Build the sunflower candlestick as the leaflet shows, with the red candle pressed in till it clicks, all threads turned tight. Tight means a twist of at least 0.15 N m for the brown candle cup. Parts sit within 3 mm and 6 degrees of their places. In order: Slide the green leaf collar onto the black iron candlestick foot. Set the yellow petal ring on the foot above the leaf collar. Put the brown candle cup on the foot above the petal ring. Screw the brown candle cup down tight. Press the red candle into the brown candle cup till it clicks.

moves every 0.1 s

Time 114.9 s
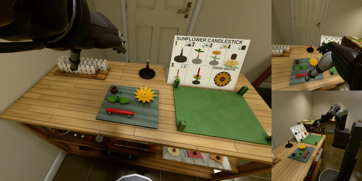C546 R479533307470587539566489574080t513490603i518589604m503590605r489590602l476588586e538483251 E514547

hold
E491500
E468499
E435498
E401497
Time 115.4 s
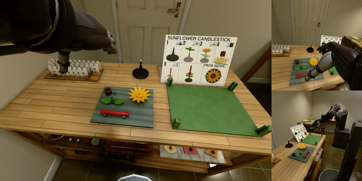C546 R471533305467587536558489581080t513490603i518589604m503590605r489590602l476588586e536483255 E508546

E375496
E362496
E364496
E381497
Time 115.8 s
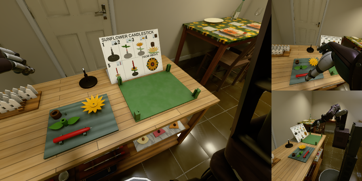C545 R437533279453587514508489599080t513490603i518589604m503590605r489590602l476588586e519483270 E477546

E411498
hold
hold
hold
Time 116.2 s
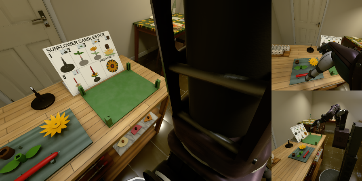C545 R426533259451587499479489597080t513490603i518589604m503590605r489590602l476588586e507483274 E460545

hold
hold
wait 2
R500499500
R500494500e500494500
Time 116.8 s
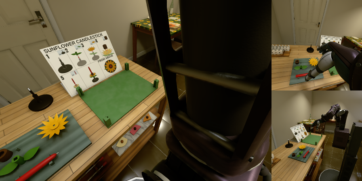C545 R426533258451587499478489597080t513490603i518589604m503590605r489590602l476588586e506483274 E459545

R499486499e500486500
R499478499e500479500
R499472499e501477500
R500473500e501477501
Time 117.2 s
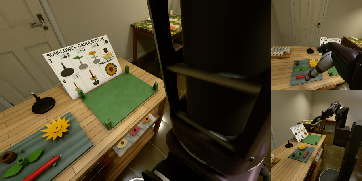C545 R426532258451587499478489597080t513490603i518589604m503590605r489590602l476588586e506484274 E459545

R500475500e500477500
R500478500e500477500
R499478499e500477500
R499481499e499477499
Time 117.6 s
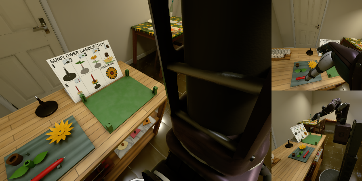C545 R426532258451587499478489597080t513490603i518589604m503590605r489590602l476588586e506484275 E459545

R499488499e498481499
hold
hold
hold
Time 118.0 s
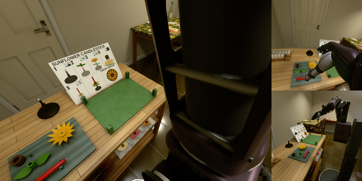C545 R426534258451587499478489597080t513490603i518589604m503590605r489590602l476588586e506483274 E459545

hold
R500499500
hold
B500499505
B500498514
B501497524
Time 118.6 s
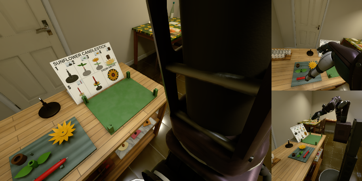C545 R426533258451587499478489597080t513490603i518589604m503590605r489590602l476588586e506483275 E459545

B501496533
B501495542
B501494550
B501494558
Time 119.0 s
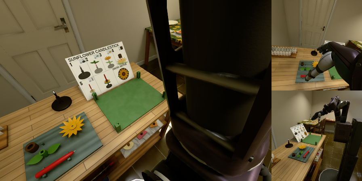C545 R426533258451587499478489597080t513490603i518589604m503590605r489590602l476588586e506483274 E459545

B501493565
B502492571
B502491576
B502490579
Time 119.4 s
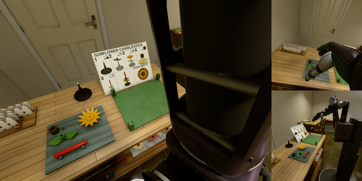C545 R426533258451587499478489597080t513490603i518589604m503590605r489590602l476588586e506483274 E459545

B502490582
B502490584
B502490585
B503490585
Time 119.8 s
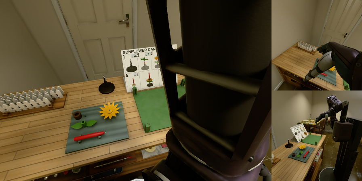C545 R426533258451587499478489597080t513490603i518589604m503590605r489590602l476588586e506483274 E459545

B503490583
B502491580
B502491577
B502492573
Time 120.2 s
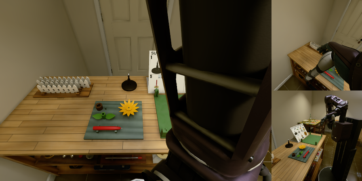C545 R426533258451587499478489597080t513490603i518589604m503590605r489590602l476588586e506483274 E459545

B501492566
B501493559
B501494553
B501495545
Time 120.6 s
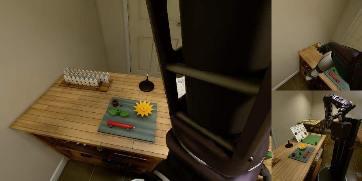C545 R426533258451587499478489597080t513490603i518589604m503590605r489590602l476588586e506483274 E459545

B501496536
B501496527
B500498517
hold
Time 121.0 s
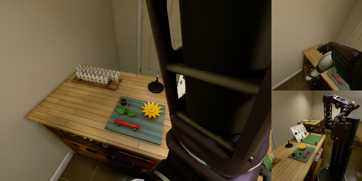C545 R426533258451587499478489597080t513490603i518589604m503590605r489590602l476588586e506483274 E459545

hold
hold
hold
hold
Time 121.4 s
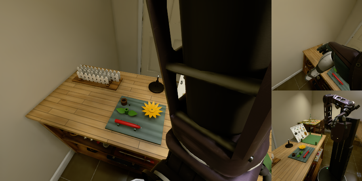C545 R426533258451587499478489597080t513490603i518589604m503590605r489590602l476588586e506483274 E459545

hold
Rr500495501l500499500
Ri501500500m501500500r500472498l501485506
Ri502500500m502500500r501448478l504459500
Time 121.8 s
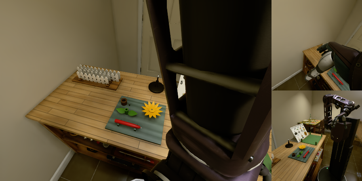C545 R426533258451587499478489597080t513490603i518589604m504590605r490573603l477580589e506483274 E459545

Rr502452460l506447479
Rr501472457l504461462
Rr501492475l502484465
Rr501499492l500500483
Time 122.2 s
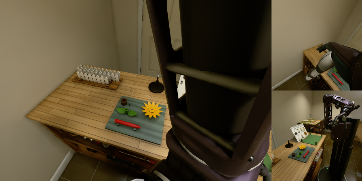C545 R426533258451587499478489597080t513490603i520589604m505590605r491533560l482532557e506483274 E459545

Rr500500498l500500494
Rr500501497l500500497
R499501499498500500500
R499503497495500500500r500500498
R498506494492499500500
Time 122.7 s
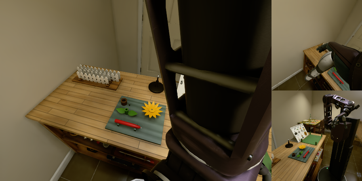C545 R426534258451587496478492597080t513489603i520589604m505590605r492534556l482533550e506483275 E459545

R498508491488499500500
R498510489484499500500
R498511487479499500500e492509525
R499511485475500500500e491512531
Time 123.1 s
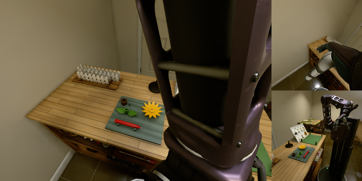C545 R425537253451584478476511597080t513489603i520589604m505590605r492534556l482532550e504485281 E459545

R500509483471500500500e490515533
R500508480467501499500e490518535
R501505479464502498500e490522538
R502501479460504496500e490527540
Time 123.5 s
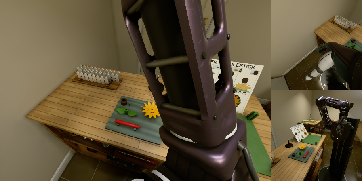C545 R425540245450568446478550584080t513489603i520589604m505590605r492534556l482532550e500492294 E459545

R503497481457506495500e490532542
R504492484454507493500e491537543
R504486488451508491500e493542544
R503481494448510488500e495548544
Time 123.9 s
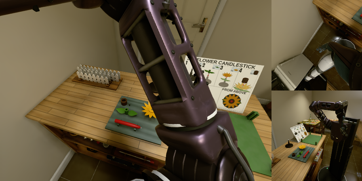C545 R426536237447530420490591541080t513489603i520589604m505590605r492534556l482532550e497505311 E459545

R502478502447511486500e497553542
R501475511445512484500e501558540
R500474521443512481500e505563537
R499474532442512479500e509568533
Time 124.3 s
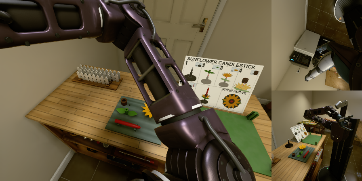C545 R427525241435483426510594469080t513489603i520589604m505590605r492534556l482532550e498526326 E459545

R497478543441512477500e514571528
R496483553440511476500e520572523
R496491562439511475500e524572517
R497500570439510475500e529573510
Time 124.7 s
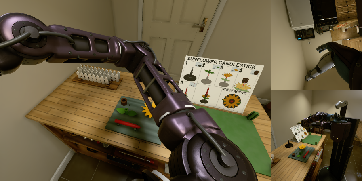C545 R425517262416460463522537410080t513489603i520589604m505590605r492534556l482532550e505552335 E459545

R499510576439509475500e534570504
R501520580438508476500e539565498
R504531581439508477500e543561493
R508541580439509478500
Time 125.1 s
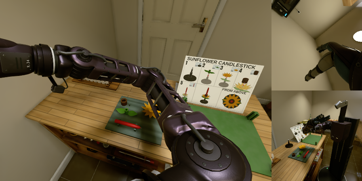C545 R425523290404472498512462408080t513489603i520589604m505590605r492534556l482532550e519578335 E459545

R514550577441509480500
R519558572442510482500e551542480
R525564567443511484500e552535477
R530567561445512486500e552526476
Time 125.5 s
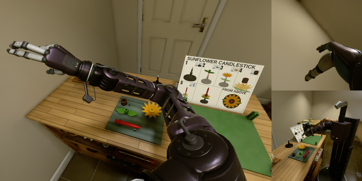C545 R433547324403510520484405472080t513489603i520589604m505590605r492534556l482532550e538594327 E459545

R534569553448513488500e551519475
R537569546451515489500e549511476
R540567537455516491500e546505476
R543565530458517492500e544499477
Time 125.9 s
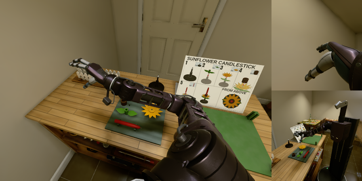C545 R448574342410538521473412540080t513489603i520589604m505590605r492534556l482532550e557599318 E459545

R544563524460517492500
R544558518464517492500
R544553513467518493500e532488484
R543548509471518494500e529486486
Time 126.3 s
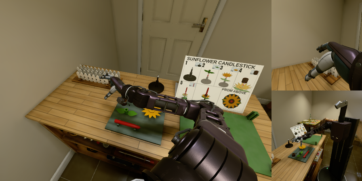C545 R465598350418555517481446582080t513489603i520589604m505590605r492534556l482532550e571597310 E459545

R541543505474518494500e525484489
R538538502477517494500e521483491
R535533500480516494500
R531528498483514495500
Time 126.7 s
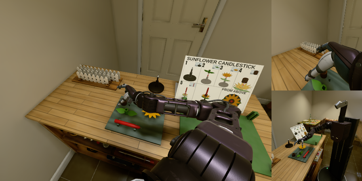C545 R481613351425565515499476597080t513489603i520589604m505590605r492534556l482532550e580591306 E459545

R528524497485513495500e512485497
R525520497487511495500
R521516497490510496500
R517513497492508496500
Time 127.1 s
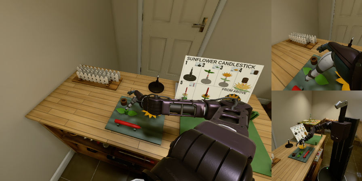C545 R492622350431571514513494599080t513489603i520589604m505590605r492534556l482532550e584586304 E459545

R513510496494507497500e504491500
R509507497495505498500e503492501
R505504498e502494501
R502502499499501499500e501498500
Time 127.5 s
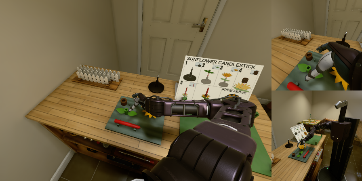C545 R496625349434574514520500598080t513489603i520589604m505590605r492534556l482532550e585583304 E459545

hold
hold
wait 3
R498499499
hold
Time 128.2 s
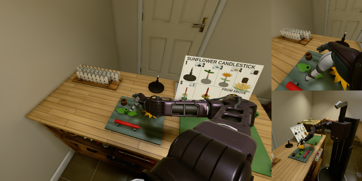C545 R496625349435574514521500598080t513489603i520589604m505590605r492534556l482532550e585583304 E459545

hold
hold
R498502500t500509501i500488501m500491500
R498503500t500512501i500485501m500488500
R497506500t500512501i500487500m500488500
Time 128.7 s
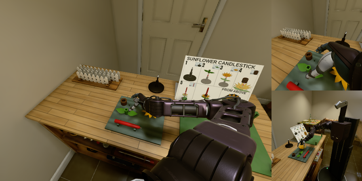C545 R496626349435574514521500598071t513497604i520579606m505583605r492534556l482532550e585584304 E459545

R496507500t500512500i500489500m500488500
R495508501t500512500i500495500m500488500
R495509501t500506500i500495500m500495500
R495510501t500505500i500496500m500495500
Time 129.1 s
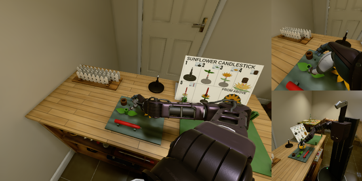C545 R495629350435574514521500598047t513510605i520570605m505569605r492534556l482532550e583588303 E459545

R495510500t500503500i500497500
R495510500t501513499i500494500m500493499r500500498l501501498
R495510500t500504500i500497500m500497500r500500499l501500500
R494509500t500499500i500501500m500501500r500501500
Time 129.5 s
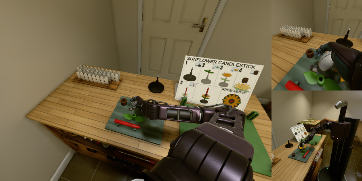C545 R493632350435574514520500598036t513516604i520565605m505565605r492534555l482533549e581593302 E459545

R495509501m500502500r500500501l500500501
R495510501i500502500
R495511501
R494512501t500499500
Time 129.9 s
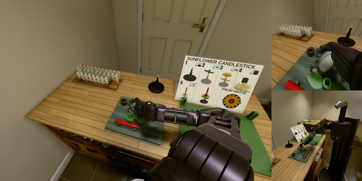C545 R491637351435574514521500598041t513513605i520566605m505566605r492534556l482533550e579597301 E459545

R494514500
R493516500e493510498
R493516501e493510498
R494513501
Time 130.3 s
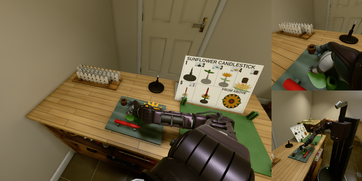C545 R489643351434574514520500598041t513512605i520566605m505566605r492534556l482533550e576602300 E459545

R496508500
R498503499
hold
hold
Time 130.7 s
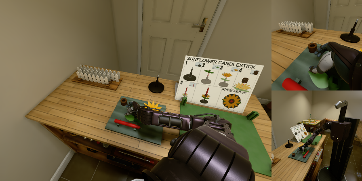C545 R488645351435574514520500598041t513512605i520566605m505566605r492534556l482533550e575603299 E459545

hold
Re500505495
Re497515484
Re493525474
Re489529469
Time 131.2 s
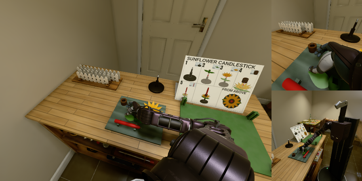C545 R488645351434574514520500598041t513512605i520566605m505566605r492534556l482533550e574608294 E459545

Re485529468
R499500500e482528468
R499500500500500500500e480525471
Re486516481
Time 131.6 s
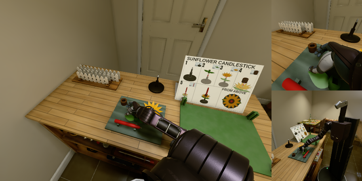C545 R488645351434574513520500598041t513512605i520566605m505566605r492534556l482533550e567619282 E459545

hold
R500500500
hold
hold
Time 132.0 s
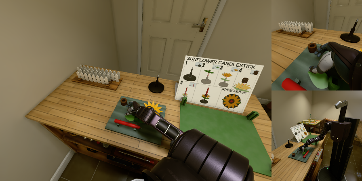C545 R488645351434574513520500598041t513512605i520566605m505566605r492534556l482533550e565621280 E459545

R501494499
R504486498
R511474497500499499500
R516465494500497498500
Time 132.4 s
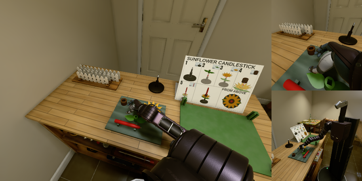C545 R491638351435575513520500598041t513512605i520566605m505566605r492534556l482533550e568619281 E459545

R524464488499494496500
R529468482499492494500
R532475477499491492500
R530482476499491492500
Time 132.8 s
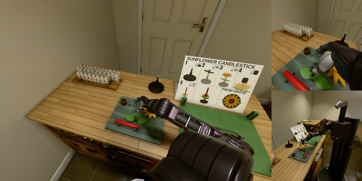C545 R503627343440580506510500600042t513512605i520566605m505566605r492534556l482533550e582606282 E459545

R523489481499493494500
R514494488500495496500
R506497494
R502499498500499499500
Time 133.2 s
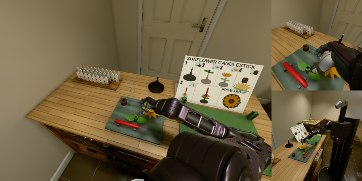C545 R508624339444583502504500600042t513512605i520566605m505566605r492534556l482533550e589599279 E459545

hold
hold
hold
R497505499
R495512499
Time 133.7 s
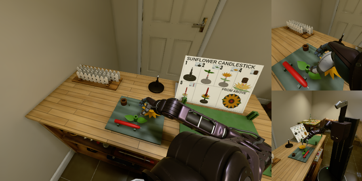C545 R508626339444583502504500600042t513512605i520566605m505566605r492534556l482533550e589599278 E459545

R492522500e494509499
R490529500
R489532500
R489531500
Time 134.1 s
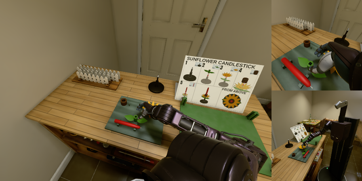C545 R505636339444583502504500600042t513512605i520566605m505566605r492534556l482533550e586604277 E459545

R491527500
R493521500
R495514500
R497508499
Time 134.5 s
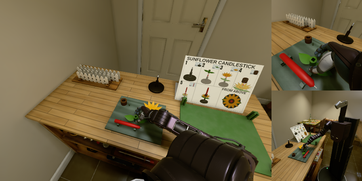C545 R502644339444583502504500600042t513512605i520566605m505566605r492534556l482533550e582609275 E459545

R498504499
hold
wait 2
Rt500505500i500495500m500496500
hold
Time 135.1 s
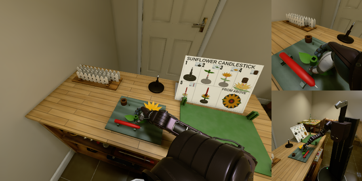C545 R502645339444583502504500600040t513513605i520566605m505566605r492534556l482533550e581610275 E459545

Rt500505500i500495500m500495500
Rt500505500i500495500m500496500
Rt500504500i500495500m500496500
Rt500504500i500495500m500496500
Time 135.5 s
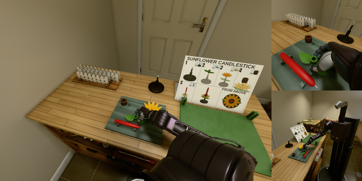C545 R502645339444583502504500600028t513519605i520559605m505560605r492534556l482533550e581610275 E459545

Rt500504500i500495500m500496500
Rt500505500i500495500m500496500
Rt500505500i500495500m500496500
Rt500500499i500499500m500496501
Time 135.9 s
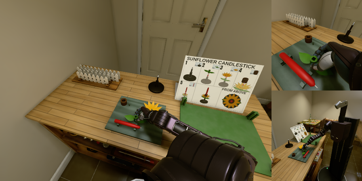C545 R502645339444583502504500600021t513522605i520555606m505555605r492534556l482533550e581610275 E459545

Rt500499499i500500499m500496500
Rm500495500
Rt500502500i500497500m500499500
Rt501508499i499495499m500498499r500500499l500500499
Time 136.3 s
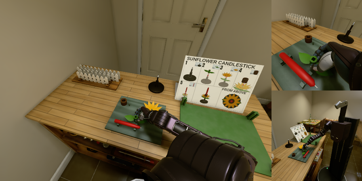C545 R502645339444583502504500600021t513520604i520555605m505552606r492534556l482533550e581610275 E459545

Rt501509498i499495499r500500497l500500498
Rt501510498m500497498
R499498500i500495499l501500498
R499496500r500500498l501501498
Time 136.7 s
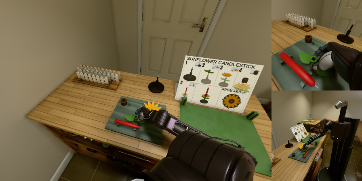C545 R502645339444583502504500600018t513522604i520554606m505552605r492534553l482533548e581610275 E459545

R499491500r500500498
R499485500i499494498r500500498l500500498
R499482500
R499484499r500500498l500500498
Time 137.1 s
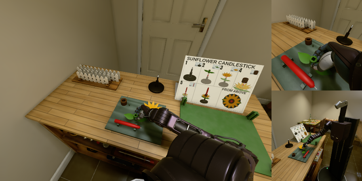C545 R502640339444583502504500600017t512523604i520554606m505552605r492534551l482533546e582608276 E459545

R499489499t502510497i499493498r500500498
Rt502511497m500497499r500500498l500501498
R499498500t502512497m500496499r500501498
Ri498492498
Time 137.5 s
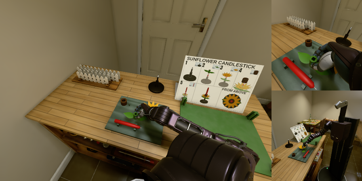C545 R502637339444583502504500600017t512523604i521554605m505552605r492534549l482534544e583607277 E459545

Rl500501499
R499499500
R501497504499500497500
R504493510498500494500r500501499
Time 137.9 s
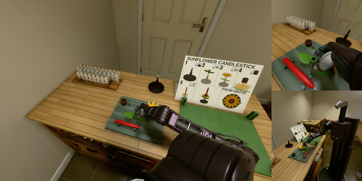C545 R502637339445583502504500600017t512523604i520554606m505551605r492534548l482535543e583607278 E459545

R508487519496500490500e504478535
R512482527495500486500
R516478535494500483500
R518476539494500481500e501442558
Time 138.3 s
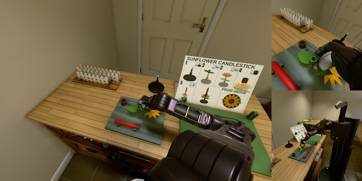C545 R508631349459591496504506600017t512523604i520554606m505551605r492535547l482535543e584597294 E459545

R519474542494501482500e501424557
R521473544494501483500e495424548
R522473545495501486500
R523472546497501489500
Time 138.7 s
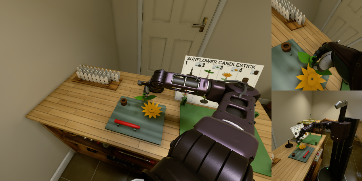C545 R517622365481597488507513599017t512523604i520554606m505551605r492535547l482535543e583570312 E459545

R524473546499501492500
R525474546e489503510
R525477546501500499500e491501508
R525478546502500503500e491500508
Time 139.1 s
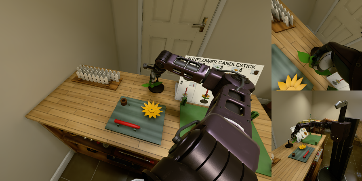C545 R527612383487598487509515599017t512523604i520554606m505551605r492535547l482535543e579568317 E459545

R525481546504501507500
R525484544506501511500
R525489542508501514500
R523495538508501516500
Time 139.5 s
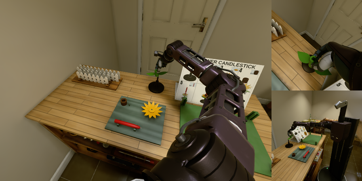C545 R537606400474596492508510599017t512523604i520554606m505551605r492535547l482535543e575570319 E459545

R519504531508501517500e489518503
R515511523508501517500e490521501
R509517513507501514500
R506519506505501510500
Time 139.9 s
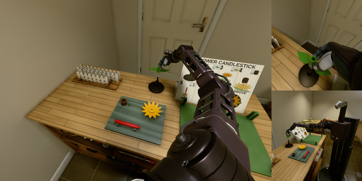C545 R543609411453588502508502600017t512523604i520554606m505551605r492535547l482535543e572577320 E459545

R502515502503501505500
R500511500
R499505499501500500500t503511497i499491497m500498499r499501500
hold
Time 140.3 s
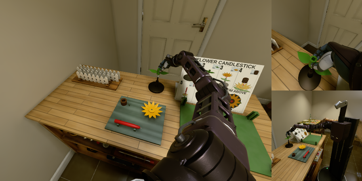C545 R544614412449586504508500600017t512523604i520554606m505551605r492535547l482535543e571580319 E459545

hold
hold
hold
R499498498
R499498497
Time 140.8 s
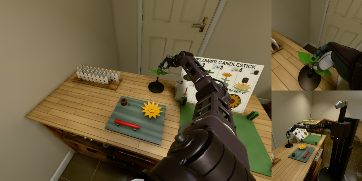C545 R544614412449586504508500600017t513523604i520554606m505551605r491536547l482535543e571580319 E459545

hold
hold
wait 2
R500500499501499498500
R500503499501498497500
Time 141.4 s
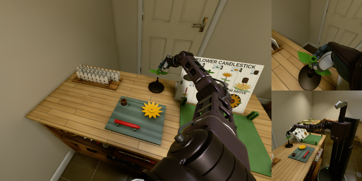C545 R544614411450586505508499600017t513523604i520554606m506551605r491536547l482535543e571580319 E459545

R500505499502498497500
R499508499501499498500
R499510499
R500513498
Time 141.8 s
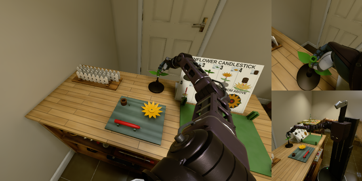C545 R544617412452588505506498600017t513523604i520554606m506551605r491536547l482535543e570582319 E459545

R500516498
R500519498
R499521499
R499519499
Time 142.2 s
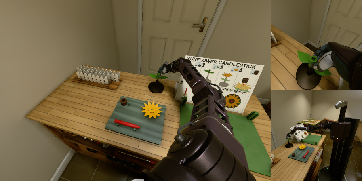C545 R544625411452588505506498600017t513523604i520554606m505551605r491536547l482535543e568585319 E459545

R499516498
R499510499
R500506499
Rt501511497m499499500
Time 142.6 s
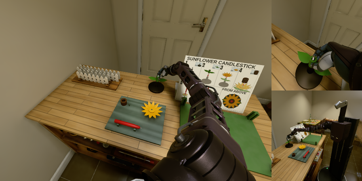C545 R544630412452588505506498600017t513523604i520554606m505551605r491536547l482535543e566588319 E459545

hold
hold
R499500499t501506499i499495499
Rt501500500i500499500m501500500
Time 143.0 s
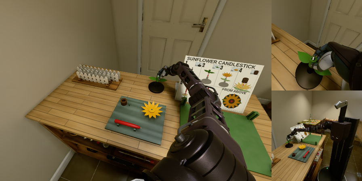C545 R544630412453588505506498600016t513523604i520554606m505550605r491536547l482535543e566588319 E459545

Rt500498500i500502500m501503500
Rt500496500i500504500m501505500
Rt500491500i500510499m500512500r500500501l500500501
Rr500500503l501498503
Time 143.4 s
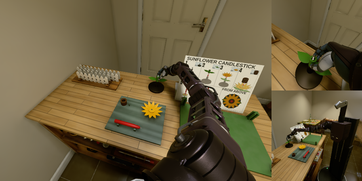C545 R544630412453588505506498600026t513519604i520558606m506556605r491536547l482535543e566588319 E459545

Rt500496500i500506500m500508500r500499503l500499503
Ri500501500r500498505l501498505
Rr500499503
Rr500500503
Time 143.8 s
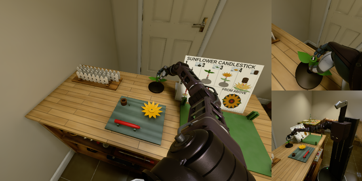C545 R544630412453588505506498600037t513514604i520564605m505563605r491534552l482533547e566588319 E459545

Rr500500502
Rl500500501
Rl500500501
Rr500500501l500500501
hold
R500498498
R501493498r500499501
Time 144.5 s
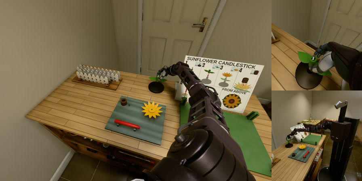C545 R544630411453588505506498600036t513515604i520564605m506564605r491534555l482533550e566588319 E459545

R503486498
R504476496500499498500
R504470492500497497500
R501472482500493494500
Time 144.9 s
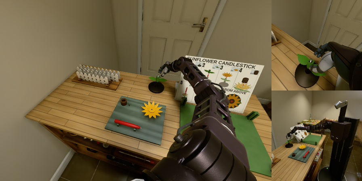C545 R546621410455589504504497600036t513515604i520564605m506564605r491533556l482533550e570584318 E459545

R495481471500489491500
R487494458500486488500e530488478
R481504450500486487500e527497474
R478512445501486488500e522508473
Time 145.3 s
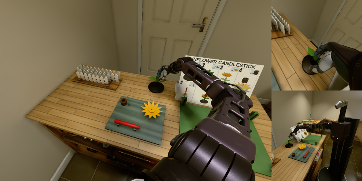C545 R541620394470595498486498599036t513515604i520564605m506564605r491533556l482533550e581579310 E459545

R478515445501487488500e517515472
R478518445501487489500e514516473
R478519446502488489500
R479519447502488489500
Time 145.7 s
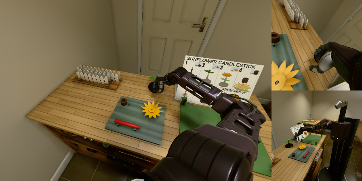C545 R533626373485599497470499595036t513515604i520564605m506564605r491533556l482533550e587584300 E459545

R479518448503488490500
R481515453503489491500
R484512460502490492500
R488508471501493494500
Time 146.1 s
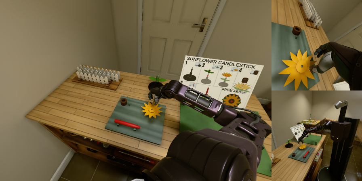C545 R527632357498600499457499590036t513515604i520564605m506564605r491533556l482533550e589589293 E459545

R492505481501495496500
R495503490
hold
hold
hold
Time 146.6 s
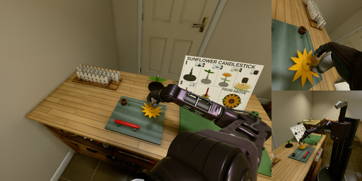C545 R525633353500600500454500589036t513515604i520564605m506564605r491533556l482533550e590590291 E459545

hold
hold
R499500501
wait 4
Rt499495501i500508500m500503500r500500501
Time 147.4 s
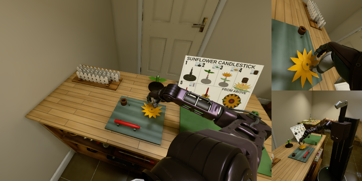C545 R525633353500600500454500589036t513515604i520564605m506564605r491533556l482533550e590590291 E459545

Rt499480500i499523497m500516500r500501512l500499504
Rt498466493i498537490m499530495r498522536l499506525
Rt499463487i497534488m498537490r496556538l495534538
Rt499472485i498523488m498531487r497570522l490566521
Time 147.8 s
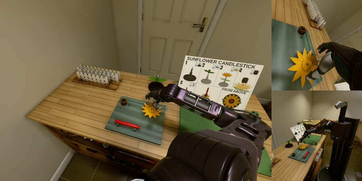C545 R525633353500600500454500589080t512485601i519597598m505591602r490551590l481537574e590590291 E459545

Rt501484488i499513491r500554501l492567497
R499500500m499510493
Rm500504497r501513493l501515487
R499501500t501501501i500501500m500501500r500506497l501503496
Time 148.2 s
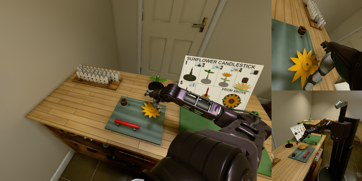C545 R525633353500600500454500589080t512469589i518610589m503610591r489605591l473604572e589590292 E459545

R499505499t500504503i500498502m500498502
R499512499t500502502i500498502l500501499
R499520499t500504503i500497502m500498501
R499525500t500499500i500500501m500499500
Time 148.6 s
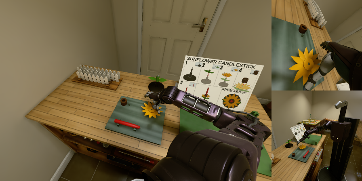C545 R525637353500600500454500589080t513472591i518608591m503608593r489609589l475603572e589591291 E459545

R499526500m500501500
R499522500m500501500
R499516499
R499509499
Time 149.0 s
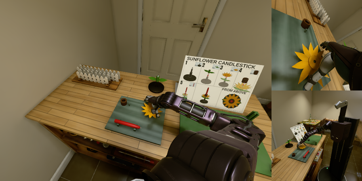C545 R525646354500600500454500589080t513471591i518609592m503609593r489609589l474604571e587595290 E459545

hold
hold
hold
Rt500503502i500492505m500494504r500496504l502496505
Rt500505503
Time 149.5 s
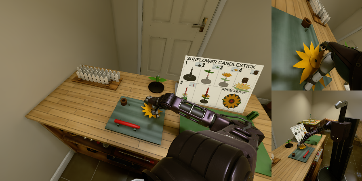C545 R525647353500600500454500589080t513471591i518607593m503608593r489608590l475603572e587596289 E459545

Rt500504503i500493505m500494504r500495504l501496505
Ri500495503m500495503r500494504l501496504
Rt500501501i500496503m500496503r500494504l500495504
Rt500502501i500495503m500496503r500495504l500495504
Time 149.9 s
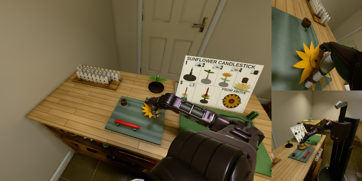C545 R525647353500600500454500589080t513475594i518599598m503601598r489602595l476598578e587596289 E459545

Rt500503502i500496503m500496503r500495503l500495504
Ri500495503m500496503r500495503l500495504
Ri500495503m500495503r500494503l500495504
Rt500502502i500494503m500495503r500495503l500495503
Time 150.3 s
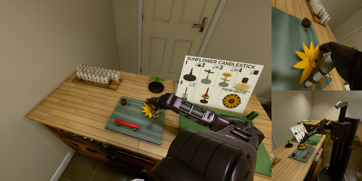C545 R525647353500600500454500589080t513478597i517594602m504596602r489595599l476591584e587596289 E459545

Rt500503502i501500500m500499500r500496503l500496503
Rt500504502m500501499r500496502l500497502
Rt500504502i501500500m500499500r500495501
Ri500495502m500497501
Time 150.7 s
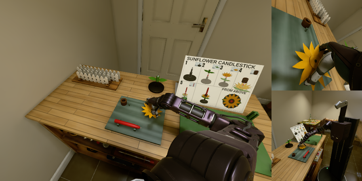C545 R525647353500600500454500589080t512481599i518593602m504595602r489591602l476587586e587596289 E459545

Rt500507503i500493503m499496502
Rt500510504i500492503m499495502
Rm499496501
R499499500t500511503i501492503m499493502r500497500l500498501
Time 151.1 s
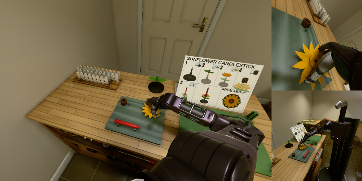C545 R525647353500600500454500589080t512484601i516590603m504594603r489588602l476586587e587596289 E459545

R499496500
R499491500t500510502i501492503
R499486500
R499485500t499511502i502490503m498491503r500498500l500499501e504490504
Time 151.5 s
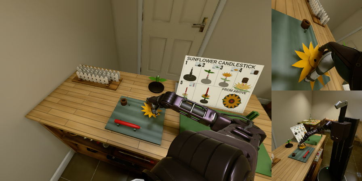C545 R525644353500600500454500589080t514487602i515589604m505595603r489585602l476585587e588594290 E459545

R499487499
R499492500
hold
hold
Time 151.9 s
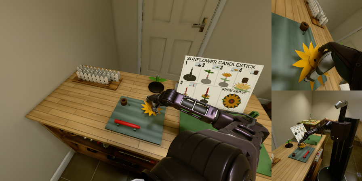C545 R525641353500600500454500589080t515487602i515588604m505594604r489583602l476583588e589592291 E459545

hold
R500497503
R502493509500502500500
R505486519500504500500
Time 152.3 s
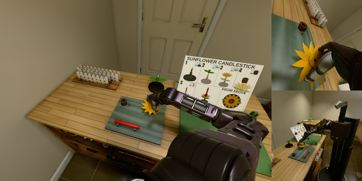C545 R526639356500600500455500590080t515487602i515588604m505594604r489583602l476583588e588591292 E459545

R507480529500506500500
R509475537500507500500
R510472541500508500500
R512470544500508500500
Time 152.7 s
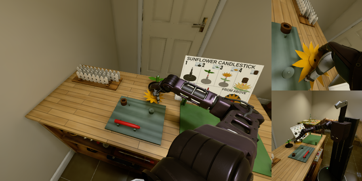C545 R530630370499600499464500593080t515487602i515588604m505594604r489583602l476583588e587586299 E459545

R512470545500508499500
R512472546500508499500
R511473546501509500500
R512476543501509500500
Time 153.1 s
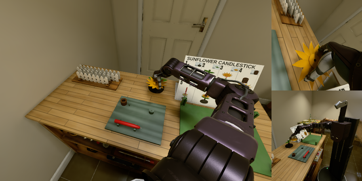C545 R535620388500600499475501597080t515487602i515588604m505594604r489583602l476583588e583574311 E459545

R513479540501508500500e481499519
R513483540501508500500e473518519
R510489541501508500500
R508496539500509500500
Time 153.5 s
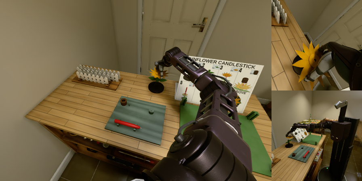C545 R541614404499600499486501599080t515487602i515588604m505594604r489583602l476583588e573577319 E459545

R506506531500508499500
R504513521501507499500
R502518512501505499500
R500517505
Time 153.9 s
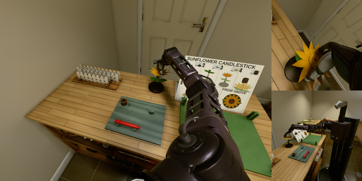C545 R543619412499600499495501600080t515487602i515588604m505594604r489583602l476583588e563581324 E459545

R499513501
R499507499
R499503498
hold
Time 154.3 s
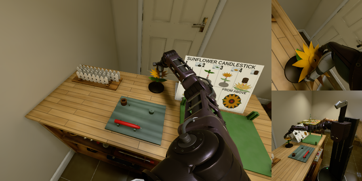C545 R543622412500600499495501600080t515487602i515588604m505594604r489583602l476583588e562582324 E459545

R499499498500501500500
hold
hold
hold
R499500498
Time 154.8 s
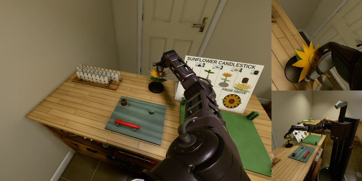C545 R543622412500600499496501600080t515487602i515588604m505594604r489583602l476583588e562583324 E459545

R499501498501500500500
R499502498
R500502499
R499503499
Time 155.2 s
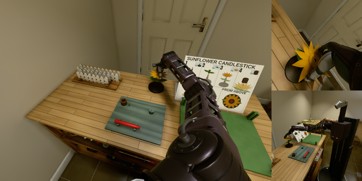C545 R543624412500600500496500600080t515487602i515588605m505594604r489583602l476583588e562583324 E459545

R499503499
hold
R500500499
hold
hold
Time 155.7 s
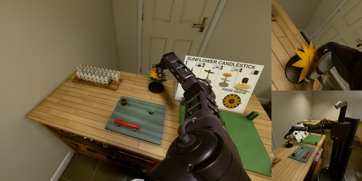C545 R542625412499600500496500600080t515487602i515588605m505594604r489583602l476583588e562584324 E459545

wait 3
R500498498
hold
R500498498
R500498498
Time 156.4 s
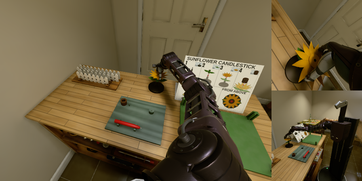C545 R543625412500600500496500600080t515487602i515588605m505594604r489583602l476583588e562584324 E459545

hold
hold
R499501498
R499503498
R499505498
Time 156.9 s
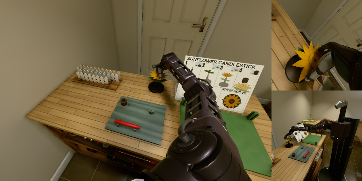C545 R543626412499600500496500600080t515487602i515588605m505594604r489583602l476583588e562584323 E459545

R500506499
R500505499
R500503499
hold
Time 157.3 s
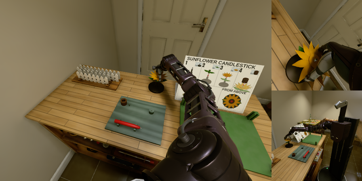C545 R543628412499600500496500600080t515487602i515588605m505594604r489583602l476583588e562585323 E459545

hold
R500500499t498510502i502493502
Rt497504501i502500500m498497499r500506498l500503499
Rt498493497i503511495m498505495r500515494l498514491
Rt498487493i503519489m498512491r500520492l499516488
Rt502486491i503516490m498511492
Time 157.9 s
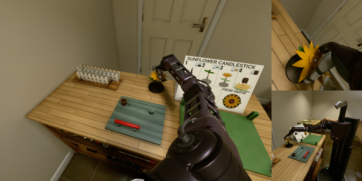C545 R543628412499600500496500600080t514481599i517597600m504599600r489596597l475594582e561585323 E459545

Rt500490492i501510492m499509493r500511494
R499499498t498496496m500503497
Rt497499499i500501499m500501499l500503497
Rl500503497
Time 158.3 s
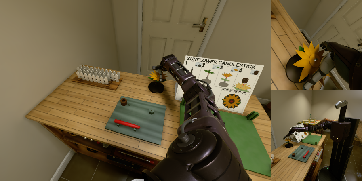C545 R543628412500600500496500600080t513472592i518606593m504607594r489606592l476598578e562585323 E459545

Rl499503497
Rl499503496
hold
hold
R499493499
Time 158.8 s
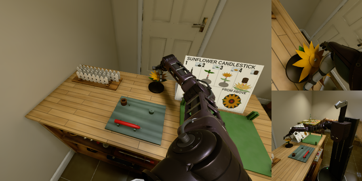C545 R543628412500600500496500600080t512472593i518606593m504607594r489607591l476600575e562585323 E459545

R499487498500499500500
R495478496500498500500
R489474491500497500500
R478478484500495500500
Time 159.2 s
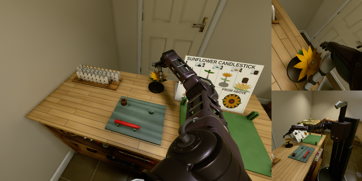C545 R541621411500600500493500600080t512472593i518606593m504607594r489607591l476600575e563583323 E459545

R468487477500493500500
R460498471500492500500
R456506469500492500500
R454512467499492500500
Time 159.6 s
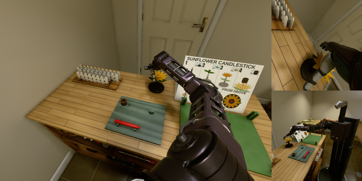C545 R525619400500600501483499598080t512472593i518606593m504607594r489607591l476601575e566584321 E459545

R453515467499493500500
R454516467499493500500
R455516468500493501500
R455517468500493501500
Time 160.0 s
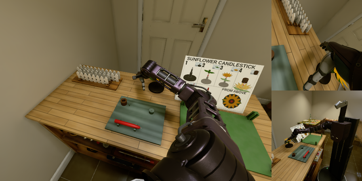C545 R509625389500600500475500597080t512472593i518606593m504607594r489607591l476601575e564590320 E459545

R455516468500493500500e486515500
R456515469500493500500e486508503
R458514470500494500500e485508503
R462512473500494501500e484508502
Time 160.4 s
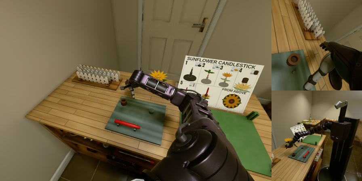C545 R490632377500600500466500594080t512472593i518606593m504607594r489607591l475601574e558594320 E459545

R467510477500495500500e486505504
R476507483500496500500e490501504
R485504489e493502502
R493501494
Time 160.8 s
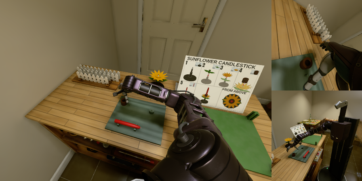C545 R482634371500600500461500592080t512472593i518606593m504607594r489607591l475602574e553596322 E459545

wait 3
Rt500501501i500499501
Rt501504503i500495504m500497502r500493503l500499500
Rt503510507i501490508m501492507r500465507l501484511
R499500499t502514509i502489508m501486510r501434487l504450511
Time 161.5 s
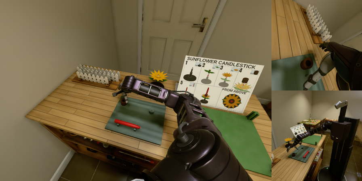C545 R482634371500600500461500592080t513476596i518602597m504604596r489597595l476598578e553597321 E459545

Rt501514507i502488507m502486509r502437466l506435488
Rt500509504i501490504r503462459l505450467
Rt498505502r502489476l503478466
Rt499501501i500498501m500498501l501496483
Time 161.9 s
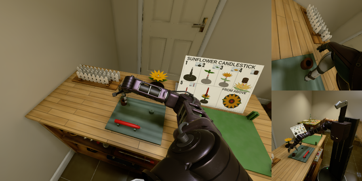C545 R482634371500600500461500592080t514489603i520589604m506591605r491534559l481533557e553597321 E459545

Rt499500500r500500496l501499493
hold
R500502499t500512501i500490501m500488500
R500507499t500513501i500488501m500488500
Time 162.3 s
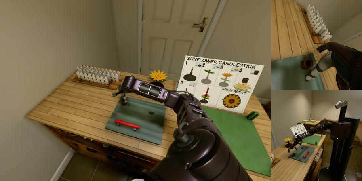C545 R482635371500600500461500592080t513490603i520588605m505588605r491534556l482532550e553597321 E459545

R499514500i500494501m500489500
R499521500t500506501i500495500
R499524500t500512501i500485500m500486500
R500523499t500501499i500496500m500499500
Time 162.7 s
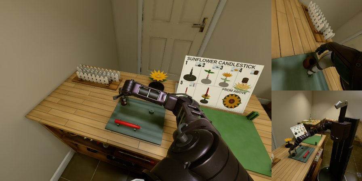C545 R481642371500600500461500592058t513505607i520575606m505575606r491534556l482532550e552599320 E459545

R500517499i500501500
R500511499t500494499
R499505499
hold
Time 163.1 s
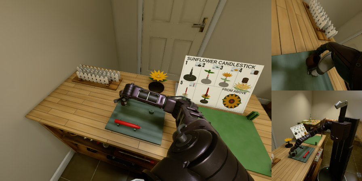C545 R481647371500600500461500592060t513503604i520576606m505576605r491534556l482532550e551601319 E459545

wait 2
Rt500505500i500497500m500495500
hold
Rt500505500i500497500m500495500
Rt500505500i500497500m500495500
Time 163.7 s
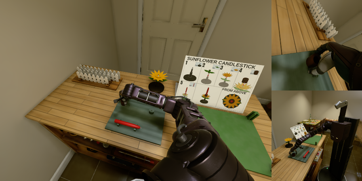C545 R481647371500600500461500592053t513506605i520573606m505572605r491534556l482532550e551602319 E459545

Rt500504500i500497500m500495500
Rt500504500i500497500m500495500
Rt500504500i500496500m500495500
Rt500504500i500496500m500495500
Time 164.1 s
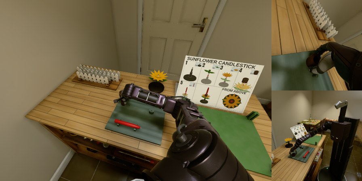C545 R481647371500600500461500592044t513511605i520570606m505566605r491534556l482532550e551602319 E459545

Rt500504500i500496500m500495500
Rt500499500i500495500m500495500
Ri500495500m500499500
Ri500494500
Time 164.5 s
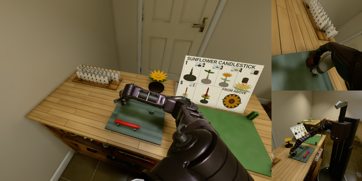C545 R481647371500600500461500592040t513511605i520563606m505563606r491534556l482532550e551601319 E459545

Ri500494500
Ri500493500
Rt500506499i500497499m500497499
Rt500513498i499496498m500494498r500500498l500501498
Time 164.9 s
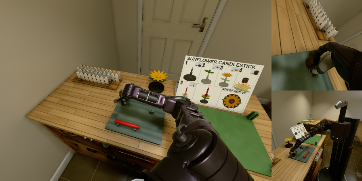C545 R481647371500600500461500592038t513511604i520560606m505562605r491534555l482532550e551601319 E459545

Rt501519497i499494498m500492497l501500498
Ri499492498r500500497l501500498
R500498499i499491498m500492498l501500498
R500495499t501513499i499493499m500493499r500500498
R500490499r500500498l500500498
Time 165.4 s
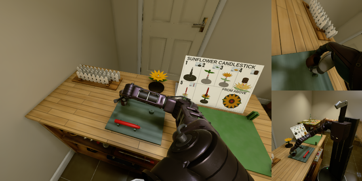C545 R481646371500600500461500592036t513512604i520560605m506561605r492534552l483533547e552601319 E459545

R500484499r500500498l500500498
R499482499t501514498r500500498
R499484499t501515498r500500498l500500498
R499489499t502517497i499492498m499492497r500500498
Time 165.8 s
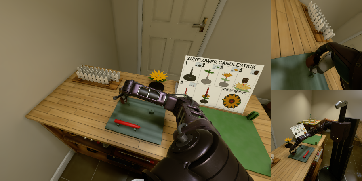C545 R481640371500600500461500592036t513512605i520560605m506561606r492534550l482533545e552599320 E459545

R500494499t502519496i499491498m499491497r500501498l500501498
Ri499490498
Rt501519496r500501499
Rr500501499l500501499
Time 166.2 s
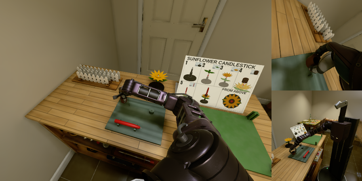C545 R481640371500600500461500592035t513513605i520560605m505561605r492535548l482534543e552599320 E459545

R500498500500499500500
R504496502
R508492505500499500500
R517486511500498500500
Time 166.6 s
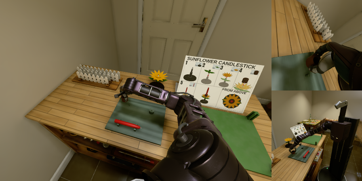C545 R483638372500600500460500592035t513513605i520560606m505561605r492535547l482535543e554598320 E459545

R524480516500497500500
R533476522500496499500
R537473525500496499500
R539471526500496500500
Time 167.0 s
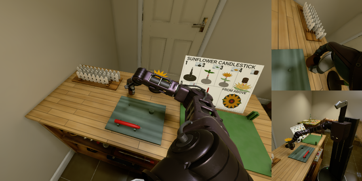C545 R496629381501600500455500590035t513513605i520560606m505561605r492535547l482535543e561589322 E459545

R539471527500496500500
R540472527500496500500
R540473527500496499500
R540474527500496499500
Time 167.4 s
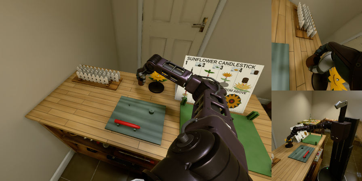C545 R512619392501600500450501587035t513513605i520560606m505561605r492535547l482535543e568579322 E459545

R540475527500495499500
R541477528500495499500
R542479529501495499500
R540485528501496499500
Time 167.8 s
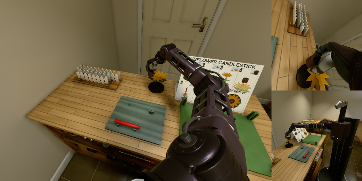C545 R526611401502600500445501584035t513513605i520560606m505561605r492535547l482535543e568575323 E459545

R538491526501496499500
R531500521500495499500
R523509515500495499500
R514516509
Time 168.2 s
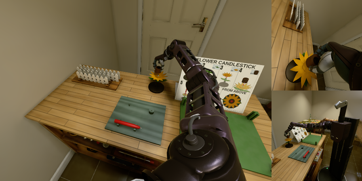C545 R540611411502600500440501580035t513513605i520560606m505561605r492535547l482535543e562574327 E459545

R508518504501498499500
R503515501
R500510499
hold
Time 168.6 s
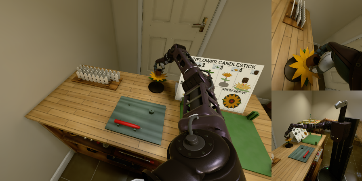C545 R542617412502600500439501579035t513513605i520560606m505561605r492535547l482535543e559575328 E459545

hold
hold
Rt500519496r499501499
hold
R500499498
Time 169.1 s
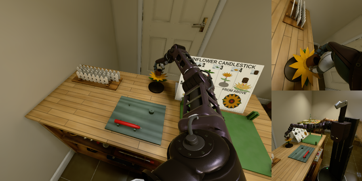C545 R542617412502600500439501579035t513513604i520560606m505561605r491536547l482535543e559576328 E459545

hold
R500500498
R499502498500500501500
R499503498
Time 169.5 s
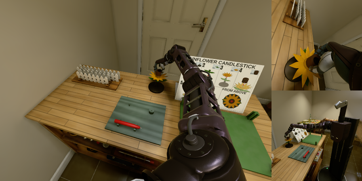C545 R542618412502600500439501579035t512513604i520560606m505561605r491536547l482535543e559576328 E459545

R499504498
R500503498
R500503498
hold
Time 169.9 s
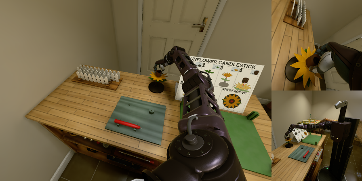C545 R542619412501600500439500579035t512513604i520560606m505561605r491536547l482535543e559577328 E459545

hold
R501500499500519500500
R501500498500539500500
R501500497501551500500
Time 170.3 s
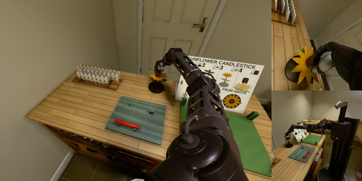C545 R542619412502600500467501594035t513513604i520561606m505561605r491536547l482535543e563577325 E459545

R500500497501553500500
R500500497501555500500
R500500498501556500500t501517497i498489497m500489497
R500500497502548500500
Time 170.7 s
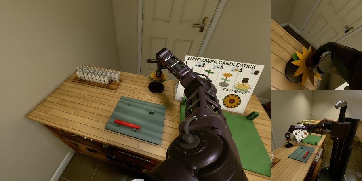C545 R542619411501600500537499593035t512514604i520561606m505562605r491536547l482535543e561579326 E459545

R499500497501537500500
R498500497500527500500e482490511
R498500497500523500500e488475513
R499500496500523500500e489466514
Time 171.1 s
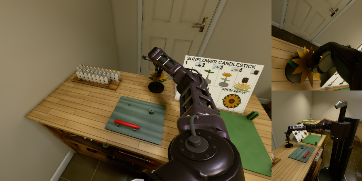C545 R542619411501600501568499573035t512514604i520561605m505562606r491536547l482535543e554576330 E459545

R499501496500524500500e482468514
R499501496499526500500e472471514
R499501497499527500500e463476512
R499501497500528500500e455485512
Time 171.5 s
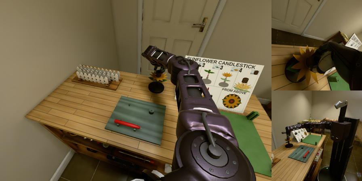C545 R542620411501600500587499550035t514515604i520562605m505562606r491536547l482535543e545565335 E459545

R499499497501522500500
R499499497501513500500
hold
hold
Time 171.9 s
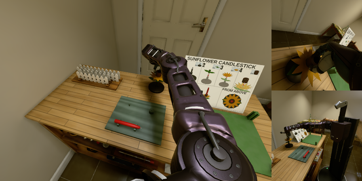C545 R542619411501600501595499531035t514514604i520562605m505562605r491536547l482535543e536563337 E459545

hold
R499499498499499500500t500508499i499494499m500494498
R499499499499497501500t499500500i500499500m500499500
R499499499499495501500t500498500i500502500m500502500
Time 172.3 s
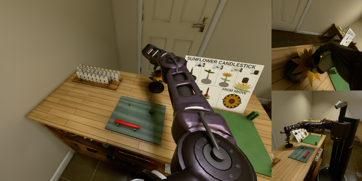C545 R542619411501600500594499533037t513513604i520562605m505563606r491536547l482535543e535564337 E459545

R499499499500491501500t500496500i500504500m500504500e514493499
R500499499500476500500t500495500i500507500m500508500r500500501l500500501
R500499498500460500500i500506500m500507500r501497503l500499504
R501498497500449501500t499499500i500504500m500504500r500498505l500499503
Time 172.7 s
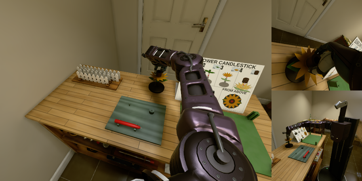C545 R542619411501600500576500565049t513508604i520569605m505570606r492534549l481534545e548560335 E459545

R500498497500444501500r500499503l501499505
R500498498500442501500m500499500r500500502
R499499499500443500500r500501503l501499503
R500499499500447501500l500499502
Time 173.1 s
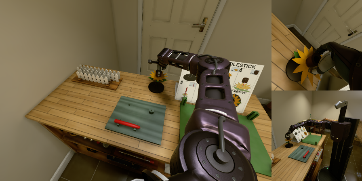C545 R542620411500600499511501599048t513509604i520570605m505570606r492534553l482533549e564559328 E459545

R500498499500452501500r500501503l500500501
R501498500501456501500r500500502l500500501
R500498500501460500500
R500498500501463500500r500499501
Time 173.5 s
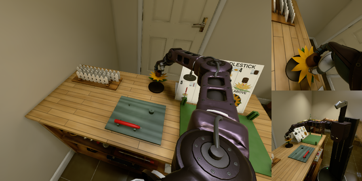C545 R542619411501600499455501589048t513509604i520570605m505570606r492534555l482533550e566561327 E459545

R499498500501465500500
R499499499501469501500
R498500498500480501500
hold
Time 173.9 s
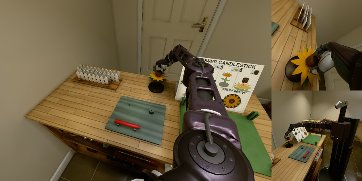C545 R542619411499600500428500569048t513509604i520570605m505570606r492534555l482533550e556565331 E459545

hold
hold
hold
hold
Rt500505500i500495500m500494500
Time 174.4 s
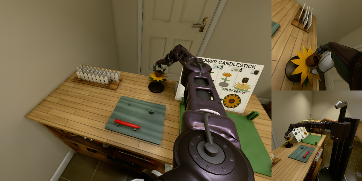C545 R542619411500600500427500569048t513509604i520570605m505570606r492534555l482533550e554566332 E459545

hold
Rt500505500i500495500
Rt500504500i500495500m500494500
Rt500499500i500495500m500494500
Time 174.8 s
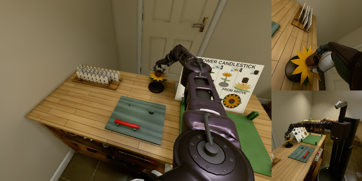C545 R542619411500600500427500569038t513513605i520565605m505564606r492534555l482533550e554566332 E459545

Rt500501500i500499500m500499499
Rt501508499i499497499m500497498r500500499l500500499
Rt501517498i499494499m500494498r500500497l501500498
R500499498500504499500t501520496i499492498m500492497
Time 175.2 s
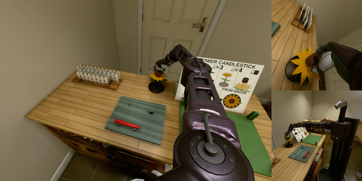C545 R542619411500600499428500569036t513515605i520563605m505563605r492534554l482533549e554566332 E459545

R500499498500515499500t501518496l501501498
R500499498501526500500t502519496i499490498m500490497r500500498l501500498
R500499497501532500500r500500498
R499499498500535500500r500500498l500500498
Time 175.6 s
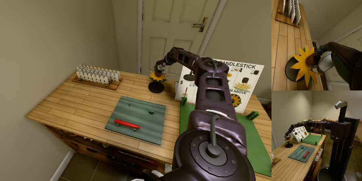C545 R542619411501600500455501589035t513515604i520563605m506563605r492534551l483533546e564562328 E459545

R498499498500538500500t501518496r500500498l500500498
R498499498500541501500
R499499498501547501500r500500498l500500498
R499499499500553500500e482496511
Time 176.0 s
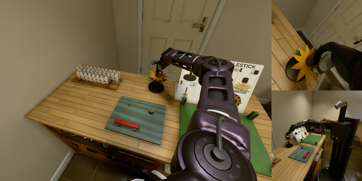C545 R542619411500600499501501600035t512515604i520563605m506563605r492534550l482533545e567560326 E459545

R499499499500558499500
R499498499500561499500t503518496r500501499l500501499
R499498499501557499500
R499499499500549499500e447504517
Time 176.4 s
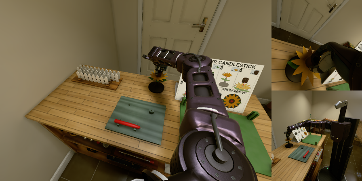C545 R542619411500600500576500565035t511514604i520562605m505562605r492534548l482534543e554560333 E459545

R499499499500541499500
R499498499500535499500t504520496m499491498r500501499l500501500
R499499499500522500500
hold
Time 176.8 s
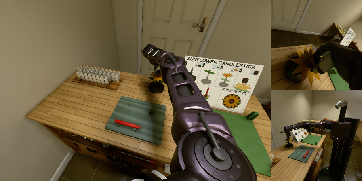C545 R543620412500600500595500531035t510514604i519562605m504562605r492535547l482535543e535563337 E459545

hold
hold
Rt504514498i500494499m500494498
R499499498499498500500t501504500i500498500m500498500
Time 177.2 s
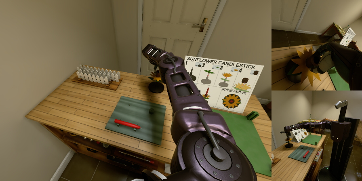C545 R542620412500600500595500531035t511514604i520562605m504562605r492535547l482535543e534564337 E459545

R499499499499496500500t500499500i500501500m500501500
R499499499500491500500t500497500i500504500m500504500
R499499499500477500500t500495500i500506500m500507500e537488495
R500499497500462500500t501495500i500507500m501508500r500498502l500499503
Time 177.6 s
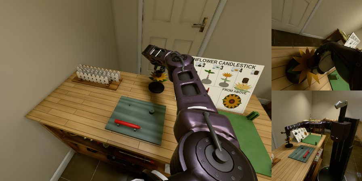C545 R542619412501600501589499545042t510511605i520565605m504565606r492535547l482535543e541561336 E459545

R501500496499451501500t502498500i500504500m501505500r500499505
R500499497499445501500r500499504l500498505
R499499498500442501500r500500503
R499499498500443501500m500499500r500500502l501499503
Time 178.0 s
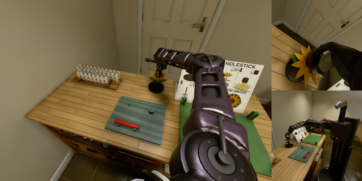C545 R542619411500600500531500595049t512508605i520569605m505570606r492534552l482533548e561559330 E459545

R500499498500446501500
R500498499500452500500r500500502
R501498500500457500500l500500501
R500498500500460501500r500500502
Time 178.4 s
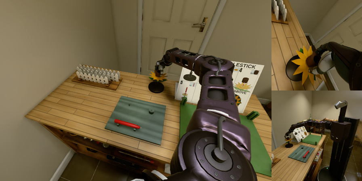C545 R542619411501600499475501597048t512509605i520569605m505570606r492534554l482533549e567560327 E459545

R500499500501463501500
R499499500501465500500
R499499499501467500500
R498499498500478501500
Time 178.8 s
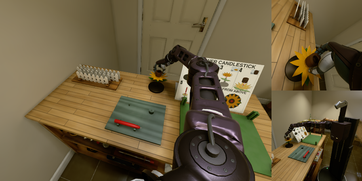C545 R542619412500600500430500572048t512509605i520569605m505569606r492534555l482533550e559564330 E459545

R498500497500490501500
hold
hold
hold
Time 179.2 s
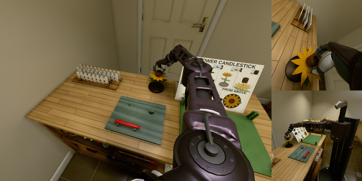C545 R542619411499600500427500569048t512509605i520569605m505569606r492534555l482533550e555565332 E459545

hold
Rt500505500i500495500m500494500
hold
Rt500505500i500495500
Rt500504500i500495500m500494500
Rt500504500i500495500m500494500
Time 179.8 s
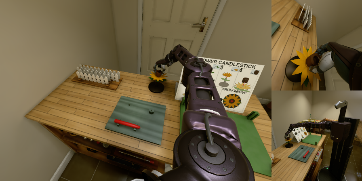C545 R542619411499600500428500569037t512513605i520564605m505563606r492534555l482533550e555565332 E459545

Rt500501500i500499500m500499499
Rt501508499i500497499m500497498r500500499l500500499
Rt501515497i499494499m500494497r500500497l500500498
R500499498500502499500t502519496i499492498m500491497l501500498
R500498498500512499500l501501498
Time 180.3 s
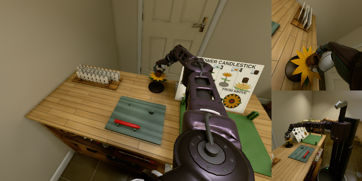C545 R542619411500600499429501570035t513515604i520563605m505562605r492534553l482533548e555565332 E459545

R500498498500524499500t501518496i499490498m500490497r500500498l501501498
R500498498501532500500m500490498r500500498
R499498498501535500500r500500498l500500498
R499499498501538501500r499500498l500500498
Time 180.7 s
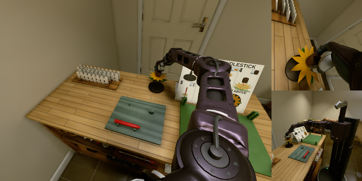C545 R542619411501600500464501593035t512515604i520563605m506562605r492534551l483534546e566561327 E459545

R499499498500541501500
R499499498500545501500t502518496r500500498l500500498
R499499498500551500500e485494510
R499498499500557499500
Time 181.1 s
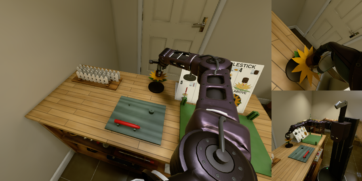C545 R542620411499600499515501599035t512515604i520563605m506562606r492534549l482534544e565559327 E459545

R499498499500561499500r500501499l500501499
R499498499500559499500
R499498499500550499500
R499498499500543499500
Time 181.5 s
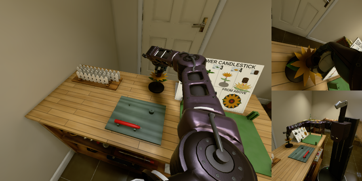C545 R542619411500600500583500556035t511514604i520562605m506561605r492535548l482535543e550560334 E459545

R499498499500537500500t504519496i499492499m499491497r499501499
R499499498500525500500
hold
Rt506520496r500501500l500501500
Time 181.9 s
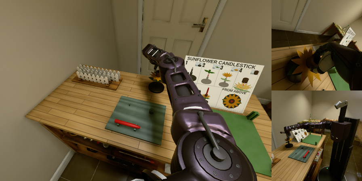C545 R543620411500600500595500531035t511514604i519562605m505561605r491535547l482535543e534564337 E459545

hold
hold
R499499499500499500500t503511499i500496500m500495499
R499499499500498500500t500501500i500499500m500499500l500499500
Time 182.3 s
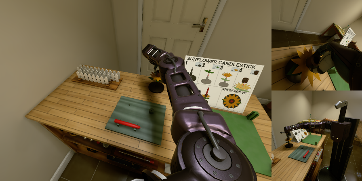C545 R543620412501600500595499532036t511513604i520562605m504561606r491536547l482536543e534564337 E459545

R499499499500496501500t500498500i500502500m500502500
R499499498499491501500t500496500i500504500m500504500
R499499498499477500500t500495500i500507500m500508500r500499501l500500501
R499499498500462500500t501496500m501508500r500498503l500500501e551487491
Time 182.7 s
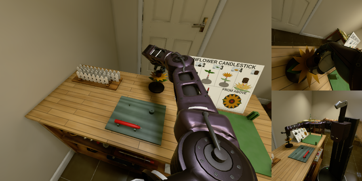C545 R542619412500600500590500544043t511510604i520566606m504565606r491536547l481535543e542562336 E459545

R500499497500451501500t501499500m501505500r500498505l501499504
R500499496499444501500m501501500r500499503l501499503
R500499497499442501500t501501500r500500502l501498503
R500499498500443501500r500500502l501499503
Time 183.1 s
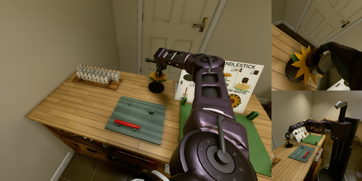C545 R542620411500600499540501592049t512508604i520569605m506570606r492534552l482533547e561559330 E459545

R500500499500447501500
R500499499500453500500
R500499500501457500500r500500502l500500501
R500498500501460501500l500500501
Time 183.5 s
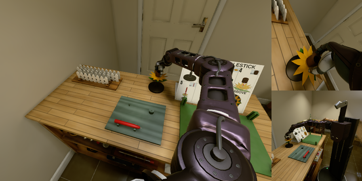C545 R542620411501600499469501595048t512509604i520569605m506570606r492534554l482533549e567560327 E459545

R500499500500463501500
R499498500500466500500r500500501
R499499499501468500500
R499499498501477501500
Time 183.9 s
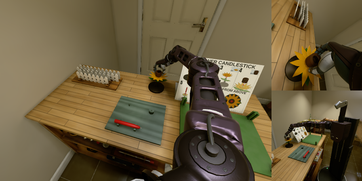C545 R542619412500600500431500572048t512509604i520569605m506570606r492534555l482533550e559564330 E459545

hold
hold
hold
hold
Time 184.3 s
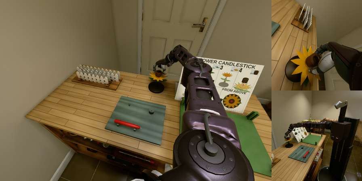C545 R542620411499600500427500569048t512509604i520569605m506570606r492534555l482533550e555566332 E459545

R499499498
Rt500505500i500495500m500494500
hold
Rt500505500i500495500
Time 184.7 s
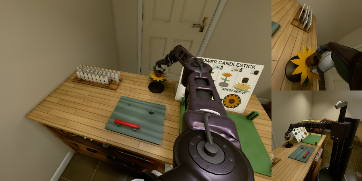C545 R542620411500600500427500569040t513512604i520565606m506565606r492534555l482533550e555566332 E459545

Rt500504500i500495500m500494500
Rt500504500i500495500m500494500
Rt500501500i500499500m500499500
Rt501507499i500497499m500497498r500500499
Rt501515497i499494498m500494497r500500497l500500498
Rt501519496i499491498m499491497
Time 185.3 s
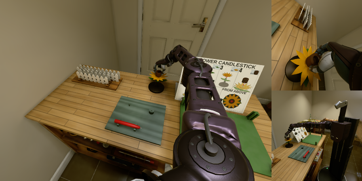C545 R542620411500600500427500569036t513514604i520563605m506562605r492534554l482533549e555566332 E459545

Rl501500498
R500498498500506499500t501518496i499490498m500490497r500500498l501501498
R500498498500518499500r500500498
R500499498500528500500r500500498l500500498
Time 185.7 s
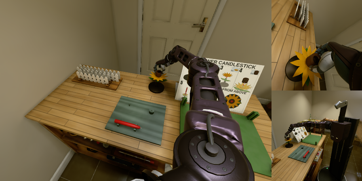C545 R542620411501600499438501579035t512515604i520563605m506562605r492534551l483533547e559564330 E459545

R500499498500532501500
R499499498500535500500r500500498l500500498
R499499498500539500500
R499499498501542500500
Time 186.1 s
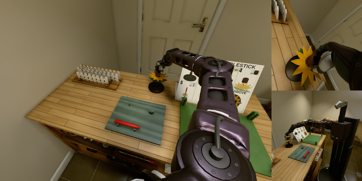C545 R542620411500600499482501598035t512515604i520563605m506562605r492534549l482533545e567561326 E459545

R499499498501548500500r500501498l500501499
R499499498500554500500e481497511
R499499499500559500500
R499498499500561499500
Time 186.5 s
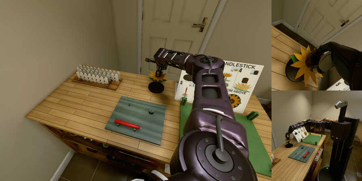C545 R542620411499600500551501586035t512514604i520563605m506562605r492535548l482534544e561560330 E459545

R499499499500556499500
R499499499500547499500t503519496i499491499m499491498r500501499l500501499
R499498499500540499500
R499498499500532500500
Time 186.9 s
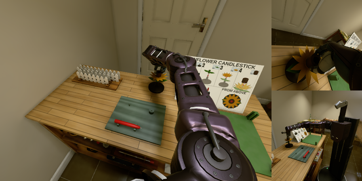C545 R542620412500600500588500547035t510514604i520561605m505561605r492535547l482535543e543563336 E459545

R499499498500520500500t506520496
hold
hold
hold
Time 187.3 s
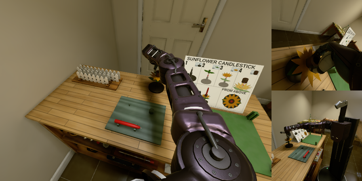C545 R542620412500600500595500531035t512514604i520561605m504561606r492536547l482535543e534565337 E459545

R499499499500499500500t504517497i499494499m500493498
R499499499499497500500t502507499i499497499m500497499
R499499499499495501500t500499500i500501500m500501500
R499499499499491501500t500497500i500503500m500503500
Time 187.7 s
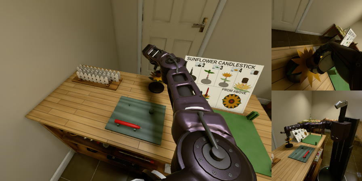C545 R543620412500600500594500535038t511512604i520562605m504562606r492536547l482535543e535564337 E459545

R499499499500477501500t500496500i500505500m500505500e539489494
R499500497500462500500t501495500i500507500m501508500r500500502l500499503
R500500496500450500500t501497500r500499503
R500499496499444501500t501499500m501504500r500499506l501498505
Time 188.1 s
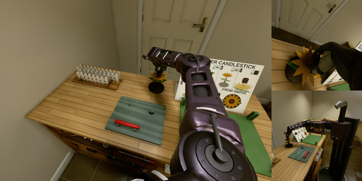C545 R542620412501600500564499577049t512508604i520569605m505570606r492535549l482534545e553560333 E459545

R500499498499443501500t500501500m500501500r500499505l500500503
R500499498500444501500t500501500
R499499498500447501500l500500501
R500499499500451501500m500499500r500500502l500500501
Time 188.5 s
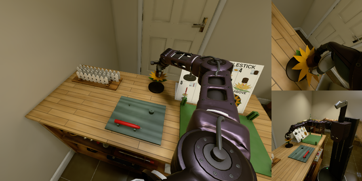C545 R542620411500600499497501600049t512509604i520569605m505570606r492534553l482534548e566560327 E459545

R500499500500455500500l501499502
R501499500501459500500
R500498500501463501500
R500499499500466501500
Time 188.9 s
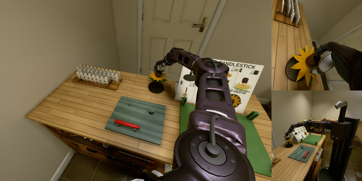C545 R542620411500600499446500584048t512509604i520569605m505569606r492534555l482533550e565563328 E459545

R499499499500468500500
R498500498501479500500
R498499498501490500500
hold
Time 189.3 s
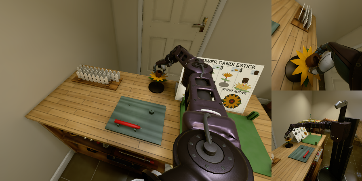C545 R542620411500600500427500569048t512509604i520569605m505569606r492534555l482533550e556566332 E459545

hold
hold
Rt500505500i500495500m500494499
hold
Rt500505500i500495500m500495500
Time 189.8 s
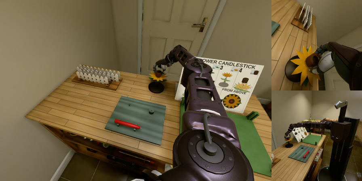C545 R542620412500600500427500569041t512512604i520566605m505565605r492534555l482533550e555566332 E459545

Rt500504500i500495500m500495500
Rt500499500i500495500
Rt501500500i500499500m501500500
Rt501507499i500497499m500498499
Rt501516498i499495499m500495498r500500497l500500498
R499499497t501520496i499492498m500492497
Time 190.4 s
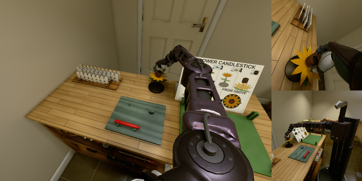C545 R542620412500600500427500569037t513514604i520564605m505563605r492534555l482533549e555566332 E459545

Rt501518497i499491499m500492498
R499499498500507500500t501518496i499490498m500491498r500500498l500500498
R499499498500519500500r499500498e525490492
R500499498500529500500r499500498l501500498
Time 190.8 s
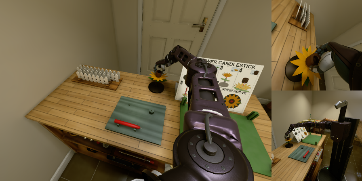C545 R542620412501600500435501576035t512515604i520563605m505562605r492534551l482533547e560565330 E459545

R500499497500533500500r500500498l501501498
R499499498500535500500
R498499498500538501500r500501498l500500498
R498499498500541501500
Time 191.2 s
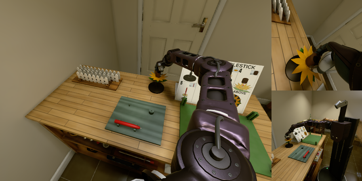C545 R542620411500600499475501597035t512515604i520563605m505562605r492534549l483534545e567561326 E459545

R499500498500547500500
R499499499500554499500t504518496m500490497r500501498l500501499
R499499499501559499500e468498517
R499499500501562499500
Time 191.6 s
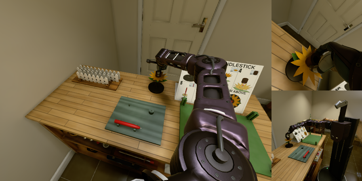C545 R542620411500600499532501595035t512515604i520563605m505562605r492535548l482534543e561560330 E459545

R499499500500556499500
R499499500500547499500
R499499500500540500500
R499499499500532500500
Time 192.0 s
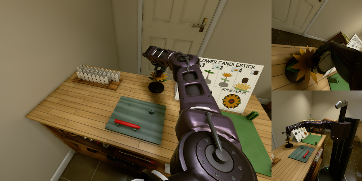C545 R543620412500600500589500546035t511513604i520561605m505561605r492536547l482535543e543562336 E459545

R498499498500519500500t505520496i499493499m500493498l500501500
hold
R499499498499502500500
Rt507520496m500492498
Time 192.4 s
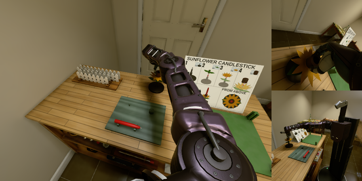C545 R542620411500600500595500531035t510514604i520562605m505561605r492536547l482535543e534564337 E459545

R499499499
hold
hold
R499499499500499500500t505517497i499493499m500493498
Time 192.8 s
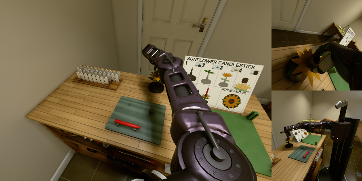C545 R542620412500600500595500531035t512514604i520562605m505561605r492536547l482535543e533564338 E459545

R499499499500498500500t502507499i500497499m500497499
R499499499500495501500t500499500i500501500m500501500
R499499499500491501500t500497500i500503500m500503500
R499499499500477500500t500496500i500505500m500505500
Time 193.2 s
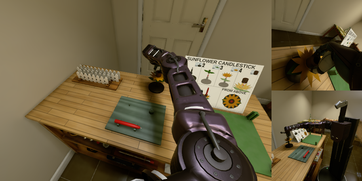C545 R542620412500600500593500537039t511512604i520563605m505563605r492536547l482535543e538563337 E459545

R499500498499462500500t501495500i500506500m500507500r500500502l500498502e551487489
R500499497499451501500t501497500r500499503l500499502
R500499496499444501500t501499500r500498506l501498504
R500499497500442501500l500499503
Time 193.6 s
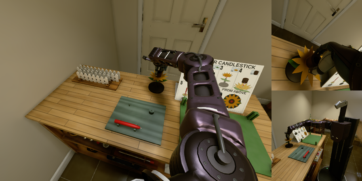C545 R542620411500600500565500576048t512508604i520569605m505570605r492535549l482534545e557559332 E459545

R500499498500443501500t500501500i500501500m501500500r500500503
R500499499500447501500r500500503l500500501
R500499500500452501500r500500502l500500501
R501498500501457500500l501500501
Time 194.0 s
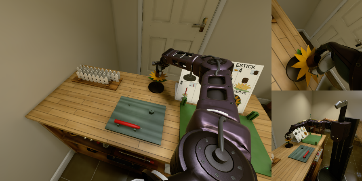C545 R542620411500600499489501599048t512509604i520570605m506570605r492534555l482533548e567560327 E459545

R501498500501460500500r500500501l500500501
R500498500501463501500l500500501
R499498500500465501500l500500501
R499499499500468500500l500500501
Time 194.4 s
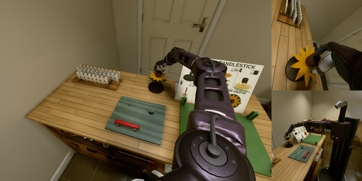C545 R542620412500600500442500582048t512509604i520570605m506570605r492534555l482533549e562563329 E459545

R498500498501478500500l501500501
R498500497
R499499497500497500500
hold
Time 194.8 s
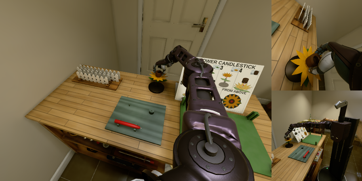C545 R542620411500600500427500569048t512509604i520570605m506570605r492534556l482533550e555566332 E459545

R499499498500500500500
Rt500505500i500495500m500495500
hold
Rt500505500i500495500m500495500
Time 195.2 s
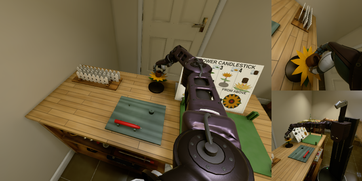C545 R542620411500600500427500569042t512512604i520566605m506567605r492534556l483533550e555566332 E459545

Rt500504500i500495500m500495500
Rt500499500m500495500
Rt500499500i500501500m499500500
Rt501507499i500498500m499498499r500500499
Rt501515498i499495499m500495498r500500497l500500498
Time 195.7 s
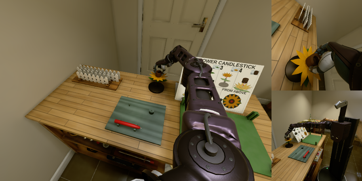C545 R542620411500600500427500569038t512513604i520564605m505564605r492534555l483533550e555566332 E459545

Rt502519497i499491499m500491498
Rt501517497m500491498
R499498499500506500500t501518496i499489498m500490497r500500498l500500498
R499498498500518499500t501512498i499492499m500493498r500500498
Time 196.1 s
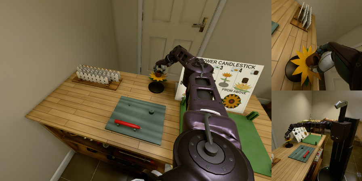C545 R542620412500600500431500572035t512515604i520563605m505562605r492534552l482533547e556566331 E459545

R500499498500528499500i499493499r500500498l501500498
R500499497500532500500t501515498i499493499r500500498l500501498
R499499498500535501500t502516497i499491498m500492498r500500498
R499499498500539500500t502518496i499490498m500491498r500500498l500500498
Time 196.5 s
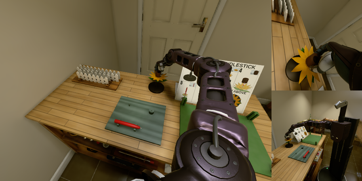C545 R542620411500600499468501595035t512515604i520563605m505563605r492534550l482534545e566562327 E459545

R499499498500542500500r500501498l500500498
R499499498501548500500
R499499499501554500500m500490497l500501499
R499499499501559499500e468498517
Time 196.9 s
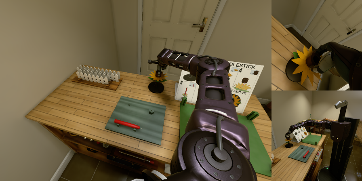C545 R542620411499600500533501594035t512515604i521563605m505563605r492535548l482534543e564560328 E459545

R499499500500561499500r499501499
R499498500500555499500
R499499500500547499500
R499498499500540499500t504520496m500492498r500501499
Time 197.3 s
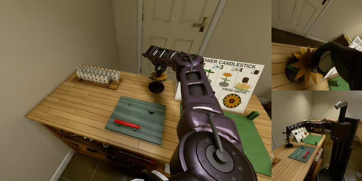C545 R542619412500600500585500552035t510514604i520561605m505562605r491535547l482535543e548560335 E459545

R499498499500533499500
R499499498499520500500
Rt506520496i499493498
hold
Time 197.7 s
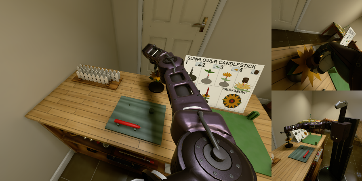C545 R543619411500600500595500531035t510514604i520562605m505562605r492536547l482535543e534564337 E459545

hold
R499499498500499500500t504512498i499495499m500495498
R499499498500497500500t500502500i500499500m500499500
R499499499500495500500t499498500i500502500m500502500
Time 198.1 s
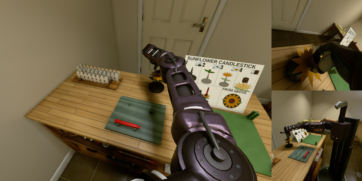C545 R542619411500600500594500533037t511513604i520563605m505563605r492536547l482535543e535563337 E459545

R499499499500491500500t499496500i500503500m500504500
R500499499500477500500t500494500i500507500m500507500r500499501l500500501
R500499498500462500500t501495500l501498502e552488491
R501499497500451500500t502498500r500498505l500499504
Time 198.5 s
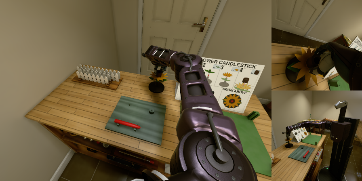C545 R542619412500600500577500563049t511508604i520569605m505570605r492535548l482534544e547561335 E459545

R500499496499445501500m500501500r500499504l500499503
R500499497499442501500t501501500
R500499498500443501500t501501500r500501503l500500501
R500499499500446501500l500500501
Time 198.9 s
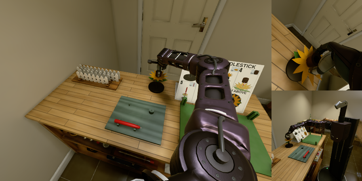C545 R542620411500600499513501599049t512508604i520570605m505570605r492535552l482533547e564559328 E459545

R500498499501452501500r500500503l500500501
R500499500501457500500l500500501
R501499500501460500500l500500501
R500499500500463500500r500499501l501500501
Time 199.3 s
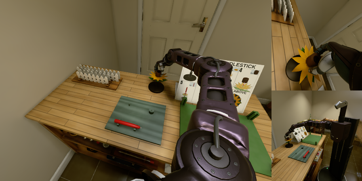C545 R542620411501600499457501590049t512509604i520570605m505570605r492534555l482533548e566561327 E459545

R499498500500465501500l501500501
R499498499501468500500l500500501
R498499498501478501500l500500501
R499500497500489500500
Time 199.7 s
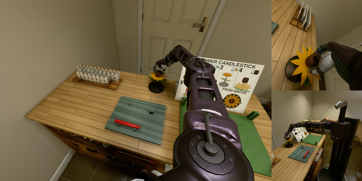C545 R542619411500600500428500570049t512509604i520570605m505570605r492534555l482533549e557565331 E459545

R499500497500497500500
R500499498l500500501
hold
hold
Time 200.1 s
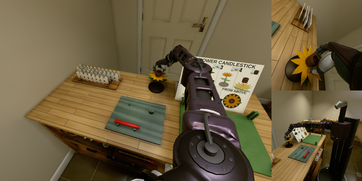C545 R542620412500600500427500569049t512509604i520570605m505570605r492534555l482533550e555566332 E459545

R499499498
hold
hold
Rt500505500i500495500m500495500
hold
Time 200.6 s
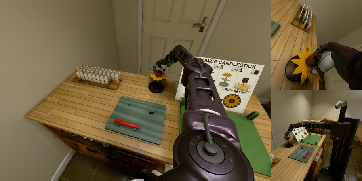C545 R542620411500600500427500569047t513509604i520569605m505569605r492534555l482533550e555566332 E459545

Rt500505500i500495500m500495500
Rt500504500i500495500m500495500
Rt500501500i500495500m500495500
Rt500499500i499500500m500495500
Rt500506499i499498500m500498499
Rt501514498i499495499m500495498r500500498l500500498
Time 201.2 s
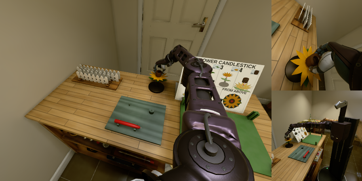C545 R542620412500600500427500569039t512512604i520564605m505563606r492534555l482533550e555566332 E459545

Rl501500498
Rr500500497
R499499498500506499500t501513498i499493499m500493498l501501498
R499499498500518499500r500500498
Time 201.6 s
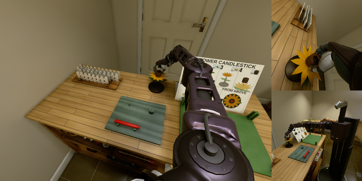C545 R542620411500600500429500570036t512514604i520563605m505563605r492533553l483533548e556565331 E459545

R500498498500528500500r500500498l500500498
R500499498500532501500t502515497i499493499r500500498l500500498
R499499498500535500500t502516497i499491499m500492498r500500498
R498499497500539500500t502518497m500491498r500500498l500500498
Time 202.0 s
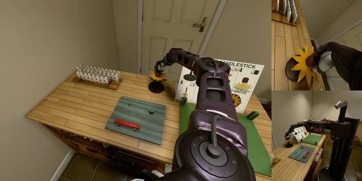C545 R542620411501600499462501593035t512515604i520563605m505563605r492533551l482534546e566562327 E459545

R498499498501542500500t502518496i499490498r500500498
R498499498501548500500r500501498l500500498
R499499499500554500500m500490497e481496510
R499499499500560500500
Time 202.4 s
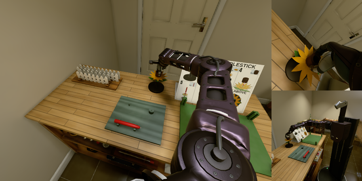C545 R542620411500600499523501597035t511515604i520563605m505563605r492534548l482534544e564560328 E459545

R499499500500561500500
R498499500500556499500t503518496r499501499l500501499
R499499500500547499500
R499498500500540499500t505519496i499492499m500493498
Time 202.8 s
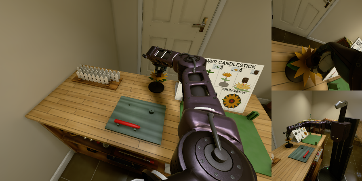C545 R542620412500600500582500557035t510514604i520562605m505562605r491535547l482535543e548562335 E459545

R499499499500532500500
R499499498500520500500
Rt506521496i499494499r500501500
hold
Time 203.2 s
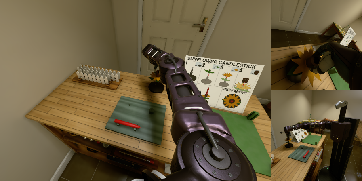C545 R543620412500600500595500530035t511514604i520561605m505562605r491535547l482535543e534564337 E459545

R499499498
Rt505517497m500493498
R499499498499499500500t502507499i500497499m500497499
R499499498499498500500t500499500i500501500m500501500
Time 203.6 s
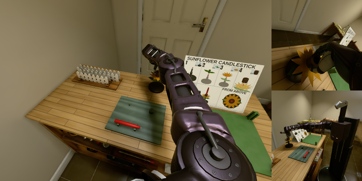C545 R542620412500600500595500531036t511514604i520562605m505562605r491536547l482535543e534564337 E459545

R499499499500496500500t500497500i500503500m500503500
R499499499500493501500t500495500i500505500m500505500
R500499498500480501500t501495500i500507500m500507500r500498502l500499503e535489496
R500499497500464500500t501497500i500505500r500498503
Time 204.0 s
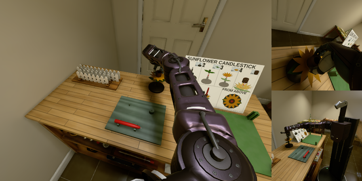C545 R542620412500600500591500542045t511509604i520567605m505567605r491536548l482535543e540563336 E459545

R501500496500452500500m500503500r500499505l500498505
R500499497499446501500t501501500r500500504l500499503
R500499498499443501500m501499500
R499499498500443501500r500500502l501500501
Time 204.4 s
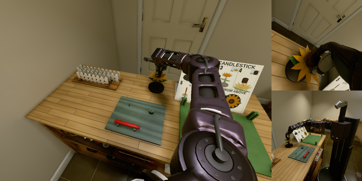C545 R542620411500600499543501590048t512509604i520569605m505570605r491534553l481533547e560560330 E459545

R500499498500446501500r500500502l501500501
R500499499500451501500l501500501
R500498500500455501500r500500502l500500501
R500498500501458500500l500500502
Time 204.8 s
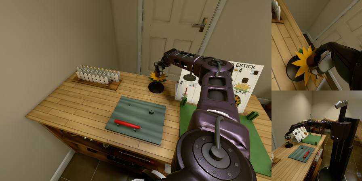C545 R542620411500600499477501597048t513509604i520569605m506569605r492534554l482533549e567561327 E459545

R500498500501462500500
R500499500501465500500
R499499499500467501500
R498500498500476501500
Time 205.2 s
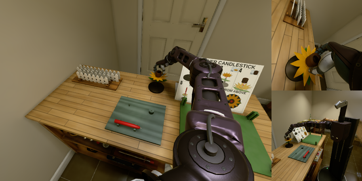C545 R542620412500600500435501576048t513509604i520569605m506569605r492534555l482533550e559565330 E459545

hold
hold
hold
hold
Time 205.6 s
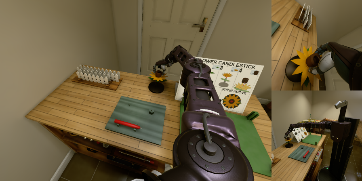C545 R542620411500600499427500569048t513509604i520569605m506569605r492534555l482533550e554566332 E459545

hold
hold
hold
hold
Rt500505500i500495500m500495500
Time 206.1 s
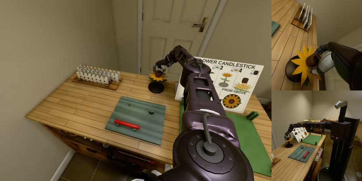C545 R542620411500600499428500569048t513509604i520569605m506569605r492534555l482533550e554566332 E459545

hold
Rt500505500i500495500m500495500
Rt500504500i500495500m500494500
Rt500499500i500495500
Rt500502500i500499500m500499500
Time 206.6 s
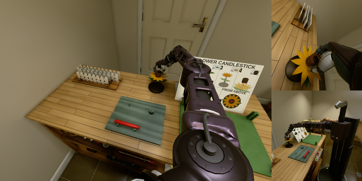C545 R542620411500600499428500569038t513513604i520564605m506564606r492534556l482533550e554566332 E459545

R499499497t501509499i499497499m499497498r500500499l500500499
Rt501517497i499494498m499494497r500500497l501500498
R500499498501504500500t502519496i499492498m499492497
R500498498501516499500t502519497i499491499m500490498l501500498
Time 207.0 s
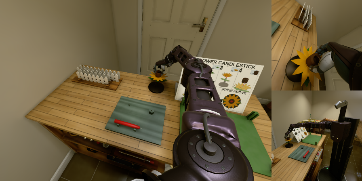C545 R542620411500600500429500570036t512514604i520563605m505563605r492534553l482533549e556566331 E459545

R500498498500528500500t502518496m500491498r500500498l501500498e533487486
R499498497500534500500r500500498
R499499498500537501500i499490498r500500498l500500498
R498499498500538500500
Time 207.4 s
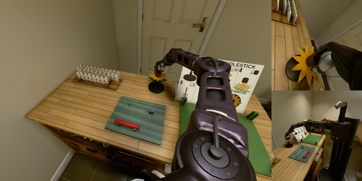C545 R542620411501600499463501593035t513515604i520564605m505563605r492534551l483533546e566561327 E459545

R498499498500540500500t501517496r500500498l500500498
R498499498500546500500
R499499498501553500500
R499499499501559500500m500490497r500501498l500501499e470498515
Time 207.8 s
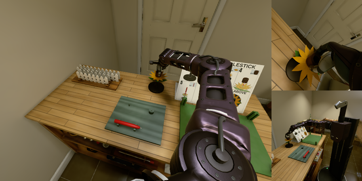C545 R542620411500600499521501598035t512515604i520563605m505563605r492534550l482533545e564560328 E459545

R499498499500562499500
R499498499500557499500
R499499499500548499500
R499498499500541499500r500501499l500501499
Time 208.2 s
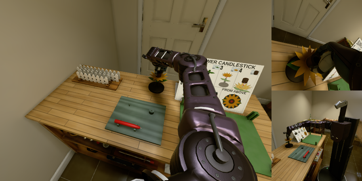C545 R542620411500600501581500558036t511514604i520562605m505562605r492535548l482534544e548561335 E459545

R499498498499534500500
R499498498499521500500
Rt505519497i499493499
R499498497
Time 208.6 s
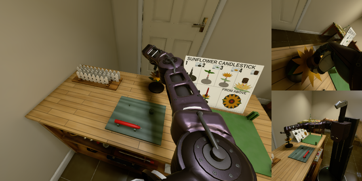C545 R542620411500600500595500531035t510514604i519562605m505563605r492536547l482535543e533564337 E459545

hold
hold
R499499498500499500500t503516497m500493498
R499499498500498500500t501507499i500497499m500497499
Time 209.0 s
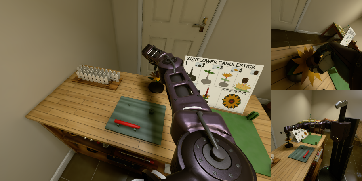C545 R542620411500600500595500531036t512514604i519562605m505563605r492536547l482535543e534564337 E459545

R499499498500496500500t500499500i500501500m500501500
R499499498499491500500t500497500i500503500m500503500
R500499498499477500500t500495500i500505500m500504500
R500499498500462501500t501495500i500506500m500506500r500500501l500500501e553486491
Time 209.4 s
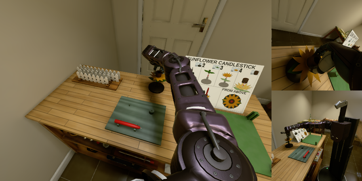C545 R542620412501600500590499545041t511511604i519565605m505566605r492536547l482535543e541563336 E459545

R501499497500451501500t501497500m500504500r500498505l500498505
R500500496499445501500l500499504
R499499497499442500500r500499503l500499502
R499499498500443501500r500500502l501499502
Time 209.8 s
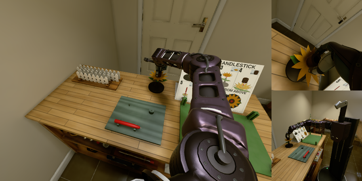C545 R542620411500600499540500592049t512508604i519570605m505569605r492534552l482533547e561559330 E459545

R500499498500447501500t500501500r500500502l501499502
R501499499500452501500l501500503
R501499500500456500500r500500502l500500501
R501499500501460500500l500500501
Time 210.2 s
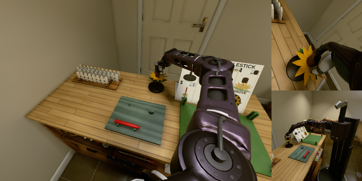C545 R542620411501600499475501597048t512509604i519570605m505569605r492534554l482533549e567560327 E459545

R500499500501463501500r500500502
R499498500501465501500
R499498499500468500500
R498499498500478500500
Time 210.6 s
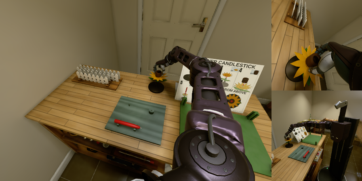C545 R542620412500600500434500575048t512509604i519570605m505569605r492534556l482533550e559564330 E459545

hold
hold
hold
hold
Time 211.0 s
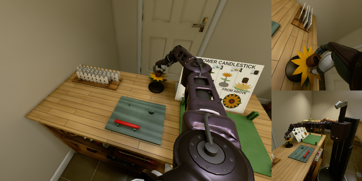C545 R542620411500600500427500569048t512509604i519570605m505569605r492534556l482533550e555566332 E459545

hold
Rt500505500i501495500m500495500
hold
Rt500505500i500495500m500495500
Rt500504500i500495500m501495500
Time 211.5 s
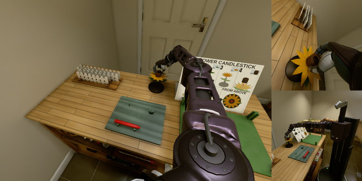C545 R542620411500600500427500569040t513513605i520565605m505565605r492534556l482533550e555566332 E459545

Rt500499500i500495500m501495500
Rt500499500i500499500m500499500
Rt501507499i499498500m500497499r500500499
Rt501516497i499495499m500495498r500500497l500500498
R500499497500502500500t502520496i499492498m500492497l501500498
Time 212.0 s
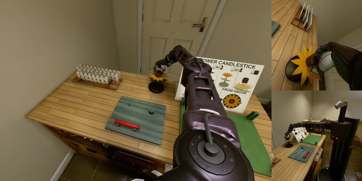C545 R542620411500600500428500569037t513514604i520563606m505563605r492534555l482533549e555566332 E459545

R500499498500513500500
R500499498500525500500t502519496i499490498m499490497r500500498l501500498
R499499497501532500500r500500498
R499499497501535500500r500500498l500500498
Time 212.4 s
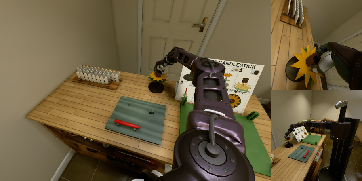C545 R542620411500600499444501583035t513515604i520563605m505562605r492534552l483533547e564563328 E459545

R499499498500538500500m500491498r500500498l500500498
R499499498500541500500
R498499498500546500500r500500498l500501498
R499499498501552500500
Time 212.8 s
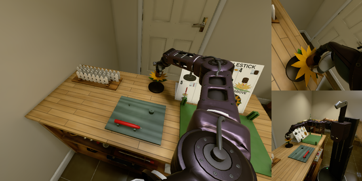C545 R542620411500600499492501600035t512515604i520563605m505563605r492533550l483533545e566560327 E459545

R499499499501558499500e472497514
R499499499500561499500m500490497r499501498l500501499
R499498499500558499500
R499499499500550499500
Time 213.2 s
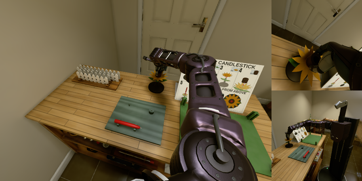C545 R542620411499600500569501572035t512515604i520563605m505563605r492534548l482534543e554560333 E459545

R499499499500543499500
R499499499500536499500
R499499498500523499500
Rt505519496r500501499l500501500
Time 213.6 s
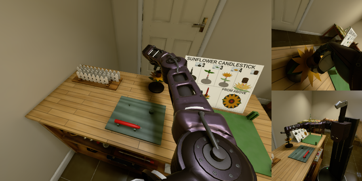C545 R542620411500600500595500532035t511515604i520563605m505563605r491534548l482534543e535564337 E459545

hold
hold
R499499499499499500500t503514498i500494499m500494498
R499499499499498500500t500504500i500498500m500498500
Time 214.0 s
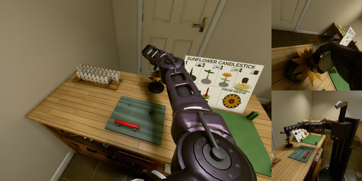C545 R542620411500600500595500531035t512514604i520563605m505562605r491535547l482535543e534564337 E459545

R499499499500495500500t499499500i500501500m500501500
R499499499500491500500t499497500i500503500m500504500
R499499498500477500500t500495500i500505500m500506500r500499501l500499500
R499499498499462500500t501495500i500506500m500506500r500500503l500498502
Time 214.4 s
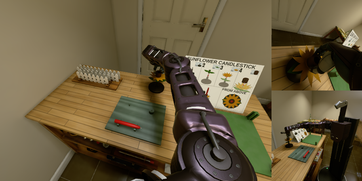C545 R542620412500600500590500544042t511511604i520566605m505566605r491535547l482535543e541563336 E459545

R501499497500451501500t501497500i500504500r500499503l500499502e558490486
R501499497500444501500t501499500r500499506l501499505
R500499497500442501500l500500503
R499499498500443501500
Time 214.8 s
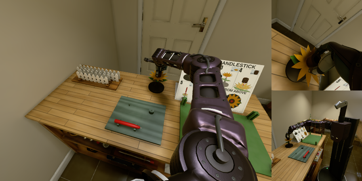C545 R542620411500600500540500592049t512508604i520569605m505570605r492533553l482533547e561560330 E459545

R500499499500447500500r500500502l500500501
R500499499500452500500l500500501
R501498500500456500500
R501498500500459501500r500500501l500500501
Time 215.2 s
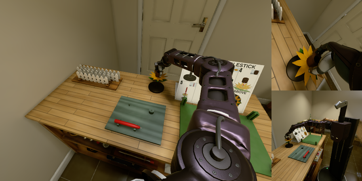C545 R542620411501600499475501597049t512508604i520569605m505570605r492533555l482534548e567561326 E459545

R500498500501463501500
R499499499501465501500
R499499499501468500500l501499501
R498500498500478500500
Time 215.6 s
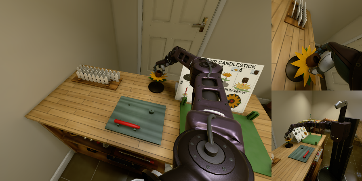C545 R542620411500600500434500575049t512508604i520569605m505570605r492533555l482533549e559565330 E459545

R498499498500490500500
hold
hold
hold
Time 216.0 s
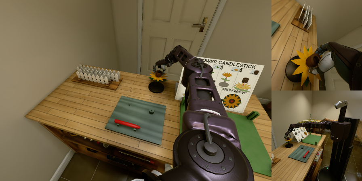C545 R542620411500600500428500569049t512508604i520569605m505570605r492533555l482533550e555566332 E459545

hold
Rt500505500i500495500m500495500
hold
Rt500505500i500495500m500495500
Rt500504500i500495500m500495500
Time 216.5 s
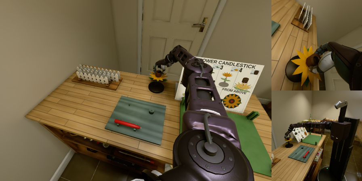C545 R542620411500600500428500569040t512512605i520565605m505565605r492533555l482533550e555566332 E459545

Rt500504500i500495500m500495500
Rt500499500i500500499m500495500
Rt501504499i500498499m500499499
Rt501511498i499495499m500496498r500501498l500501499
Rt502519496i499491499m500493497r500500497l500500498
Rm500492498
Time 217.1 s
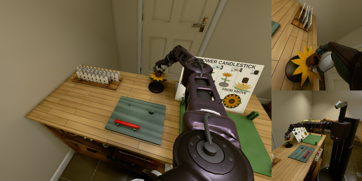C545 R542620411500600500428500569036t512514604i520563605m505563605r492534554l482533549e555566332 E459545

R499499498500502500500t501518497i499490499m500491498r500500498l501500498
R500499498500513500500r500500498l501501498
R500499498500525499500r500500498e530486488
R500499498500532500500t502519496r500500498l500500498
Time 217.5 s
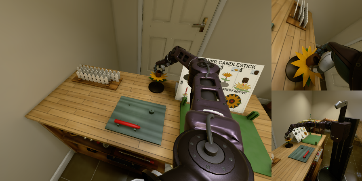C545 R542620411501600499439501579035t512515604i520563605m505562605r492534551l483534546e562564329 E459545

R500500498500535500500
R499500498500538500500t502518496r500500498l500500498
R499500498501540500500
R499500498500544500500
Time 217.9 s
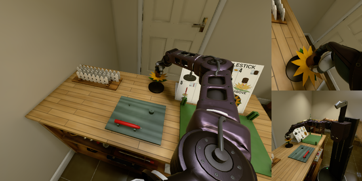C545 R542620411500600499484501599035t512515604i520563606m505563605r492533549l482534544e567560327 E459545

R499499498500550500500r500501498l500501499
R499499499500557499500
R499499499501561499500
R499499499500559499500
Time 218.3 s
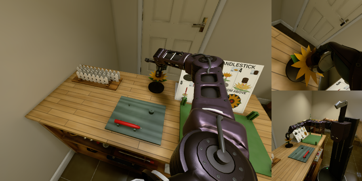C545 R542620411499600500552500585035t512515604i520563606m505563605r492534548l482534543e559559331 E459545

R499499499500551499500e448504516
R499499499500542499500r499501499l500501499
R499499499500536499500
R499499498499525500500
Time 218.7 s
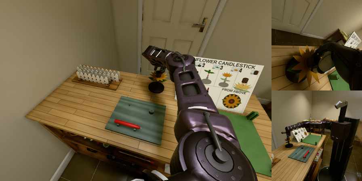C545 R542620412500600501591500540035t511514604i520562606m505562605r491535547l482535543e539562337 E459545

hold
R499499498500503500500
hold
hold
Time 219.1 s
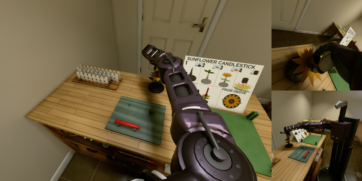C545 R542620411500600500595500530035t511515604i520562606m505562605r491535547l482535543e533564337 E459545

Rt504519496r500501500
Rt503510499i499495499m500495499
R499499498500498500500t500501500i500499500m500499500r500499500
R499500498500496500500t500498500i500502500m500502500r500499500
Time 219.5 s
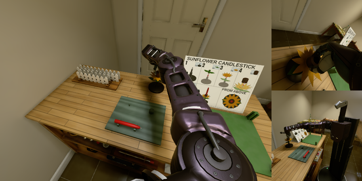C545 R542620411500600500595500532037t511514604i520563606m505563606r491535547l482535543e533564337 E459545

R499500498500494500500t500496500i500504500m500504500
R500499499500486500500t500494500i500507500m500507500r500500501l500500501
R500499499500471500500t501495500i500506500m501506500r500499505l500499503
R501499498500457501500t501498500i500503500r500500504l501497504
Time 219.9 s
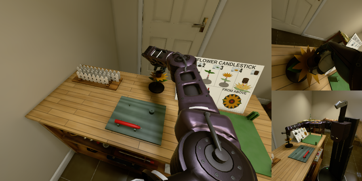C545 R542621412501600500587499549048t511509604i520569606m505569606r491534548l481535544e544561336 E459545

R501499497499448501500m500501500r500499503l500499503
R500499497500444501500r500501503l501498503e550493482
R499498498500443500500m500499500r500500503
R499499498500444501500l501499502
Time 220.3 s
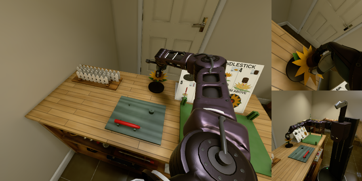C545 R542620411501600499524501597049t512509604i520570606m505570606r492534553l482532548e562558329 E459545

R500499499500449501500r500500502
R501499499500454501500l500500501
R501499500501458500500l500500501
R501498500501461500500r500500501
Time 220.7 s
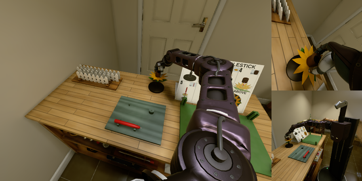C545 R542620411501600499464501593048t512509604i520570606m505570606r492534555l482532549e567560327 E459545

R500498500501464500500
R499498500500465501500
R498499499500471501500
R498500498501483501500
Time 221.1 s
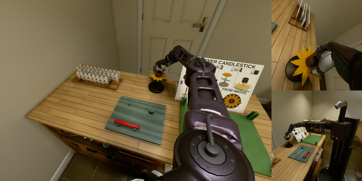C545 R542620411499600500429500571048t512509604i520570606m505570606r492534555l482532550e557565331 E459545

R499500497
hold
hold
hold
hold
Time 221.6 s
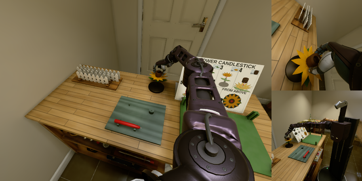C545 R542620411500600500428500569048t512509604i520570606m505570606r492534555l482532550e556565332 E459545

Rt500505500i500496500m500495500
R499499498
Rt500505500i500496500m500495500
Rt500504500i500494500m500494500
Rt500504500i500494500m500494500
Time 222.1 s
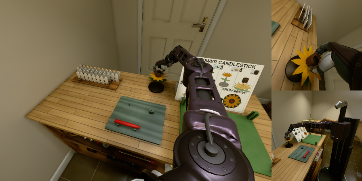C545 R542620411500600500428500569038t512513605i520564606m505564606r492534555l482532550e556565332 E459545

Rt500499500i500494500m500499500
Rt501504500i499498500m500498499
Rt501511499i499495499m500495498r500500498l500501499
Rt502518497i499493498m500492497l501500498
Rt501514497i499494498m500494498r500500498
R500499498500506499500t501514497i499492498m500492498r500500498l501500498
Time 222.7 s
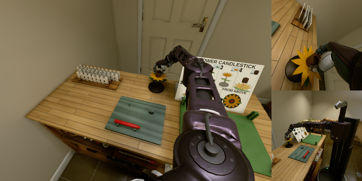C545 R542620411500600500428500569035t512515604i520563605m505563605r492534553l483532548e555565332 E459545

R500498498500518499500r500500498l501500498
R500498498500528500500r500500498
R500499498500533501500t501515497r500500498l500500498
R499499497500536500500t501517497i499491499m500491498r500500498l500500498
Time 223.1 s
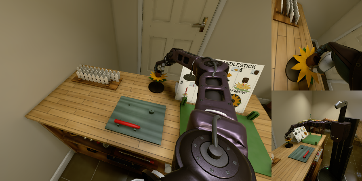C545 R542620411500600500452501588035t512515604i520563605m505562605r492534551l483533546e565562328 E459545

R499499497500539500500t501519496i499490498m500490497r500500498
R499499498500542500500i499489498r500500498l500501499
R499499498500547500500t503518496m499489497r500501498l500501499
R499499498500553500500
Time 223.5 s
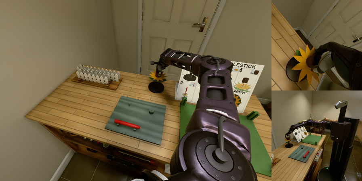C545 R542620411500600499514501599035t512515604i521563605m505563605r492534549l482534544e566560327 E459545

R499499498501559500500
R499498499501561499500e455501520
R499498499500556499500r500501499l500501499
R499498499499546499500
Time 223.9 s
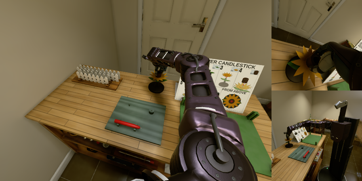C545 R542620411500600500578500562035t512514604i521562605m504562605r492535548l482534543e552560333 E459545

R499499499499540500500
R499498498500533500500
R498498497500519500500
hold
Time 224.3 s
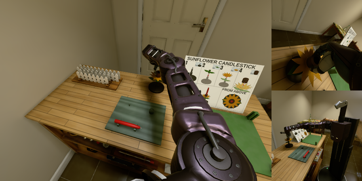C545 R542620411500600500595500531035t511514604i521561605m504562605r492536547l482535543e535564337 E459545

Rt505520496i498492498m501491497
hold
Rt504517497i499493499m500492498
R499499498t501507499i500496499m500496499
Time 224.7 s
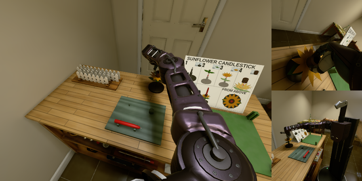C545 R542620411500600500595500531035t512514604i520562605m505562606r492536547l482535543e534564337 E459545

R499499498500498500500t499499500i501500500m499500500
R499499498500496500500t499497500i500502500m500502500
R499499498500493500500t499495500i500504500m500504500
R500499499500480500500t500493500i499507500m500507500r500500501l500500502
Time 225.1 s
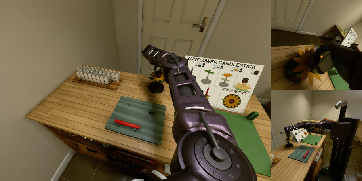C545 R542621411500600500593500538042t511511604i521565605m504566606r492536547l482535543e537563337 E459545

R500499499500465500500t501497500m501507499r500498505l500499502
R501499497500452500500m501504499l500498505e558487486
R500499497499445501500i500501500m501501500r500499503l500499503
R500499497499443501500m500499500r500500502
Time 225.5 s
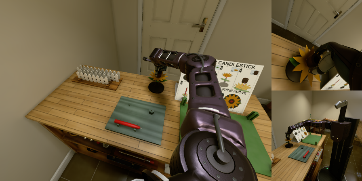C545 R542621411500600499552500586049t512508604i520570605m505571605r492534552l482533547e556560332 E459545

R500499498500443501500r500500502l500500501
R500499498500446501500l500500501
R500499499500451501500r500500502
R501499500501456500500r500500502l501500502
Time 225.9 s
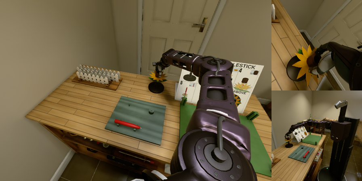C545 R542621411500600499485501599049t512508604i520570605m505570605r492534554l482533548e566560327 E459545

R501499500501459500500
R500498500501462501500
R499498500500464501500l500500501
R499499499501466500500
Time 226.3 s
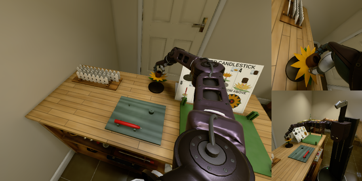C545 R542620412500600499439501579049t512508604i520570605m505570605r492534556l482533550e562563329 E459545

R498500498501476500500
R498500497501488500500
R499499497500497500500
hold
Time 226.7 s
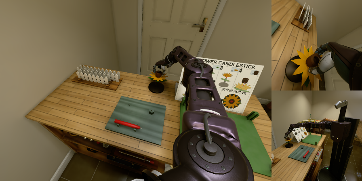C545 R542621411500600500427500569049t512508604i520570605m505570605r492534556l482533550e555566332 E459545

hold
Rt500505500i500495500m500495500
hold
Rt500505500i500495500m500495500
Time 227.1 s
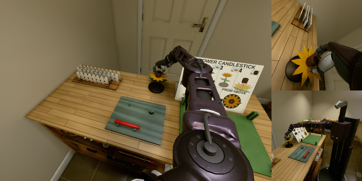C545 R542621411500600500427500569041t512512604i520566605m505566605r492534556l482533550e555566332 E459545

Rt500504500i500495500m500495500
Rt501500500i500495500m500495500
Rt500499500i500495500m501500500
Rt501505499i500498499m500498499
Rt501514498i499496499m500495498r500500498l500500498
Rt501518497i499494499m500493498
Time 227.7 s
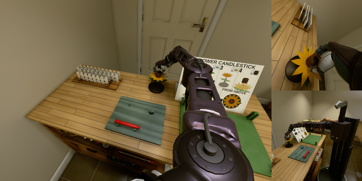C545 R542621411500600500428500569037t513513604i520563605m505563605r492534555l482533550e555566332 E459545

Rt501513498i499494499m500494499r500500497l501500498
R500499499500505500500t500513498i499493499m500493499l501500498
R500499499500517499500r500500498
R500499498500527499500t500514498i499493499m500493498r500500498l500500498
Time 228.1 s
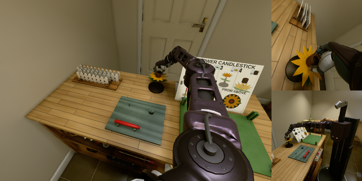C545 R542621411501600500434501575036t513514604i520563605m505563605r492534552l483533547e559565330 E459545

R500499498500533500500t500515497i499492499m500493498r500500498l500500498
R500499498500536501500t501517496i499491498m500491497r500500498
R499499498500540501500t502518496i499490498r499500498l500500498
R499499498500542500500r499500498
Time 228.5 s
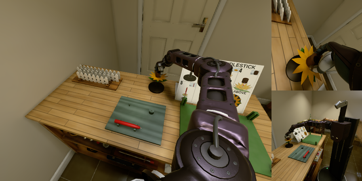C545 R542621411500600499475501597035t512515604i521563605m505563605r492534550l482533545e567561326 E459545

R499499498500548500500l500501498
R499499498501554500500r500501498
R499499499501560499500
R499499499500562499500e454502520
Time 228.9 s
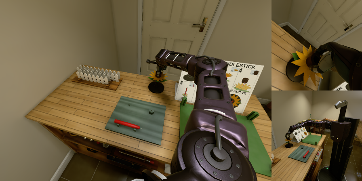C545 R542621411499600500542500591035t512515604i521563605m506563605r492534548l482534543e561561329 E459545

R499499499500556499500
R499498499500547499500
R500498499500540499500
R500499498500532500500
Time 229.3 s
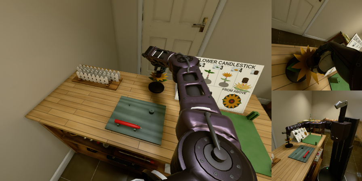C545 R542620412500600500589500546035t511514604i521561605m505562605r492534548l482534543e543563336 E459545

R499499497500519500500
Rt505519497i498492499r500501499l500501500
R499498498499502500500
hold
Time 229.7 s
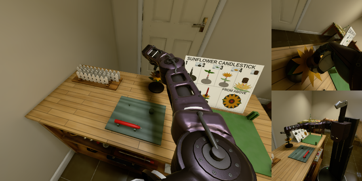C545 R542620411500600500595500531035t512514604i520562606m505563605r492535547l482535543e534565337 E459545

R499499498
Rt504516497i499492498m500492498r500501500
R499499498500499500500t501507499i500497499m500497499
R499499498500498500500t500499500i500501500m500501500r500499500
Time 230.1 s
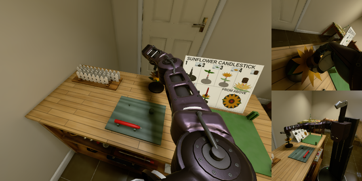C545 R542621411500600500595500531036t512515605i520563605m505563605r492536547l482535543e533565337 E459545

R499499498500496500500t500497500i500503500m500503500r500499500
R500499498500493500500t500495500i500504500m500504500
R500499499500480500500t500494500i500507500m500506500r500500503l500499502
R500499498500465500500t500496500r500499503l501498503
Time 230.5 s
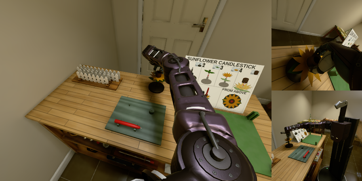C545 R542621411500600500591500542045t512510605i520567606m505568605r492535548l482535543e540563336 E459545

R501499498500452501500i500503500m500502500r500499506l500498504e559489486
R501499497500445501500t501500500
R500499497500442501500i500499500
R499499498500443501500r500500502l500500501
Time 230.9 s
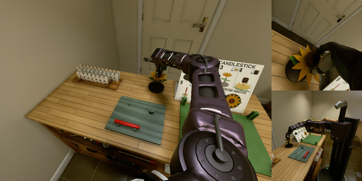C545 R542620411500600500544500590049t513508605i520570606m505570605r492534553l482533547e560560330 E459545

R499499498500445501500t500501500r500500502l500500501
R500499499500451501500
R501499500501456500500l501500501
R501498500501460501500l501500502
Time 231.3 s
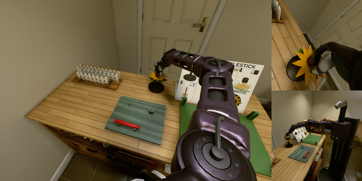C545 R542621411501600499478501597048t513509605i520570606m505570605r492534555l482533548e567561326 E459545

R500498500501463501500
R500498500500464500500
R499499499500465500500
R498500498500475500500
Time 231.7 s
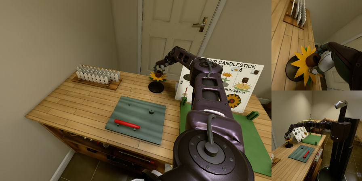C545 R542620412500600499435501576048t513509605i520570606m505570605r492534555l482533550e559565330 E459545

R497500498501488500500
hold
R500498497
hold
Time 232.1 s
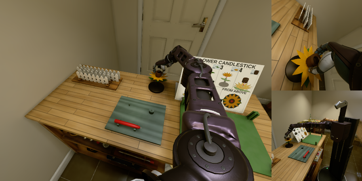C545 R542620411500600500427500569048t513509605i520570606m505570605r492534555l482533550e555566332 E459545

R500499498
Rt500505500i500496500m500495500
hold
Ri500495500m500495500
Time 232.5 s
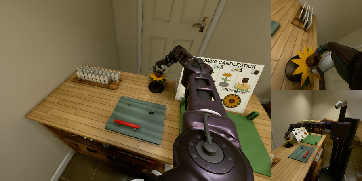C545 R542620411500600500427500569044t513511605i520568606m505568605r492534555l482533550e555566332 E459545

Rt500504500i500495500m500495500
Rt500499500i500494500m500495500
Ri500494500m500499500
Rt500507499i499496499m500497499
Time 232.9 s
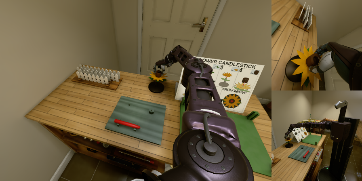C545 R542620411500600500427500569039t513512605i520563606m505563606r492534555l482533550e555566332 E459545

Rt501518497i499494498m500494498r500500498l500500498
Rt502526494i499490497m500490497
Rt502524495r500500497
R499498498500505500500t502523494i499487497m500488496l501500498
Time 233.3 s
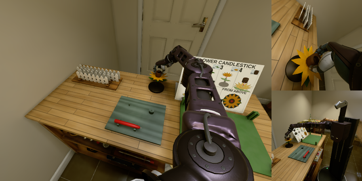C545 R542620411500600500428500569035t513515605i521563605m505563605r492534553l482533548e555566332 E459545

R500498498500516500500r500500498
R500499498500527500500i498488498r500500498l501500498e530486487
R500499498500532500500
R499499497500536500500t502523494r500500498l500500498
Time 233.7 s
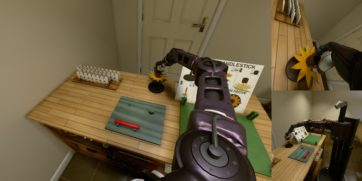C545 R542621411501600499451501587035t513515604i521563605m506563605r492533551l483533546e564562328 E459545

R499499498500538500500
R499499498501541501500i498487497r500500498l500500498
R499498498501540501500
R499498499501539500500
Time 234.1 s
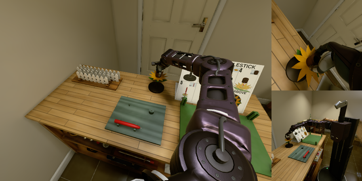C545 R542621411500600500506500600035t512515604i520563605m506563605r492533549l483533544e567560327 E459545

R499499499500538500500r499501499l500501499
R499498498500537500500
R499498498500537500500
R499499499500537499500
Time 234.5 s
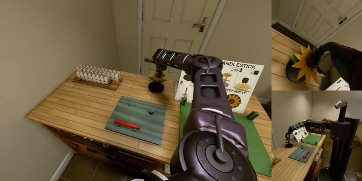C545 R542621411499600500553500585035t512515604i520562605m506563605r491534548l482534543e560560330 E459545

R499498498500537499500t504523494r500501499l500501500e465501515
R499498498499537500500
R500499498499537500500
R500499499499537500500e445510510
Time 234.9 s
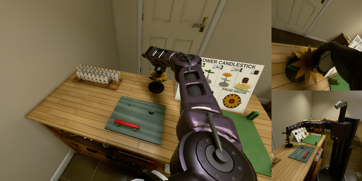C545 R542621411500600500586500550035t511515604i520562605m506563605r492535547l482535543e547561335 E459545

R499498498500528500500
R499498498500516500500
Rt507523495i498489498r500501499
hold
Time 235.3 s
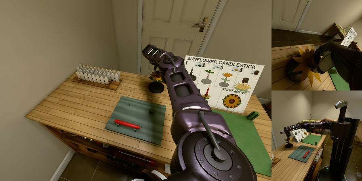C545 R542621411499600500595501532034t510515604i521561605m506563605r492535547l482535543e534563337 E459545

Rt509523494
hold
hold
R500498497
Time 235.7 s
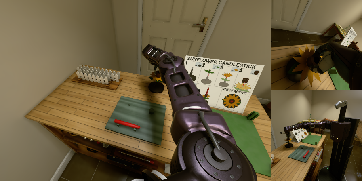C545 R542621411500600500595501533034t512515604i521562605m506563605r492536547l482535543e534563337 E459545

hold
R500498497
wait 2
Rt504516497i498492498m499491498
Rt501505500i499498500m500497500
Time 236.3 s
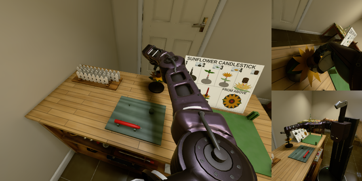C545 R542621411500600500594501533035t513515604i521562605m505563605r492536547l482535543e535563337 E459545

Rt500499500i500501500m500501500
Rt500497500i500503500m500503500
Rt500495500i500506500m500505500r500500501
Rt501494500i499508500m500507500r500498502l500499503
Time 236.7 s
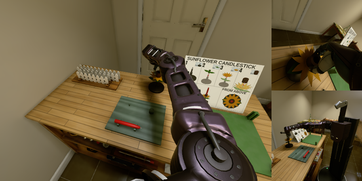C545 R542620411499600500595501532043t512511605i521567606m506567605r492536547l482535543e535563337 E459545

Rt500496500i499505500m500504500r500498505
Rt500499500r500499503l501498503
Ri500499500r500500506l500499504
Rr500500504
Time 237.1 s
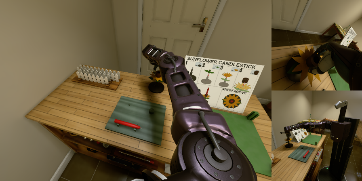C545 R542620411499600500595501532049t512509605i520570606m506570605r492534553l482533548e535563337 E459545

hold
Rr500500502l500500502
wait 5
R500499499
hold
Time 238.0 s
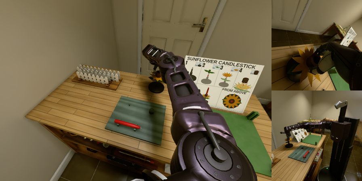C545 R542620411499600500595501532048t512509605i520570606m506570605r492534556l482533550e534563337 E459545

hold
hold
R501499498501484499500
R501499498501469500500e551485494
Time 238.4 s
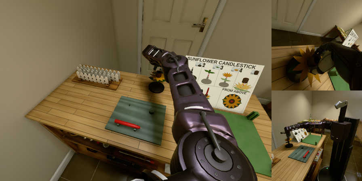C545 R543621411501600500590499543048t512509605i520570606m506570605r492534556l482533550e538563337 E459545

R501499497500459500500
R500499497499451501500
R499499498500444501500
R500498498500442501500
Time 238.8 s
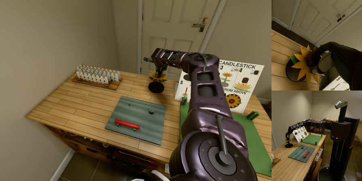C545 R542621411500600499544501590048t512509605i520570606m506570605r492534556l482533550e558558331 E459545

R500498498500444501500
R500498498500449501500
R500499499501454501500
R500499500501458501500
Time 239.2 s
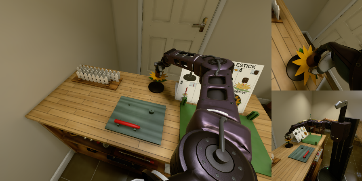C545 R542621411500600499479501598048t512509605i520570606m506570605r492534556l482533550e567559327 E459545

R500498500501469501500
R499498500501484501500
R499498499501495500500
hold
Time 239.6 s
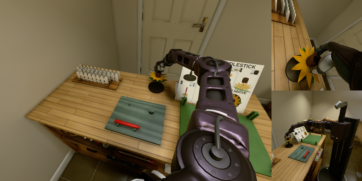C545 R542620411500600500459500591048t512509605i520570606m506570605r492534556l482533550e566561327 E459545

hold
R499494498
R499488498
R499481497501496500500
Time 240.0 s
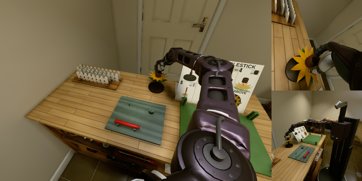C545 R542618411500600500459500591048t512509605i520570606m506570605r492534556l482533550e567560327 E459545

R498478496502492500500
R496480492504487500500
R493486488505483500500
R490492484506480501500
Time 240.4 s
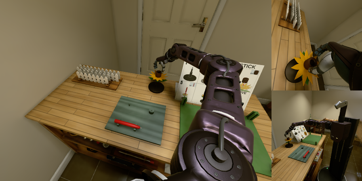C545 R540611408500600506443495582048t512509605i520570606m506570605r492534556l482533550e570559324 E459545

R489496481506479501500
R488499479506480501500
R486501477505480500500
R484503475505479500500
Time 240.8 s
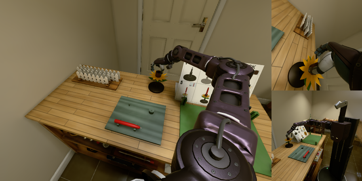C545 R536611402497599512425490565048t512509605i520570606m506570605r492534556l482533550e576559320 E459545

R484504474505479501500
R483505473506479501500
R483506473506479501500
R482507472506479501500
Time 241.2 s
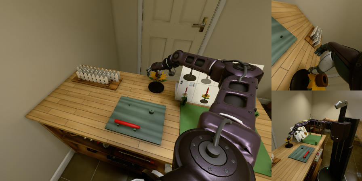C545 R529613391491598520408484537048t512509605i520570606m506570605r492534556l482533550e579559317 E459545

R482508471505479501500
R482508471505479500500
R482509471505479500500
R482509471506479500500
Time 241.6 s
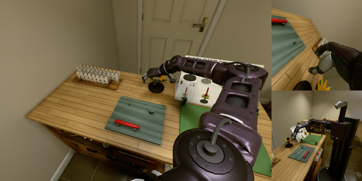C545 R522617381485596524402482509048t512509605i520570606m506570605r492534556l482533550e581559315 E459545

R482509471506479501500
R481509471505479501500
R481509470505479501500
R481510470506479500500
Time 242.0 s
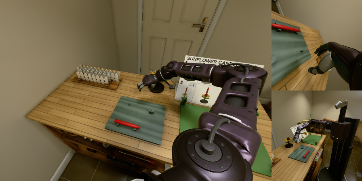C545 R514620369477594526404482480048t512509605i520570606m506570605r492534556l482533550e582559315 E459545

R481510470506479500500
R481510470505479500500
R481510470505479501500
R482509472506480501500
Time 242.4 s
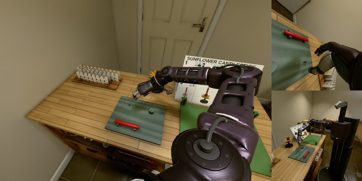C545 R507624358469592526413484453048t512509605i520570606m506570605r492534556l482533550e580560316 E459545

R482510471506480500500
R481509471506479500500e491502508
R481509471505479500500e490502509
R481509472505479501500e490503509
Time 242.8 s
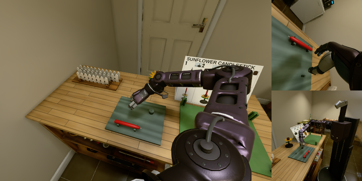C545 R499629347462590523430489429048t512509605i520570606m506570605r492534556l482533550e577562319 E459545

R482510472506479500500e489505509
R482508473506479500500e488504509
R482507473506480500500e486504510
R483507473505480501500e485505510
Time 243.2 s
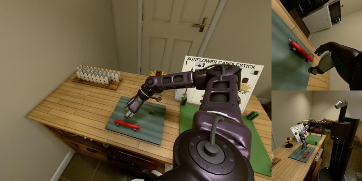C545 R493631338457588520449495414048t512509605i520570606m506570605r492534556l482533550e573563322 E459545

R484506476505481501500e486505509
R488505481504486500500e489503507
R492503487503490500500
R496501493
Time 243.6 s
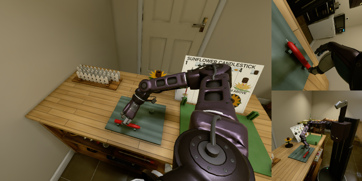C545 R488633330452587515469500405048t512509605i520570606m506570605r492534556l482533550e568564326 E459545

R498500497
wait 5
R499501500
hold
hold
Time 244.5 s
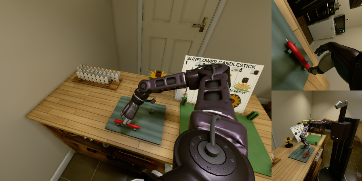C545 R488634330452587515469500405048t512509605i520570606m506570605r492534556l482533550e568564326 E459545

hold
R500505499t500503500i500497500m500496500
R500511499t501509499m500496499r500500499l501500499
R500520499t500503500m500497500r499500500l501500500
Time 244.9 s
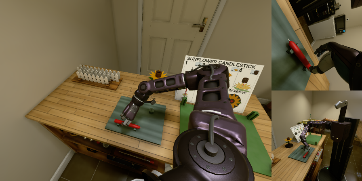C545 R488636330452587515469500405043t513511605i520568606m505568605r492534555l482533550e567565326 E459545

R499524499t501512499i499494499m500494499r500500499l500500499
R499525499t500498500i500500499m500500501r500500501l500500501
R499521499i500501500m500501500l500500501
R500514499l501500500
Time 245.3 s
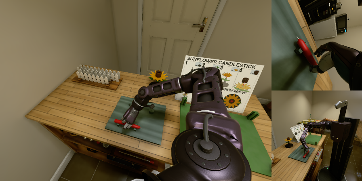C545 R488646330452587515469499405039t513514604i520566605m506566605r492534556l482533551e564569327 E459545

R500509499
hold
hold
hold
Rt500505500i500495500m500495500
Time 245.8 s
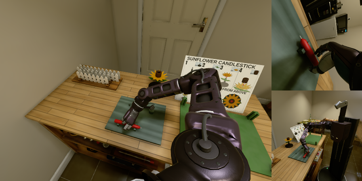C545 R488647330452587515469500405042t513513604i520567606m506567605r492534556l483533550e563570327 E459545

hold
Rt500505500i500495500m500495500
Rt500504500i500494500m500495500
Rt500503500i500494500m500495500
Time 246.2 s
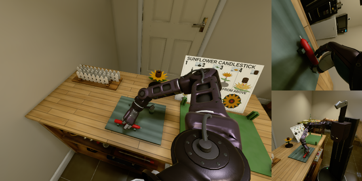C545 R488647330452587515469500405029t513518604i520560606m505560605r492534556l483533550e563570327 E459545

Rt500503500i500494500m500495500
Rt500503500i500494500m500495500
Rt500504500i500494500m500495500
Ri500494500m500495500
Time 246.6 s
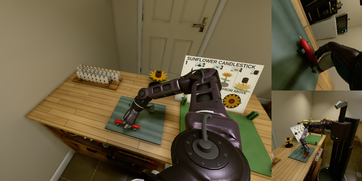C545 R488647330452587515469500405019t513522604i520554606m505554605r492534556l483533550e563570327 E459545

Rt499504500i500499499m500495500
Rt499504500m500497500
Rt500509498i499493498m500496498r500500499l500500499
Rt502518494i498487497m499492496r500500497l500500498
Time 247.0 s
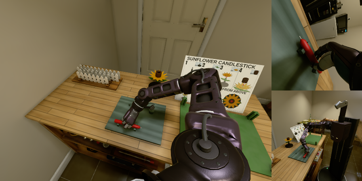C545 R488647330452587515469500405016t513524605i520553606m506553606r492534556l483533550e563570328 E459545

Rt503525489i497483494m499487493
Rt503524490l500500498
R499497500t503525490i497483494m499487494r500500498l501500498
R499493500r500500498
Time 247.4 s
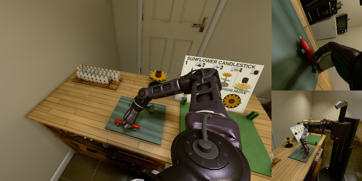C545 R488647330452587515469500405014t512525604i519552606m505551605r492534553l483533547e563570327 E459545

R499485500r500500498l501500498
R500480499
R500480498m500489495r500500498l500500498
R499484499
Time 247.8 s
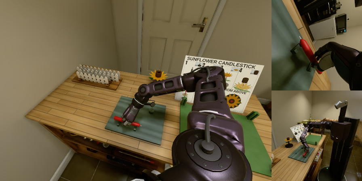C545 R488640330452586515469500405014t512524604i519552606m504551605r492533550l483533545e566567327 E459545

R499491499500499500500
Rr500501498l500501499
Rt503519494i499487496m500493497
Rt503518494l500501499
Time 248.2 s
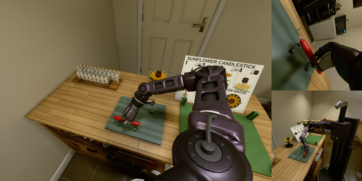C545 R488638330452586515470500405014t512524604i519552606m504551605r492534549l482534544e566567326 E459545

Rr499501499
R500498500499501500500i498487495l500501499
R502496503497503500500
R505493508494506501500
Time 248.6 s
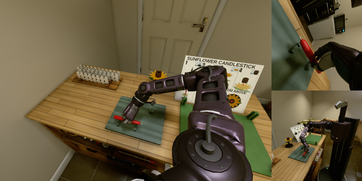C545 R488637331452587514468497405014t512524604i521551606m504551605r491535548l482535543e567566326 E459545

R509490514490510502500r500501499
R512486518488513502500
R514485520486514502500
R514484521485514502500
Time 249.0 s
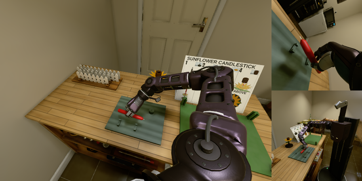C545 R493632338451587507453481414014t512524604i521551606m504551605r491536547l482535543e570566324 E459545

R514484521485514503500
R514483522486515503500
R514484522486515502500
R514484522485515502500
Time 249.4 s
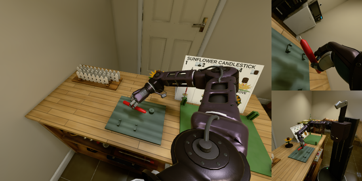C545 R499626347449586500438463430014t512524604i521551606m504551605r491536547l482535543e572565322 E459545

R514484522485515502500
R515484522485515503500
R515484522485514503500
R516484522485514502500
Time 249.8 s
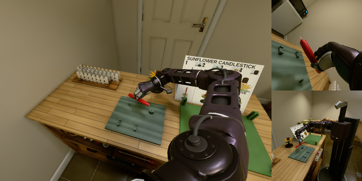C545 R505620355445583493428448453014t512524604i521551606m504551605r491536547l482535543e574567321 E459545

R515483523485515502500t503522492i497486495m500492497
R515483523486515503500t504524491i497485494m500491496
R515484522486515503500t504526490i497484494m500490496
R515484523486515503500t504526489i497483493m500490495
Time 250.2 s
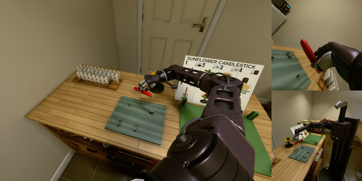C545 R511613364440579488424439479014t512524604i521551606m505550605r491536547l482535543e576571319 E459545

R515484523485515502500
R515485522485515502500
R515485523485515502500
R515485522486515503500
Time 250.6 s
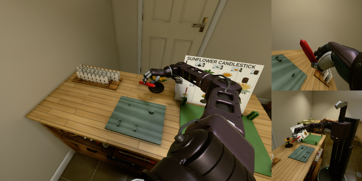C545 R517608373435574485424435508014t512525604i522551606m505551605r491536547l482535543e575574318 E459545

R515485522486514503500
R515485522486515503500e497508499
R515485522485515502500e495509501
R515487521485515502500t506526490i495483493m500489495e495508501
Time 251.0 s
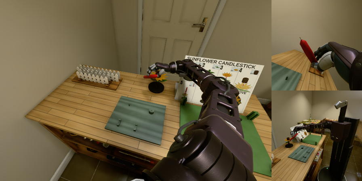C545 R523603381429569484430436532013t512525604i522551606m505551605r491536547l482535543e574576318 E459545

R515487521485515502500e494507504
R514487521486515503500t506524491i496484493m500490496e494506504
R514487521486515503500t505521492i498485494m499492496e494502504
R514488521486515503500t503519494i499486495m499494498e495498504
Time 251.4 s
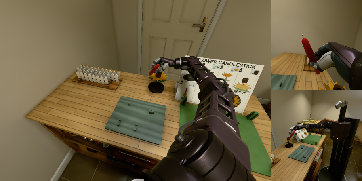C545 R530597391423562486443443560014t514524604i520551606m505550605r491536547l482535543e572578319 E459545

R514488520485515502500
R514490519485515502500t502521493
R514490519485515502500m500494497
R513492518486515502500t502520493m500495497
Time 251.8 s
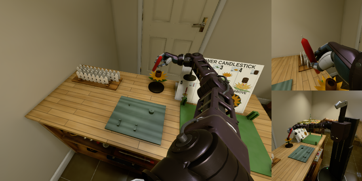C545 R535593399419557489459456580014t514524604i521551606m505550605r491536547l482535543e571576321 E459545

R513492518486515502500
R512494517486515502500t503522492i497485494m500493497
R512496516485515503500t503519494i497486495m500494498
R511498514485515503500t504522492i497485494m499493497
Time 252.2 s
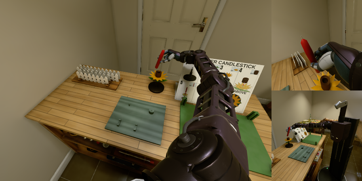C545 R540591406415552495477473593014t513524604i521551606m506550605r491536547l482535543e570573322 E459545

R509501513485515502500t504520493i497486494m499494497
R507504510486515502500t504522492i496485494m499493497
R505507507486514502500t504521492
R504511504487513502500t503520493i497486495m500494497
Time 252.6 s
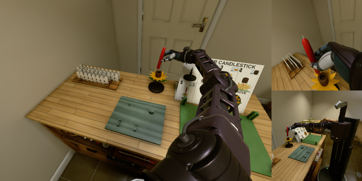C545 R543593411413549501497491600014t514524604i519551606m505550605r491536547l482535543e572572321 E459545

R503513503490510501500i498487495
R501514501494507501500m500495498
R500511499497504500500
R499507498
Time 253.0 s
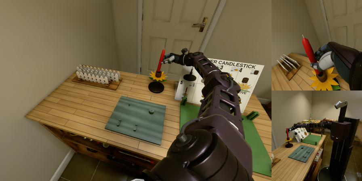C545 R544598411413548505505499600014t514524604i519552606m505550605r491536547l482535543e574572320 E459545

hold
hold
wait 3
Rt502519494i499486495
R498498497
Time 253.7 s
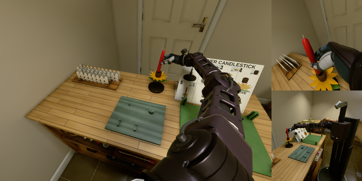C545 R544599411413548505506499600014t513524604i519552606m505550605r491536547l482535543e574573320 E459545

hold
R499499498
hold
hold
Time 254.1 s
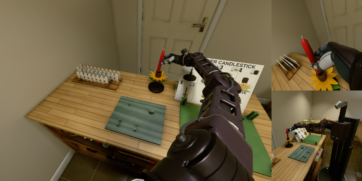C545 R544599411413548505506499600014t513524604i520551606m505550605r491536547l482535543e574572320 E459545

hold
R499500498500500498500
R499501498500500496500
R499501499500500495500
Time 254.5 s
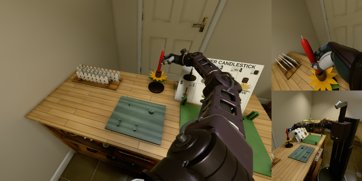C545 R544599411414551505505499600014t513524604i520551606m505550605r491536547l482535543e574572319 E459545

R499502499500500495500
R499503499500500496500
R499505499
R499506499500500499500
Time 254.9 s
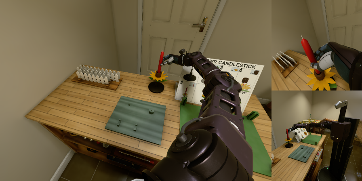C545 R544601412416555505505499600014t513524604i520551606m505550605r491536547l482535543e574572320 E459545

R499508499
R499508498
R498508498
R499508498
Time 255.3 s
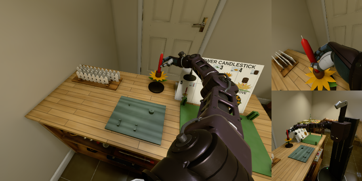C545 R544605412417555505505499600014t513524604i520551606m505550605r491536547l482535543e573574320 E459545

R499507499
R499507498t502521493i498486495
R499509498t502523491i497484494m500493497
R499511499t501526490i497483493m500491496
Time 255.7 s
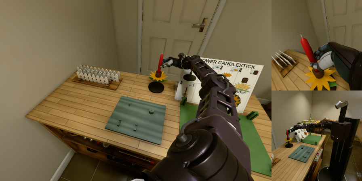C545 R544605412416554506506498600014t515524604i521552606m505550605r491536547l482535543e572575321 E459545

R498512499t501526489i496482493
hold
R497510499t499526490
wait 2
R498507500t497525490
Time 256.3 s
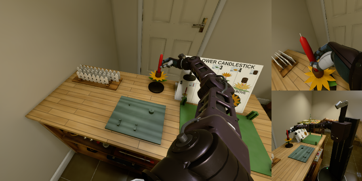C545 R544606412416554506506498600014t517525604i520552606m507551605r491536547l482535543e571576322 E459545

R498504500
R497501500
R497499499
R498496499
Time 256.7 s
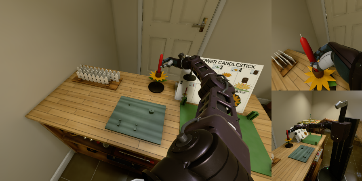C545 R544606412417555505505499600014t515525604i519552606m506551605r491536547l482535543e572575321 E459545

R498495499
R498495499
R498496499500500500500
hold
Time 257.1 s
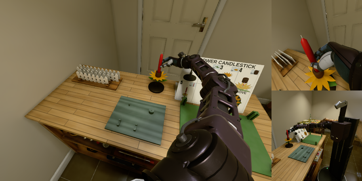C545 R544605412417555505505500600014t513524604i519551606m506550605r491536547l482535543e572574320 E459545

hold
R499497498t500520493i499487495m499493497
Rt500507498i500496499m500498499
Rt500499500i500501500m500501500
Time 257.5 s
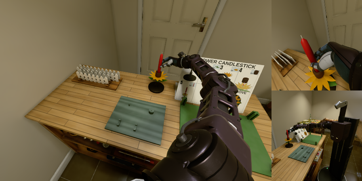C545 R544605411417555504505500600014t513524604i519552606m506550605r491536547l482535543e573574320 E459545

Rt500497500i499503500m500503500
Rt500496500i499505500m500506500
Rt501485500i500518499m500518500r500500503l500500502
Ri501516499r500499503l500499503
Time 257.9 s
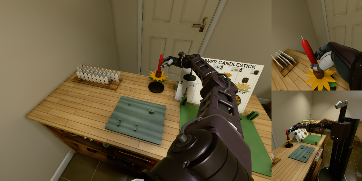C545 R544604412417555505505499600027t513518605i518558606m506557605r491536548l482535543e573574320 E459545

Rt500491500i501511499r500498506l501498505
Rt500498500m499504500l500499503
Ri501500500r500500503l500500503
Rr500500502l500500502
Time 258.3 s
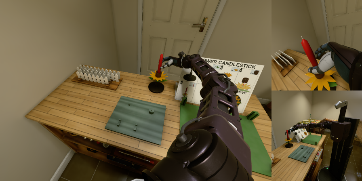C545 R544605412417555505505499600047t513509605i519569605m505569605r492534553l482533548e573574320 E459545

Rr500500502
Re497506501
Rl500500501e496509500
Re494513500
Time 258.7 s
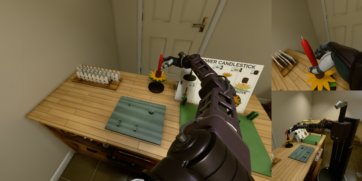C545 R544605412417555505505499600047t513509605i520569605m505569605r492534555l482533549e572576320 E459545

Re493513501
Re492514501
Re491513502
R500499499e491511502
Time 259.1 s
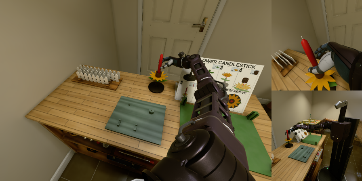C545 R544605412417555505505500600047t513509605i520569605m505569605r492534555l482533550e570581320 E459545

R502497499e494505502
R505495498e498499501
R511490496
R515487492
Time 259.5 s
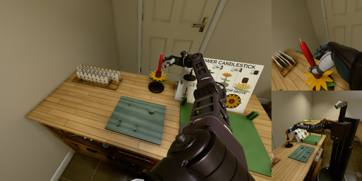C545 R547603411417555505505499600047t513509605i520569605m505569605r492534555l482533550e569581320 E459545

R517486484
R515485475
R513484466e532508468
R512483461e529512464
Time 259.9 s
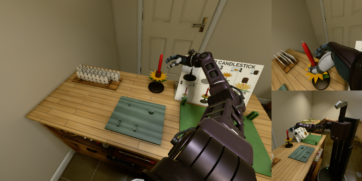C545 R553597402417555505506499600047t513509605i520569605m505569605r492534555l482533550e579581312 E459545

R512484459
R511485462
R508489470
R505493480
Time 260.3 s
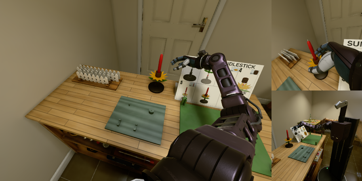C545 R557592389417555505506499600047t513509605i520569605m505569605r492534555l482533550e586586299 E459545

R502497490
hold
hold
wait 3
R498500500
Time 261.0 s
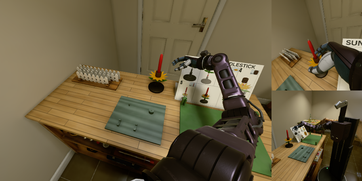C545 R558591387417555505505499600047t513509605i520569605m505569605r492534555l482533550e587587297 E459545

hold
hold
hold
hold
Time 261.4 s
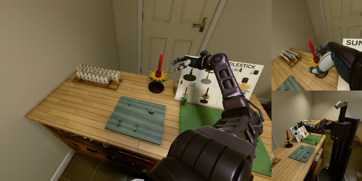C545 R557591387417555505505500600047t513509605i520569605m505569605r492534555l482533550e587587298 E459545

hold
hold
hold
hold
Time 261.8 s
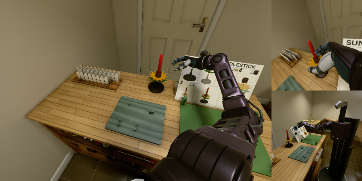C545 R557591387417555505505499600047t513509605i520569605m505569605r492534555l482533550e587587298 E459545

done
